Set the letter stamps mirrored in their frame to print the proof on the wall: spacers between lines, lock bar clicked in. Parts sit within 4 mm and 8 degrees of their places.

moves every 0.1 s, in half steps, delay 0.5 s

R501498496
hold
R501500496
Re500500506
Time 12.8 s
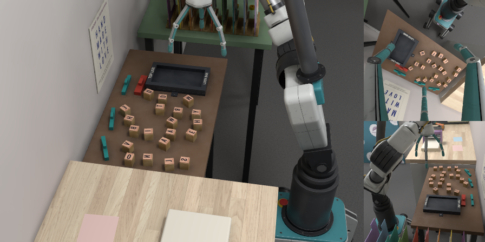C541 R512753631500600500487500401175t500404700i583548700m417548700e550711705

hold
Re504490506
R503500499e506488507
Re508484507
Re508482507
R501500498e508480507
Re508476507
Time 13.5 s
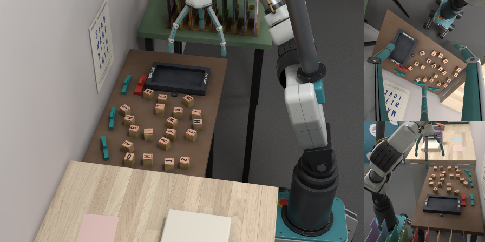C541 R512753631500600500487500401175t500404700i583548700m417548700e550710705

Re510474508
R501500496e510470508
Re510468508
Re510466508
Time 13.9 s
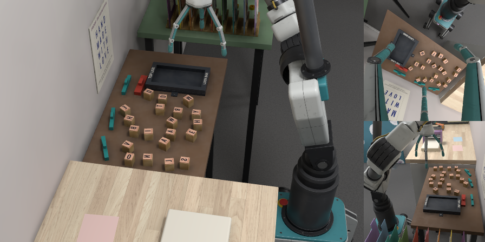C541 R511753631500600500487500401175t500404700i583548700m417548700e552707705

Re510464506
Re510464506
Re510464506
Re508464507
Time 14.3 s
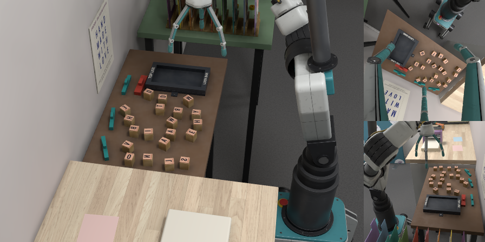C541 R511754631500600500487500401175t500404700i583548700m417548700e554702706

Re508464507
Re506462507
Re507462505
Re507464505
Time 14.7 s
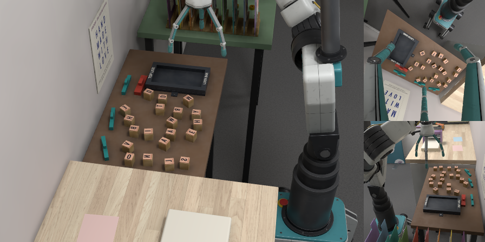C541 R511754631501600500487500401175t500404700i583548700m417548700e556695706

Re504466506
Re504466506
Re502466505
R503498497e502466505
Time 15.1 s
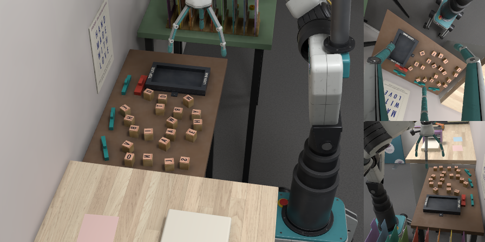C541 R512754631501600500487500401175t500404700i583548700m417548700e557689707

R503496497e500466504
Re500464504
Re499464504
Re499464504
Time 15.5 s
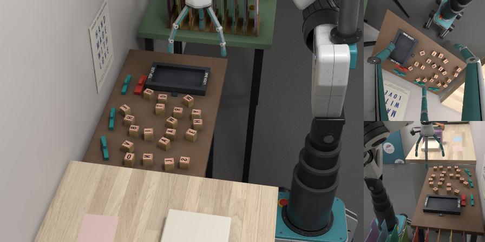C541 R511754631501600500487500401175t500404700i583548700m417548700e557683707

Re497466503
Re497466503
Re497468503
R501496498e497472503
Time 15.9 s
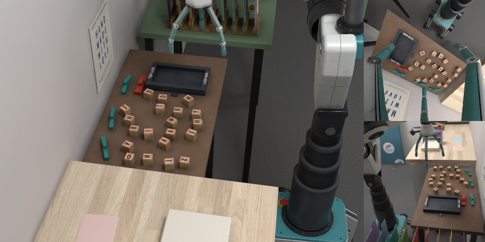C541 R512753631500600500487500401175t500404700i583548700m417548700e557677707

Re496478505
Re496482505
hold
R503496497e499488504
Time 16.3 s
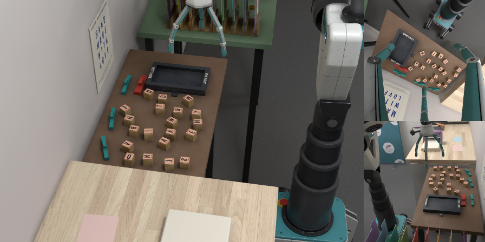C541 R512753631500600500487500401175t500404700i583548700m417548700e556671707

Re500490504
hold
hold
hold
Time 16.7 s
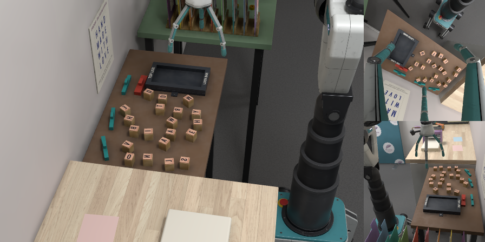C541 R511753631500600500487500401175t500404700i583548700m417548700e555667706

hold
R498496495502494501500t500503500i497499500m503499500
R491496490502486501500t500509500i492496500m508496500
R481496482504474500500t500512500i490494500m510494500
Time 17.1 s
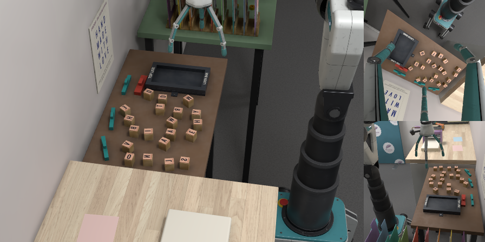C541 R512753631500600500487500401175t500404700i583548700m417548700e555665706

R470498473506462500500t500511500i491494500m509494500
R460498465509454499500t500511500i491494500m509494500
R453498460509448499500t500511500i491495500m509495500
R450498459510446497500t500511500i490495500m509495500
R448498458510444497500t500511500i490495500m510495500
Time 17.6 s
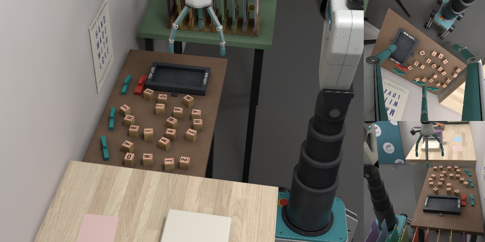C541 R510753630500600501495501400158t500415700i574543700m426543700e554665705

R446498457510444497500t500511500i490494500m510495500
R448498458510444497500t500511500i491494500m510494500
R448498458509444495500t500511500i490494500m510494500
R448498458509444495500t500511500i490494500m510494500
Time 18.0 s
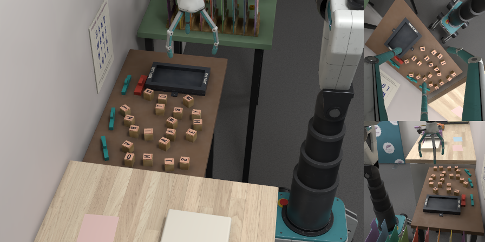C541 R503753625501600505519505402134t500427700i564537700m436537700e547666697

R446504457509444493500t500511500i490494500m510494500
R446512457509444493500t500512500i490494500m510494500
R446530457509444493500t500512500i490494500m510494500
R446548457509444493500t500512500i489494500m510494500
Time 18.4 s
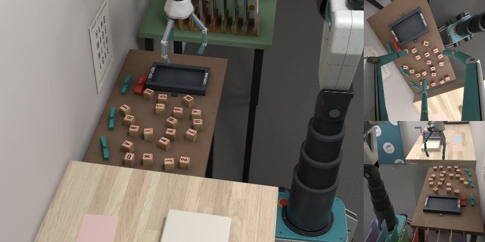C541 R495753619501599511548509413105t500442700i551529700m449530700e540668687

R448568458509446493500t500512500i489494500m511494500
R448580458507450492500t500511500i489494500m511494500e463554430
R451584461507458494500t500506500i495497500m505497500
R456580465504470495500t500501500
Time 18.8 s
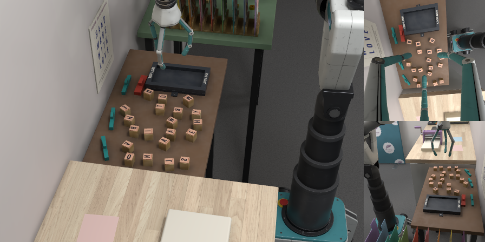C541 R486755613501599515573510432075t500457700i539522700m461522700e534672676

R467564474503482499500t500501500i498499500m502499500
R477548482
R489528489
hold
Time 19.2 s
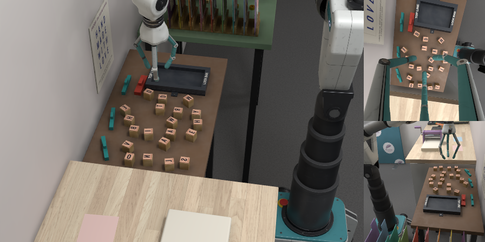C541 R477767607501598520589508455047t500471700i526515700m474515700e528680664

hold
hold
hold
hold
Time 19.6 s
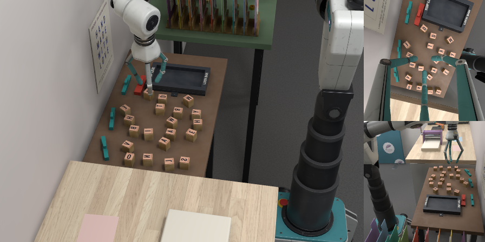C541 R472776604501598521592508462044t500472700i524514700m475514700e525686658

hold
R503494497
hold
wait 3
R506498496503496499500
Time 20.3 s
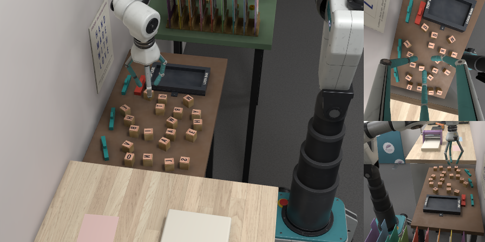C541 R472777604500598521592508462044t500472700i524514700m475514700e525686658

R514500497503488497500
R536510495507470492500
R563524493511448487500
R599546489517428479500
R627564488521414474500
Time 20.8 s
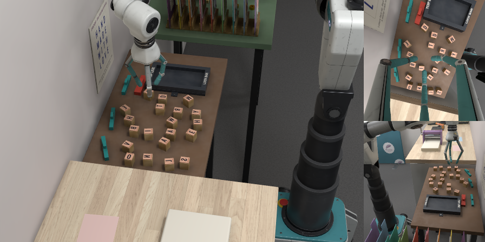C541 R472776604500598521593508463044t500472700i524514700m475514700e525686658

R643580487523408468500
R646588489521410468500
R630588491518426471500
R607582495513446477500e491536468
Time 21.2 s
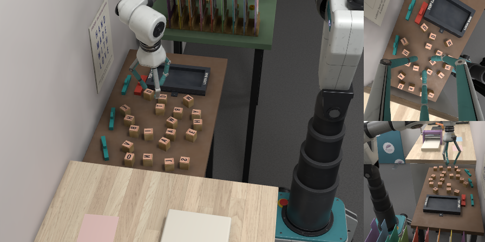C541 R480779603500596526599504485044t500472700i524514700m475514700e525686658

R572566496508468486500
R542550497
R520530497501494496500
hold
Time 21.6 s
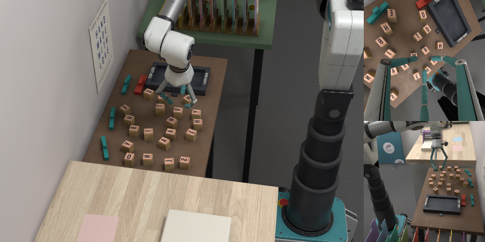C541 R502793603500593538594487532044t500472700i524514700m475514700e524690654

hold
hold
R503498499
hold
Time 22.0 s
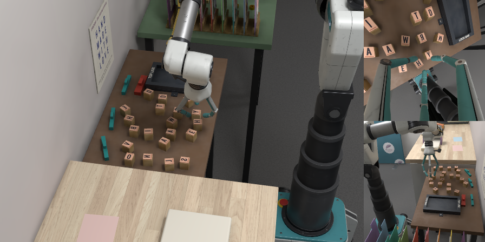C541 R511802603500591541587480544044t500472700i524514700m475514700e523694651

R503500499
R501514498
R501528498
R501536498
R503534499t500504500i497498500m503498500
R501524498t500506500i495497500m505497500
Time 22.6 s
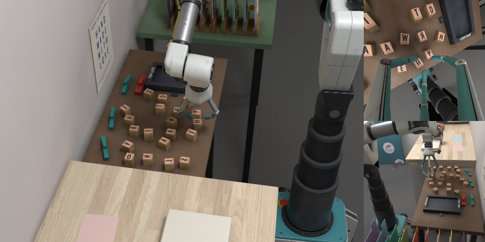C541 R511803603501591541587480544044t500472700i524514700m475514700e523695651

R503514497t500506500i495497500
Rt500502499i498499499m502499499
Rt500504499i496498499m505497499
Ri496498499
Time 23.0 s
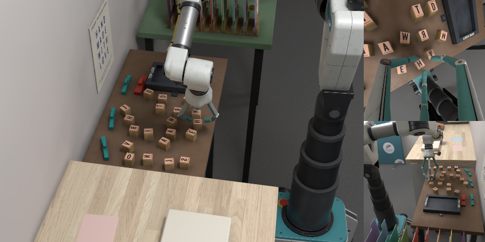C541 R511807603501591541587479544042t500473700i524514700m476514700e522698650

hold
Rm503496499
Rm502496499
R501496498
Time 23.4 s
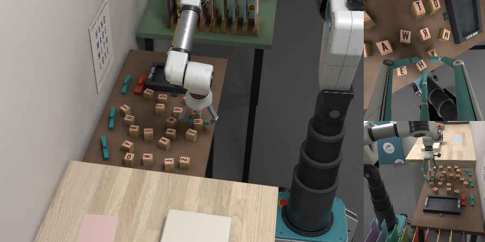C541 R511809603501591541587480544032t500478699i519511699m480512699e522699650

R501484498
R501466498
R500442500
R500428506500502500500
R490432524
R481448548500504500500
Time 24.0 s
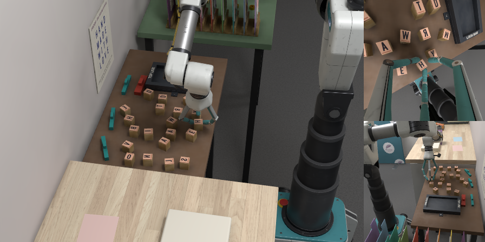C541 R511809603501591541587480544029t500479699i516509699m481512700e522699650

R463468582500506500500
R449484613500508500500
R440492637501510498500
R436496651501510498500e527490612
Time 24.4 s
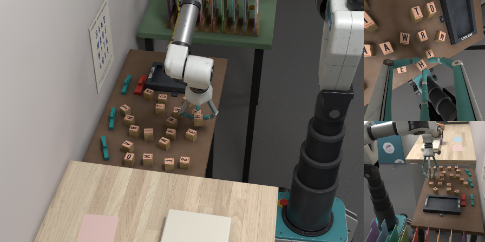C541 R511800604501591541588480544029t500479699i516509699m481512700e523693653

R434496657502510501500
R431496658502508501500
R431498658502508501500
R431498658502510501500
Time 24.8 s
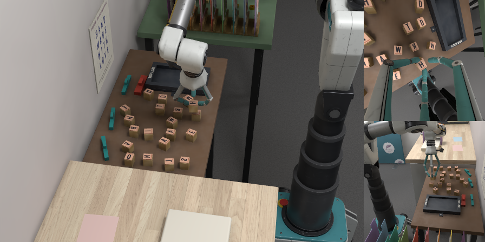C541 R505796616502591541589480541029t500479699i516509699m481512700e525690667

R432500656502510501500
R437502649502508501500m502495499
R445510629502506501500
R456518605502504501500
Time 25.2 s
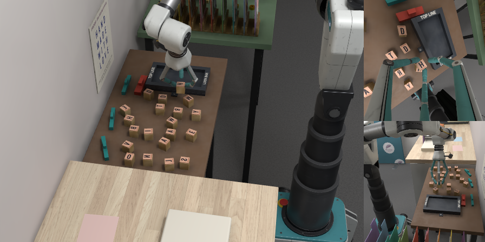C541 R493796644505591540591479536029t500479699i516509699m481512700e530689683

R473522569
R485520539
hold
hold
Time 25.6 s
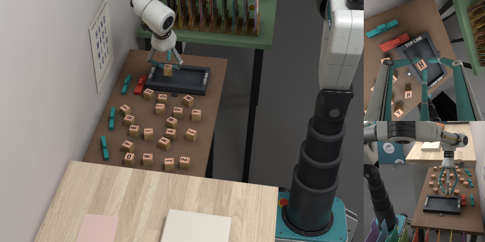C541 R484796666507591540592479532029t500479699i516509699m481511700e535691695

hold
hold
R503512499500498500500
R504526500500496500500
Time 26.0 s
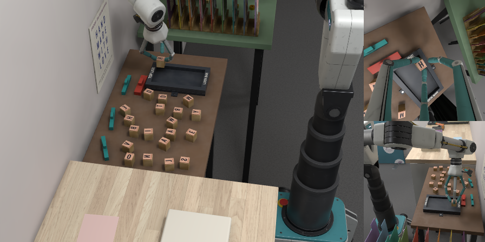C541 R479800677508591541593479530029t500479699i516509699m481511700e536694698

R504532501
R504528501t500502500m502497499
R503520503t500501500m501499500
Rt500499500i501500500m499500500
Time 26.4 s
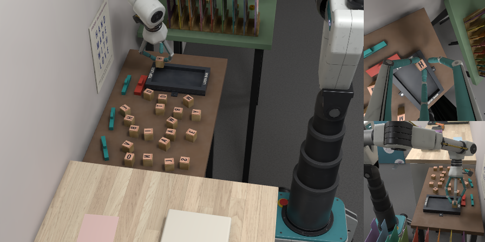C541 R479801678507591541593479531029t500479699i516509699m481511700e536694698

Ri501501500m499501500
R502498501t500498500i502501500m498501500
Rt500497500i503502500m498501500
Rt500496500i504502500m497502500
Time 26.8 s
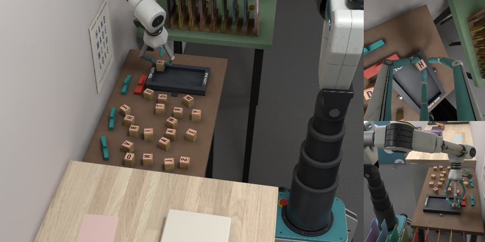C541 R479806678507591541592479532030t500478700i516509699m480511700e536697698

Ri505503501m498501500
hold
hold
R503486497i501501500
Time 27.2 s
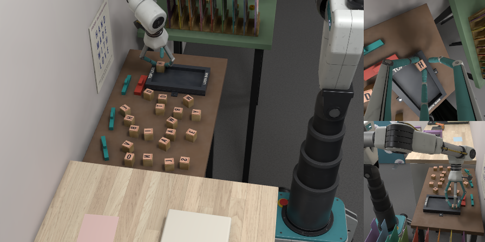C541 R479806679507591541592479532034t500476700i518510699m478513700e536697698

R503474493498498499500
R504464478492492499500
R507460460484484498500t500499500i502501500m499501500
R511468427474474496500
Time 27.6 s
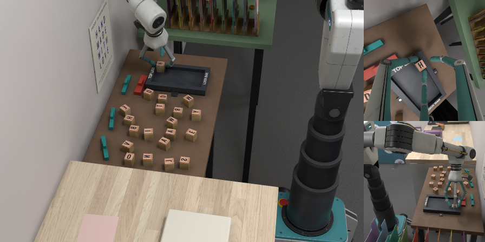C541 R479806679507591541592479532041t500473700i522513700m476514700e536697698

R516478394465462495500
R519488365459454495500
R521494347456450498500
R522494339454450501500
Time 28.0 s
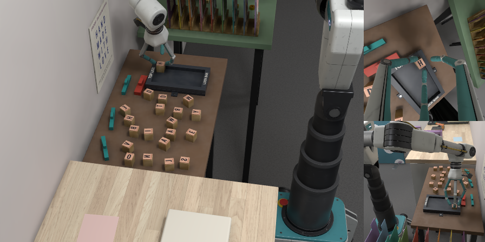C541 R479802675505593536591480538043t500472700i524514700m476514700e537695699

R524496335455448504500
R522496335457448507500
R522498335455448510500e491538494
R523498333456448513500e490542492
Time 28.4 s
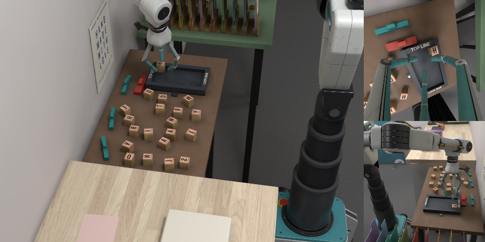C541 R481800657502598520580487558044t500472700i524514700m476514700e538696701

R522500335457448517500e488546487
R523502337458450520500e487552484
R523504344460454521500
R519514364467462517500
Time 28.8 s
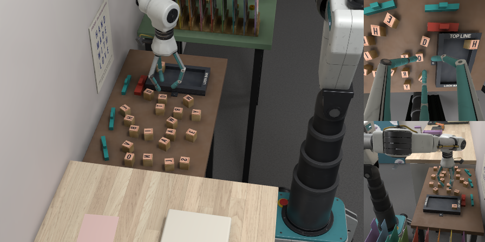C541 R484800629497600496560505580044t500472700i524514700m476514700e537701701

R515520390477472515500
R510524425486484509500
R507522455
hold
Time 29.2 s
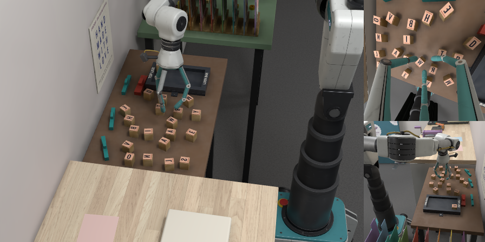C541 R487801602492596472535529589044t500472700i524514700m476514700e535708697

R504506491
hold
hold
hold
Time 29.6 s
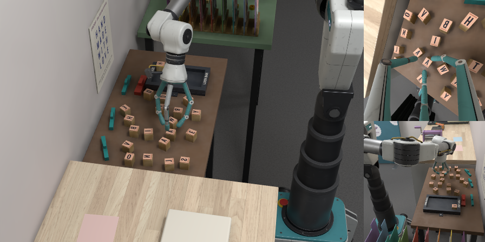C541 R489804587491592461522540589044t500472700i524514700m476514700e532714693

R503510499
R503520499
R503528499
R501526498t500503500i497498500m503498500
R501518498t500506500i496497500m505497500
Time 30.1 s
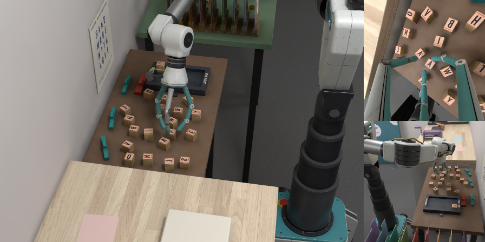C541 R489805586490591461522540589044t500472700i524514700m476514700e532715693

R503510499i496497500
R503504499t500504500i496497500m504497500
Rt500504499i495497499m505497499
hold
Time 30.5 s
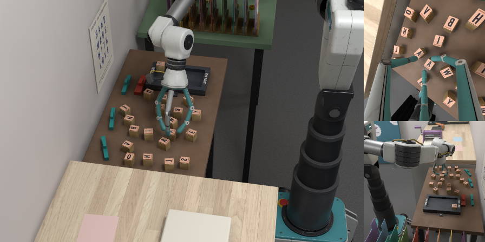C541 R489808587490591461522541589044t500472700i524514700m476514700e532717692

Rt500501500i498500500m502500500
Rt500499501
Ri497501500
R501496496m503500499
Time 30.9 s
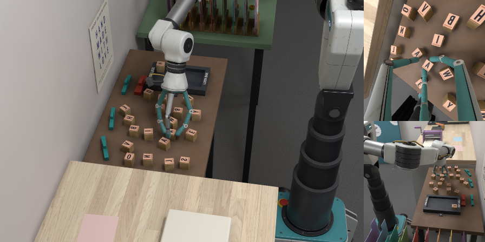C541 R489810587490591461522541589032t500479700i520511700m480511700e532718692

R501482496
R501464498i496500500
R500438504i496499499
R499424519m504500499
R495424545i495499499e524462544
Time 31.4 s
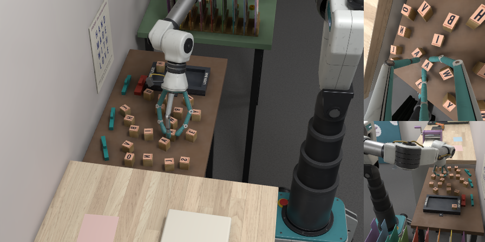C541 R489810587490591461522540589031t500480700i519511700m481510700e532718692

R492438574500498500500e536470561
R485458608500496500500i495499499
R482478633m505499498
R480490649500496500500i495499498
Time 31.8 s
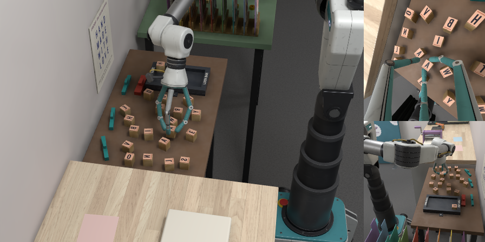C541 R488801588490591461522541589030t500480700i519511700m481511700e533714694

R479496657500496500500m506499498
R478498659501496498500m506499499
R478498661501496498500i494499498e573510572
R478498661503496499500
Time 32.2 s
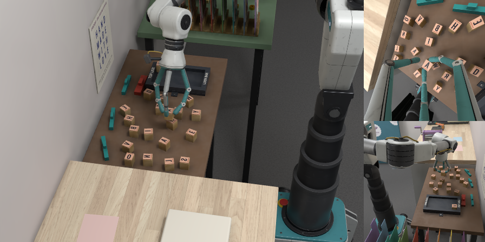C541 R486795602491591461521541589030t500480700i519511700m481511700e539710705

R478496659502496501500
R480498655502496501500i494499499m507499499
R480500649500496500500
R483506631m508499499
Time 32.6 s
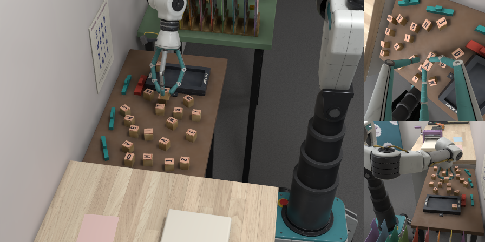C541 R483795627492591460519541589030t500480700i519511699m481511699e551713718

R487512604i493499499
R493514568502498501500
R496514537
R498508516m508499498
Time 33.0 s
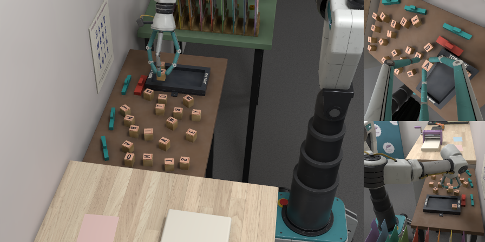C541 R479795652493591460517541590030t500480700i519511699m481511700e560714726

Ri492498498
R502500501
hold
Ri491498498
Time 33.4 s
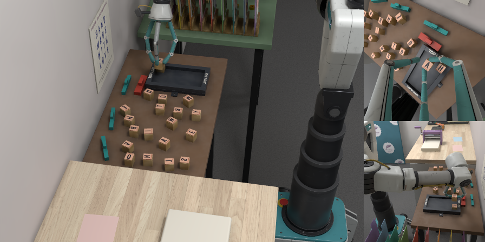C541 R477797667493591460516541590030t500480700i519511700m481511700e564716728

Rm508498497
R501500496
R503510497
R503522497i491498497e496506499
R503534497500502500500m509499498
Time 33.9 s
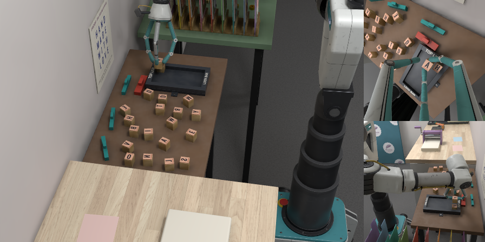C541 R477798667493592460516540590030t500480700i519510700m481511700e564716729

R503540499
R502536501i491499498
R504528501500500500500t500497500i493500498m507500498
R502518501t500494500i497503498m503502498
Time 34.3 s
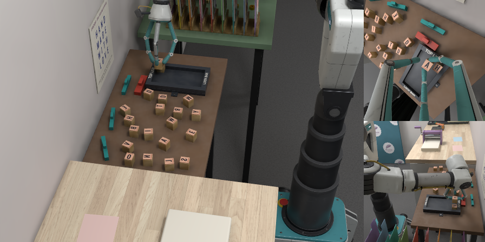C541 R477800667493592460516540590029t500480700i519510700m481510699e564717728

R501510498i498503498m502503498
R501502498i498503498m502503498
Ri499502499m501502499
R503496499i500502500
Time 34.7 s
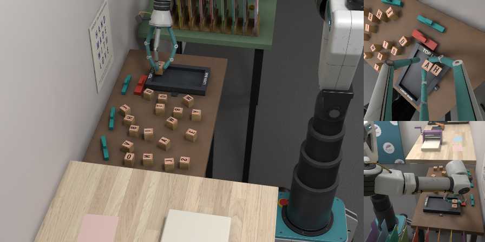C541 R477806668493592460516540590031t500478700i519510699m481511699e564719728

Rm500501501
Ri501501501
Ri501501501m499501501
Ri502500501m498500500
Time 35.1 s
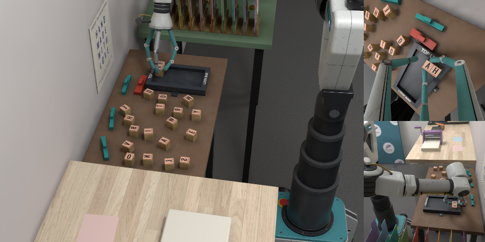C541 R477807668493592460516540590037t500474700i519513698m480513698e563719728

Ri502499501m497500501
R501494496m498499501
R501486492
R502474484
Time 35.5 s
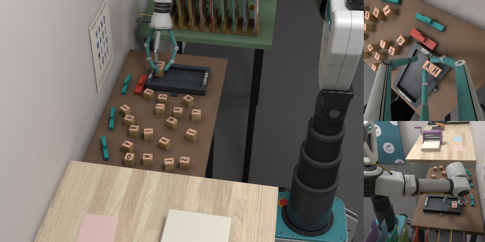C541 R477807668493592460516540590038t500474700i521514699m480514699e563719728

R501464460500498500500
R499460431500496500500t500498500i502501500m498501500
R495468393
R493482364500494500500
R493492343500494500500e434494444
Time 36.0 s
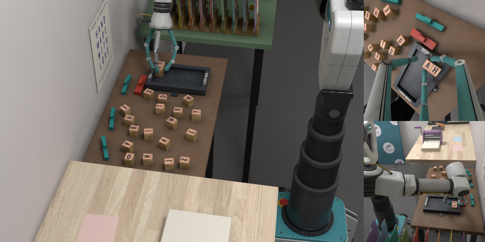C541 R477806668493592460516540590041t500474700i523514700m477513700e563719728

R493496332500494500500
R495496328500494500500
R495498326500494500500
R495498326499494502500
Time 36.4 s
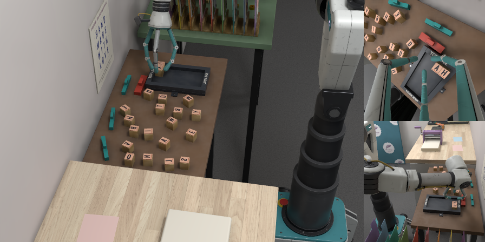C541 R476801654494592460515540590044t500472700i525515700m475514700e558717724

R495498326499494502500
R493498327499494502500e428502392
R493496327500494500500e433500386
R493498327500494500500e437500376
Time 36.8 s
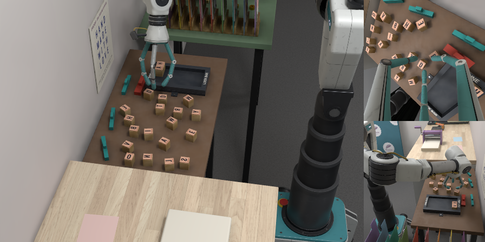C541 R475801631495592460512540591045t500472700i525515700m475514700e545716712

R495498326499494502500
R494500330
R495504337499496502500
R495512359499496502500
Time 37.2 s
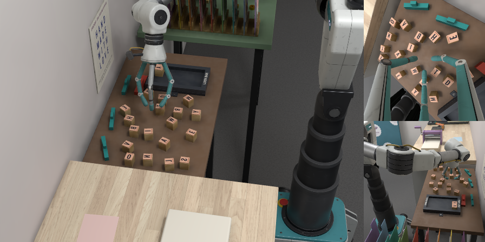C541 R474801604497592460509540591045t500472700i525515700m475514700e534717695

R498518385
R500520425
R500520457
R501514481
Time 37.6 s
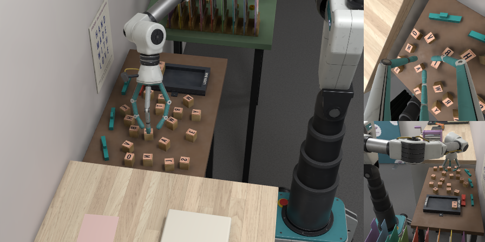C541 R473801577498592460506540591045t500472700i525515700m475514700e525717674

hold
R501500496500500500500
hold
hold
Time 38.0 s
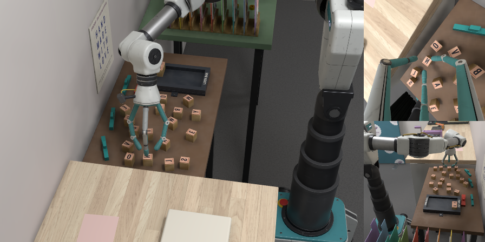C541 R472804560498592460504540591045t500472700i525515700m475514700e523720661

hold
R503510499
R503520499
R503526499
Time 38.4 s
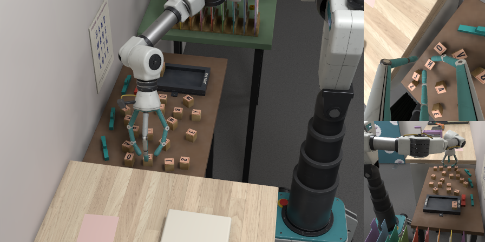C541 R472805558498591459504541591045t500472700i525515700m475514700e523721660

R503522499t500504500i497498500m503498500
R503516499t500506500i495497500m505497500
Rt500506500
R501504498t500504500i496497500m505497500
Rt500505499i496497499m505497499
Ri496498499
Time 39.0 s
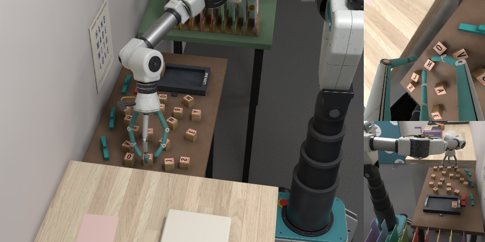C541 R472808558498591459504541591045t500472700i525515700m475514700e523723660

Rt500500499i498500500m502500500
Ri497500500m502500500
Rt500498501
R503496499m503500499
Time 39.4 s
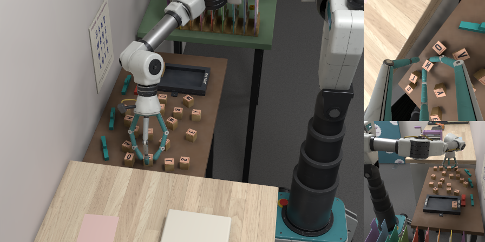C541 R472810559498591459504541591032t500479700i520511700m480511700e523724660

R503482499i496500499
R503464499
R502438505500502500500m504500499
R503424519i496500499
R504426549
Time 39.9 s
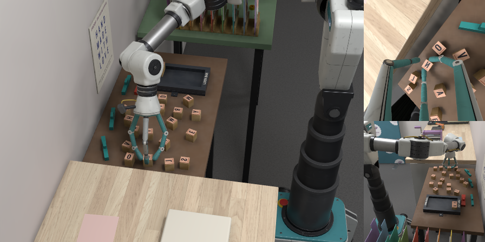C541 R472810559498591459504541591030t500479700i520510700m481510700e523724660

R506438582500504500500i495499499m505500499
R507460619500506500500e525470611
R509478647e535480625
R510490665501506498500
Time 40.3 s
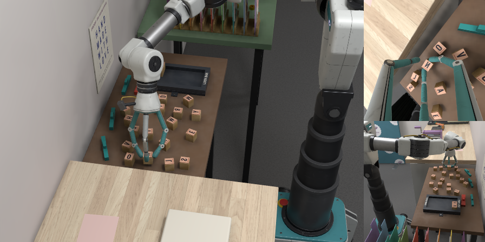C541 R472804559498591459505541591030t500480700i519511700m481510700e523720662

R510494672501506498500i494499499m506499499
R511496674501506498500
R511498674501506498500m506499498
R511498674501506498500
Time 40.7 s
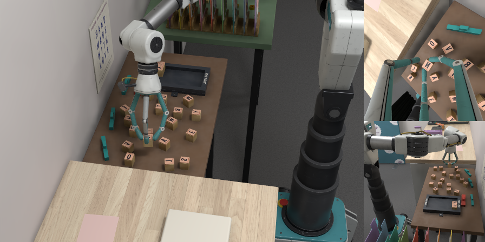C541 R472795576496591460507541591030t500480700i519511700m481511700e526714677

R511498674501506498500m507499498e577502605
R511498674502506501500i493498498e580500598
R511498674502506501500e583500591
R510498672500506500500e582504582
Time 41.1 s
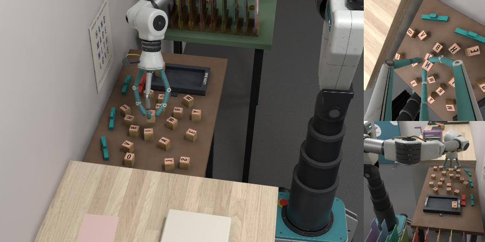C541 R473795600496591460510541591030t500480700i519511700m481511700e535714699

R510500665501506498500
R508506643m507498499
R507512614i492499498
R506516573
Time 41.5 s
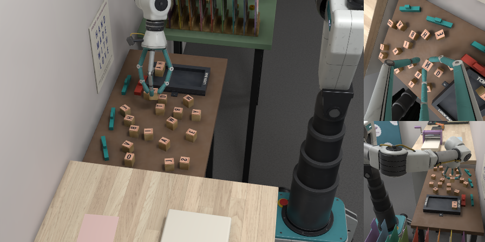C541 R474795628494591460513541590030t500480700i519511700m481511699e548714715

R503516542502502501500m508498498
hold
R502504505
Rm509499498
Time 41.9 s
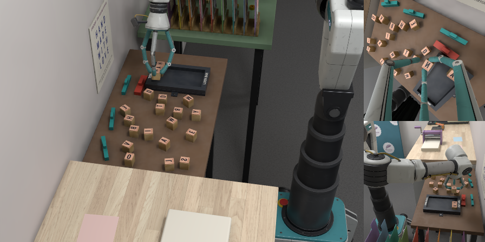C541 R475795653494591460516541590030t500480700i519510700m481511700e559715725

R503498499500500500500
Ri491499497m509499497
hold
R501498498
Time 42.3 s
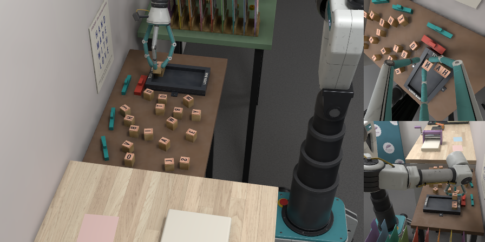C541 R476798661493591460516540590030t500480700i519510700m481510700e561716726

R501510498
R501522498i491499498m509499498
R503534499m510499498
R503540499
R504536501i490499498
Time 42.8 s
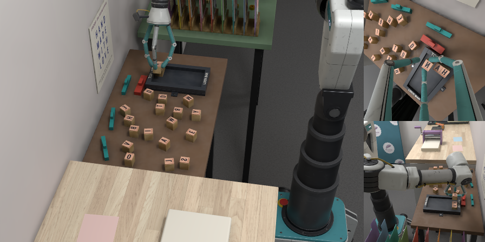C541 R476798661493591460516540590029t500480700i519510699m481510699e561716726

R504528501t500497500i493500499m508500498
R502518501t500493499i497503498m504502498
R503510499i497503498m502502498
Rt500497500i498502498m501502498
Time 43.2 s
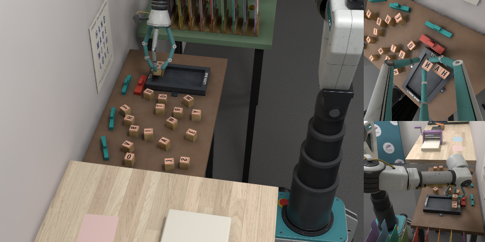C541 R476802661493591460516541590030t500480700i519510699m481510699e561718726

Ri498502499m501502499
Ri499502500m501502500
Ri500502500m500502500
Rm499502501
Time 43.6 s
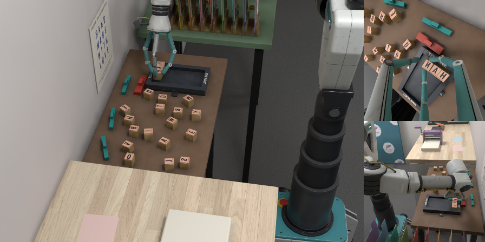C541 R476807662493591460517541590034t500475699i520512699m481512699e561720726

Ri501501501
Ri501500501m499501501
Ri503499501m498499501
R501494496
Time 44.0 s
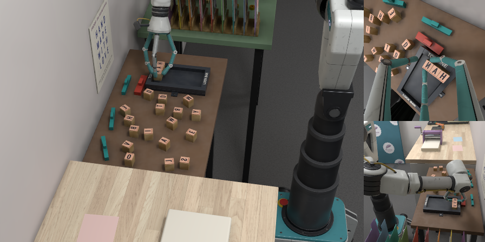C541 R476807662493591460516541590037t500473700i520513698m480513698e561720726

R500484494500502500500m498499500
R499472487499506502500
R494462465497518503500
R488460444492530503500t500498500i502501500m499500500e503480503
R480470415490542505500e491486494
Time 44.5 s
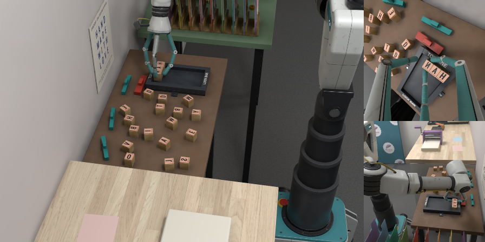C541 R476807662493591460517540590040t500473700i522514699m478514700e561720726

R474486397487546506500e482494486
R475506395487542506500e474506479
R478516410488532504500
R486522437492520503500
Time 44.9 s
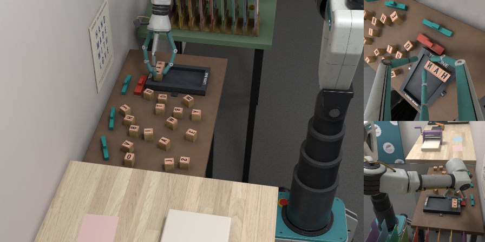C541 R475803659490591460521541589041t500473700i523513699m477514699e561718726

R491520462
R497514481
hold
R501500496
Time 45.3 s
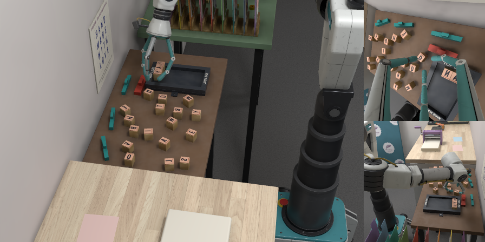C541 R470802644479588458539547579044t500471700i525514699m476514699e557717723

hold
hold
R503508499
R503518499
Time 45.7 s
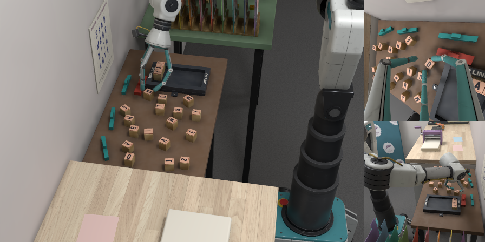C541 R468805638475587457544550575044t500471700i525514699m476514699e555719721

R501526498
R501524496t500503500i498499500m502499500
R501516496t500506500i496498500m504498500
R503508497m504498500
Rt500505500i496497500m504498500
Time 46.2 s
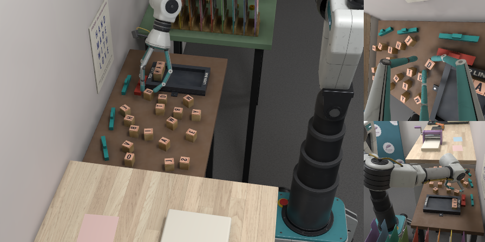C541 R468806638475587457543550575044t500471700i525514699m476514699e555719721

Rt500501500i499499500m501500500
Rt500504499i496498499m504498499
hold
R501498498t500503499i496498499m504498499
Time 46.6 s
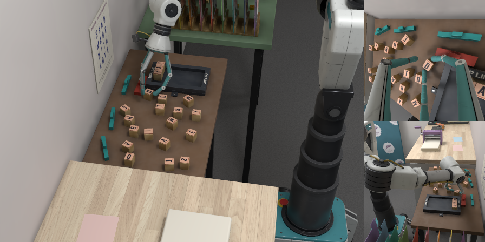C541 R468809638475587457543550575037t500476700i522513699m479512699e555721721

hold
R501494498t500501500
R501480496
R503462497500502500500
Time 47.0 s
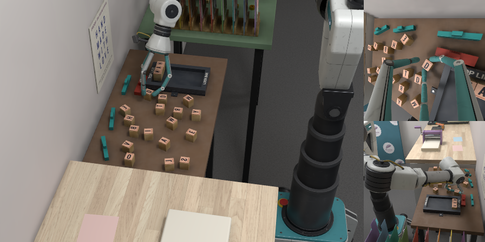C541 R468810638475587457543550575031t500480699i520511699m481511699e555721721

R503438499501508496500t500497501i498500501m501500501
R504422500502518490500
R503420503505540476500i497500500m502500500
R505432504508566464500e474426479
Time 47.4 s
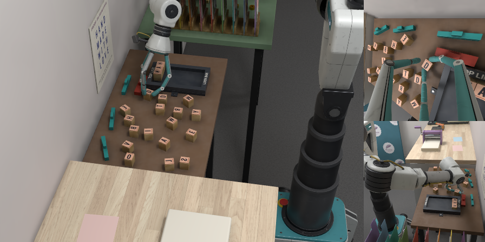C541 R468809638475587457543550575029t500482699i520510699m481510699e555721721

R507452509511590455500i496499499m503500499
R509472514515606452500m504500499
R510486519518616455500i496499499
R509492521522620461500
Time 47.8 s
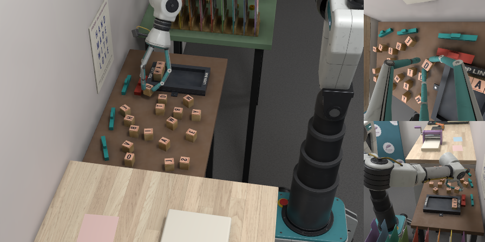C541 R468801639475587459549548572031t500480700i520511700m480511700e555715721

R509494521524624466500i495499499m504499499e452446436
R510494519527626474500m505499499e451450429
R510496519529626481500e452452425
R508496518532626489500
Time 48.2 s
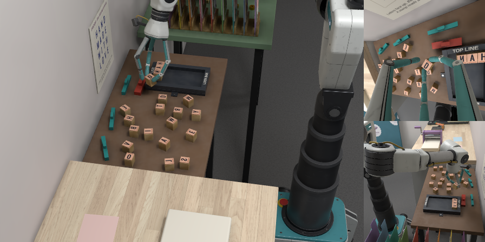C541 R470794641481595474586529542031t500479700i519511700m481511700e548704715

R509496521536626497500i494499498m506499498
R509498521537626504500
R509498521541624512500
R510500519542622519500m506499498
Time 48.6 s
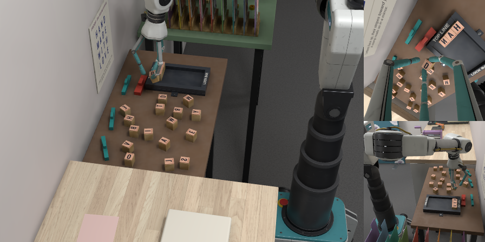C541 R471794646489599497598510481030t500479700i519510700m481511700e541695705

R510502519544618524500e464508423
R510504519543610528500i493499499m507498499e468520434
R509510516537588525500
R508516514528564522500i493499498
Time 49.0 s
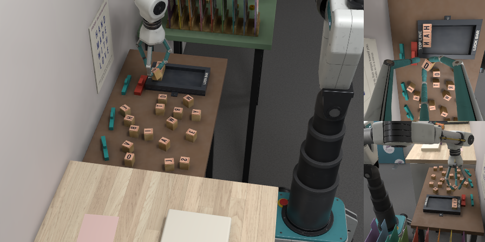C541 R473794652499597523558519421030t500479700i519510700m481511700e534690693

R505518509518538514500
R505516504
Ri493499498m508499498
R503504499i492499498
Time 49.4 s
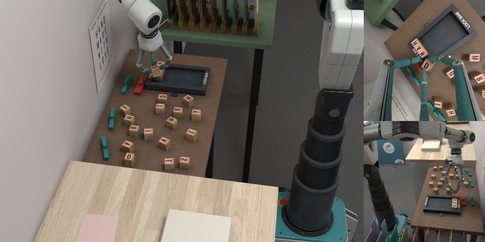C541 R475794656506591541507541409030t500479700i519510700m481510700e529691681

R503500499
hold
Rm509499497
hold
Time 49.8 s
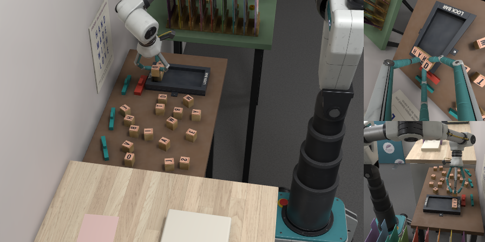C541 R476797659510587549484549415030t500479700i519510699m481510700e527694678

hold
R503506499i491499498
R503514499500498500500m509499498
R504522501
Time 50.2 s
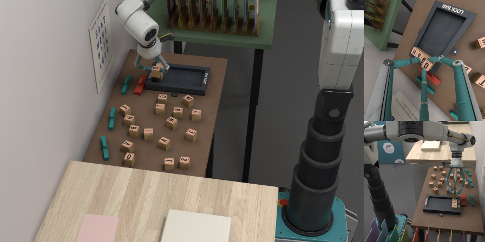C541 R476798659510587549484550415030t500479700i519510699m481510700e527694678

R503522503
R503522503m510499498
R502522501i490499498e499528508
R501524498e498532506
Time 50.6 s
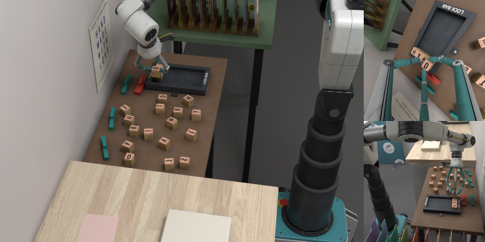C541 R476799659510587549484550415029t500479700i519510699m481510699e527694678

R501526496t500497500i493501498m507501498
R503522499t500494500i497503498m504503498e499528504
R503514499m503504498e500518504
Ri498502499m502503499e500514504
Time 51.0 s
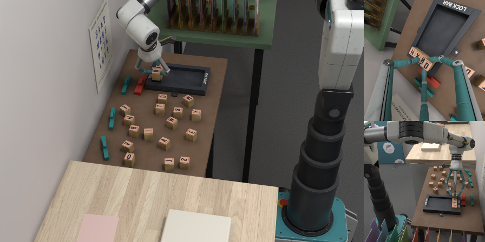C541 R476803660509587549484550415030t500479700i519510700m481510699e527697678

Ri498501499m501502499
R501498496i499501500m501501500
Ri500501500m500501500
Rm499501500
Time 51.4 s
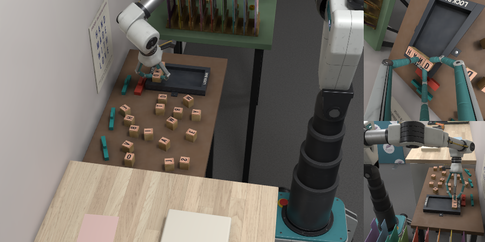C541 R476806660509587549484550415036t500474700i519513699m481513699e527701679

Ri501500500m499500500
Rm498500501
R503496499i502500501m498499501
Ri502500501m498499501
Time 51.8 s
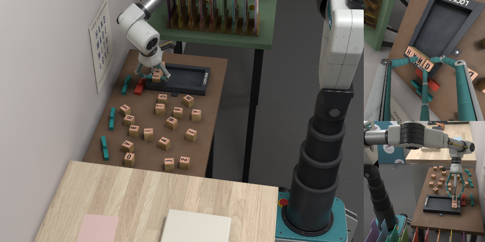C541 R476807660509587549484550415038t500473700i520514699m480514698e527702679

R503494499
R501486498i501499500m499500500
R500474496499498502500
R493464484494492500500
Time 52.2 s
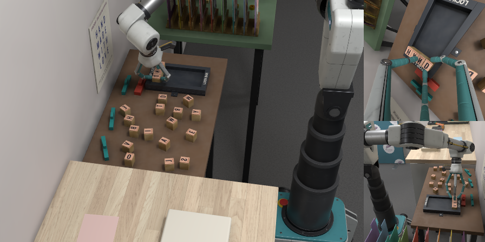C541 R476807660509587549485550415040t500473700i522514699m478514699e527702679

R484460470487484499500t500503500i497498500m503498500
R466468446477470498500t500504499i496498499m504497499
R447478421468460498500i496498499m504497499
R432488400463450501500t500501500i499499500m501499500
R424492386463446502500i501500501
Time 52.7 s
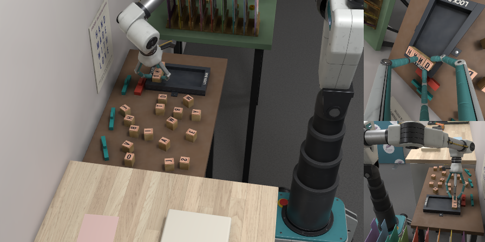C541 R476805659509587549485549414041t500473700i523513700m477514700e527700680

R418494380464444505500m499501501
R417496377464442509500
R419500378465442512500
R422504386469446514500
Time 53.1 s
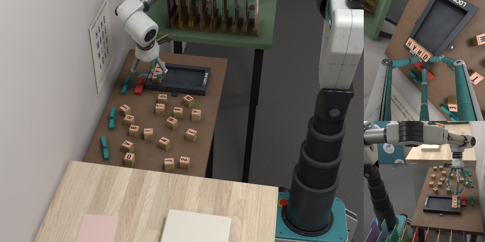C541 R470801650503592538499538408032t500477699i519511699m481511699e527699679

R433514398475456514500
R446522419480468512500
R464526443488480508500
R479524466
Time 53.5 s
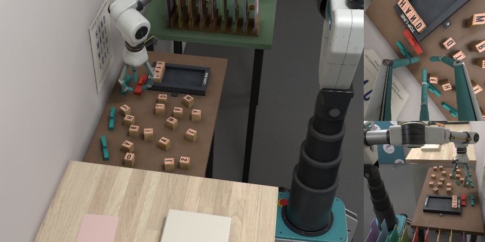C541 R456801630492598518528520406034t500477699i521511700m480512700e525704674

hold
hold
hold
hold
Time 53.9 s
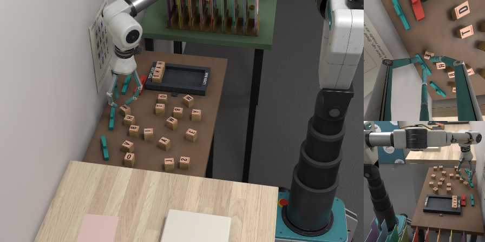C541 R445803614484599502548509413034t500477699i521511700m480512700e523711668

R503514499
R501528498
R501536498
R501532498t500503500i497499500m503498500
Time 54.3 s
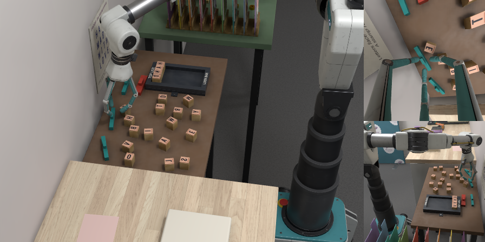C541 R442806611483598500551509414034t500477699i521511700m480512700e523712666

R503522499t500505500i495498500m505497500
R503512499t500505500i495498500
Rt500502499i496498499m504498499
Rt500502499i497498498m504498498
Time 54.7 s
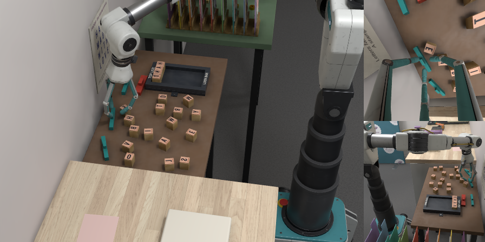C541 R442809611483598500551509414034t500477699i521511700m480512700e523714665

Rt500503499i496498498m505497498
Rm504497499
hold
Ri500499501
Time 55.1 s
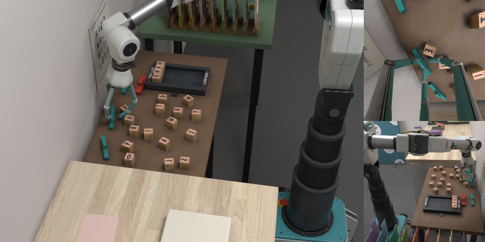C541 R442812611482598500551509414025t500481699i515509699m484510700e523716665

R503498499
R503484499
R503464499
R507438503
R515420512500502500500m502496499
R531420531500504500500
R548434553501508498500
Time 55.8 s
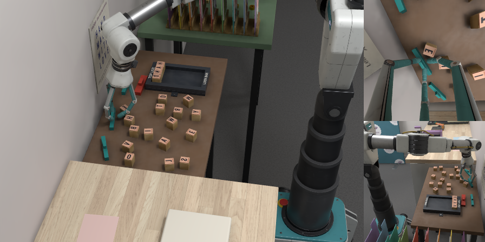C541 R442812611482598500551509414022t500482699i512507699m484510699e523716665

R570456579501510498500e533452603
R584476598501510498500e544458618
R596490611501512498500
R601494615501512498500
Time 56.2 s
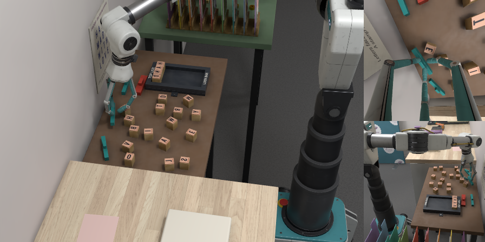C541 R444802613482598500550509414021t500481699i512507699m485510699e524710670

R602498618501512498500
R603496616501512498500
R602498618501512498500
R599498614501512498500
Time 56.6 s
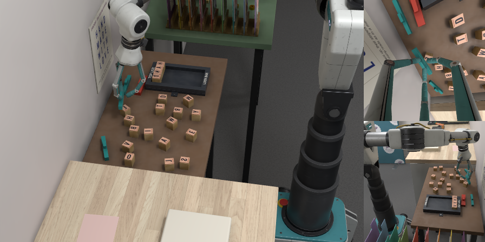C541 R455797627482598501545509411021t500481699i512507699m485510699e530702687

R592498605501510498500
R581498590501510498500e581496579
R562502567501508498500e562500556
R543508545501506498500e542500536
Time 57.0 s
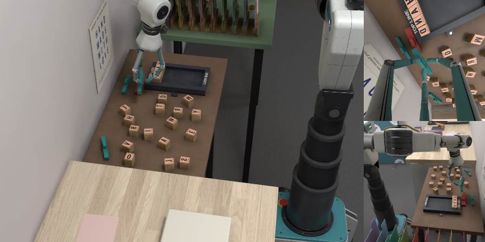C541 R471797647483598502539509408021t500481699i512507699m485510699e542699707

R524520522
R512528509
R504530501
R503526499
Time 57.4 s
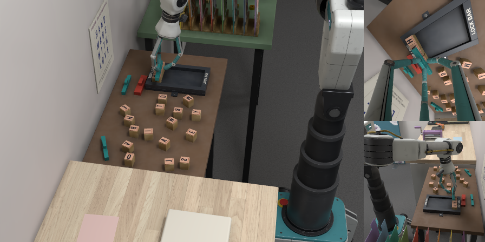C541 R483797661483598503534509407021t500481699i512507699m485510699e555698721

R501516498
hold
hold
R503500497
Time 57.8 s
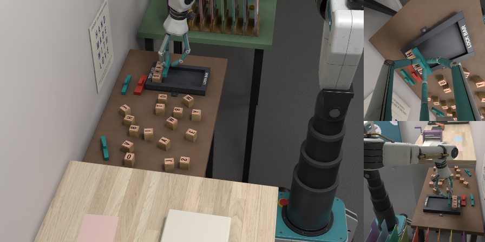C541 R487801665484599503533509406021t500481699i512507699m485510699e557699723

hold
hold
hold
R498502499493504502500
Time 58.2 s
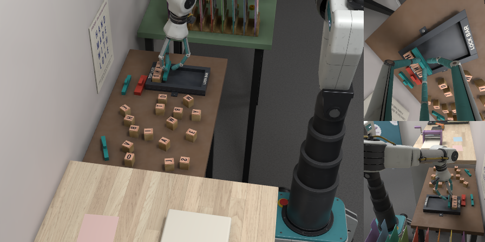C541 R487803666484599504533509406021t500481699i512507699m485510699e557700723

R496506500486506503500
R493508502486506503500
R495508502
R497506501497502503500
R500504500
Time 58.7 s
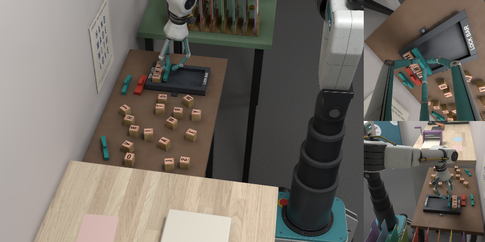C541 R487804665484599502532507406021t500481699i512507699m485510699e557700723

R503506499504500500500
R501510496512500498500
R501516492512500498500
R499518491512500498500m501496500
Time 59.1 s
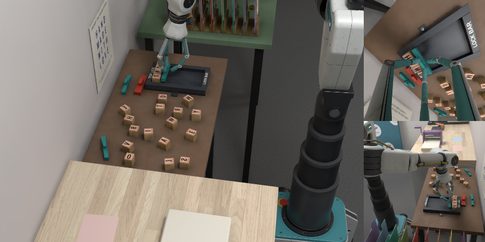C541 R486805666482598498530503405021t500481699i512507699m485510699e559703725

R503514493t500501500m501499500
Rt500499500m500501500
Rt500498500i501501500m500501499
Rt500498500i502501500m498501499
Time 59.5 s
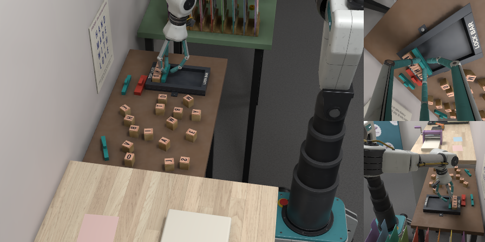C541 R486808666483599502530507405021t500481699i512507699m484510699e557703723

Rt500497500i503502500
Rt500497500i505503500m497501500
Rt500498500i506504500
hold
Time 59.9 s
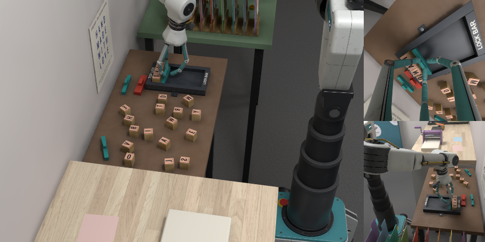C541 R486809665483599504530509405023t500480699i512507699m484511700e555703721

hold
Rm499500500
R501494498i501500500
R501482496500496500500i501500501
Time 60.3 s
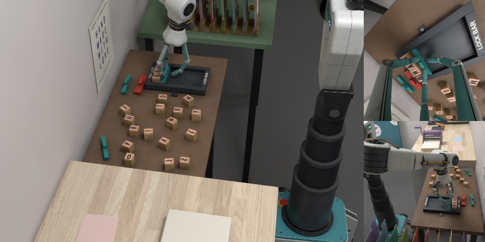C541 R486809665483599504530509405031t500477699i518510699m481512699e555703721

R505468493500488500500
R511454483501466503500
R518448471500440504500t500496500i502502500m497502500e522480515
R524458456504414506500t500495501i504502500m496502501
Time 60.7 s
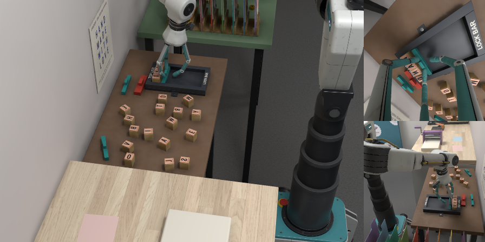C541 R486809665483599504530509405034t500477699i520512699m480512699e555703721

R529472443505396509500i503502500
R535486434506386513500t500498500m498501500
R536494430507382516500
R537498428508380518500e513510511
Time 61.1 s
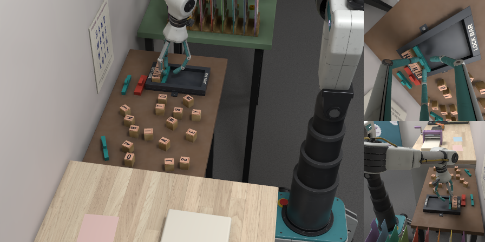C541 R487803663482598501548510413038t500475699i522513700m478513699e557701723

R537498427509380521500e510506508
R537498427509380525500e510508508
R537500427511382528500e507508505
R537500428511386532500e505510504
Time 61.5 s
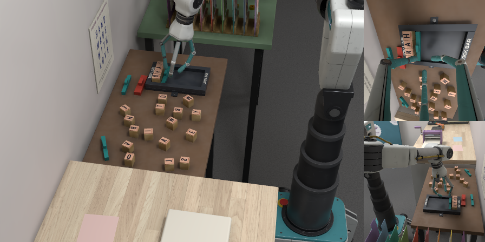C541 R491800654478597493585515449044t500472700i524514700m476514699e559700725

R536506430513392533500e503508503
R532512440511412528500
R528522451509434521500
R518522466506462513500
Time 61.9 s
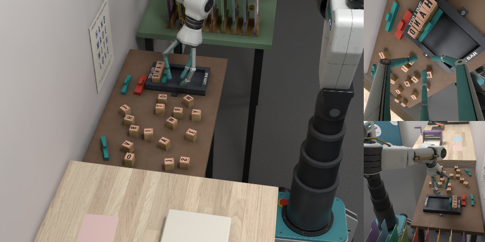C541 R496800642474595482595528511044t500472699i524514700m476514699e560701725

R511520478
R505514487
hold
hold
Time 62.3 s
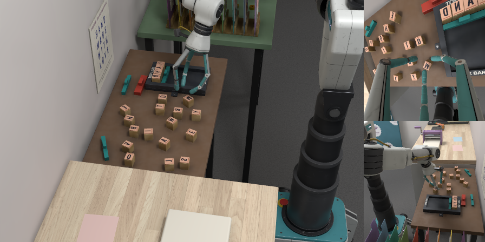C541 R501803631471592473569540560044t500472699i524514700m476514699e559702725

hold
R503498499
hold
R503500499
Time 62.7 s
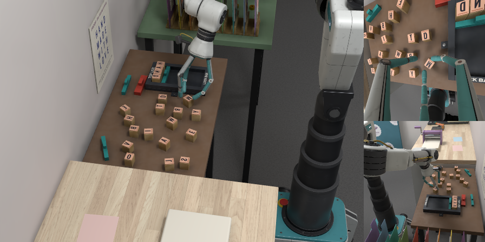C541 R502805629471592472566540564044t500472699i524514700m476514699e557704723

R503508499
R503518499
R501524498
R501524498t500503500i497498500m502499500
Rt500505500i495497500m504498500
R503508497t500505500
Rt500505500i496498500m504498500
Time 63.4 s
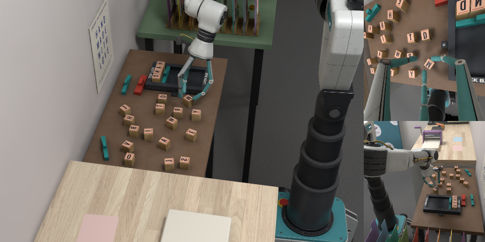C541 R502806629471591472566540564044t500472699i524514700m476514699e557704723

Rt500501500m501499500
Rt500502499i496498498m503498499
Rt500503499i495497498m504498499
Ri495498499
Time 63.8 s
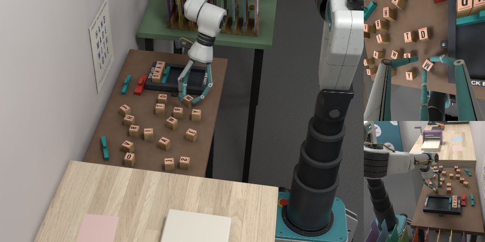C541 R502809629471592472566540564035t500476699i520511700m479513699e557706723

hold
hold
hold
R501482498
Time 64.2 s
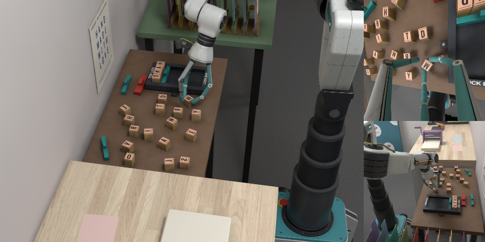C541 R502810629471592472566540564030t500479699i518509699m479511699e556706723

R501464498
R500438500499506497500
R500422506499518491500e519460512
R497422518498544482500e509454499
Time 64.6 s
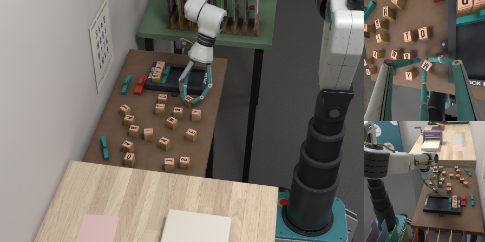C541 R502810629471592472566540564029t500481698i518509699m479511699e556706723

R493434529500572472500
R489456543502596467500
R487474555504612463500
R486486563507620466500e479474477
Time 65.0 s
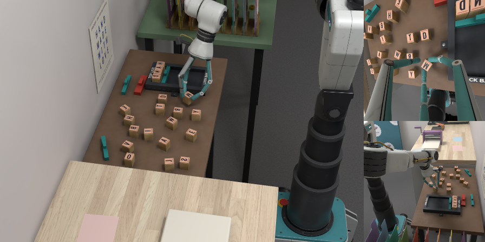C541 R502803630471592473568540561029t500481698i518509699m479511699e558703724

R487492566511626472500
R486496568515628478500
R486498568517630483500
R486498570521630489500e470482467
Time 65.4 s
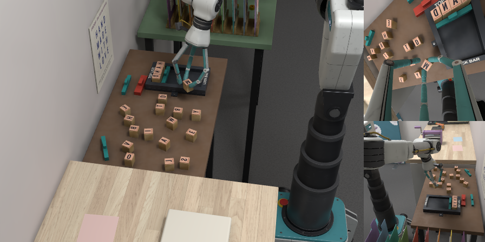C541 R500795638478597487596524517029t500481698i518509699m479511699e557697722

R484498569523628496500e469484464
R484498567527628502500e468482462
R484500567531628508500
R486504568534624513500
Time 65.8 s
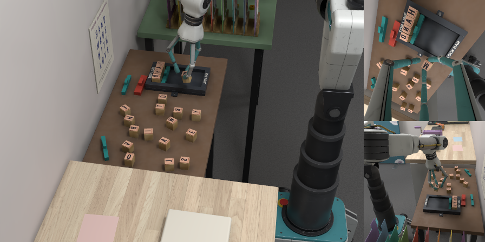C541 R499794651489599506587513452029t500481698i518509699m479511699e553693718

R485512565534616518500
R489524556529592518500
R493532545525568514500
R496534531515540510500
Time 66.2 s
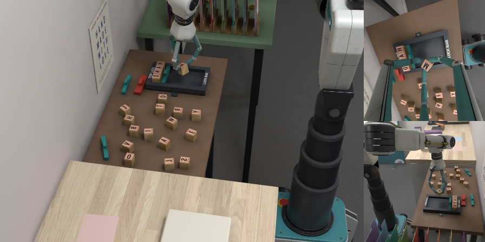C541 R497794661498597522544521413029t500481698i518509699m479511699e548690712

R499528519
R500518506
hold
R501502498
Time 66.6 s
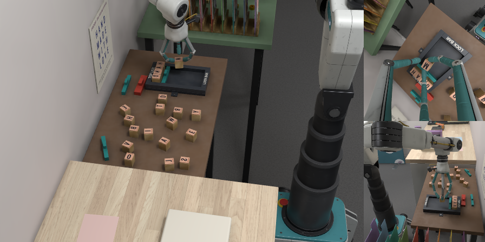C541 R495797672506593537491537408029t500481698i518509699m479511699e543692707

R501498498500500500500
R503498499
hold
hold
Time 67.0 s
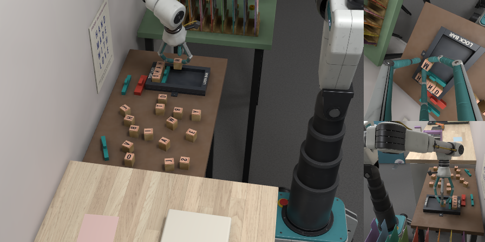C541 R495801675508592539482540410029t500481698i518509699m479511699e542694706

R501510496500502500500
R500520496500504500500
R501526498
R502526501
R504518501t500498500i498501499m503500499
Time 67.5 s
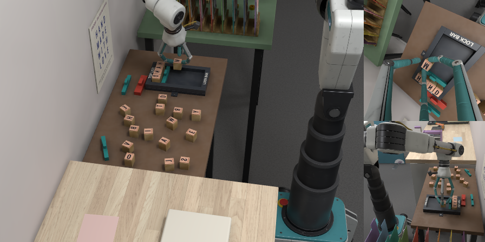C541 R495802675508592539482540410029t500481698i518509699m479511699e542694706

R501512503t500495501i502503500m500501500
R502504501t500493501i505504500m497502500
Rt500494501i505504500m497502500
R503496499
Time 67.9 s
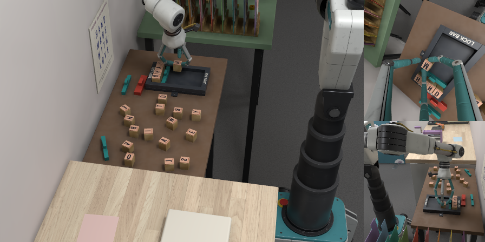C541 R495805675509592539481540410029t500481698i518509699m479511699e541696705

Ri501501500
hold
hold
R501486496e501490498
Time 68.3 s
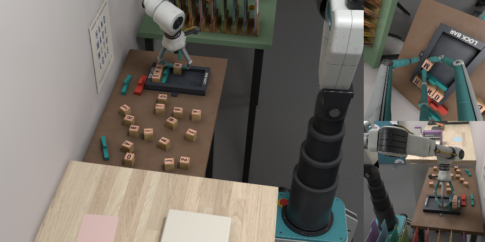C541 R495807675508592539481540410039t500474699i522513699m477513699e541697705

R502474494500496500500
R499462480493482495500
R498460461487462490500t500498500i501501500m499501500
R496468429477432482500
R492480400469406479500t500499500
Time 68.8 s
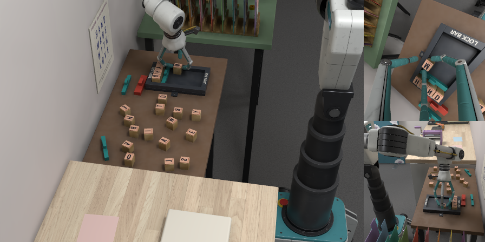C541 R495807675509592539481540410041t500473700i523514699m476513699e541697705

R490488373465386480500
R487492357464374483500e485514483
R487494347466370489500
R486496344468366494500
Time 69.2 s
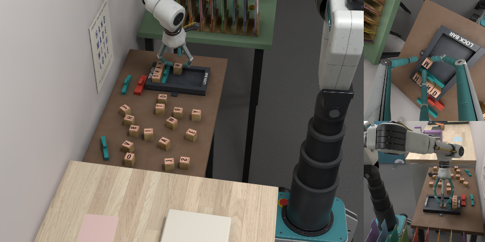C541 R495802672507593536493537407043t500472700i524514699m476513699e542694706

R487498342470366501500
R486498344471366508500
R486498344475366514500
R486498344477366521500e475532464
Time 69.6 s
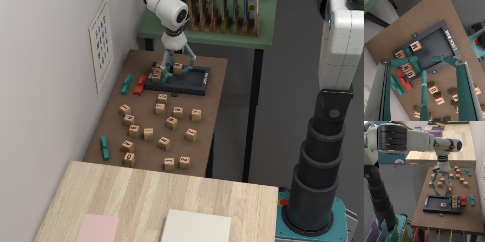C541 R492800652500598520551517416044t500472700i524514699m476514699e540695703

R485498341480366529500
R487498342482368534500
R487502347486372540500
R487506353488380542500
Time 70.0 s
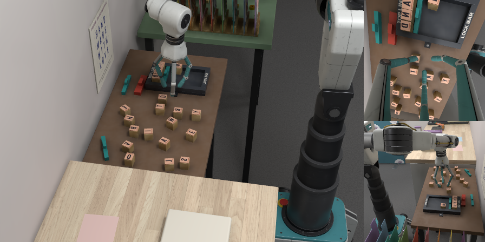C541 R489801626492600501595507469044t500472700i524514699m475514699e535700698

R488514371491404539500
R492520396492430531500
R496522429495458519500
R497520458
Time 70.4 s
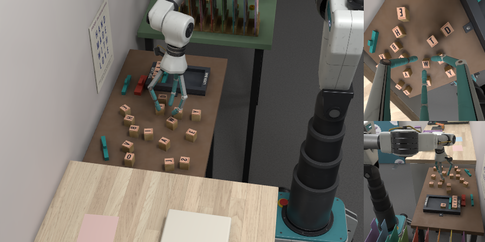C541 R486801600485597482590521538044t500472700i524514699m475514699e531705690

hold
R502506490499498502500
hold
hold
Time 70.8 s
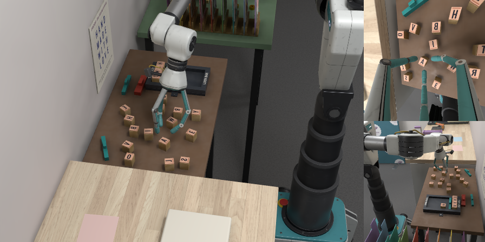C541 R484803580479592468554538575044t500472700i524514699m476514699e528711683

hold
R503510499
R502520501
R502526501e498510493
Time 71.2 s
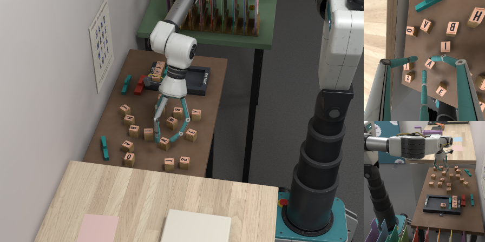C541 R483805576479591465549541577044t500472700i524514699m476514699e527713682

R501522498t500503500i498498500m502499500e498508493
R501516498t500505500i496497500m504498500e499506497
Rt500505500e500508500
Rt500505500i496498500m504498500
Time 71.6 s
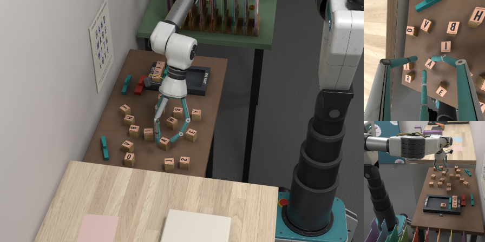C541 R483806576479591465549541577044t500472700i524514699m476514699e527714682

Rt500501500i499500500m500500501
Rt500503499i496498499m504498499
hold
Rt500503499i496498499
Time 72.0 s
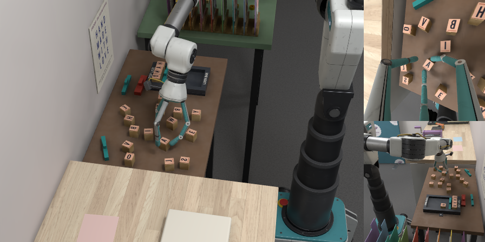C541 R483810576479591465549541577036t500476700i521512699m479512699e527715681

hold
R503496497
R503482497
R503464499
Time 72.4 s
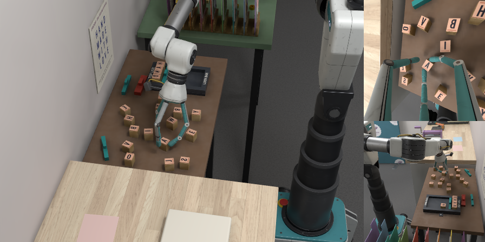C541 R483810576479591465549541577031t500479699i519511699m480511699e527715681

R502440507
R503424520502496501500
R506424550502492501500
R510438579503486499500
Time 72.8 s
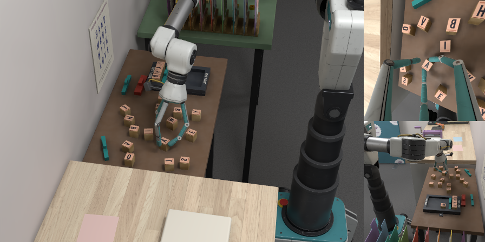C541 R483809576479591465549541577029t500481698i519510699m480511699e527714681

R513460619501482498500
R516480646501480498500
R519490664501478498500e588512636
R521496671500478500500e599516631
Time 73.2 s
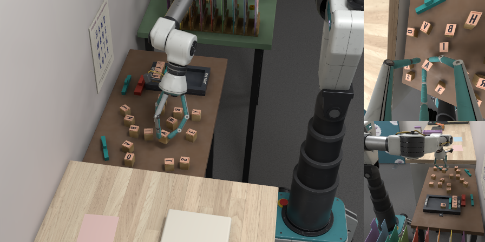C541 R483799579479591465547540578029t500481698i519510699m480511699e528709685

R519496675500478500500e603514620
R520498673500478500500
R517498674501478498500
R520498673501476498500
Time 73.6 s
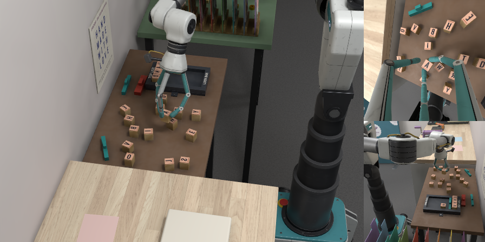C541 R485795600483592464539540583029t500481698i519510699m480511699e538709703

R519500671500478500500
R519500664500478500500
R517506642500482500500e580508549
R515512615500486500500
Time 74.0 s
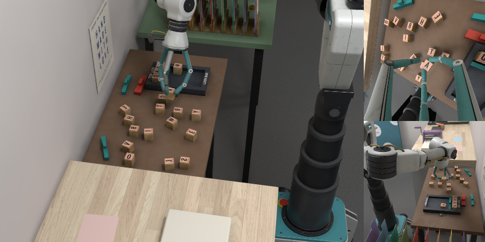C541 R488794628487592462529540587029t500481698i519510699m480511699e555711722

R509516575
R505514541
R504510517
R502504505
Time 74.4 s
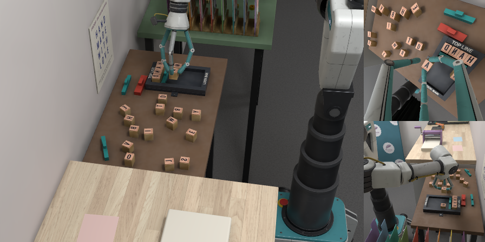C541 R492795657492591460518541590029t500481698i519510699m480511699e570714732

hold
hold
hold
R501510498
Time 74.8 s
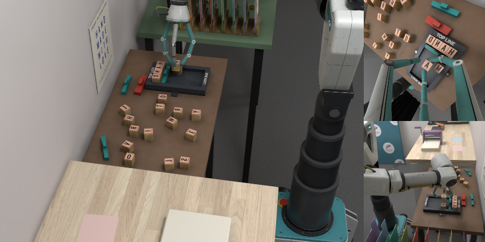C541 R492798664493591460516541590029t500481698i519510699m480511699e575715735

R501524498500502500500
R502536501
R502542501
R504536501
R501528503
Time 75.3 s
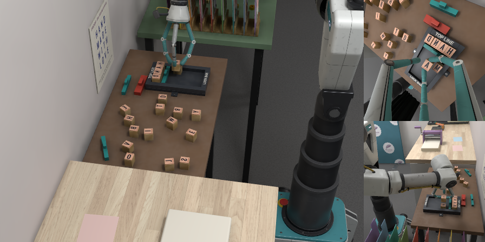C541 R492798664493591460516541590029t500481698i519510699m480511699e575715735

R502518501t500498501i498500500m502500500
R503510499502500501500t500495501i502502500m499502500
Rt500493501i504503501m497503501
Rt500494500i504503500m496503500
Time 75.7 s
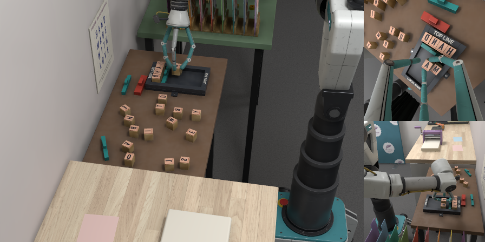C541 R492804665493591460517541590029t500481698i519510699m480511699e574717735

hold
Rm499500500
hold
R501496498
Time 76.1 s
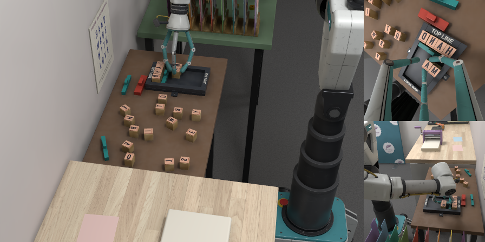C541 R492807665493591460517540590035t500477699i521512699m479512699e574718734

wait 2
R500486494
R499474487498500499500
R492462467496498500500
R485458445493496502500t500499500i501501500m499501500
R474468414491492501500
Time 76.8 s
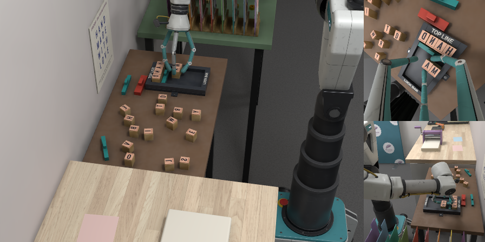C541 R492807665493592460517540590041t500473699i524513699m477513700e574718734

R466480390490492503500t500499500e434508459
R461494375488492502500e428512453
R461502371488492502500e428514448
R466512385490494503500
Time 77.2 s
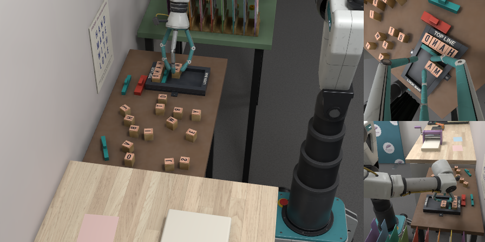C541 R491802660493591458516543589042t500473699i524514699m476514700e572717734

R472520407
R482522437497498503500
R491520462
R497512481
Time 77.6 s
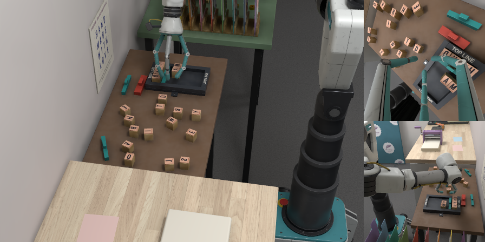C541 R485801644495588453512547587044t500472699i524514699m476514700e562719727

hold
hold
hold
hold
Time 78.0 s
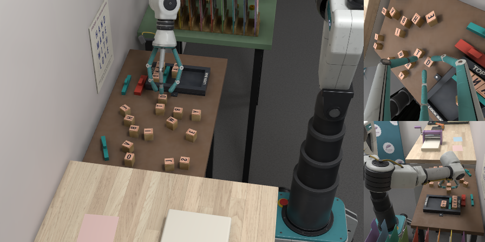C541 R481804631495587451510549586044t500472699i524514699m476514700e554721720

R503510499
R503520499
R503526499
R501524498t500502500i498499500m502498500
R501516498t500505500i496497500m504497500
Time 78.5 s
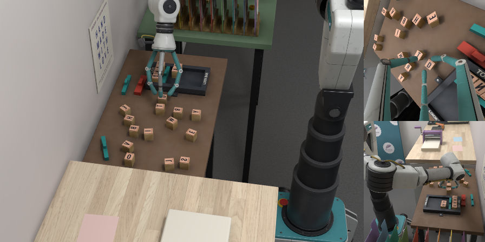C541 R481805631494587451509550586044t500472699i524514699m476514700e554722720

R501508498500500500500m504497500
Rt500505500i496498500m505498500
Rt500502499i497499499m503499499
Rt500502499i496498499m504498499
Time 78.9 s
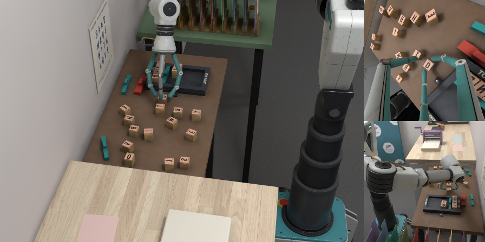C541 R481808631494587451509550586043t500472699i524514699m476514700e554724720

Rt500502500i495498499m504498499
Rt500502500i496498499m504498499
hold
R501494496
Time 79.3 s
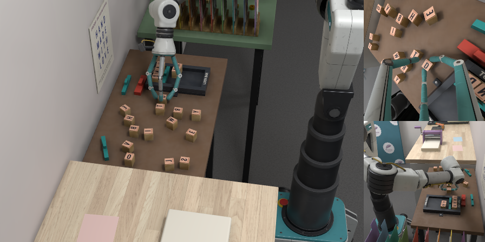C541 R481810631495587450509550586032t500478699i520511699m481511700e554725719

R501482496
R503462497500502500500
R503438499501508496500
R504420501506518490500
R506420507513540477500
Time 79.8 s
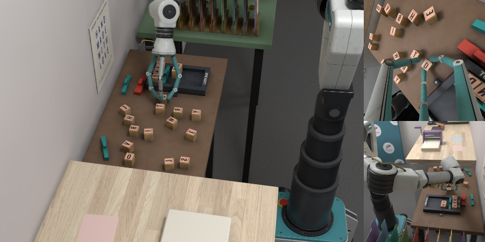C541 R481810631495587450509550586029t500481699i519510699m481510699e554725719

R508432512520566465500e484424492
R512454518526588456500
R514472525532604452500
R514486529535614456500
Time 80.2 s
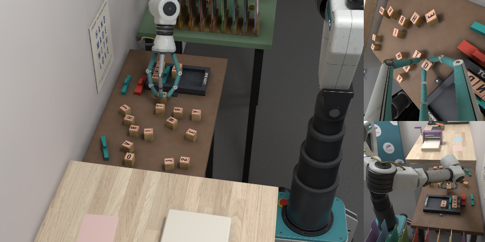C541 R481802631494587451513549586029t500481699i519510699m481510699e554721720

R514492531537620461500
R515494532538624468500
R515494532539626472500e468440455
R515494532540628481500e468440451
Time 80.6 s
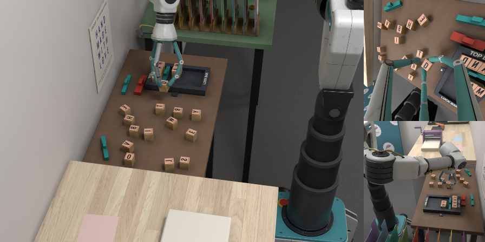C541 R483794635496593464556532577029t500481699i519510699m481509699e551709718

R514496531541628488500e469444449
R516496530543628495500e469450447
R515498532542626502500e470456445
R515498532544626509500e470458441
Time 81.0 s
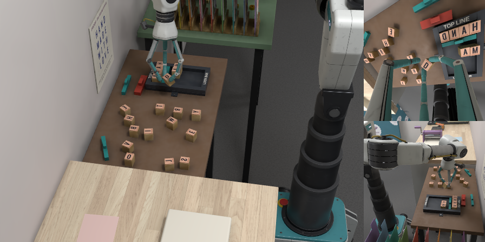C541 R485794641499599486596505529029t500481699i519510699m481509699e546699713

R515498532544624515500
R515498532545624522500e471486448
R516500530547622529500e470498450
R516502530546618535500
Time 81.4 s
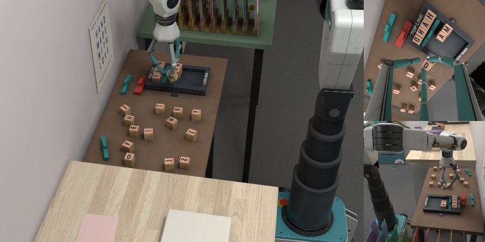C541 R487794647502600505595500469029t500481699i519510699m481509699e542690704

R514504529545608539500e473510455
R511510526538586534500e478524470
R511516521528564528500e483530483
R508520514517538517500
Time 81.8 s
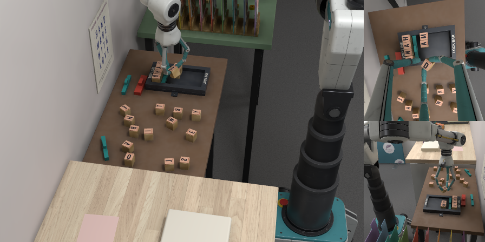C541 R489794654505596527555520419029t500481699i519510699m481509699e537686696

R505518509
hold
hold
hold
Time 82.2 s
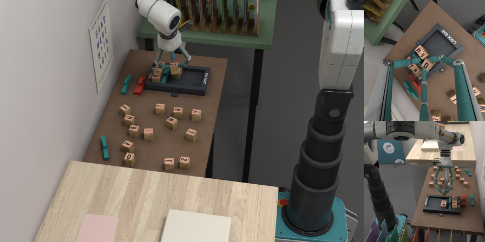C541 R491795660508589545499545411029t500481699i519510699m481509699e533689690

hold
R503498497
hold
R503500497
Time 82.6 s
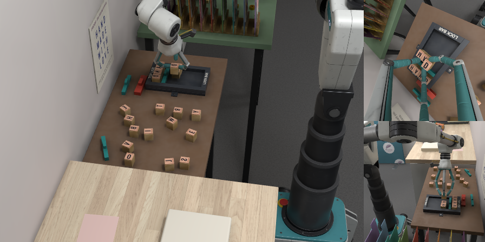C541 R492797662508587549486549414029t500481699i519510699m481509699e532690689

R501510496
R501524496500502500500
R501536496
R501540498
R501536503
R504528506
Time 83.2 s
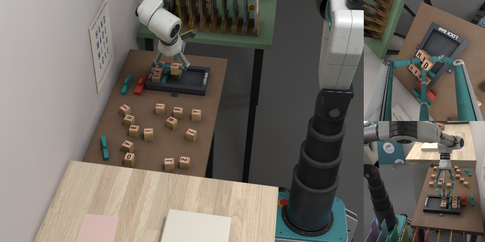C541 R492799662508587549486549414029t500481699i519510699m481509699e532691689

R504518506t500498501i498500500m502500500
R503510503t500495501i501502500m498502500
Rt500493500i504503500m496504500
Rt500495500i504503500m496504500
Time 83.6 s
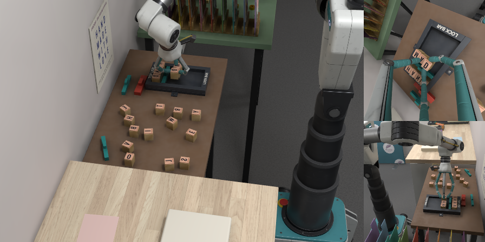C541 R492805662509587549485549414029t500481699i519510699m481509699e531695688

Rt500497500
Ri501501500
hold
hold
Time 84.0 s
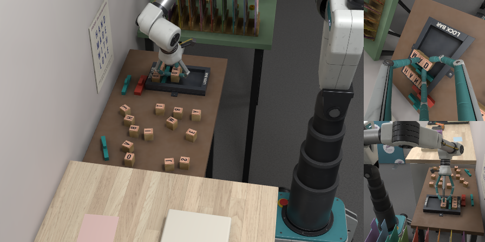C541 R492807663509587549485549414038t500475699i522512699m478512699e531696688

R500484496498496499500
R497472492495488496500
R486458482487466490500
R475456471477440482500t500499500i501501500m499500500
R458464453468414477500
R445476442463394475500t500499500
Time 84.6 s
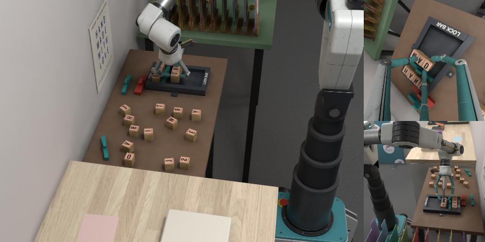C541 R492807663509587548486549414042t500473699i524514699m476514699e531696689

R436486432463382479500
R432492428464374483500e508522523
R428494427467370491500e507524520
R429494425471368497500
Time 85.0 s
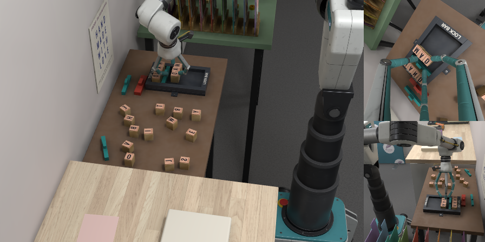C541 R487801658503592539520537409043t500472699i524514699m476514699e533693692

R428496427474368505500
R429498425478368513500
R426498426479368520500
R429500425483370528500
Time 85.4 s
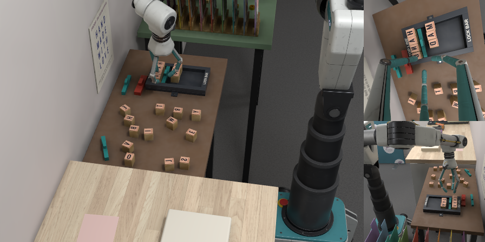C541 R477800647494598520570519431044t500472699i525514699m476514699e535696695

R430502427487374534500
R433506431491382539500e500560504
R442514439494404536500e499556497
R453522449496430531500e494550489
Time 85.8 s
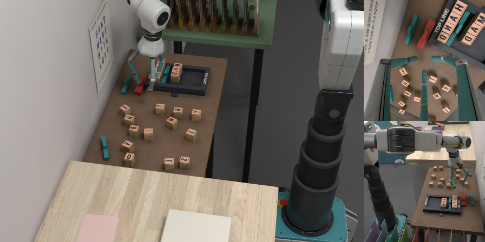C541 R463800632482598496598518501044t500472699i525514699m476514699e535702697

R469524464499458519500
R483522478498478510500
R492512488
hold
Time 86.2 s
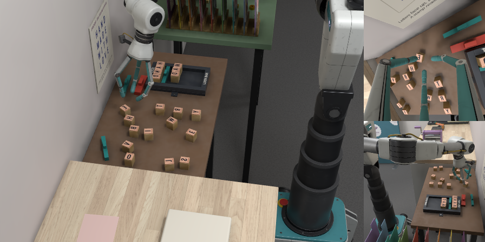C541 R453801621474594478580534550044t500472699i525514699m476514699e534710697

hold
hold
hold
R503510499
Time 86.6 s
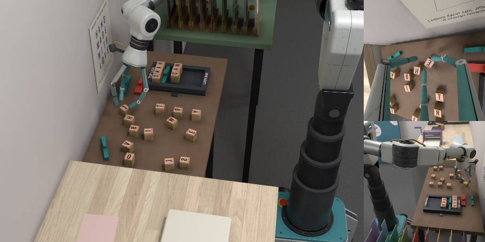C541 R449805617471592472566540563044t500472699i525514699m476514699e533715695

R503520499
R503526499
R503522499t500502500i498499500m502499500
R503516497t500505500i496498500m504498500
Rm504498500
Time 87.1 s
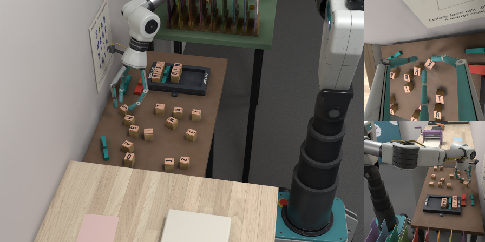C541 R448806617471591472566541563044t500472699i525514699m476514699e533716695

Rt500504500i496498500m504498500
Rt500503500i496498500m503498500
R501498498t500503499i497498499m504498499
hold
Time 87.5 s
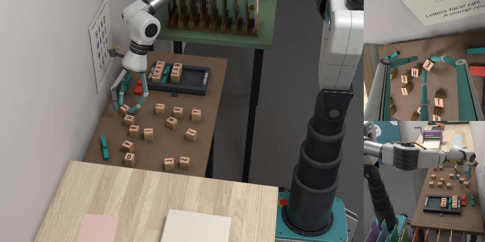C541 R449809617471591472566541563040t500474699i523513699m477513699e533718695

Rt500502500i496498499m504498499
Rt500501500
R503494497
R503482497
R503464499
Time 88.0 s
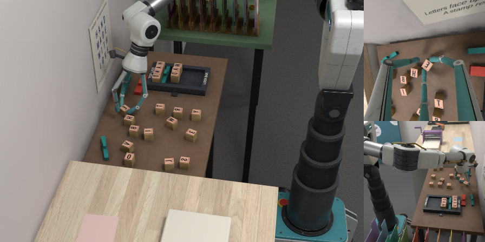C541 R449810617471591472566541563031t500480699i520511699m481510699e533718695

R507440503502496501500
R517424511502492501500
R536424529503480499500
R556436548503468497500
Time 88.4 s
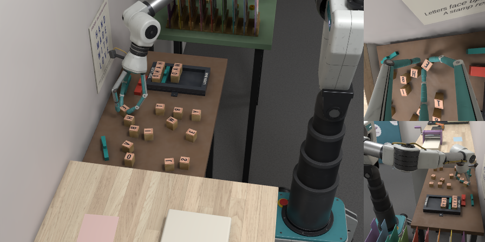C541 R449809617471591472566541563029t500481699i519510699m481509699e533718695

R582460571501458496500
R600478589501452496500
R614492599501450498500e588508603
R617494602501448498500e596510600
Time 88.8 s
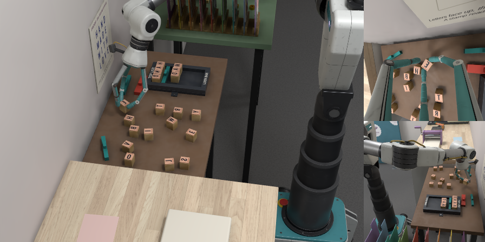C541 R451800618472592471563540566029t500481699i519510699m481509699e535713698

R618498600498448499500e599512593
R613500596496450499500
R600508584496460499500
R581512566498470499500
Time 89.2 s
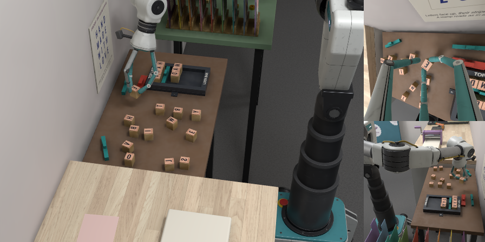C541 R463795629479592467549539578029t500481699i519510699m481509699e546713713

R554514543
R532514523500490500500
R516510508
hold
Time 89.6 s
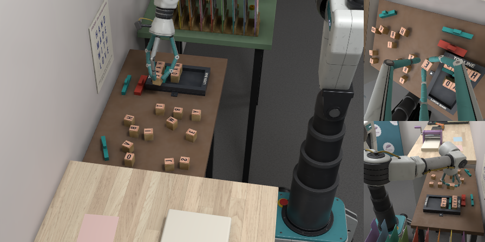C541 R481795645489592462526540588029t500481699i519510699m481509699e561714727

hold
hold
R502508501
R501516503
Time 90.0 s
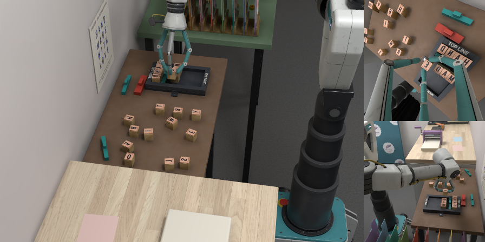C541 R490798652493591460517540590029t500481699i519510699m481509699e567716731

R502524505
R502524505
R502524505
R502522501
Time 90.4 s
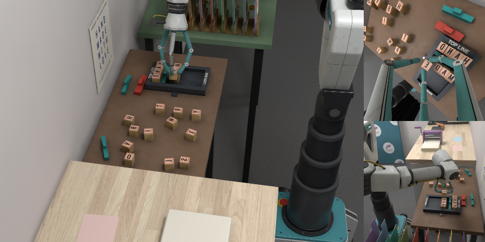C541 R490798652493591460516540590029t500481699i519510699m481509699e568716731

R503524499
R503524497i497499499
R501520496t500498501i499500500m502501500
R502514494t500495501i502502500m499503500
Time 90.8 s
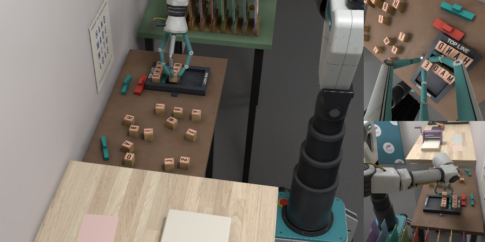C541 R490803653493591460516540590029t500481699i519510699m481509699e568718731

Rt500493501i504503500m496504500
R501500496t500494500i503503500
hold
hold
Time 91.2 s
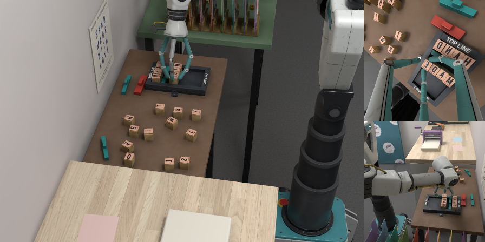C541 R490806653493592460516540590029t500481699i519510699m481510699e568719731

hold
R501484498
R503472497503502499500
R510460502508510497500
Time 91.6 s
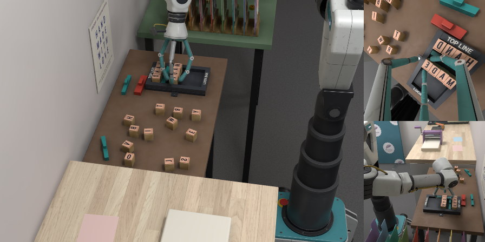C541 R490807653493591460516540590041t500473699i523513699m477513699e567720730

R521456506516520491500t500502500i499499500m501499500e499462502
R540464514529536486500t500503499i496498499m504498499e497448501
R555476519539552483500t500502500i499499500m501499500
R562494522545562483500t500502499i497498499m503498499
R561506524546564488500t500499501i501501501m499501501
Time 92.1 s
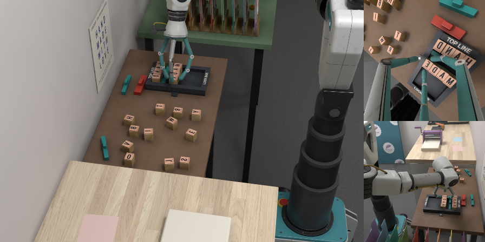C541 R491804653493592461518539590041t500473699i523513699m477514699e567718731

R551520522540554492500
R536530517530540495500m499501501
R522534509519524497500
R512530503
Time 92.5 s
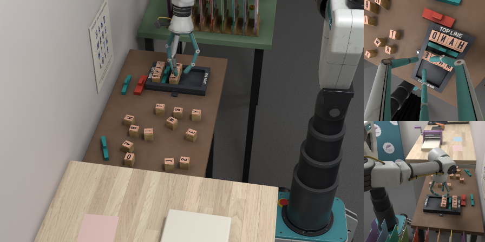C541 R498801657494598480541521589036t500476699i521512699m479512699e566710730

R500522500
R491512501502502501500
R485506500
R480500501
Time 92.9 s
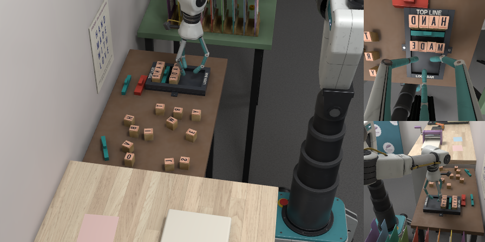C541 R504805662495600499563504578038t500474700i522513700m478513700e563708728

R478498502
R475498503
R471498504
R469498503e488498491
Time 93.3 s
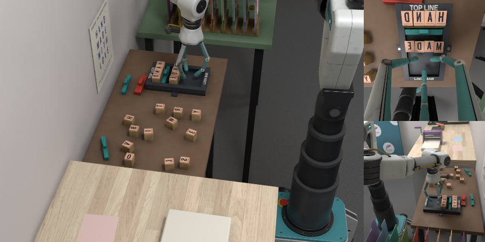C541 R504808663495600501565502576038t500474700i522513700m478513700e561709727

R473498502
R480498501
R489498500
hold
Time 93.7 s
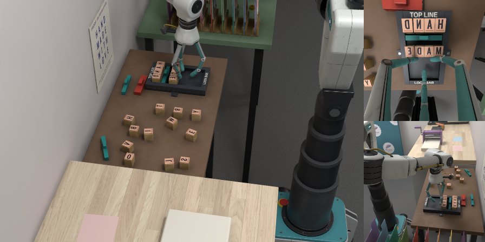C541 R499808663495600501565502576038t500474700i521513700m478513700e560709726

R501496498
R503494497
hold
R503496497
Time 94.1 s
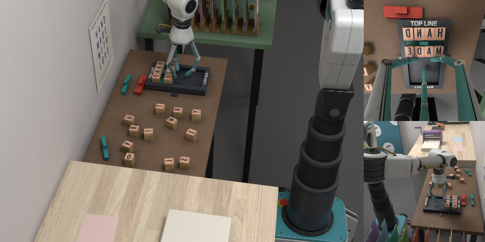C541 R495809664495600501565502576038t500474700i521513700m478513700e558709724

hold
hold
R500484494500502500500
R496472488500508500500
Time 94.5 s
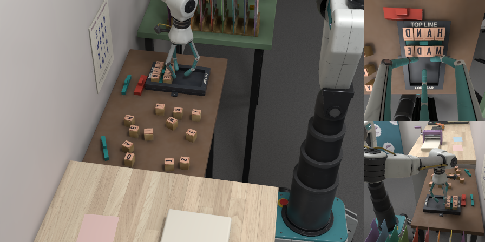C541 R496808664495600501565503576038t500474700i521513700m478513700e558709724

R483456467499522504500
R470452445496538505500
R449462416493554506500
R435476393493566506500e426494430
R425490374491572505500e413502410
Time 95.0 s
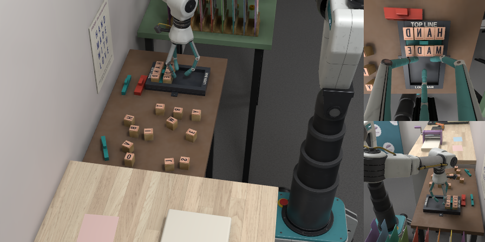C541 R495807663495600501565503576038t500474700i521513700m478513700e558708724

R420496365491574507500e413502399
R417496362490576509500
R417496362488576508500
R417498362488576508500
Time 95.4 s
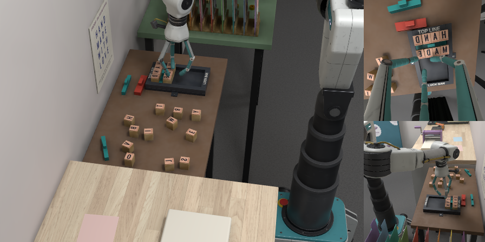C541 R488801653492600500582506557038t500474700i521513700m478513700e550706718

R417500362486576508500
R417498362486576508500
R419498363486576508500
R417498362484576507500
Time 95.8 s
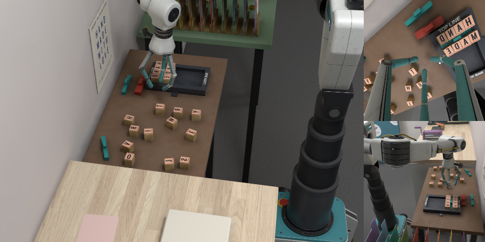C541 R473801629488599499598512514038t500474700i521513700m478513700e536707700

R417498362484576507500
R420502363484574507500
R423506369484568507500
R433514386486556508500
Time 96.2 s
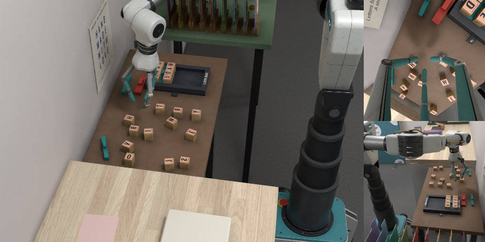C541 R461801610485599498596514477038t500474700i521513700m478513700e527710680

R447524410489542506500
R465528441
R481524467497512503500
R493516484
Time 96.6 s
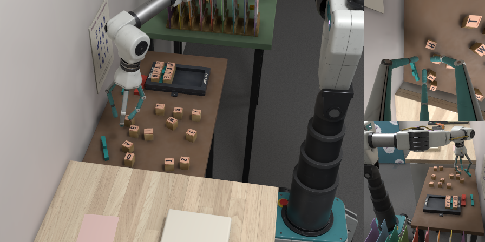C541 R448801589481598496579513440038t500474700i521513700m478513700e521714656

hold
hold
hold
R503498499
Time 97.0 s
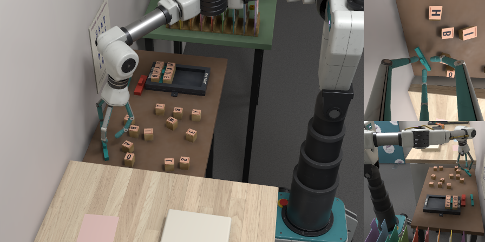C541 R440805577479598495567511426038t500474700i521513700m478513700e522719639

hold
R503500499
R503512499
R503526499
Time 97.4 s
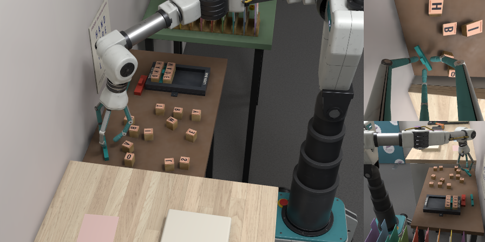C541 R440806577478597495566511426038t500474700i521513700m478513700e522719638

R503532499
R503530499t500503500i498498500m503498500
R503520499t500506500i496497500m505497500
R503514497i496497500
Rt500505500i495497500m504497500
Rt500504499i496497499m505497499
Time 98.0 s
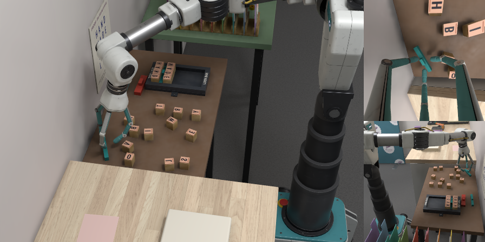C541 R440810577478598495566511426038t500474700i521513700m478513700e522721637

hold
Rt500505499i497498499m505497499
R503500499t500504499
hold
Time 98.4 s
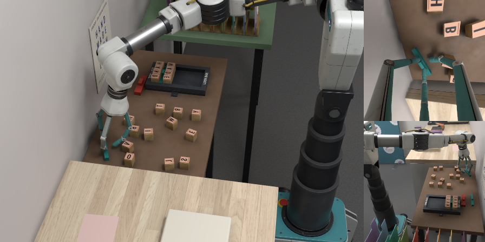C541 R440812577478597495566511426027t500480700i517510700m483510700e523723637

R503498499
R503484499
R504466501
R506438507
R513422516500502500500m503495498
R530422538500506500500
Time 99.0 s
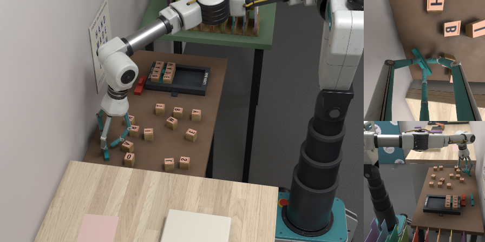C541 R440812577478597495566511426022t500481700i513507699m484510699e523723637

R546436563501512498500
R566458595501514498500
R581476618501516498500e515454654
R592490633501516498500
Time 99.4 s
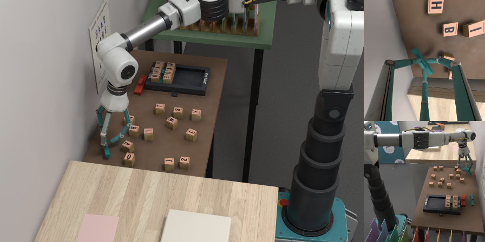C541 R440805577478597495566511426021t500482699i513507699m485510700e522719640

R596494639501518498500
R598496639501518496500
R598498639500518496500
R596498639501518498500
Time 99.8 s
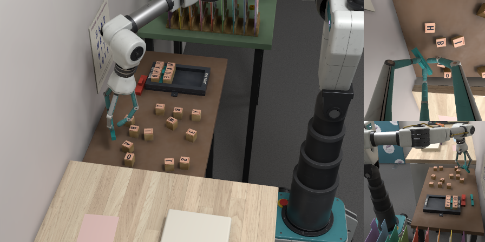C541 R448798590478597497561512422021t500482699i513507699m485510699e522711660

R598498638501518498500
R597498637501518498500m502495499
R597496637501518498500e588486625
R596498639501518498500e601490621
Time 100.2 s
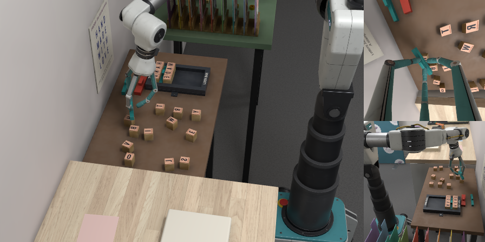C541 R463797613478597499553511416021t500482699i513507699m485510699e528705685

R595498636501518498500e604492612
R588496625501516498500e603496599
R578498608501516498500
R559502579501512498500
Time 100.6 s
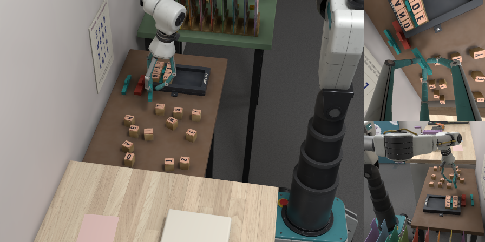C541 R478797635478598501545511411022t500482699i513507699m485510699e541703706

R540510552501510498500
R521520528
R510530513503502499500
R506530502
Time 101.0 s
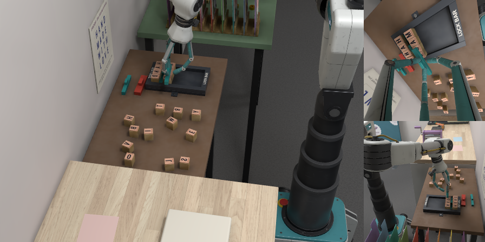C541 R491797656478598503536511407022t500482699i513507699m484510699e557701723

R503526499
R501516496
hold
hold
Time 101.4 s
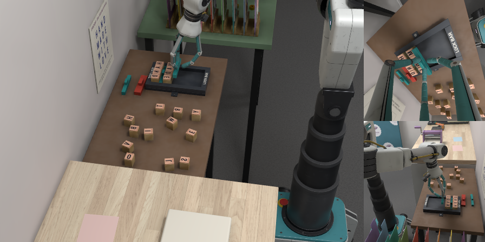C541 R496800663479598504533511406022t500482699i513507699m484510699e563703728

hold
hold
R500502500492502503500
R499506502485504505500
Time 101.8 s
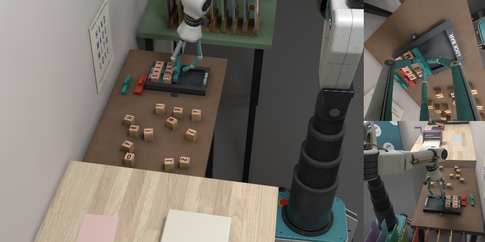C541 R496804664479598505533511406022t500482699i513507699m484510699e562704727

R501510503
R501510503
R499508502
R499506502
R502506501504500500500
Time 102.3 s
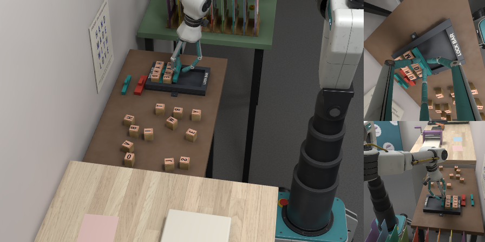C541 R496804663478598502532509406022t500482699i513507699m484510699e564705728

R501510496510500497500
R501514492512500498500
R499518491512500498500t500502500m502496499
R500514494t500501500m501499500
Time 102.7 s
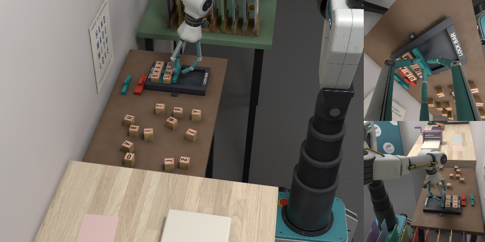C541 R496806664477597499531506405022t500482699i513507699m484510699e566707730

R504508495t500499500i501500500m500501500
Rt500499500i501501500m499501500
R503498497t500498500i502501500m498501500
Rt500497500i503502500m497501500
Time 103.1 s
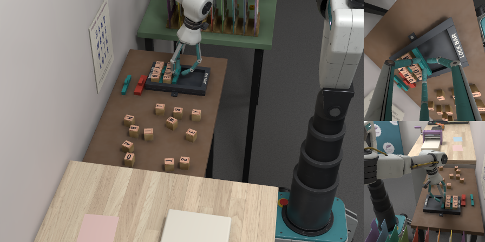C541 R496808664478598503531510405022t500482700i513507699m484510700e562707728

Rt500496500i504502500m496502500
Rt500498500i504503500m498501500
Ri504502501
Ri503502501
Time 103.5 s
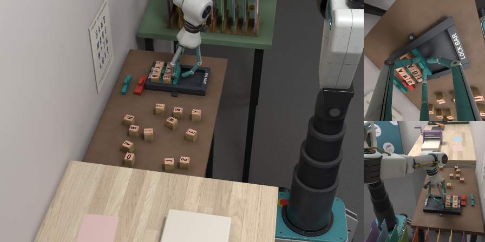C541 R496810664478598505531512406025t500480700i514507699m483511700e561707727

hold
R503496499
R503484497e505486504
R502468494501498498500e501482498
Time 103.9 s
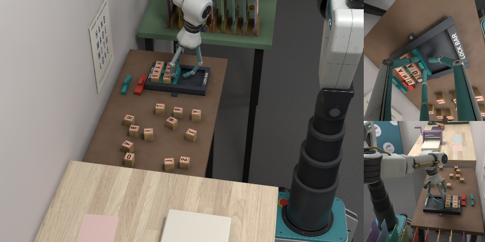C541 R496809664479598505531512406033t500477700i519511699m480512700e561707727

R500452478507488494500
R495446457511474487500t500498500i502502500m498500500
R490454423520456476500t500495500i504503500m496502500
R485470391524440466500
R481484362528428457500
R482494343525422452500
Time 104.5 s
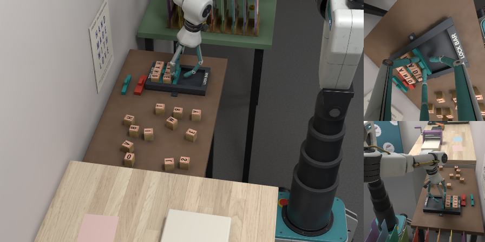C541 R496807663479598505532512406034t500477700i520511700m480512700e561705726

R482498334522420450500
R482500332517420446500e396522300
R483502336512422447500
R485506341508426447500
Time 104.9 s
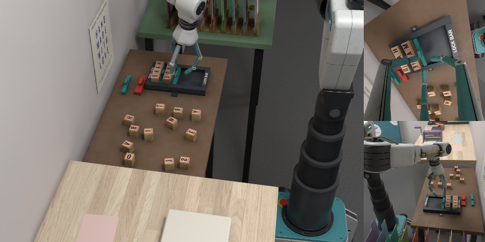C541 R495801652490599511555515418043t500472700i524514700m476514700e545701712

R490514363504440457500
R493520388502456468500
R496522428501474481500
R499520459
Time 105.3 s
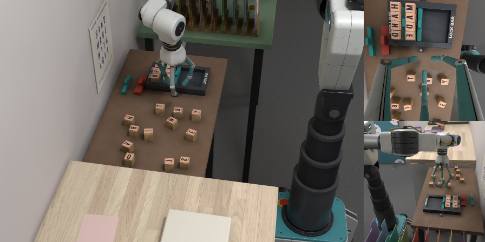C541 R493801628510597523587503450044t500472700i524514700m476514700e527704680

R501514481
hold
hold
R501498498
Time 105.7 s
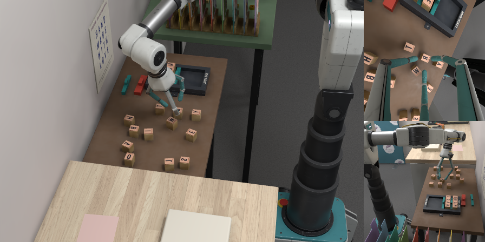C541 R491803606525591532596481481044t500472700i524514700m476514700e521711655

hold
hold
R501508498
R501518498
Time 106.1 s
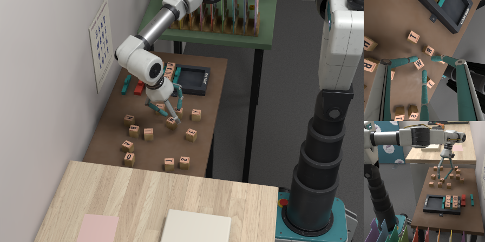C541 R491805604525591532596479483044t500472700i524514700m476514700e521713652

R501524498
R501522498t500504500i498498500m503498500
R501516496t500506500i496497500m505497500
R503510497t500506500i496497500
Rt500504500i495498500m504497500
Rt500504499i496498499m504497499
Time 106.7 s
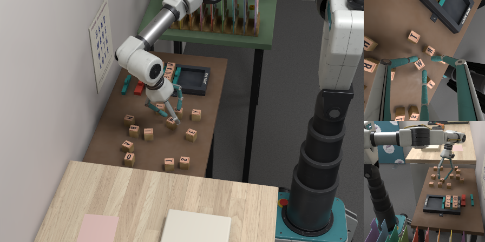C541 R491807604525591532596479483044t500472700i524514700m476514700e521714651

hold
Rt500505499i497498499m505496498
Rt500504499
Rm504495499
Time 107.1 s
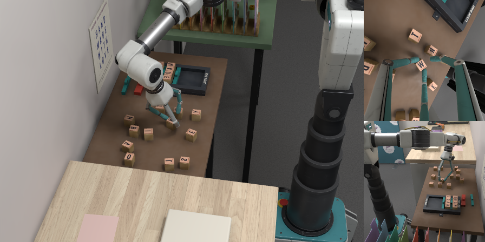C541 R491810604525591532596479483033t500478700i520511700m480512700e521716651

R501496498
R501482498
R501464498
R504440506500498500500m503495498
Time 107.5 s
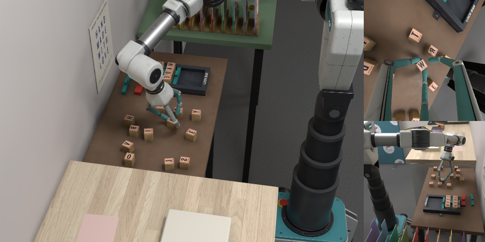C541 R491810604525591532596479483028t500479700i516509699m482512700e521716651

R506424517499496502500t500503499i501500500
R512424546499488502500
R518436574500482500500m503495499
R526458609498474499500i499500500
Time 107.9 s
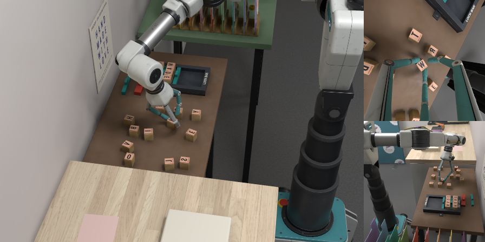C541 R491809604525591532596479483028t500479699i515509698m482512700e521715651

R531478635498470499500m504495499
R535490651500468500500
R537496658500468500500
R538498661501468498500
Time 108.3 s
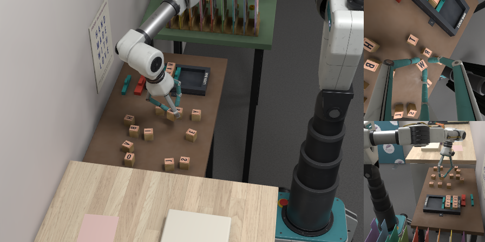C541 R492798608523592533597480486028t500479699i516509699m481512699e522707659

R536498660501468498500
R537502658503470499500e571478625
R536510649503472499500
R531520628503476499500
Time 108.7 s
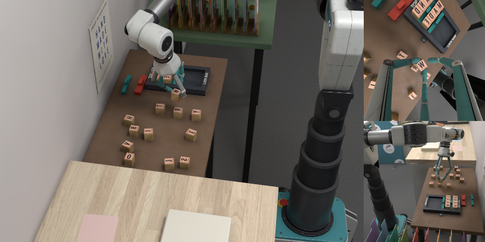C541 R496795630517592535598481502028t500479699i515509698m481512700e527701681

R526530603503482499500
R517530567
R511526539
R505516515
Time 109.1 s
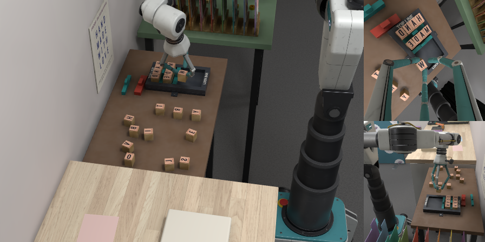C541 R501795658511592538596480521028t500479699i515509698m481512700e538698702

R502508505
hold
hold
hold
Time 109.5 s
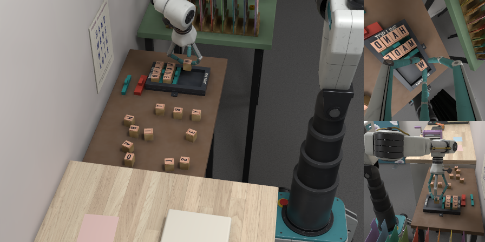C541 R504800672508592539594480528028t500479699i515509698m481512700e545699711

R501510496
R500524496500498500500
R501530498
R502528501t500503500m503496499
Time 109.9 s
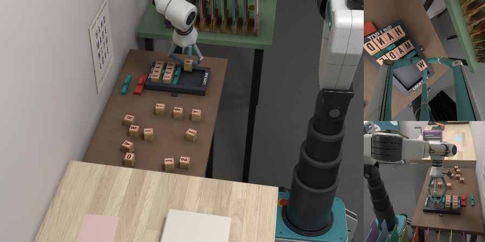C541 R504801673508591540594480528028t500479699i515509698m481512700e545700711

R503518503t500501500m501499500
R503510503t500499500m499500500
Ri501501500m499501500
Rt500498500i502501500m498501500
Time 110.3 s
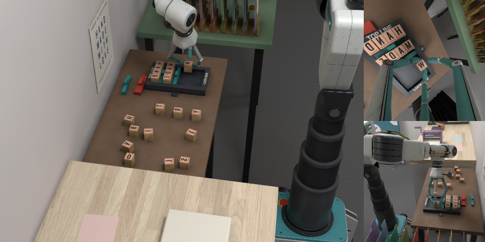C541 R504804673508591540594479529028t500479699i515509698m481512700e545701711

Rt500497500i503502500m498501500
Rt500496500i504502500m496502500
Ri505503501m498501500
Ri505503501m499500500
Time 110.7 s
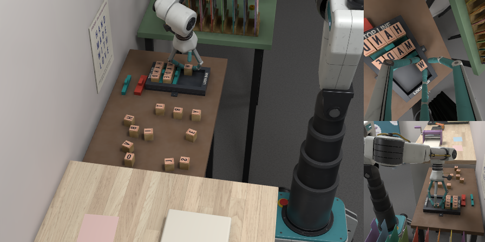C541 R504807674508591540594480529030t500478700i515509698m480513700e545703711

hold
hold
R500484494
R497470486502498501500
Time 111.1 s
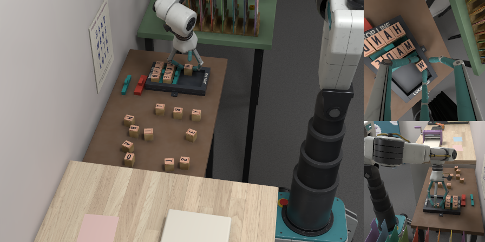C541 R504807674508591540594480529039t500474700i520512699m477515700e545703711

R491454464503496503500
R481450439507494505500t500498500i502501500m498500500
R468460406508494507500e448480426
R460474379509492510500t500498500e433488398
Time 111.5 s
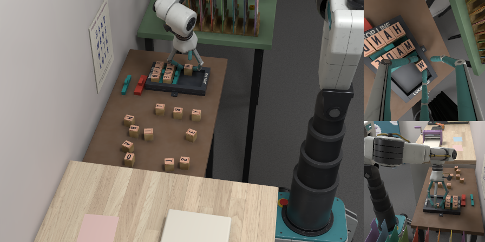C541 R504806674508591540594480529041t500474700i523513699m477514700e545703711

R452488361509490510500e427496379
R451494352511490511500
R450498349511490511500
R449500347511490511500
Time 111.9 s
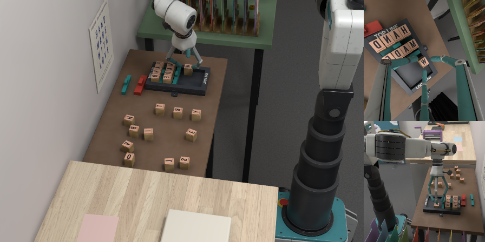C541 R501800667505591542593481531043t500472700i524514699m476514700e541699705

R448500348511488511500
R448500348511488511500
R448500348510488513500
R448500348510490513500
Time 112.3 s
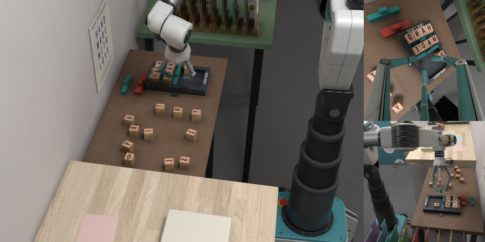C541 R493799645498588547593484534045t500471700i525514699m475514700e529699685

R449504351509490510500
R453512357509490510500
R458520376507492509500
R469530400506494507500
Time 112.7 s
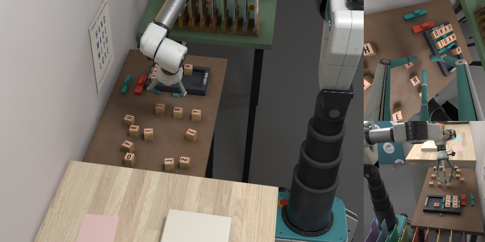C541 R482799619489584553591487539045t500471700i525514699m475514700e522702660

R479530434
R489528463501496503500
R496516483
R500508494
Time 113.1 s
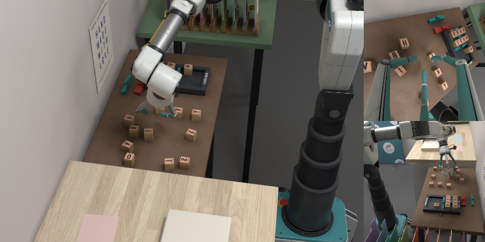C541 R475801600484581556590488542045t500471700i525514699m475514700e522708634

hold
hold
hold
R502508501
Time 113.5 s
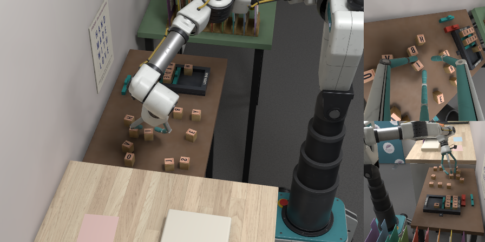C541 R472805591482580557589489544045t500471700i525514699m475514700e525713623

R502518501
R502526501
R503524499t500503500i498498500m503498500
R503516499t500505500i496497500m505497500
R503510499t500505500m505497500
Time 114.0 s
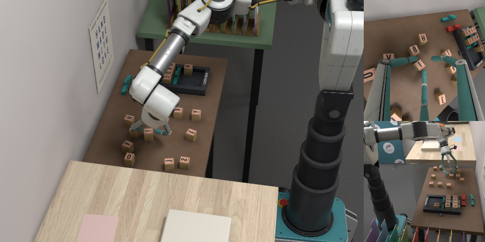C541 R472806591481580557589490544045t500471700i525514699m475514700e525714623

Rt500505500i496498500m504498500
R502500501t500504499i496498499m505497498
hold
Rt500504499i496498499m505496498
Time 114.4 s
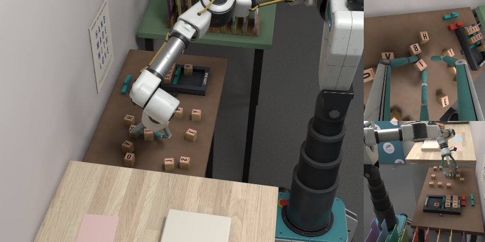C541 R472810591481580557589489544039t500474700i523513699m478513700e525716622

Rm504496499
hold
R503494499m503495499
R503482499
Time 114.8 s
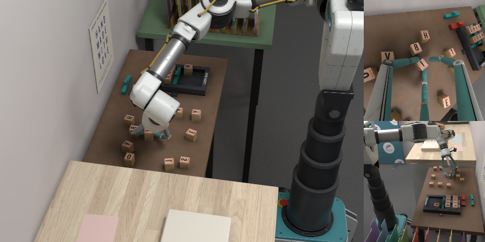C541 R472810591481580557589490544031t500477699i518510699m482512699e525717622

R502464501
R504440506501502503500
R510424517500504500500
R521424540500506500500
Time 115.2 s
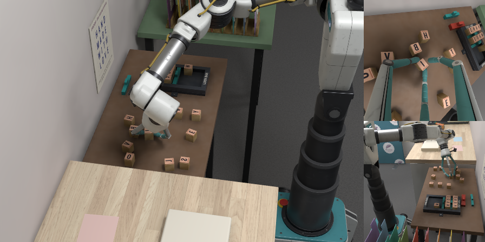C541 R472810591481580557589490544029t500478699i516509698m481512699e525717622

R531436568500508500500
R543460603500510500500
R553478626500512500500
R561490640499514497500
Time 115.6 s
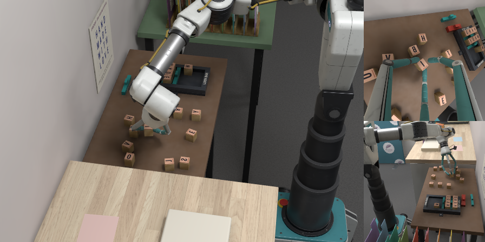C541 R472802592481580557589490544029t500478699i515509698m481512699e524712625

R565494646499514497500
R566496649501514498500
R566496649501514498500e521474637
R566498649501514498500e529476634
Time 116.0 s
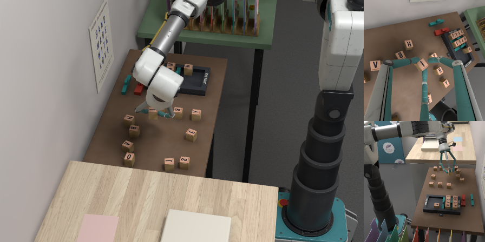C541 R478796605483580557591491540029t500478699i515509698m481512699e522703641

R565498646501514498500e537474631
R564498643501512498500e544480629
R561500636501512498500
R555506618501510498500
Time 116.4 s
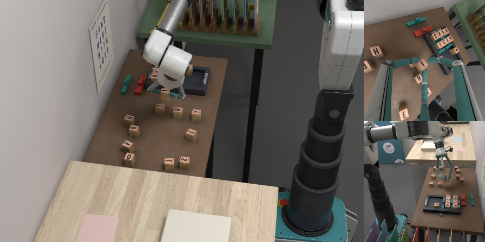C541 R489795632488581558594490533029t500478699i515509698m481512699e523699664

R544514595
R530516561502506501500
R517514534
R508508514
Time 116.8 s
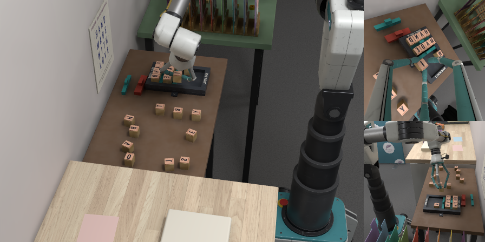C541 R498795652492581558596490527029t500478699i515509698m481512699e529695684

hold
R503500499
hold
hold
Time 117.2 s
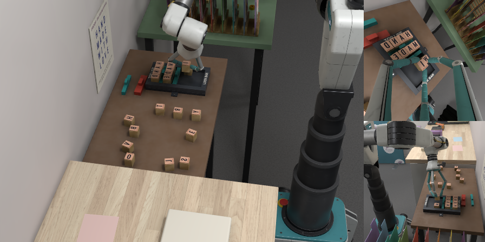C541 R503798665494581559597490524029t500478699i515509698m481512699e534695695

R501510498
R501524498
R501536498
R501542498
R502536501
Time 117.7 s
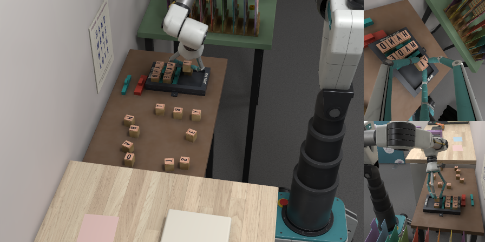C541 R503798666494580559597490523029t500478699i515509698m481512699e535696695

R503530503t500502499m502496499
R503518503t500501500m501499500
R503510503t500499500i501500500m499500500
Rt500499500i501501500m499501500
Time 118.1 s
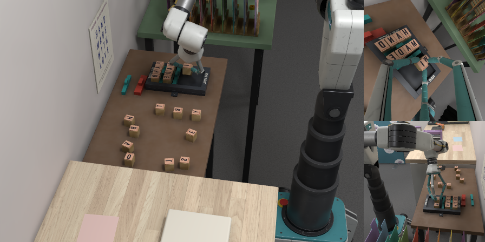C541 R503803666494580559597490523029t500478699i515509698m481512699e534699694

Rt500498500i502501500m498501500
Rt500498500i503502500m498501500
Rt500496500i504502500m497502500
R501496498t500497500i505503501m497501500
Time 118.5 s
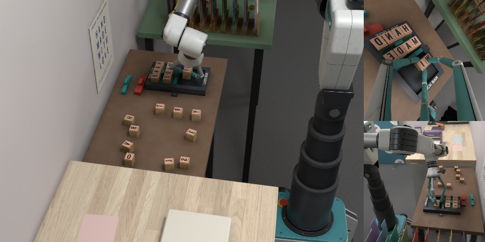C541 R503807667494580559597490523030t500477699i516509698m481512700e533701694

Ri504503501
hold
Ri502501500
R503494497
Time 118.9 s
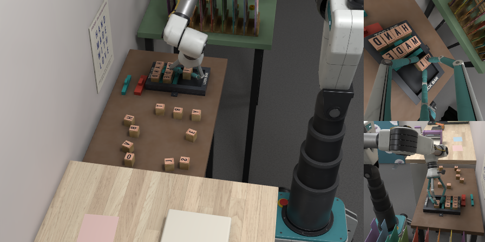C541 R503808667494580559597490523036t500474699i519511698m478514700e533701695

R503484497
R501470496
R497456490501498498500
R492448482499498497500t500499500i501501500m499500500
R481458460497498492500
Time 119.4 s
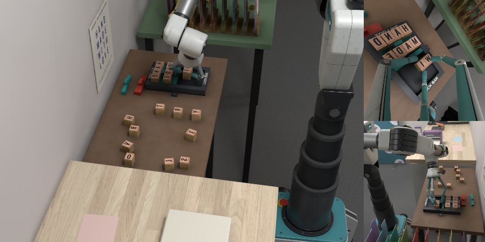C541 R503807667494580559597490523042t500473699i523514699m476514700e533701695

R468472438495496490500
R453486411494496487500e465508430
R443492389492494486500e458516410
R435496376491494486500e458520400
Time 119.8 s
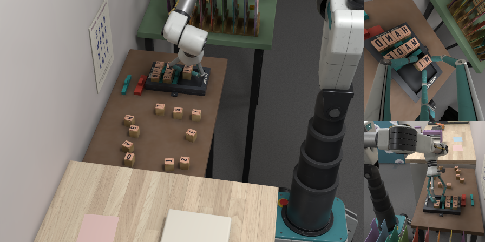C541 R503803667494580559597490524042t500473699i524514699m476514700e534698695

R432498368489494485500
R433500370489494485500
R435506376490494487500
R446516393491496490500
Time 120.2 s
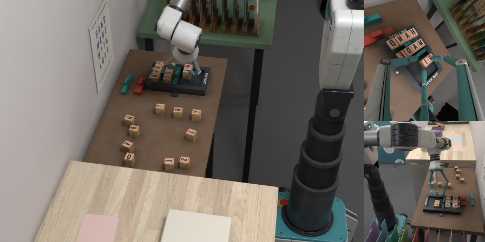C541 R498799657498582557595485526044t500472699i524514699m476514700e529698686

R457524412494496493500
R471528441
R485526466
R493516484
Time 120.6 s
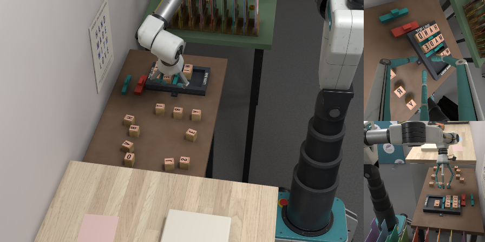C541 R486800634504585552593477530044t500472699i524514699m475514700e524703668

hold
hold
hold
hold
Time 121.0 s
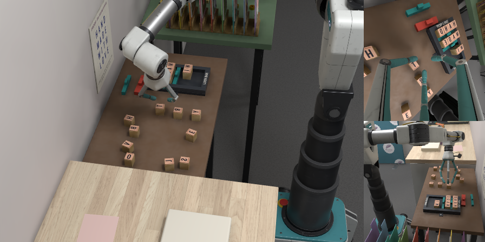C541 R481803623507586550591475532044t500472699i524514699m475514700e522709656

R503508499
R503518499
R503524499
R501524498t500503500i498499500m503498500
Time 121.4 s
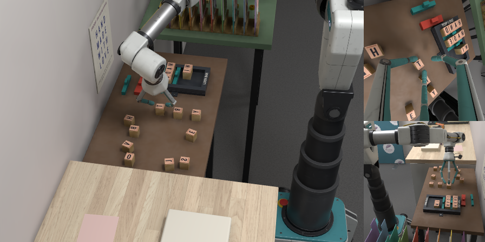C541 R480805622506587550591475532044t500472699i524514699m475514700e521709656

R501516498500500500500t500505500i496498500m505497500
R501510498t500505500
Rt500505500i496498500m504498500
Ri496497500
Rt500503499i497498499m504497498
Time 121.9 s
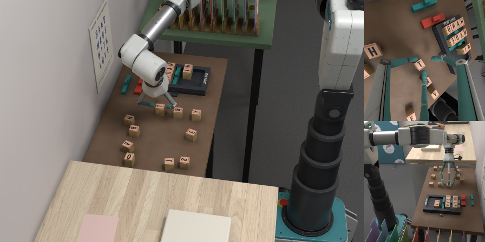C541 R480808622506587550591475532043t500472699i524514699m476514700e521711655

Rt500501499
Rt500503499i498499499m505495498
Rm504496499
R503494497t500504499
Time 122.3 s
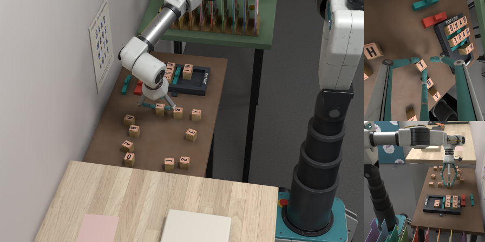C541 R480810622506587550591475532032t500478700i519511699m481512700e521712655

R503482497
R503462499
R505440504
R511424515
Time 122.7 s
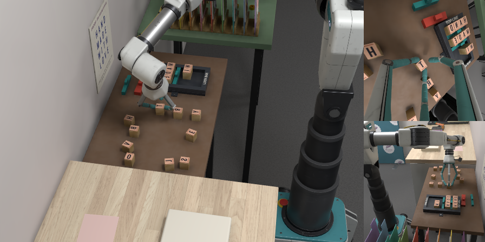C541 R480810622506587550591475532029t500478699i517510698m482511699e521712655

R525424540500502500500
R542438568500504500500
R558460598500506500500m503495499
R570478622500506500500
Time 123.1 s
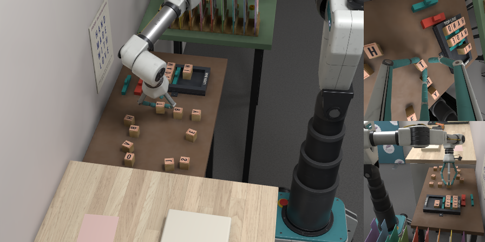C541 R480806622506587550591475532029t500478699i516510698m482512699e522710656

R578490634501508498500
R579496632
R571506614501506498500
R558512592e543496588
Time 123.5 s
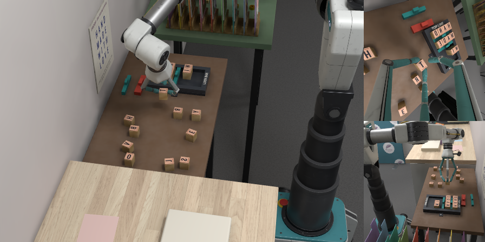C541 R486795634507587549592476531029t500478699i516510698m482512699e524702668

R539516560e528498554
R524514533
R512510513
hold
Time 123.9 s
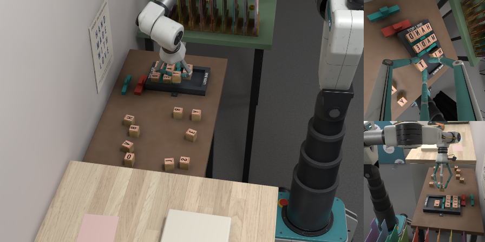C541 R498795654508587549593476528029t500478699i516510698m482511699e531699689

hold
hold
hold
R501510496500504500500
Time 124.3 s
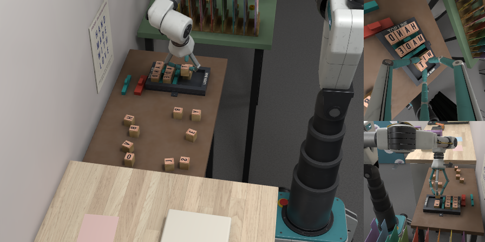C541 R502798660509587549593475527029t500478699i516510698m482511699e534698696

R501524496500506500500
R503538499
R502542501
R503536503
R503528503m502496499
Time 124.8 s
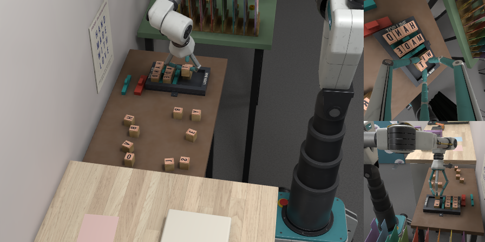C541 R502798661509587549593475527029t500478699i516510698m482511699e534699696

R503518503t500501500m501499500
R503512503t500499500i501500500m499500500
R504504501t500498500i501501500m499501500
Rt500498500i502501500m498501500
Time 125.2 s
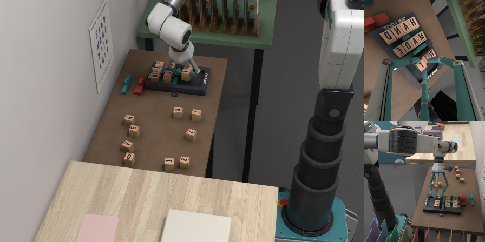C541 R502805661510587549594475525029t500478699i516510698m482511699e534703695

Rt500497500i503502500m498501500
R501496498i503502500m497501500
Ri504502501
Rt500499500
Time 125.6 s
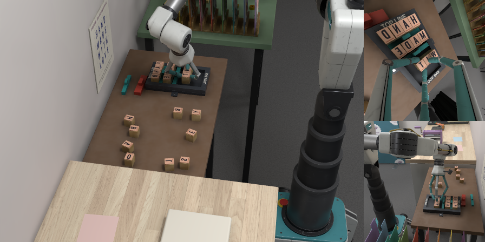C541 R502807662510587549594475525032t500477699i517510698m480512699e534704695

Ri503501501m499500500
hold
hold
R501486496
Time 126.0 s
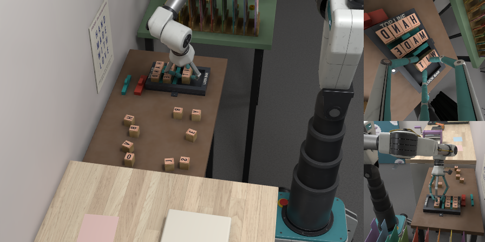C541 R502807662510587549594475525039t500474699i521512699m478514700e534704696

R500474496497498501500
R491460486489492500500
R479456472479484498500t500498500i502501500m499501500
R456462448462470498500
R436474428449458497500i501501500
R418486408440448500500
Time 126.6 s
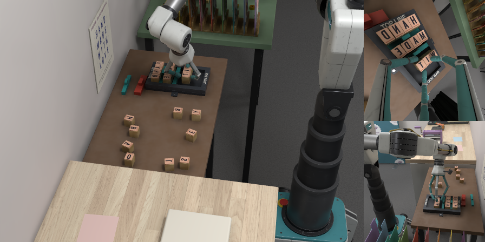C541 R502806661510587549594475525041t500474699i523513699m477513700e534703696

R408492395438442506500
R399494390437440512500
R398494387438440516500
R396496386438440521500
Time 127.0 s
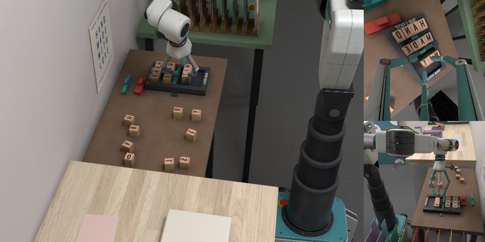C541 R495801652505595531587481545044t500472699i525514699m476514700e536701700

R396498386438440525500
R398504387441444530500
R403508391446448534500
R417518405455458532500
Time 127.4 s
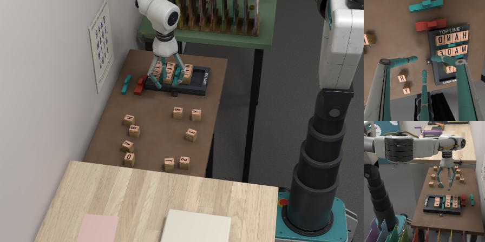C541 R478800633496600498568504573044t500472699i524514699m476514700e537708701

R432524422468470526500
R455526446481482516500
R475522466490492509500
R490514483
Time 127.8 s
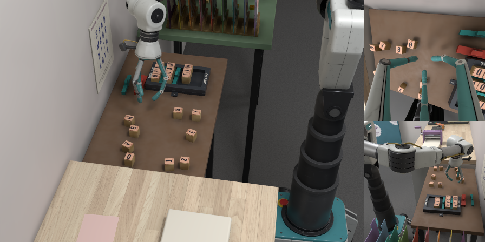C541 R464801615489594468545534583044t500472699i524514699m476514700e536720699

hold
hold
hold
hold
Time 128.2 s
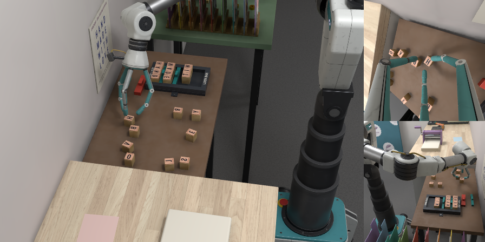C541 R454804604485587453529549582044t500472699i524514699m476514700e535729694

R503508497
R503518497
R501524496
R501524496t500502500i498499500m502498500e500510496
R501516498t500504500i496498500m504497500
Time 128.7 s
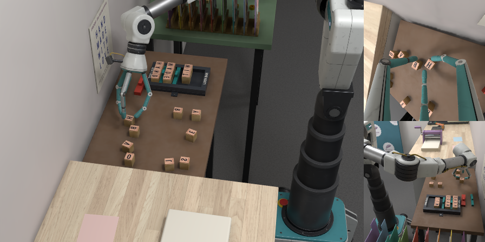C541 R454805604484587453528550582044t500472699i524514699m476514700e535730693

R503508499t500504500i496498500m504497500
R503502499t500504500i496498500m505497500
Rt500504500i497498500
Rt500501500i497498499m503498499
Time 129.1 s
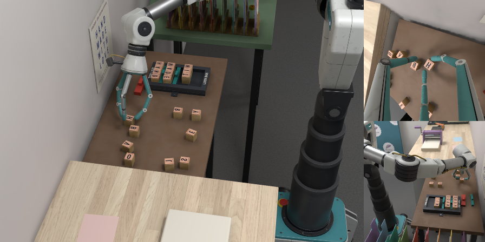C541 R454808604484587453528550582044t500472699i524514699m476514700e535732693

Rt500501500i497498499m503499499
hold
hold
hold
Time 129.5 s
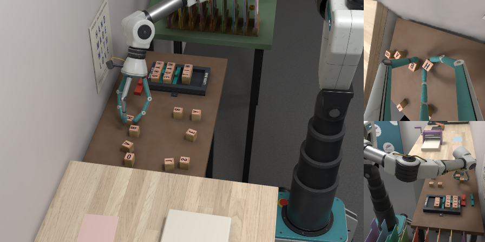C541 R454810604484587453528550582033t500477699i520512699m481511700e535732693

R501482498
R503462499500502500500
R504436500501508496500
R511420504504518491500
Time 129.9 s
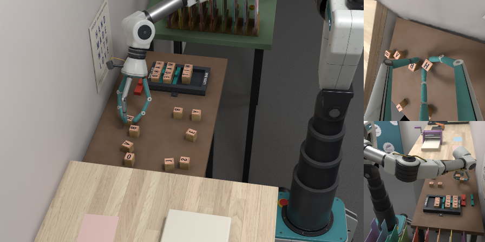C541 R454810604484587453528550582031t500478699i520510699m481510699e535732693

R522420515510542476500
R534434528515570463500
R550454543520594454500
R560474554523612451500
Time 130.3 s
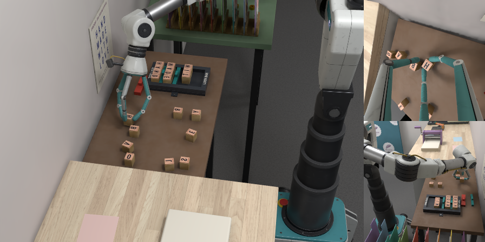C541 R454804604484587453531550581031t500478699i520510699m481510699e535730694

R566486561526622455500e497424501
R569492564529628460500
R569492564530630467500
R571496565534632475500
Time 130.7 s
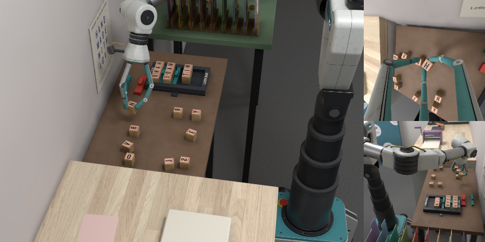C541 R458795608485592463560538570031t500478699i520510699m481510699e534718695

R571496565535634482500
R571498565537634489500
R571498565539634498500e497450481
R571498565541632505500
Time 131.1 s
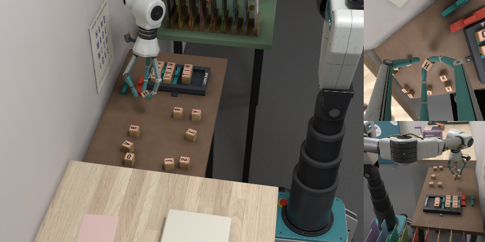C541 R469794620490598486597512519031t500478699i520510699m481510699e534707696

R571498565544630515500
R569500564545628522500
R569502564547624529500
R566504561545616533500
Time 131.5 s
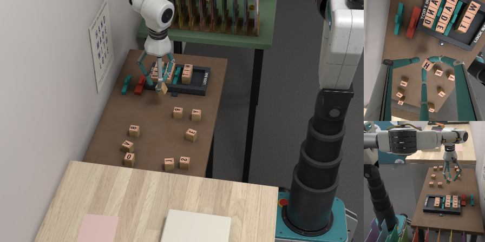C541 R480794632497599510587507451031t500478699i520510699m481510699e534699694

R559510553540594531500
R547516544529568524500
R533518530518540515500
R519518516510520508500
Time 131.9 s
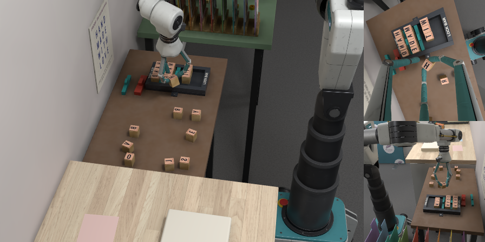C541 R493794646503593536526534410031t500478699i520510699m481510699e533693691

hold
hold
hold
hold
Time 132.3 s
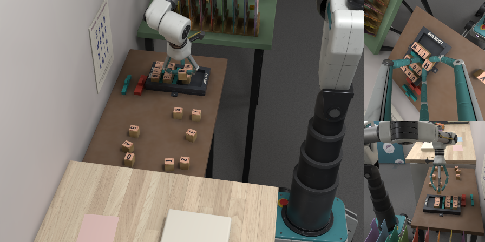C541 R500797654507587548488549413031t500478699i520510699m481510699e532693689

R503508499500502500500
R502516501
R503522503500504500500
R502524505
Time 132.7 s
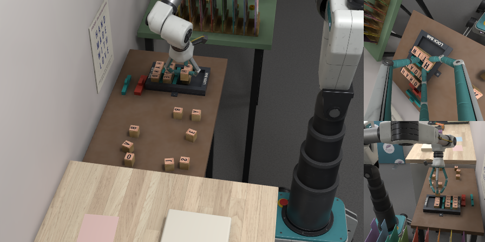C541 R501798654508587549486550414031t500478699i520510699m481510699e532693689

R503522503
R502522501
R503524499
R501524496
R501520498t500498500i499501500m501500500
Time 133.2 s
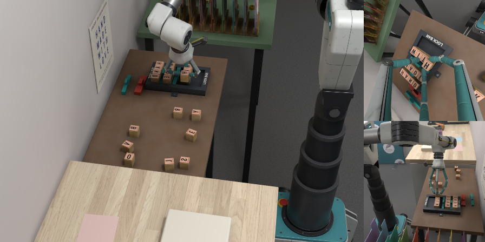C541 R501801655508587549485550415031t500478699i520510699m481510699e531695689

R503514499t500496500i501502500m498502500
Rt500495500i503503500m496503500
R503502499m496503500
hold
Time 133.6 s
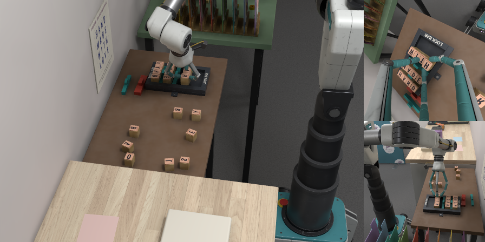C541 R501805655509587549485550415031t500478699i520510699m481510699e531698688

hold
hold
R503484499e503488503
R504472500497498501500e508480512
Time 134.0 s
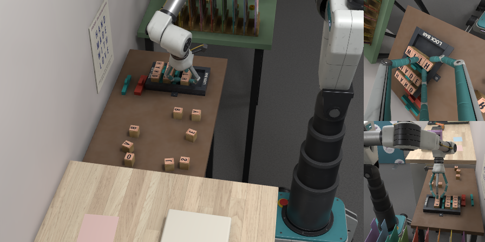C541 R501807655509587549485550415038t500474699i522512699m478512700e530699688

R512460503488490497500e522472537
R522458509477478498500t500502500i499499500m502500500
R538464519461464495500i496498499m505498499
R553476529448450497500t500501500i499500500m501499500
R562490533441440498500t500502499i496498499m504498499
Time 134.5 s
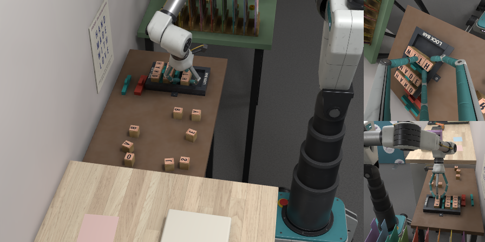C541 R501806656508587549485549414041t500473699i523513699m477513700e531698689

R564504534441438503500t500500501i501501501m499501501
R553520525451446504500t500500501
R538532517464460505500
R523534507479476505500m499500500
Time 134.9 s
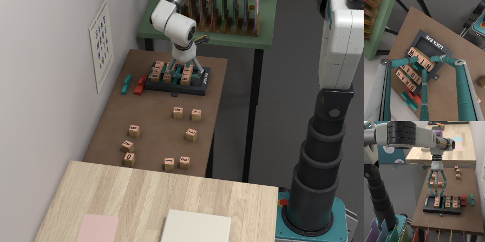C541 R504801657505593538497538407036t500475699i521512699m479512699e540694704

R508530501
R499520497
R490514498
R485506500
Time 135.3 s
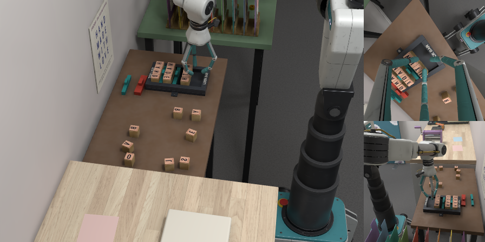C541 R513804661496600506529507405037t500475700i521513700m479513700e561699726

R480502503
R478498502
R475498503
R475498503e495496496
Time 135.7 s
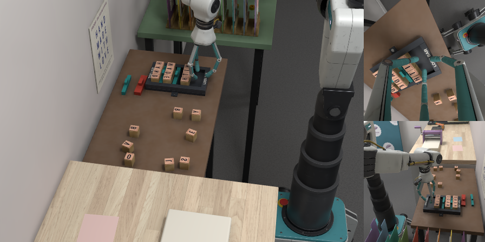C541 R514808660495600501534503406037t500475700i521513700m479512700e563702728

R473498502
R478498502
R482496502
hold
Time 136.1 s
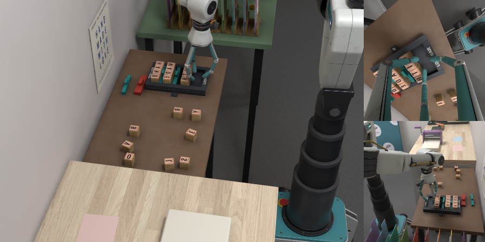C541 R510809661495600501534503406037t500475700i521513700m479512700e562702727

hold
hold
R503496497
hold
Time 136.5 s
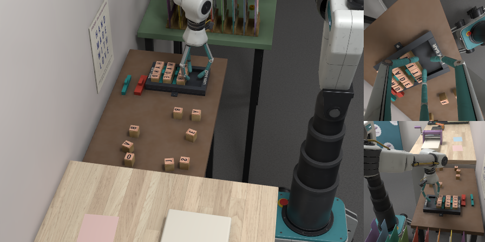C541 R507809662495600501534503406037t500475700i521513700m479512700e560701726

hold
hold
R503486499
R499474497
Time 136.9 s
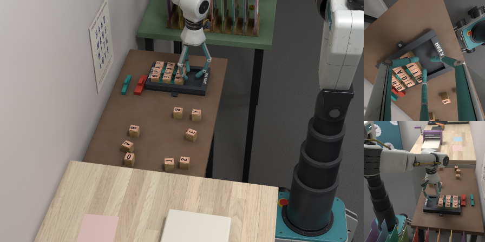C541 R506809662495600501534503406037t500475700i521513700m479513700e560701726

R486460497
R466458493t500502499i499499499m502499499
R435466491499498502500t500502500i499499500m501499500
R406480489t500501500
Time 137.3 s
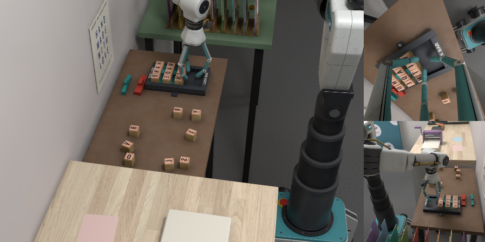C541 R506808662495600501534503406037t500475700i521513700m479512700e560701726

R381490485497498503500
R367496484e433514441
R358496483497498503500e429518434
R354496483499498504500e427520424
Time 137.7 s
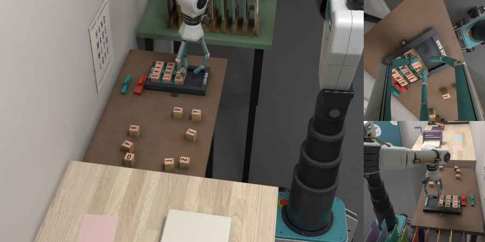C541 R501802662495600501534503406035t500477699i521512699m480512699e559699725

R357500482498498506500e431528424
R360502484
R381510485
R406514489
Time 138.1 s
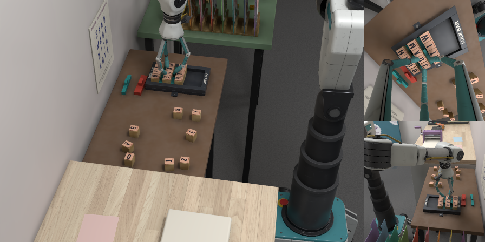C541 R481801660494600499535501406034t500477700i520512700m480512700e549701716

R439518491
R465518495
hold
hold
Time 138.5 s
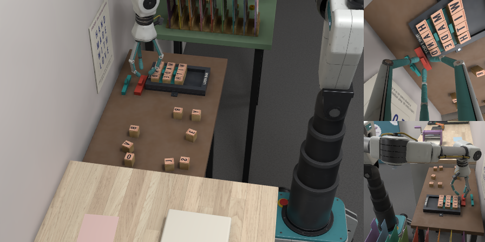C541 R459802657493600498536501407034t500477700i520512700m480511700e538706703

R501500498
hold
hold
R501514498
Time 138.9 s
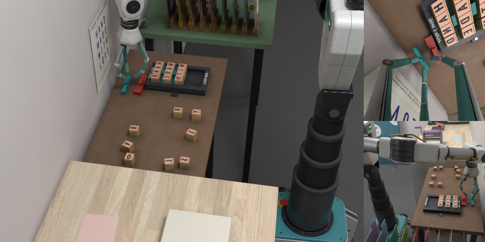C541 R451805656492600498536501407034t500477700i520512700m480511700e534709696

R501526496
R501534496
R501532496t500503500i497498500m503499500
R501522498t500505500i495497500m505497500
Rt500505500
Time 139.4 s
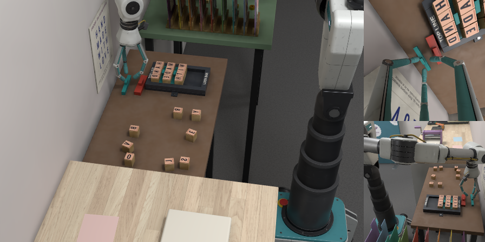C541 R450806656492600498536501407034t500477700i520512700m480511700e534710696

R501504498t500503499i496498499m504498499
Rt500503499i497498499m504498499
Rt500504499i496498499m505497498
hold
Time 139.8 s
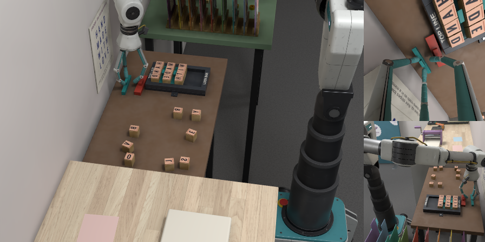C541 R450811656492600498536501407029t500479700i518510700m482510700e533713695

Rm504496499
hold
R503496497
R503482499
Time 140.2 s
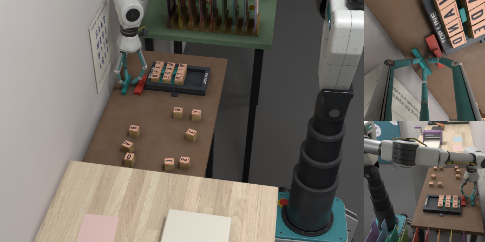C541 R450812656492600498536501407022t500482699i513507699m484510699e533713695

R504464500
R509438499
R522422500
R545422500
R573436505
R604458509500502500500
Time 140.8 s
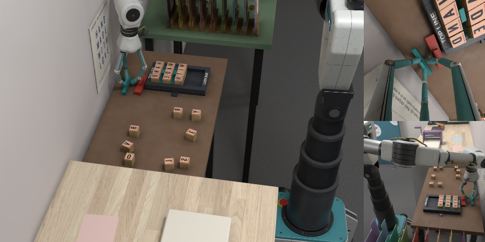C541 R450810656492600498536501407021t500482699i512507698m485510700e533712696

R629476512m503495499e568464583
R646490512e576470586
R652494512499502497500
R655496511
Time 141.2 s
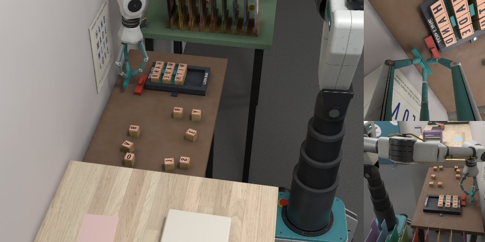C541 R454801657492600498536501407021t500482699i512507698m485510700e537705702

R653498511
R640496510
R624498508501502496500e566496550
R592502506e549496534
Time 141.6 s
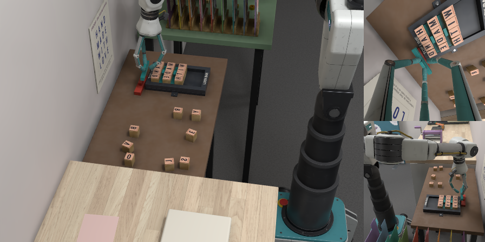C541 R476797659491600498535502406021t500482699i512507698m484510700e549699715

R563510503
R534520501
R518530498
R507532498
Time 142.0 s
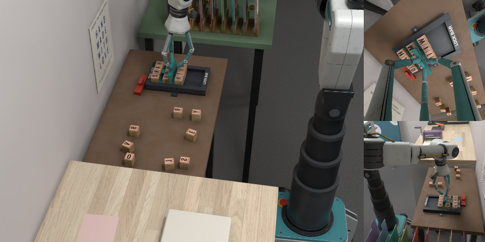C541 R499797661491600498534501406021t500482699i512507698m484510700e562698726

R503526497
R501516498
hold
hold
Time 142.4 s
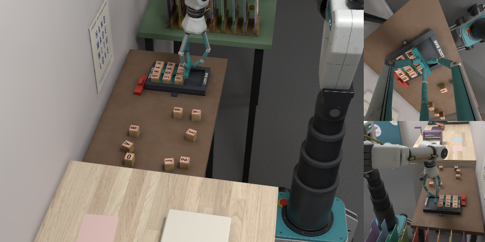C541 R506799662492600499533501406021t500482699i512507698m484510700e565698728

hold
R501498496
hold
hold
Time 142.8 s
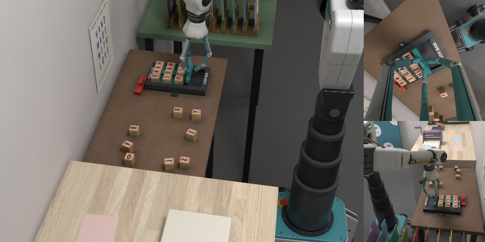C541 R507803662493600499533501406021t500482699i512507698m484510700e564700728

hold
R500502500490500503500
R497506501483502504500
R499508504
R499508502
R500506500496500500500
R500506500
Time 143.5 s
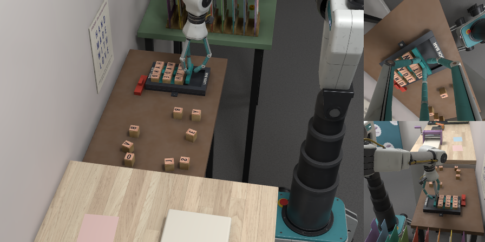C541 R507804662493600498533500406021t500482699i512507698m484510700e564700728

R503508499504500500500
R501510496512500498500
R501514492513500499500
R499516491512500498500t500502500m502496499
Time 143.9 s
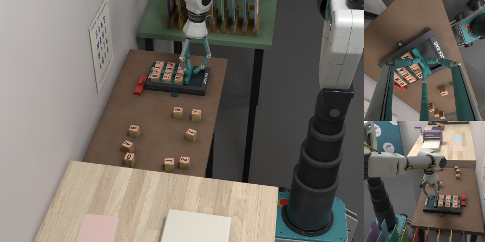C541 R506805662491599491533495406021t500482699i512507698m484510700e568703731

R500514494t500501500m501499500
R503510497t500499500i501500500m500501500
R503502497i501501500m499501500
Rt500498500i502501500m498501500
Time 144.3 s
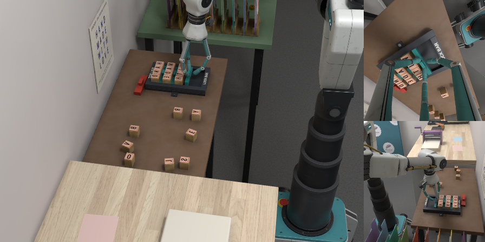C541 R506807662492600496533498405021t500482699i512507698m484510700e565703729

Rt500497500i503502500m497501500
Rt500496500i504502500m496502500
Ri506503501m497501500
hold
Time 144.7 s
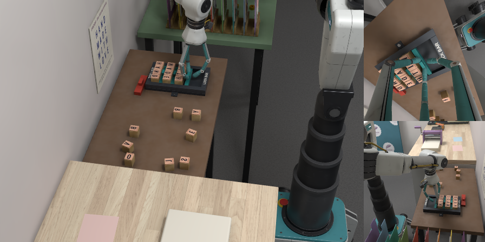C541 R506809662493600498533500405023t500481700i512507699m483511700e563703728

hold
Ri502501500m500499499
R501496498
R501484498
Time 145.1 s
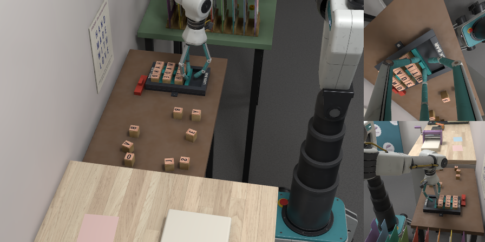C541 R506809662493600498533500405032t500477700i517510699m480513700e563703728

R500470494500496500500
R500454478500480500500
R496448455497458501500t500497500i503502500m498502500e492478493
R488456420495424502500e467486474
R482472388492396503500e443496454
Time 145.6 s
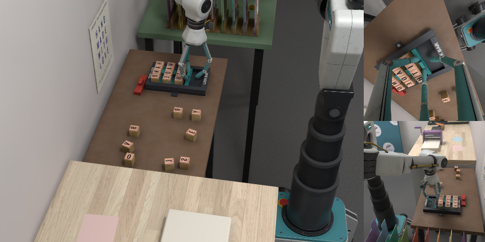C541 R506809662493600498533500405035t500476700i520512699m479512699e563703728

R476486359491378505500m499500500
R475494340490368509500
R474496331489364513500
R474496326487364516500
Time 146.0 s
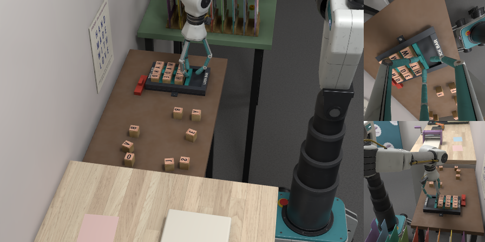C541 R505802657493600495550499413039t500474700i523513699m478513699e561700726

R474498324486364520500e421536406
R473500324484364524500e429538408
R473500324482364529500e435542403
R473500324481366531500
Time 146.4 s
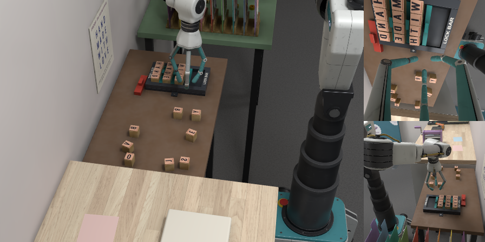C541 R501800633496599486593499464041t500473700i523513699m477513699e548702715

R472500326480366535500
R474500326481368538500
R473502328479372541500
R475504333479380541500
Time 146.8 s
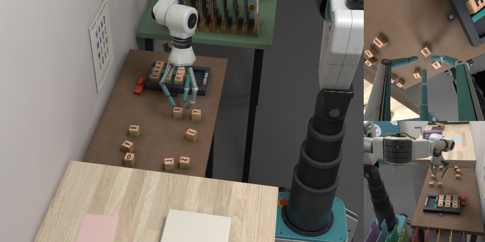C541 R496800602500597475589512545041t500473700i523513699m477513699e536707699

R479512356482402536500
R485520385486428529500
R491524424491458518500
R494522455
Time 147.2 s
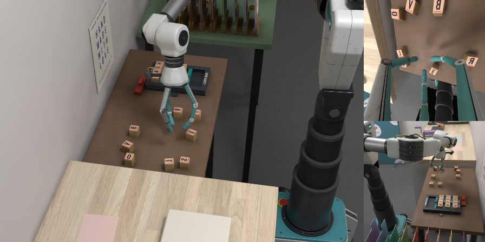C541 R492801574503594466535531588041t500473700i523513699m477513699e527716681

hold
hold
R501502496
hold
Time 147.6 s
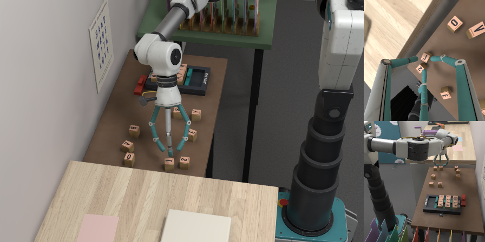C541 R489803557504592460496540592041t500473700i523513699m477513699e524723666

hold
hold
hold
hold
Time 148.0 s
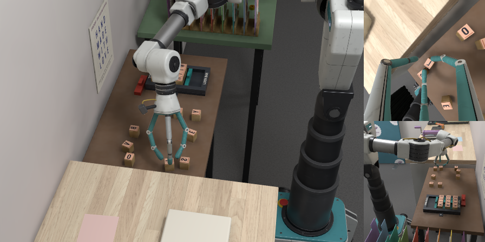C541 R489805554504591459492541591041t500473700i523513699m477513699e524725664

R501500498
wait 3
R503508499
R500518500
R500524500
R500524500t500503500i498499500m502499500
R501516498t500506500i496498500m504498500
hold
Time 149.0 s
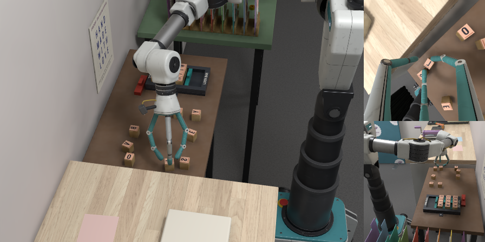C541 R489805554504591459492541591041t500473700i523513699m477513699e524725664

R503504497i496498500m503498500
Rt500503499i496498499m504498499
hold
Rt500499500i498499500m502500500
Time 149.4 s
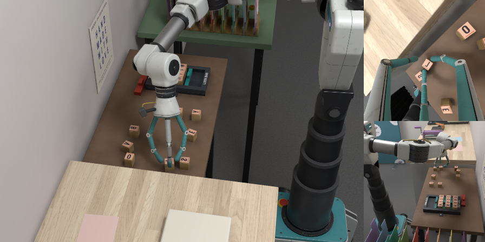C541 R488809555504591459492541591036t500476700i522513699m479512699e524728663

Rt500499500
Rm502500501
R501496498i497500500m503500500
R501482498i496500500
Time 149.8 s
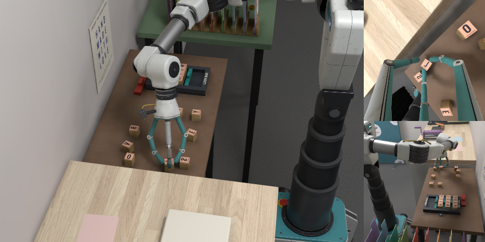C541 R489810555504591459492541591029t500481699i519510699m481510699e524728663

R502464501
R504440506m504500499
R507424520i496499499e498454527
R513426548500504500500i495499499e505450558
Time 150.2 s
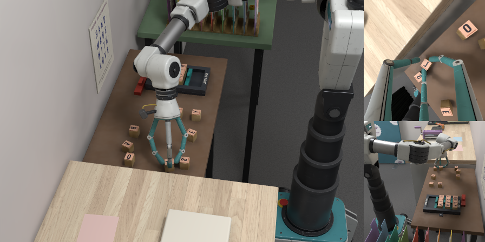C541 R489810555504591459492541591030t500480699i520510700m481510700e524728663

R521440579500506500500m504500499
R530462615500508500500m505500499
R536478643500510500500i495499498
R540490660501512498500i494499498
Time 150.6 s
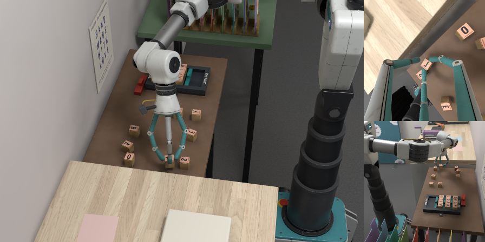C541 R489801556503591459492541591030t500480699i519511700m481510700e524724665

R544494668501512498500
R543498669503512499500m506499499
R543498669503510499500e600492645
R543498669503510499500i494499498e608490635
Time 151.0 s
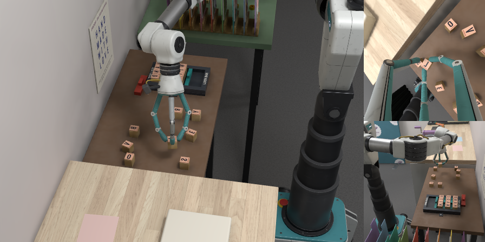C541 R492795571501591459496541591030t500480699i519510700m481511700e527718682

R544498668501510498500m507499498e619492629
R546498668501512498500i493500498
R545500670501512498500
R545500670501512498500
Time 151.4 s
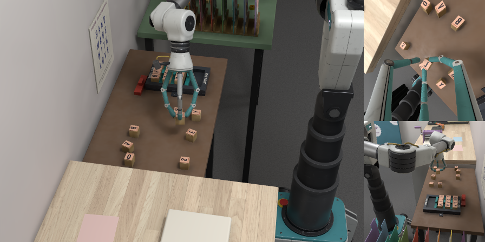C541 R498795599499591459502541591030t500480699i519510700m481511700e540717706

R543500669501510498500i493499499m508498498
R542502667500510500500e644498572
R540508660502510501500e636496558
R536520637502508501500e616496544
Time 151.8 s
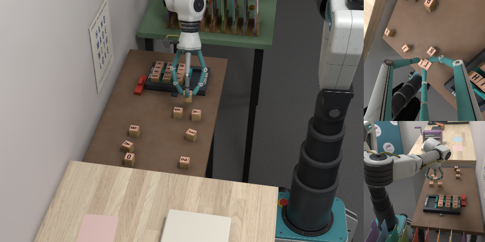C541 R505795629496591459509541591030t500480699i519511699m481511700e560715726

R530530609501506498500i492498498
R519532572501504498500
R512528541i491498498m509498498
R506518517
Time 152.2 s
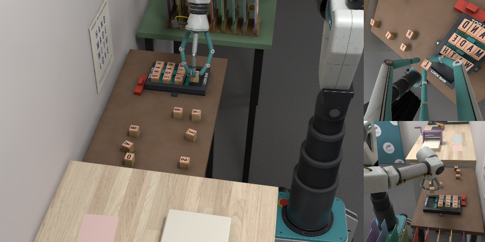C541 R511796653494591459513541590030t500480699i519511700m481511700e582715738

Rm509498498
Rm509498497
hold
hold
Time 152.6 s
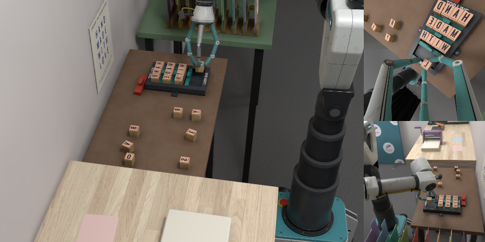C541 R514800667493591459516541590029t500480699i519511700m481510700e593716742

Ri490498497
R501498498
R501508498
R501520498m510499497
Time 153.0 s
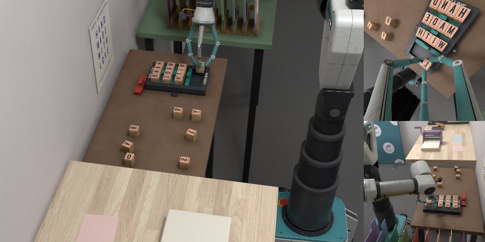C541 R514802668493591460516541590029t500480699i519511700m482510699e594716742

R502526501
R501526503t500496501i493500498m507501498
R502518501t500493501i496502498m503503499
R501512498i497503498m503504498
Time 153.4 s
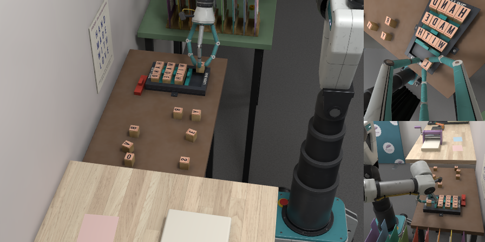C541 R514802668493591460516541590029t500480699i518510700m481510699e594716742

R501504496i498502498m502503498
Ri499502499m502503499
R503498499i500502500m501502500
Ri500502500
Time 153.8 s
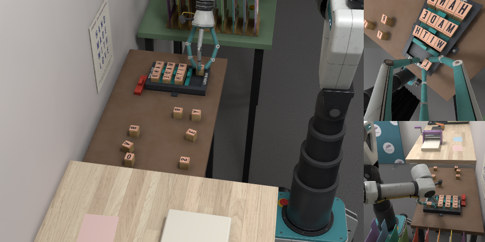C541 R514806669493591460516541590033t500476700i519511699m481511699e593717742

Ri501502501m500502501
Ri501501501m499502501
Ri502501501
Ri502499501m498500501
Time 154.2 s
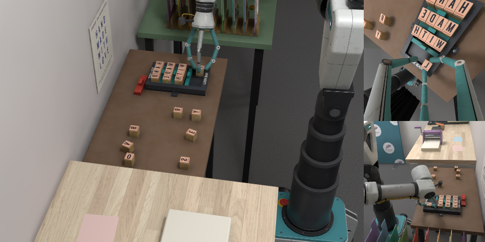C541 R514807669493591460516541590037t500473700i520513698m480513698e593718742

R501496496m498499501
Ri502499500
Rm499499500
R502494494
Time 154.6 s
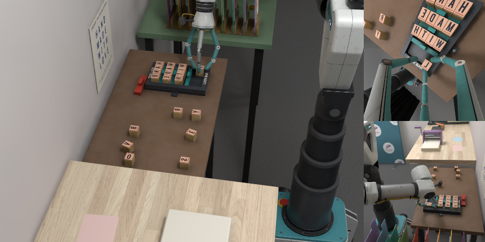C541 R514807669493591460516541590040t500473700i522514699m478515699e593718742

hold
hold
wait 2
R501486498
R498472493
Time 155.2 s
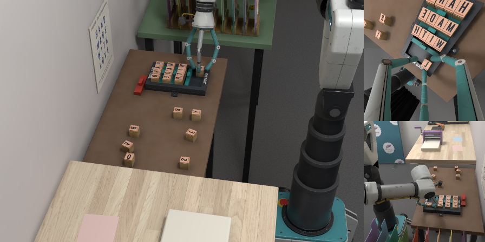C541 R514807668493591460516541590041t500473700i523513699m477514700e593718742

R491460479503498503500
R482456459507496509500t500498500i501501501m499500500
R465464424514492514500i501501501
R451476395519490518500i501501500e404486466
R437488366524488522500
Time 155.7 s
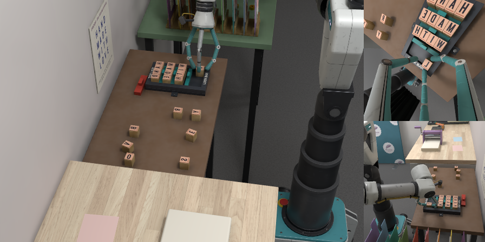C541 R514805668493591460516541590041t500473700i523513699m477514700e593717742

R428494349525486525500
R424494339525486525500
R423496336525486525500
R421496336527486524500e339478368
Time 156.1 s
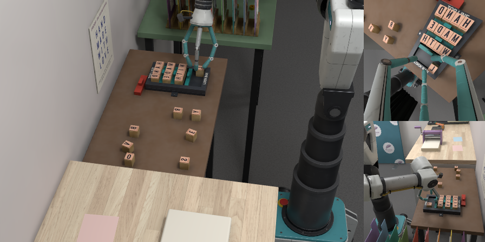C541 R509800660489593465511536592044t500471700i524514700m476514700e585716739

R421496336527486524500
R421496336527486524500
R423496336528486522500
R423498336528486522500
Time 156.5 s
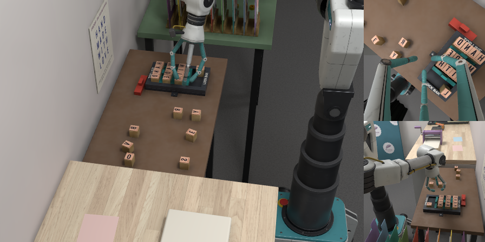C541 R495800634478595478499522597044t500471700i525514699m476514700e560714726

R423498336528486522500
R423498334528486522500e428488295
R423498336529486520500
R424500339529488520500
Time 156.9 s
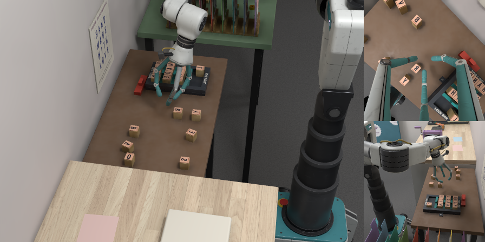C541 R482800609469595490489507599044t500471700i525514699m476514700e536710701

R428504345527488519500
R439514366522490515500
R452522393517492511500
R467524431
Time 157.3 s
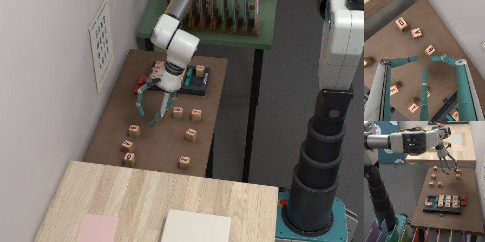C541 R470800588461592501482492598044t500471700i525514699m476514700e523709669

R481522460
R491514484
hold
hold
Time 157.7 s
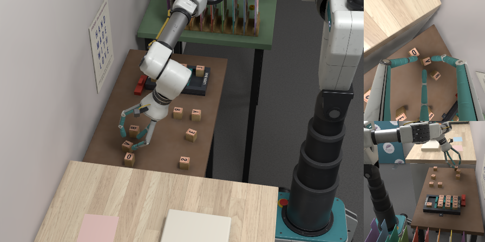C541 R458801566453588510478477595044t500471700i525514699m476514700e522711639

R503500499
hold
hold
hold
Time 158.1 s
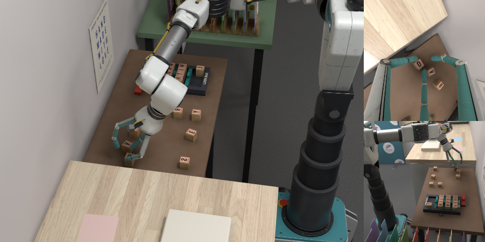C541 R456804561452587512478475594044t500471700i525514699m476514700e523714632

hold
R504500501
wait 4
R501504496
R500510494
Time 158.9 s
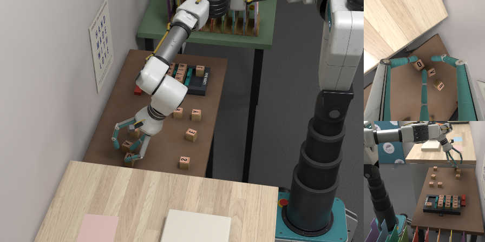C541 R456805561452587511478475594044t500471700i525514699m476514700e523714632

R500516494
R501518496
R501516498
R500514500
hold
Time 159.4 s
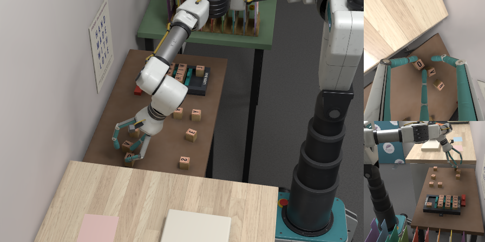C541 R456806561452587511478475594044t500471700i525514699m476514700e523714632

R503504499
hold
Rt500504500i498498500m503498500
R503500499t500506500i496497500m505497500
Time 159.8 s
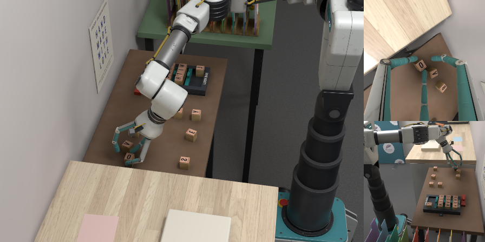C541 R456809561452587511478475594044t500471700i525514699m476514700e523716631

Rt500506500
Rt500505500i496498500m504498500
Rt500503499m503498499
Rt500503498i497499499m504497498
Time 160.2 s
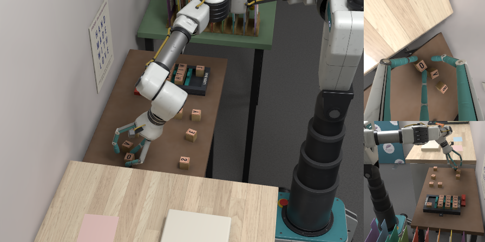C541 R456809561452587511478475594041t500474700i524514699m477513700e523717631

Rt500504499i496498499m506495498
Rm505496499
Rm504496499
Rt500504499m503495499
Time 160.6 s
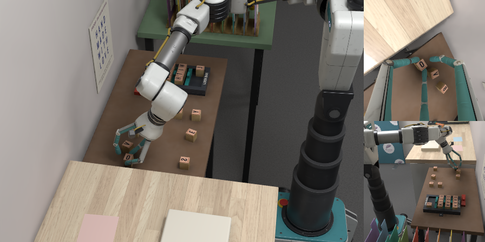C541 R456810561452587511478475594032t500478700i519511699m481512700e523717631

hold
hold
R503482499
R502464501
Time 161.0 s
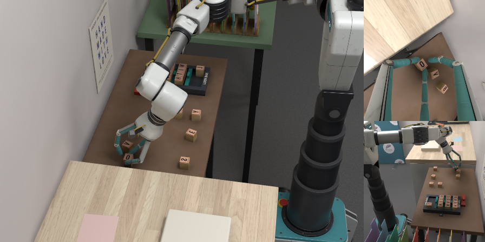C541 R456810561452587511478475594028t500478700i516509698m482512700e523717631

R506438507500502500500
R510422517498508499500
R522422537495522496500
R536436561493536491500
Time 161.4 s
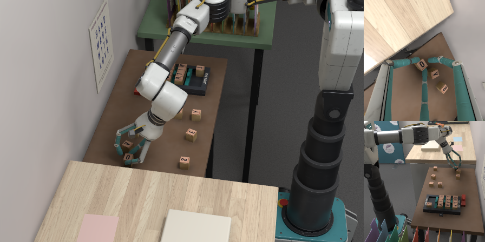C541 R456809561452587511478475594028t500479700i516509698m482512700e523717631

R550458591492546488500
R563476613490554487500
R571488627492558488500
R574494634494562489500
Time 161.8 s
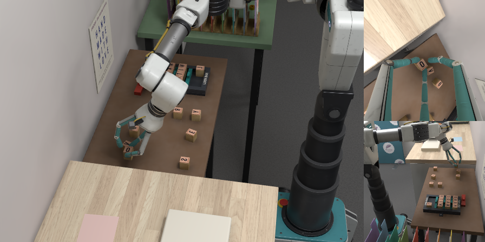C541 R457799563453587512481476595028t500479700i516509698m482512700e522710635

R576496635495562490500
R576496635497562490500
R576496635499562491500
R576498635501562492500
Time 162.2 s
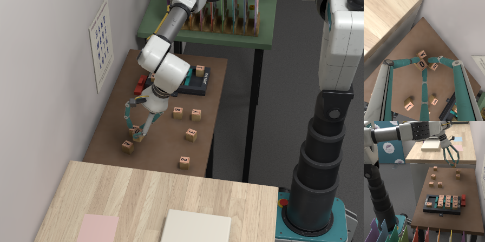C541 R466794580462591519506482598028t500479700i516509698m482512700e521706648

R576498635505562493500
R576500635507564494500
R576498635508564497500
R576498635510562497500
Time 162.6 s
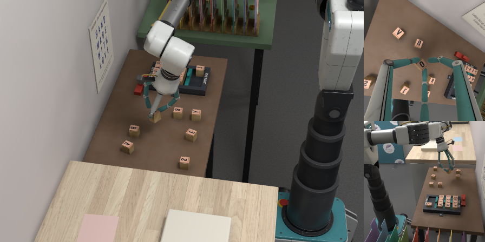C541 R478794602474593527537484591028t500479700i516509698m482512700e523705665

R576498635513562499500
R577500633515560500500
R575502631516560502500e546498585
R571504625516556502500e544478575
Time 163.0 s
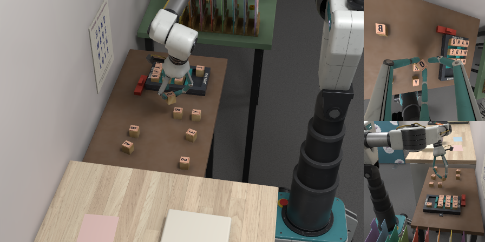C541 R492794627489593536569480570028t500479700i516509698m482512700e527706681

R563508608514546503500e543476566
R552514587510534502500e537488553
R535514559506520500500
R522514532504510500500
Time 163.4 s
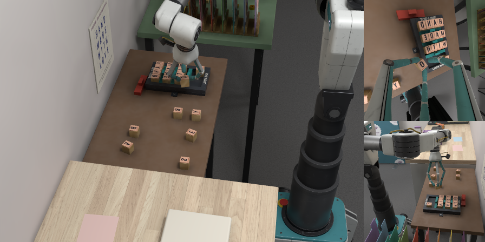C541 R503794646501590543586477546028t500479700i516509698m482512700e533706695

R512512513
hold
hold
hold
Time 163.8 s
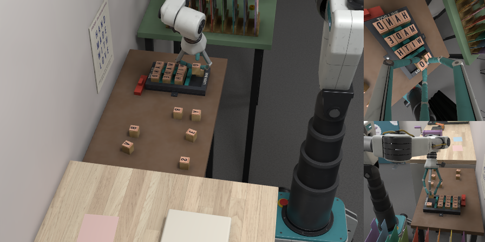C541 R512796662509588547594476526028t500479700i516509698m482512700e540703705

hold
R501510498
R499524497
R501536498
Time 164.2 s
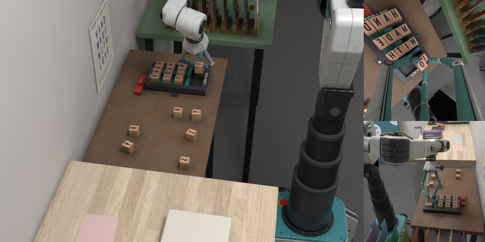C541 R514798664510587548594476524028t500479700i516509698m482512700e540704706

R501542498
R502536501
R503528503t500503499m502496499
R503518503t500501500m501499500
R503512503t500499500m499500500
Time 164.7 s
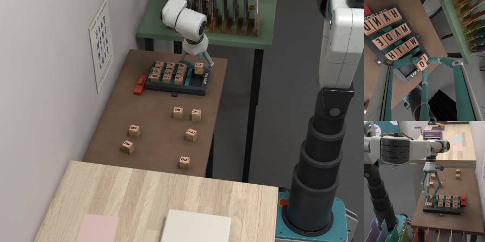C541 R513800665510587548594476524028t500479700i516509698m482512700e540706705

Rt500498500i501501500m499501500
R503500499t500498500i502501500m498501500
Rt500497500i503502500m498501500
Rt500496500i505503500m497502500
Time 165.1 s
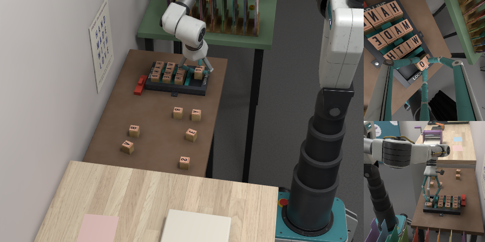C541 R513806665510587548594476524029t500479700i516509698m482512700e540709705

Rm497501500
R501496498i504502501
Rm499499500
hold
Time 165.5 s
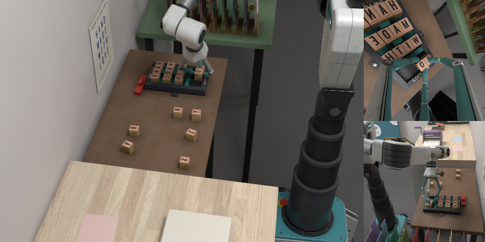C541 R514807666510587548594476524032t500476700i517510699m480513700e540709705

hold
hold
R501486496
R500474494
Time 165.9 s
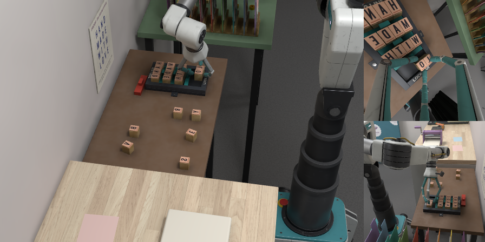C541 R514807665510587548594476524041t500473700i522513699m477514700e540709705

R493462484494496500500
R483458467487490499500t500499500i502501500m499501500
R464466443478484500500
R449476417472478500500
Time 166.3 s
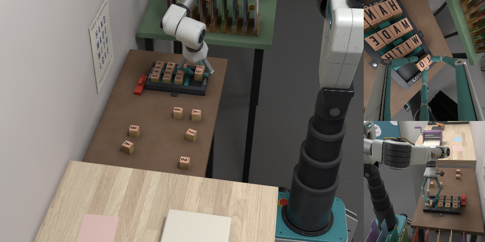C541 R514807666510587548594476524041t500473700i523513699m477514700e540709705

R435486397467472502500
R426492383464470503500
R421494374462468504500
R419496372464468505500e475516460
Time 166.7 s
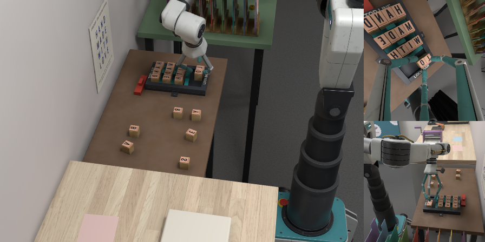C541 R511801661508590544593477529043t500472700i524514700m476514700e540706705

R419496372463466507500e476516458
R419494372464466509500
R419496372463468511500
R419498372464468514500
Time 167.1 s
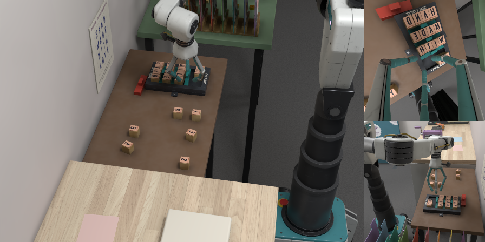C541 R499800643502596527587485546044t500472700i525514700m476514700e536708700

R417498373464468516500
R419498372466466517500
R417498373467468519500
R419500372467468519500
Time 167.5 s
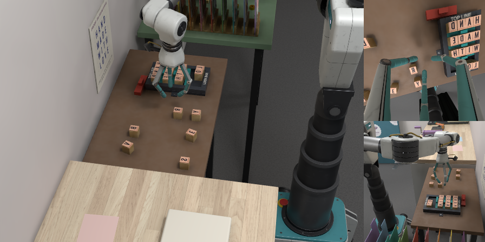C541 R484800619495600505576500565044t500472700i525514700m476514700e532710692

R421502374468470522500
R425506380470470521500
R434514395476476518500
R448522415483482515500
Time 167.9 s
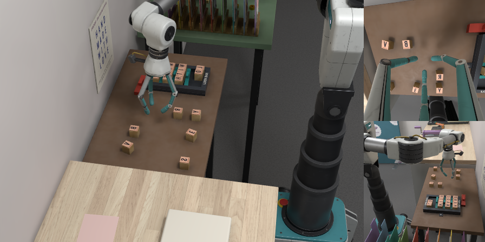C541 R472800601489599488564517575044t500472700i525514700m476514700e528716684

R465524441489490511500
R482522465
R491514484
hold
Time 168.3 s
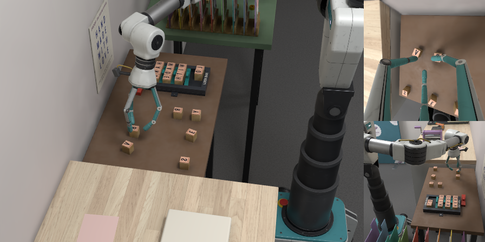C541 R459801581483594470549535580044t500472700i525514700m476514700e526724673

hold
hold
hold
R503510499500502500500
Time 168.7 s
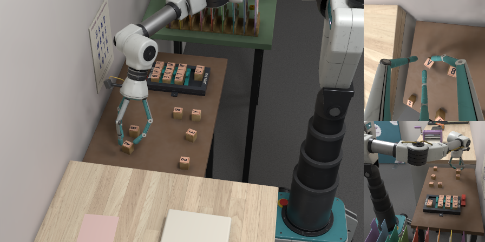C541 R454805573480591465544540580044t500472700i525514700m476514700e525728667

R503520499
R503526499
R503524499500502500500t500503500i498499500m503498500
R501516498t500505500i496498500m505497500
Rt500505500
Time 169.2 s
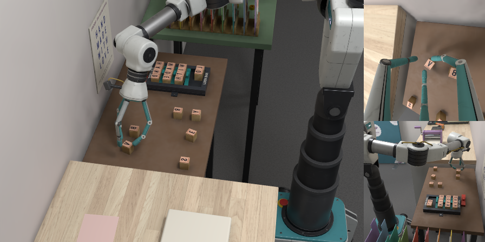C541 R454805573480591465544541580044t500472700i525514700m476514700e525728667

Rt500505500i496497500m504497500
Rt500502499i498499499m503498499
Rt500503499i496498499m505497498
Rt500503499i495498499m506497498
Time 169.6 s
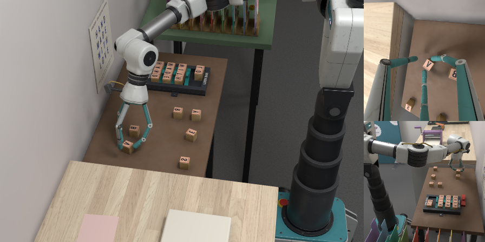C541 R454809573480591465545541579041t500473700i524514700m477514700e526730667

Rm505498499
hold
hold
R503482499t500498501i497500500m500501500
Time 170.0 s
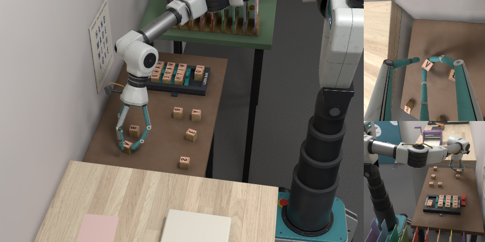C541 R454810573480591465545541579032t500479699i521511699m481510700e526730666

R504464500m501502500
R507438505500498500500i496500500
R516422515i496499500
R530424538500492500500
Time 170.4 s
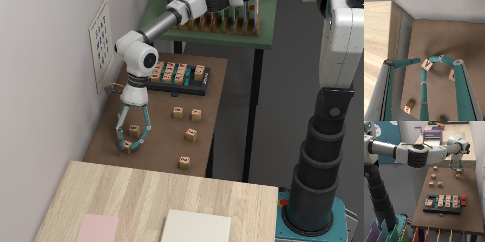C541 R454810573480591465545541579028t500482699i520510699m482509699e526731666

R548438564502490501500i496499499m503500500
R568460595503486499500
R585478617501484498500i496499499m504499499
R596490632501482498500i496499499m505499499
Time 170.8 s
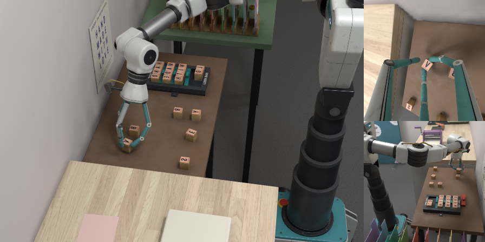C541 R455804573480591465545541579031t500480699i519511700m481511700e525727669

R600496638501480498500e580500647
R602498639501480498500m505499499e587496640
R602500639501480498500m506499498
R602498639501480498500i495499498
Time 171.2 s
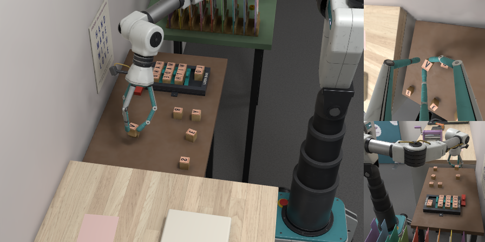C541 R462795584481591464541540582031t500480699i519510700m480511700e530723685

R602498639501480498500m506498498
R602498639501480498500
R602498639501482498500i494500499m506499499
R601500636500482500500m507499499
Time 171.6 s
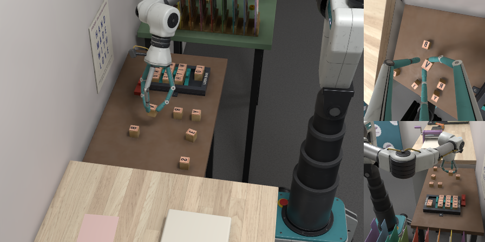C541 R479795609485591462531541586030t500480699i519510700m481511700e543722708

R597500631500482500500
R583506612500486500500
R566512590501490498500i493499498m507499498e596488544
R544516558501494498500
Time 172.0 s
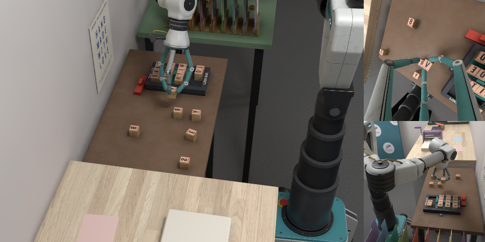C541 R495795631489591461522541589030t500480699i519510699m481510700e562722726

R526516532
hold
Ri492499498m508499498
hold
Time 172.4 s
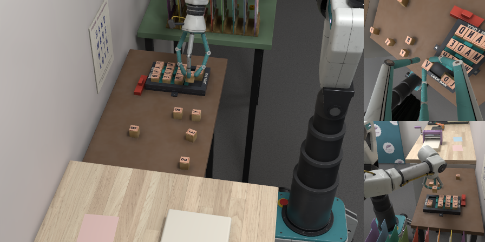C541 R508795649492591460515541590030t500480699i519511700m481510700e582721737

hold
R500510500500504500500
R500524500500506500500i491499498
R500536500
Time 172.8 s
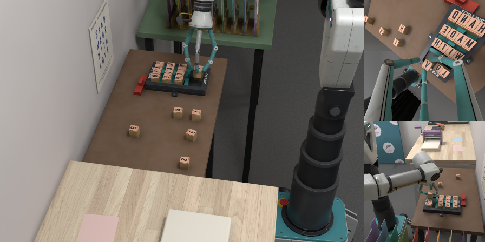C541 R512798655493591460513541590030t500480699i519511700m481510700e586720739

R502542501500504500500i491498498m509499498
R502536501
R503528503t500497500i494500498m506501498
R502518501t500493500i497502498m502503498
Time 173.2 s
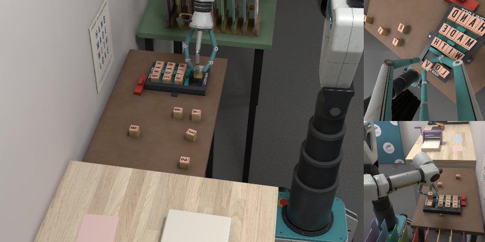C541 R512800655493591460515541590030t500480699i519511700m481510700e586721739

R503512499t500494500i498503498
R501504498i499502499m501502498
Ri499502500m501502499
R503496499i500502500m500503500
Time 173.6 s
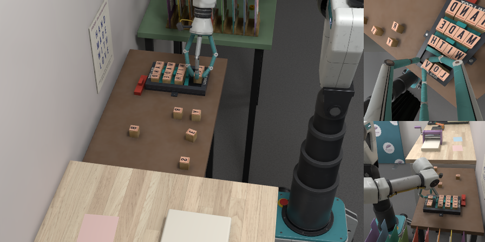C541 R512806655492591460516541590030t500479700i519511700m481510700e586723739

Ri501502500m500503500
Rm499502501
Ri501501501
Ri502500501m498499501
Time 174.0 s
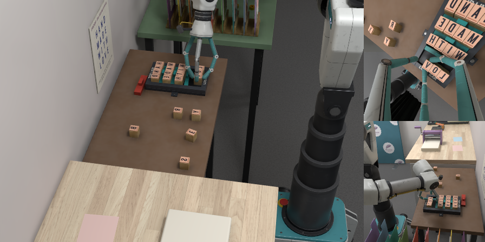C541 R512807656492591460516541590037t500473700i519513698m480513698e586723739

Rm498498501
Ri502499500
hold
R501498496
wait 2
R501484492501496503500
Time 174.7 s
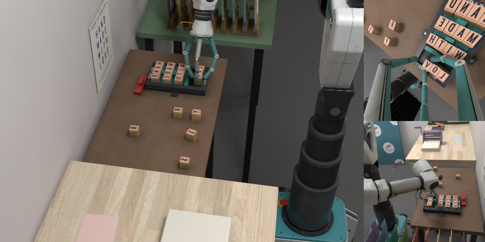C541 R512807656492591460516541590041t500473700i523514699m477513700e586723739

R500470483502488507500
R497456458502466518500
R495452431505444530500t500499500i501501500m499501500
R492462394508418544500e446500479
R489476365511402554500t500499500e423508466
R489486341513392561500m499500500e405512452
R489494332514388563500e397518440
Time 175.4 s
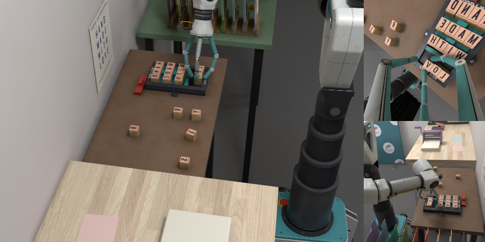C541 R512805654492591460512541590041t500473700i523514699m477513700e585723738

R488498328516388564500e389518426
R486498327517388565500e385514414
R488502330517392565500
R487506336519398561500
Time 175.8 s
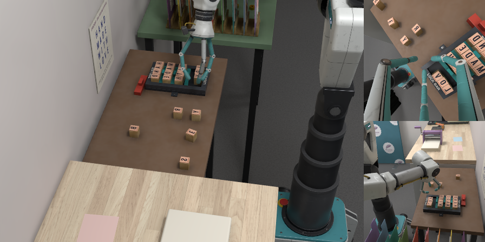C541 R510799638488591459464534587043t500472700i524514699m476514700e574723733

R491516359516418552500
R493524386512438539500
R496528423
R499526454504482512500
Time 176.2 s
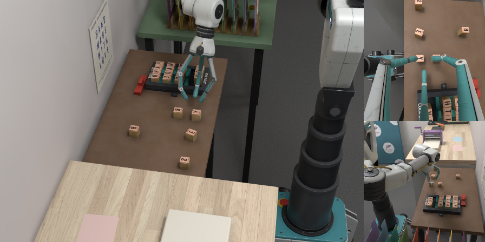C541 R507799612482589458413506549044t500472700i524514699m476514700e555726720

hold
hold
hold
hold
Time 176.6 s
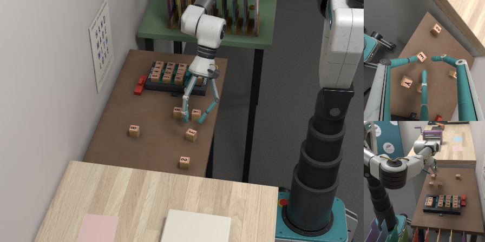C541 R505802590477587456403478507044t500472700i524514699m476514700e543728706

R501510498
R501520498
R503526499
R503524499500502500500t500503500i498498500m503499500
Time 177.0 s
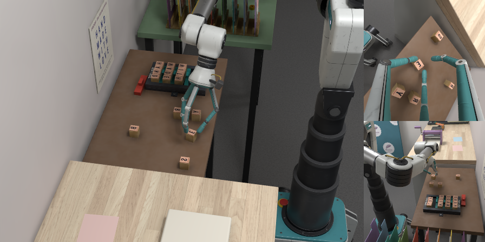C541 R505805586477587456403475502044t500472700i524514699m476514700e541729704

R503516497t500505500i496497500m505497500
R501510496t500505500
R501504496500500500500t500505500i496498500m504497500
Rt500502499m503498499
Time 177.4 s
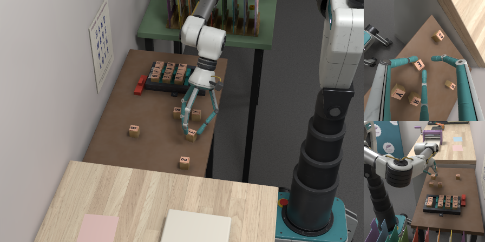C541 R505807586477587456403475502044t500472700i524514699m476514700e542731704

R503500499t500503499i497498499m504497499
Rt500503499i497498499m505496498
hold
hold
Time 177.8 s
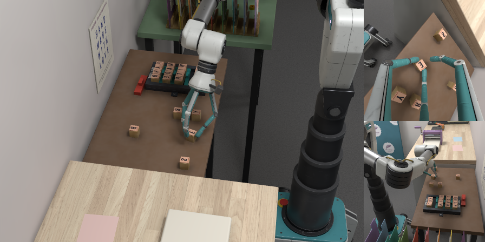C541 R505810586476587456403475503033t500477700i520512699m480512700e542732703

R501482498m503496499
R503464499
R502436501501508496500
R503420508503518488500e491452505
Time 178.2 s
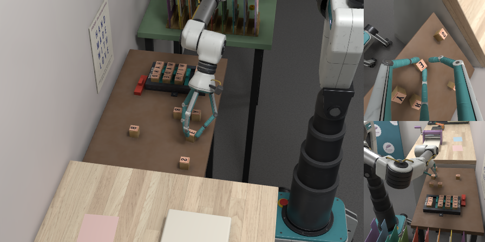C541 R505810586476587456403475503029t500478699i517510698m482512699e542732703

R502420522505542476500
R504434538508566462500
R508454557513590456500
R508472572516606453500
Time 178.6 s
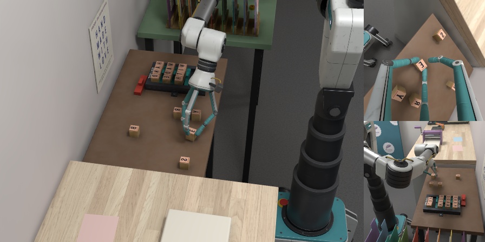C541 R505804587476587456403476504029t500478699i516509698m482512699e542730704

R509486581520616454500
R509492587522622459500e492472493
R508494589526626467500m502495499e491474490
R508496589527628474500e492474493
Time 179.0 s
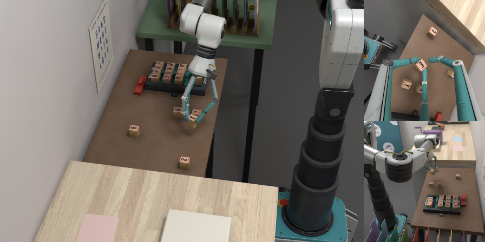C541 R505795593480592466406491531029t500478699i516509698m482512699e539723703

R509498587531628482500
R509498587533628487500
R509498587536626495500
R509498587540626503500
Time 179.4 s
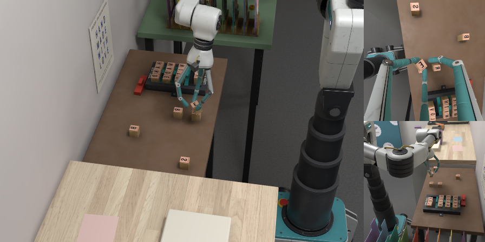C541 R507794608487598488443503582029t500478699i516509698m482511699e538718702

R508500589542626512500e491482486
R509500587545624518500e488458482
R509502587546618525500e487438480
R508504583545610528500e487426473
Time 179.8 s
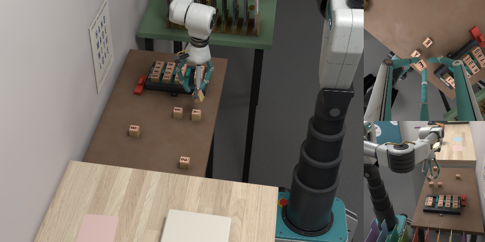C541 R509794625497599514516487598029t500478699i516509698m481511699e537715700

R507510574539588526500e490444481
R504514560530564522500
R505520541518538514500
R501516524510520508500
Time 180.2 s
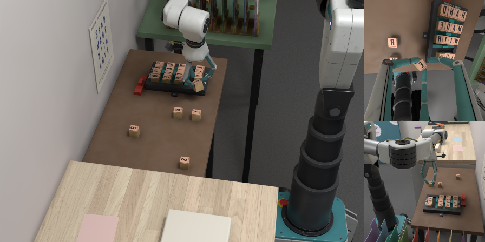C541 R511795641505593536573472562029t500478699i516509698m481511699e535710697

R503510510
hold
hold
hold
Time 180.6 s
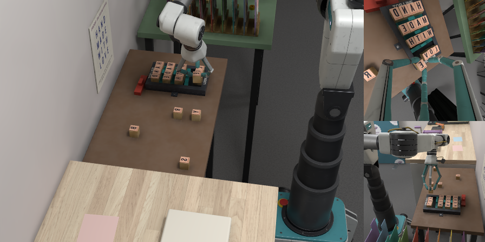C541 R511797651510587548592474528029t500478699i516509698m481511699e533704695

hold
R503506499
R504514501502500501500
R503520503
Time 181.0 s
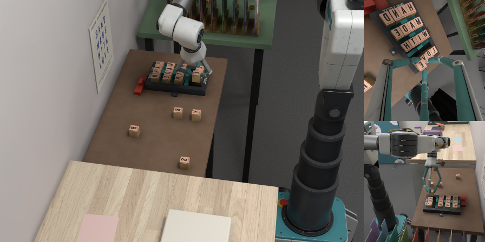C541 R511798652510587549593475526029t500478699i516509698m481511699e533704695

R502522505
R503522503
R504522501
R503524499
R501526498m502497499
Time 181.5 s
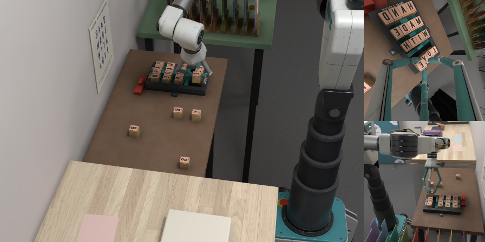C541 R512800653510587549593475526029t500478699i516509698m481511699e533705695

R501522498t500501500m501499500
R503514499t500499500m499500500
Rt500498500i501501500m499500500
Rt500498500i502501500m498501500
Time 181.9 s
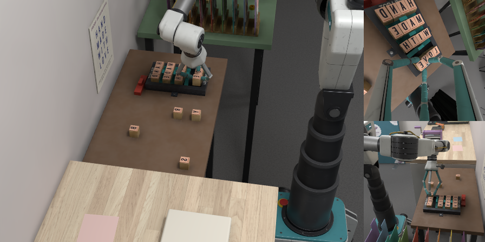C541 R512804653510587549593475526029t500478699i516509698m481511699e533707695

Rt500497500i503502500m498501500
Ri503502500m498501500
Ri504502501m498501500
hold
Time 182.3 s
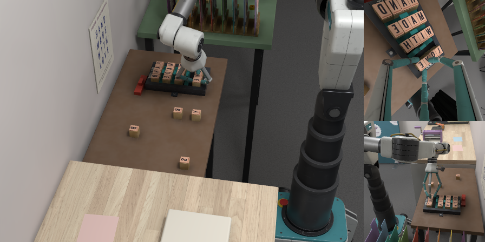C541 R512807654510586549593475526032t500476699i517510698m480512699e533709695

R501496498i503502501
hold
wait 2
R503486499
R504474500498498499500
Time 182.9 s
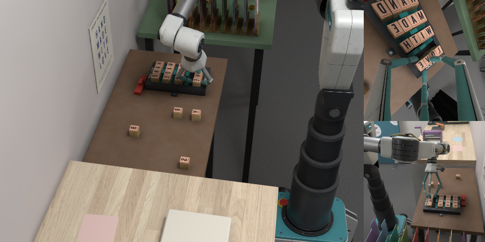C541 R512807654510587549593475526040t500473699i523513699m477513700e533709695

R512462503488490497500
R522458509477480498500m501500500
R538466519461462495500t500503499i496498499m504498499
R554478528448448497500t500501500i499499500m501499500
R562492533440438500500t500503499i496498499m504498499
R564504534438436504500t500500501i501500501m499501501
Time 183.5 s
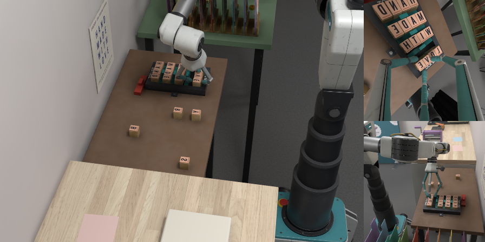C541 R512805654510587549593475526040t500473699i523513699m477513700e534708696

R552520527450444506500m499501500
R538532517463458507500t500499501
R521534506479474505500
R511530500
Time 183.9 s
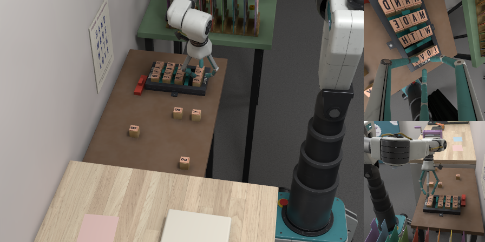C541 R517801656504595531585481549036t500475699i521512699m479512699e549705716

R498520499
R489514500
R482506502e498496499
R480502501
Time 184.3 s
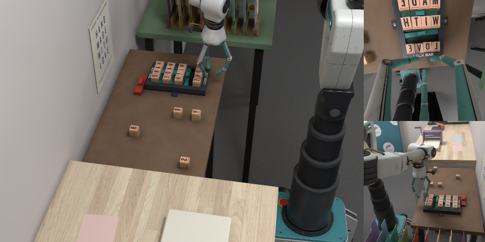C541 R525805659495600503566501575037t500475700i522512700m479513699e568710732

R478498502
R478498502
R475498503
R473498504
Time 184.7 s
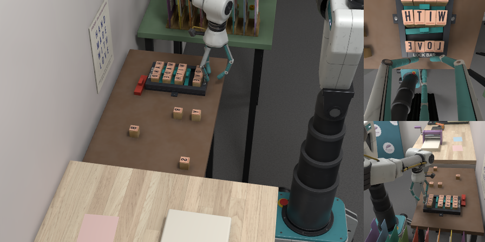C541 R524808659495600501564502577037t500475700i522512700m478513699e569711732

R475498503
R480498501
hold
hold
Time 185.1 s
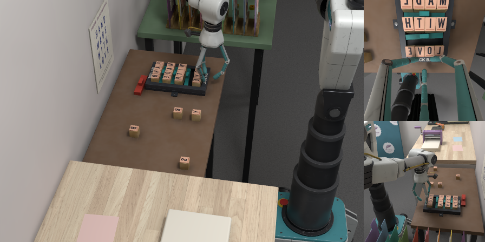C541 R520809659495600501564502577037t500475700i522512700m478513699e567710731

R501496498
R503496497
R505496498i501500499
hold
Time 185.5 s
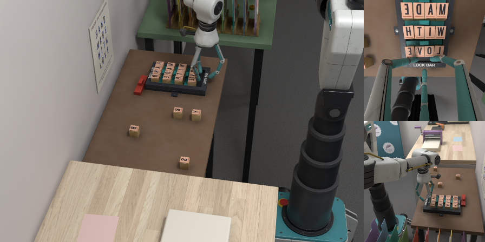C541 R516809660495600501564502577037t500475700i522512700m478513699e566710730

hold
hold
hold
R501486498
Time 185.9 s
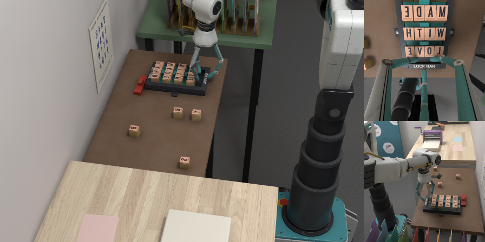C541 R516808660495600501564502577037t500475700i522512700m478513699e566710730

R499474497500504500500
R484462496500514500500
R464458494497526501500t500498500i502501501m498501501
R430466492497546501500
R400478493497562501500t500498500m498501500
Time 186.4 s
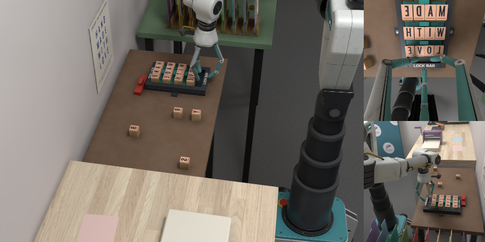C541 R516808660495600501564502577038t500475700i522513699m478513699e566710730

R375490490496574499500e432500450
R358496489496580499500
R350498488496582500500
R347498489497584501500
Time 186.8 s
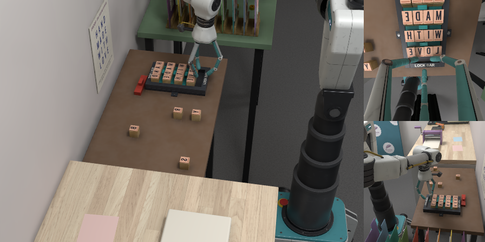C541 R513803660495600501570503571040t500474700i523513699m478513700e565709729

R349498490497582501500
R355500490497578501500
R374508491499564502500
R402514494499546502500
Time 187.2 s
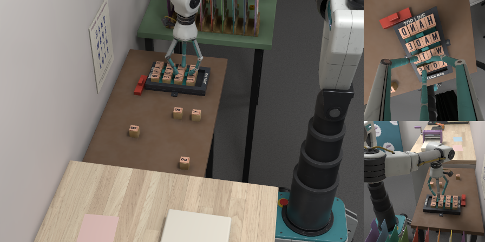C541 R494802659497600501592503538042t500473700i524513700m476514699e553709720

R436518494501528503500
R463516496
hold
hold
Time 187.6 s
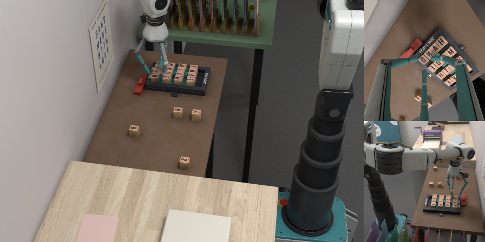C541 R470802657498600500600502495042t500473700i524513700m476514699e541712707

R501500498499500502500
hold
hold
hold
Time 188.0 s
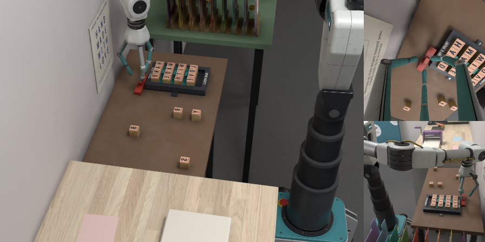C541 R459805657498600501598503479042t500473700i524513700m476514699e536714700

R501512496
R501526496
R501534496
R501532498t500504500i497498500m502498500
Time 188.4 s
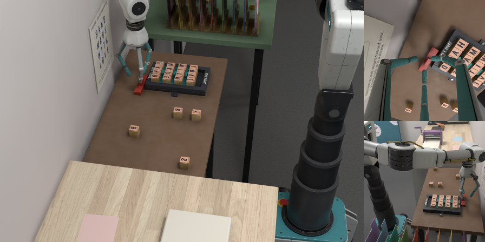C541 R458806657497600501598503479042t500473700i524513700m476514699e536714701

R501522498t500506500i495497500m504497500
Rt500506500i495497500
R501504498t500504500i495498500m504498500
Rt500502499i497498499m502499499
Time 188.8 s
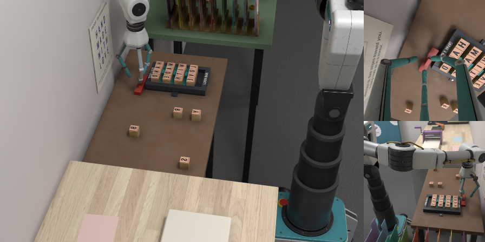C541 R458809657497600501598503479042t500473700i524513700m476514699e536716700

Rt500502499i496498498m504498499
hold
hold
hold
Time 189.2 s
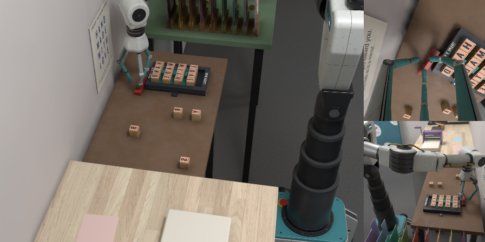C541 R458812657497600501598503479032t500479700i519511700m479511699e536718700

R503482497
R503462497
R505436498502494501500
R513420499502482501500e506456513
R528422500503454499500
R543434500503426499500
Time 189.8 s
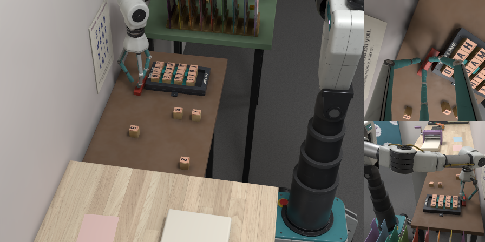C541 R458812657497600501598503479029t500481699i519509699m480510699e536718700

R562458501503402497500
R575476501503386497500
R584488501503378497500
R588494500503374497500
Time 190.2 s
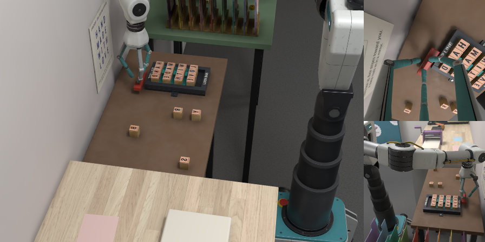C541 R459801657496600501599504488029t500481699i519509699m480510699e537712702

R590496501503374497500
R590498501503374497500
R587498502503374497500e541496542
R587498502501372496500e542492540
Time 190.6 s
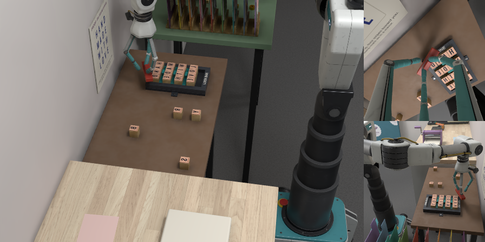C541 R470797657497600501590503543029t500481699i519509699m480510699e543709709

R587498502502372494500e544496541
R590496501501372496500e547498540
R590498501501374496500
R590496501501374496500
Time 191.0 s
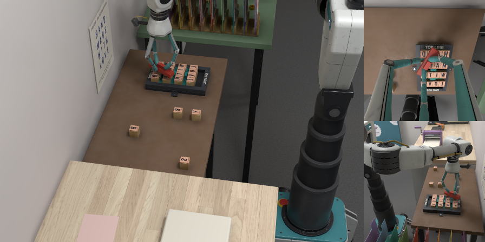C541 R482796658497600501550501587029t500481699i519509699m480510699e550708717

R590498501501374496500
R587498502501374496500
R579498501501378498500
R571498500501386498500e539498526
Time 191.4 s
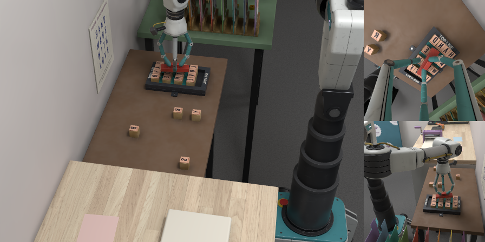C541 R496797658498600500483499599029t500481699i519509699m480510699e557707723

R554502500501408498500
R537510499501434498500
R520520497501462498500
R510530497
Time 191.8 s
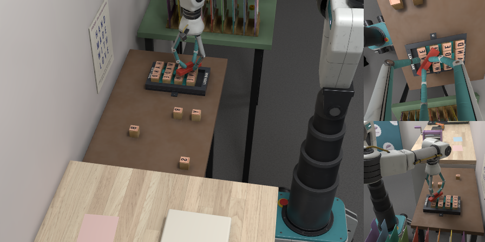C541 R509797659499600500424499565029t500481699i519509699m480510699e564708728

R505532498
R503528499
R503518497
hold
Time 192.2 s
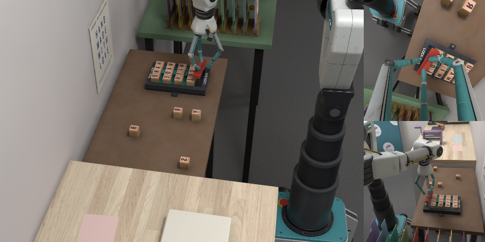C541 R518798659500600500402500521029t500481699i519509699m480510699e567708731

hold
hold
hold
R496502500491500501500
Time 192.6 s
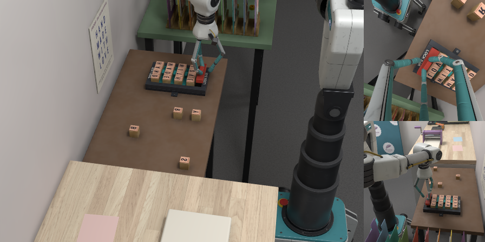C541 R518802659500600500402500518029t500481699i519509699m480510699e567710730

R490506503487500501500
R490508505487500501500
R492508503
R499506504
R501504503
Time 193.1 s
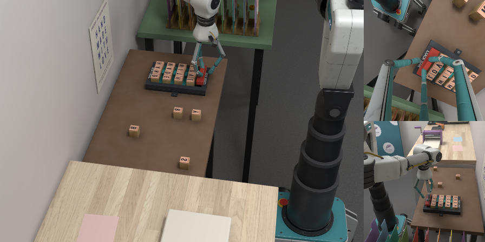C541 R518803659500600500402500518029t500481699i519509699m480510699e567710730

R502506501504500500500
R501510496512500498500
R501512492512500498500
R500514489510500495500
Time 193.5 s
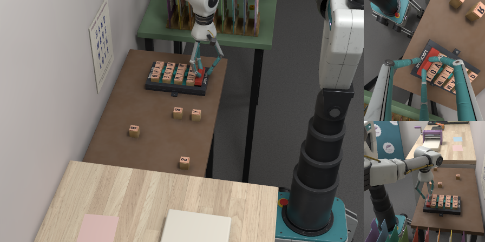C541 R517805660500600494402501517029t500481699i519509699m480510699e570712732

R498510493504500484500
R494508498499500476500
R494508498496500477500
R496512499
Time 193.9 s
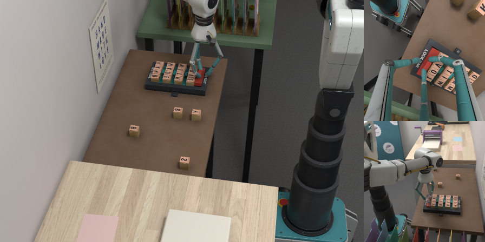C541 R517807660501600497402501518029t500481699i519509699m480510699e567712731

R499516497498500493500
R501522498
R501528498
R503532499
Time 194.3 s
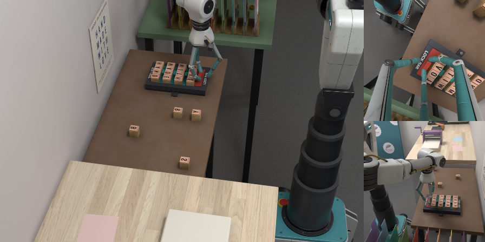C541 R517809660509600499402509518029t500481699i519509699m480510699e563713728

R504532500e500508500
R504532500
Rm505504502
Ri498504502
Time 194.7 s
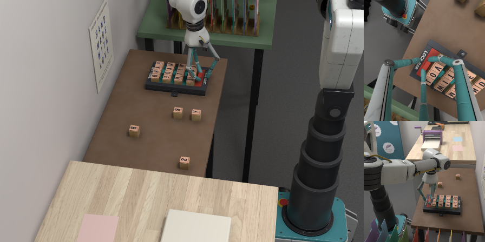C541 R516809660513599498402513518027t500481699i518506697m479507697e561714727

hold
hold
hold
hold
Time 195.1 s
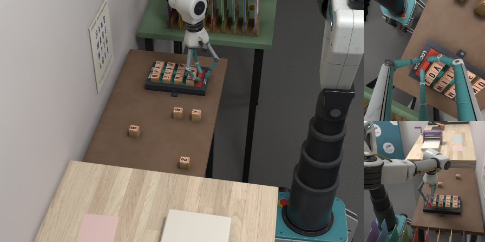C541 R515810660512599498402512518027t500481699i517504696m478505696e561714726

hold
R509518499
R511506500
R511498500
R512492498
R510490497
R508488497
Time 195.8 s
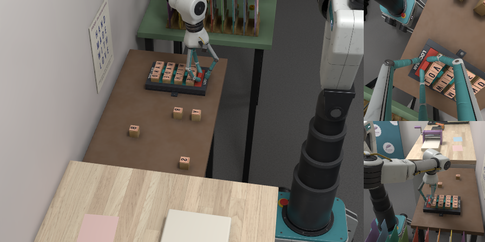C541 R515810660512599498402512518027t500481699i517504696m478505696e561713726

hold
hold
hold
R501494498
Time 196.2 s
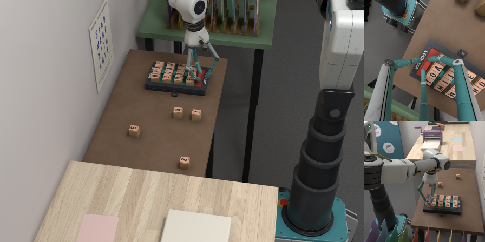C541 R516809660513599498402514518029t500481699i519509699m480510699e561713727

hold
hold
Ri497499499m503499499
Rt500497500i500501499m501500499
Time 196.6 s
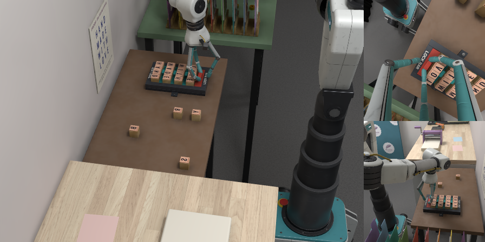C541 R517808660514599498403514517029t500481699i519510699m480511700e562713727

Rt500494501i503502500m499502500
Rt500493501i503503500m498502500
Rm498502500
hold
R503494497
R503488497
R504470495
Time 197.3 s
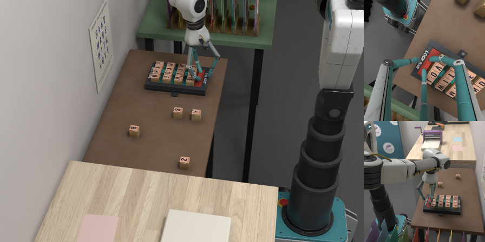C541 R517808660514599498403514518036t500476700i521512699m479512699e562713727

R503448493
R501422486t500495500i505503500m496503500
R499400476t500489500i510506500m491506500
R496384466t500485500i514508500m487508500e490452492
R493376457t500483500i515508500m485508500e482448485
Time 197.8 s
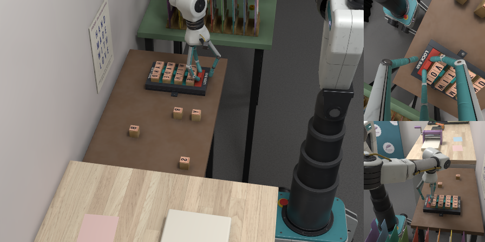C541 R517806660514599498403514518039t500474700i522513699m477513699e562712727

R495380453i511506500m489506500e479450481
R496392451e478452479
R495412457e481464482
R496436466e486474486
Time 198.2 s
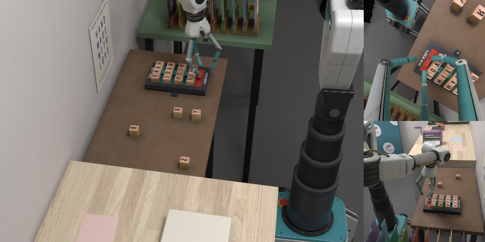C541 R516795658513599498402513518055t500466700i529517699m471517699e562707727

R498458478
R501476487
hold
hold
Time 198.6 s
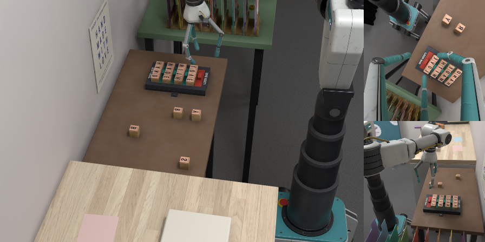C541 R515777651513599498402514517083t500452700i542524699m459524699e558699723

R501498496
hold
hold
hold
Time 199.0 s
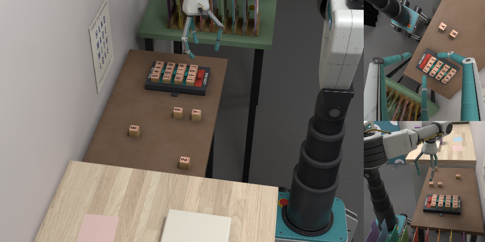C541 R515770648513599498402514518084t500452700i542524699m458524699e556697722

hold
hold
hold
hold
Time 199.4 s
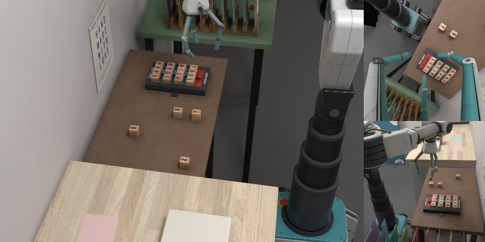C541 R515770647514599498403514517084t500452700i542524699m458524699e556697721

hold
hold
hold
hold
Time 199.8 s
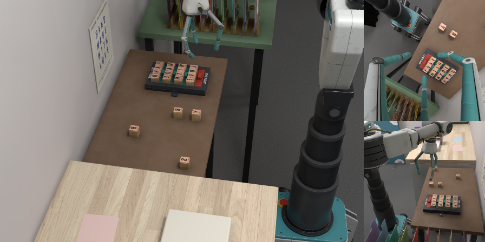C541 R515770647514599498403514517084t500452700i542524699m458524699e556697721

done
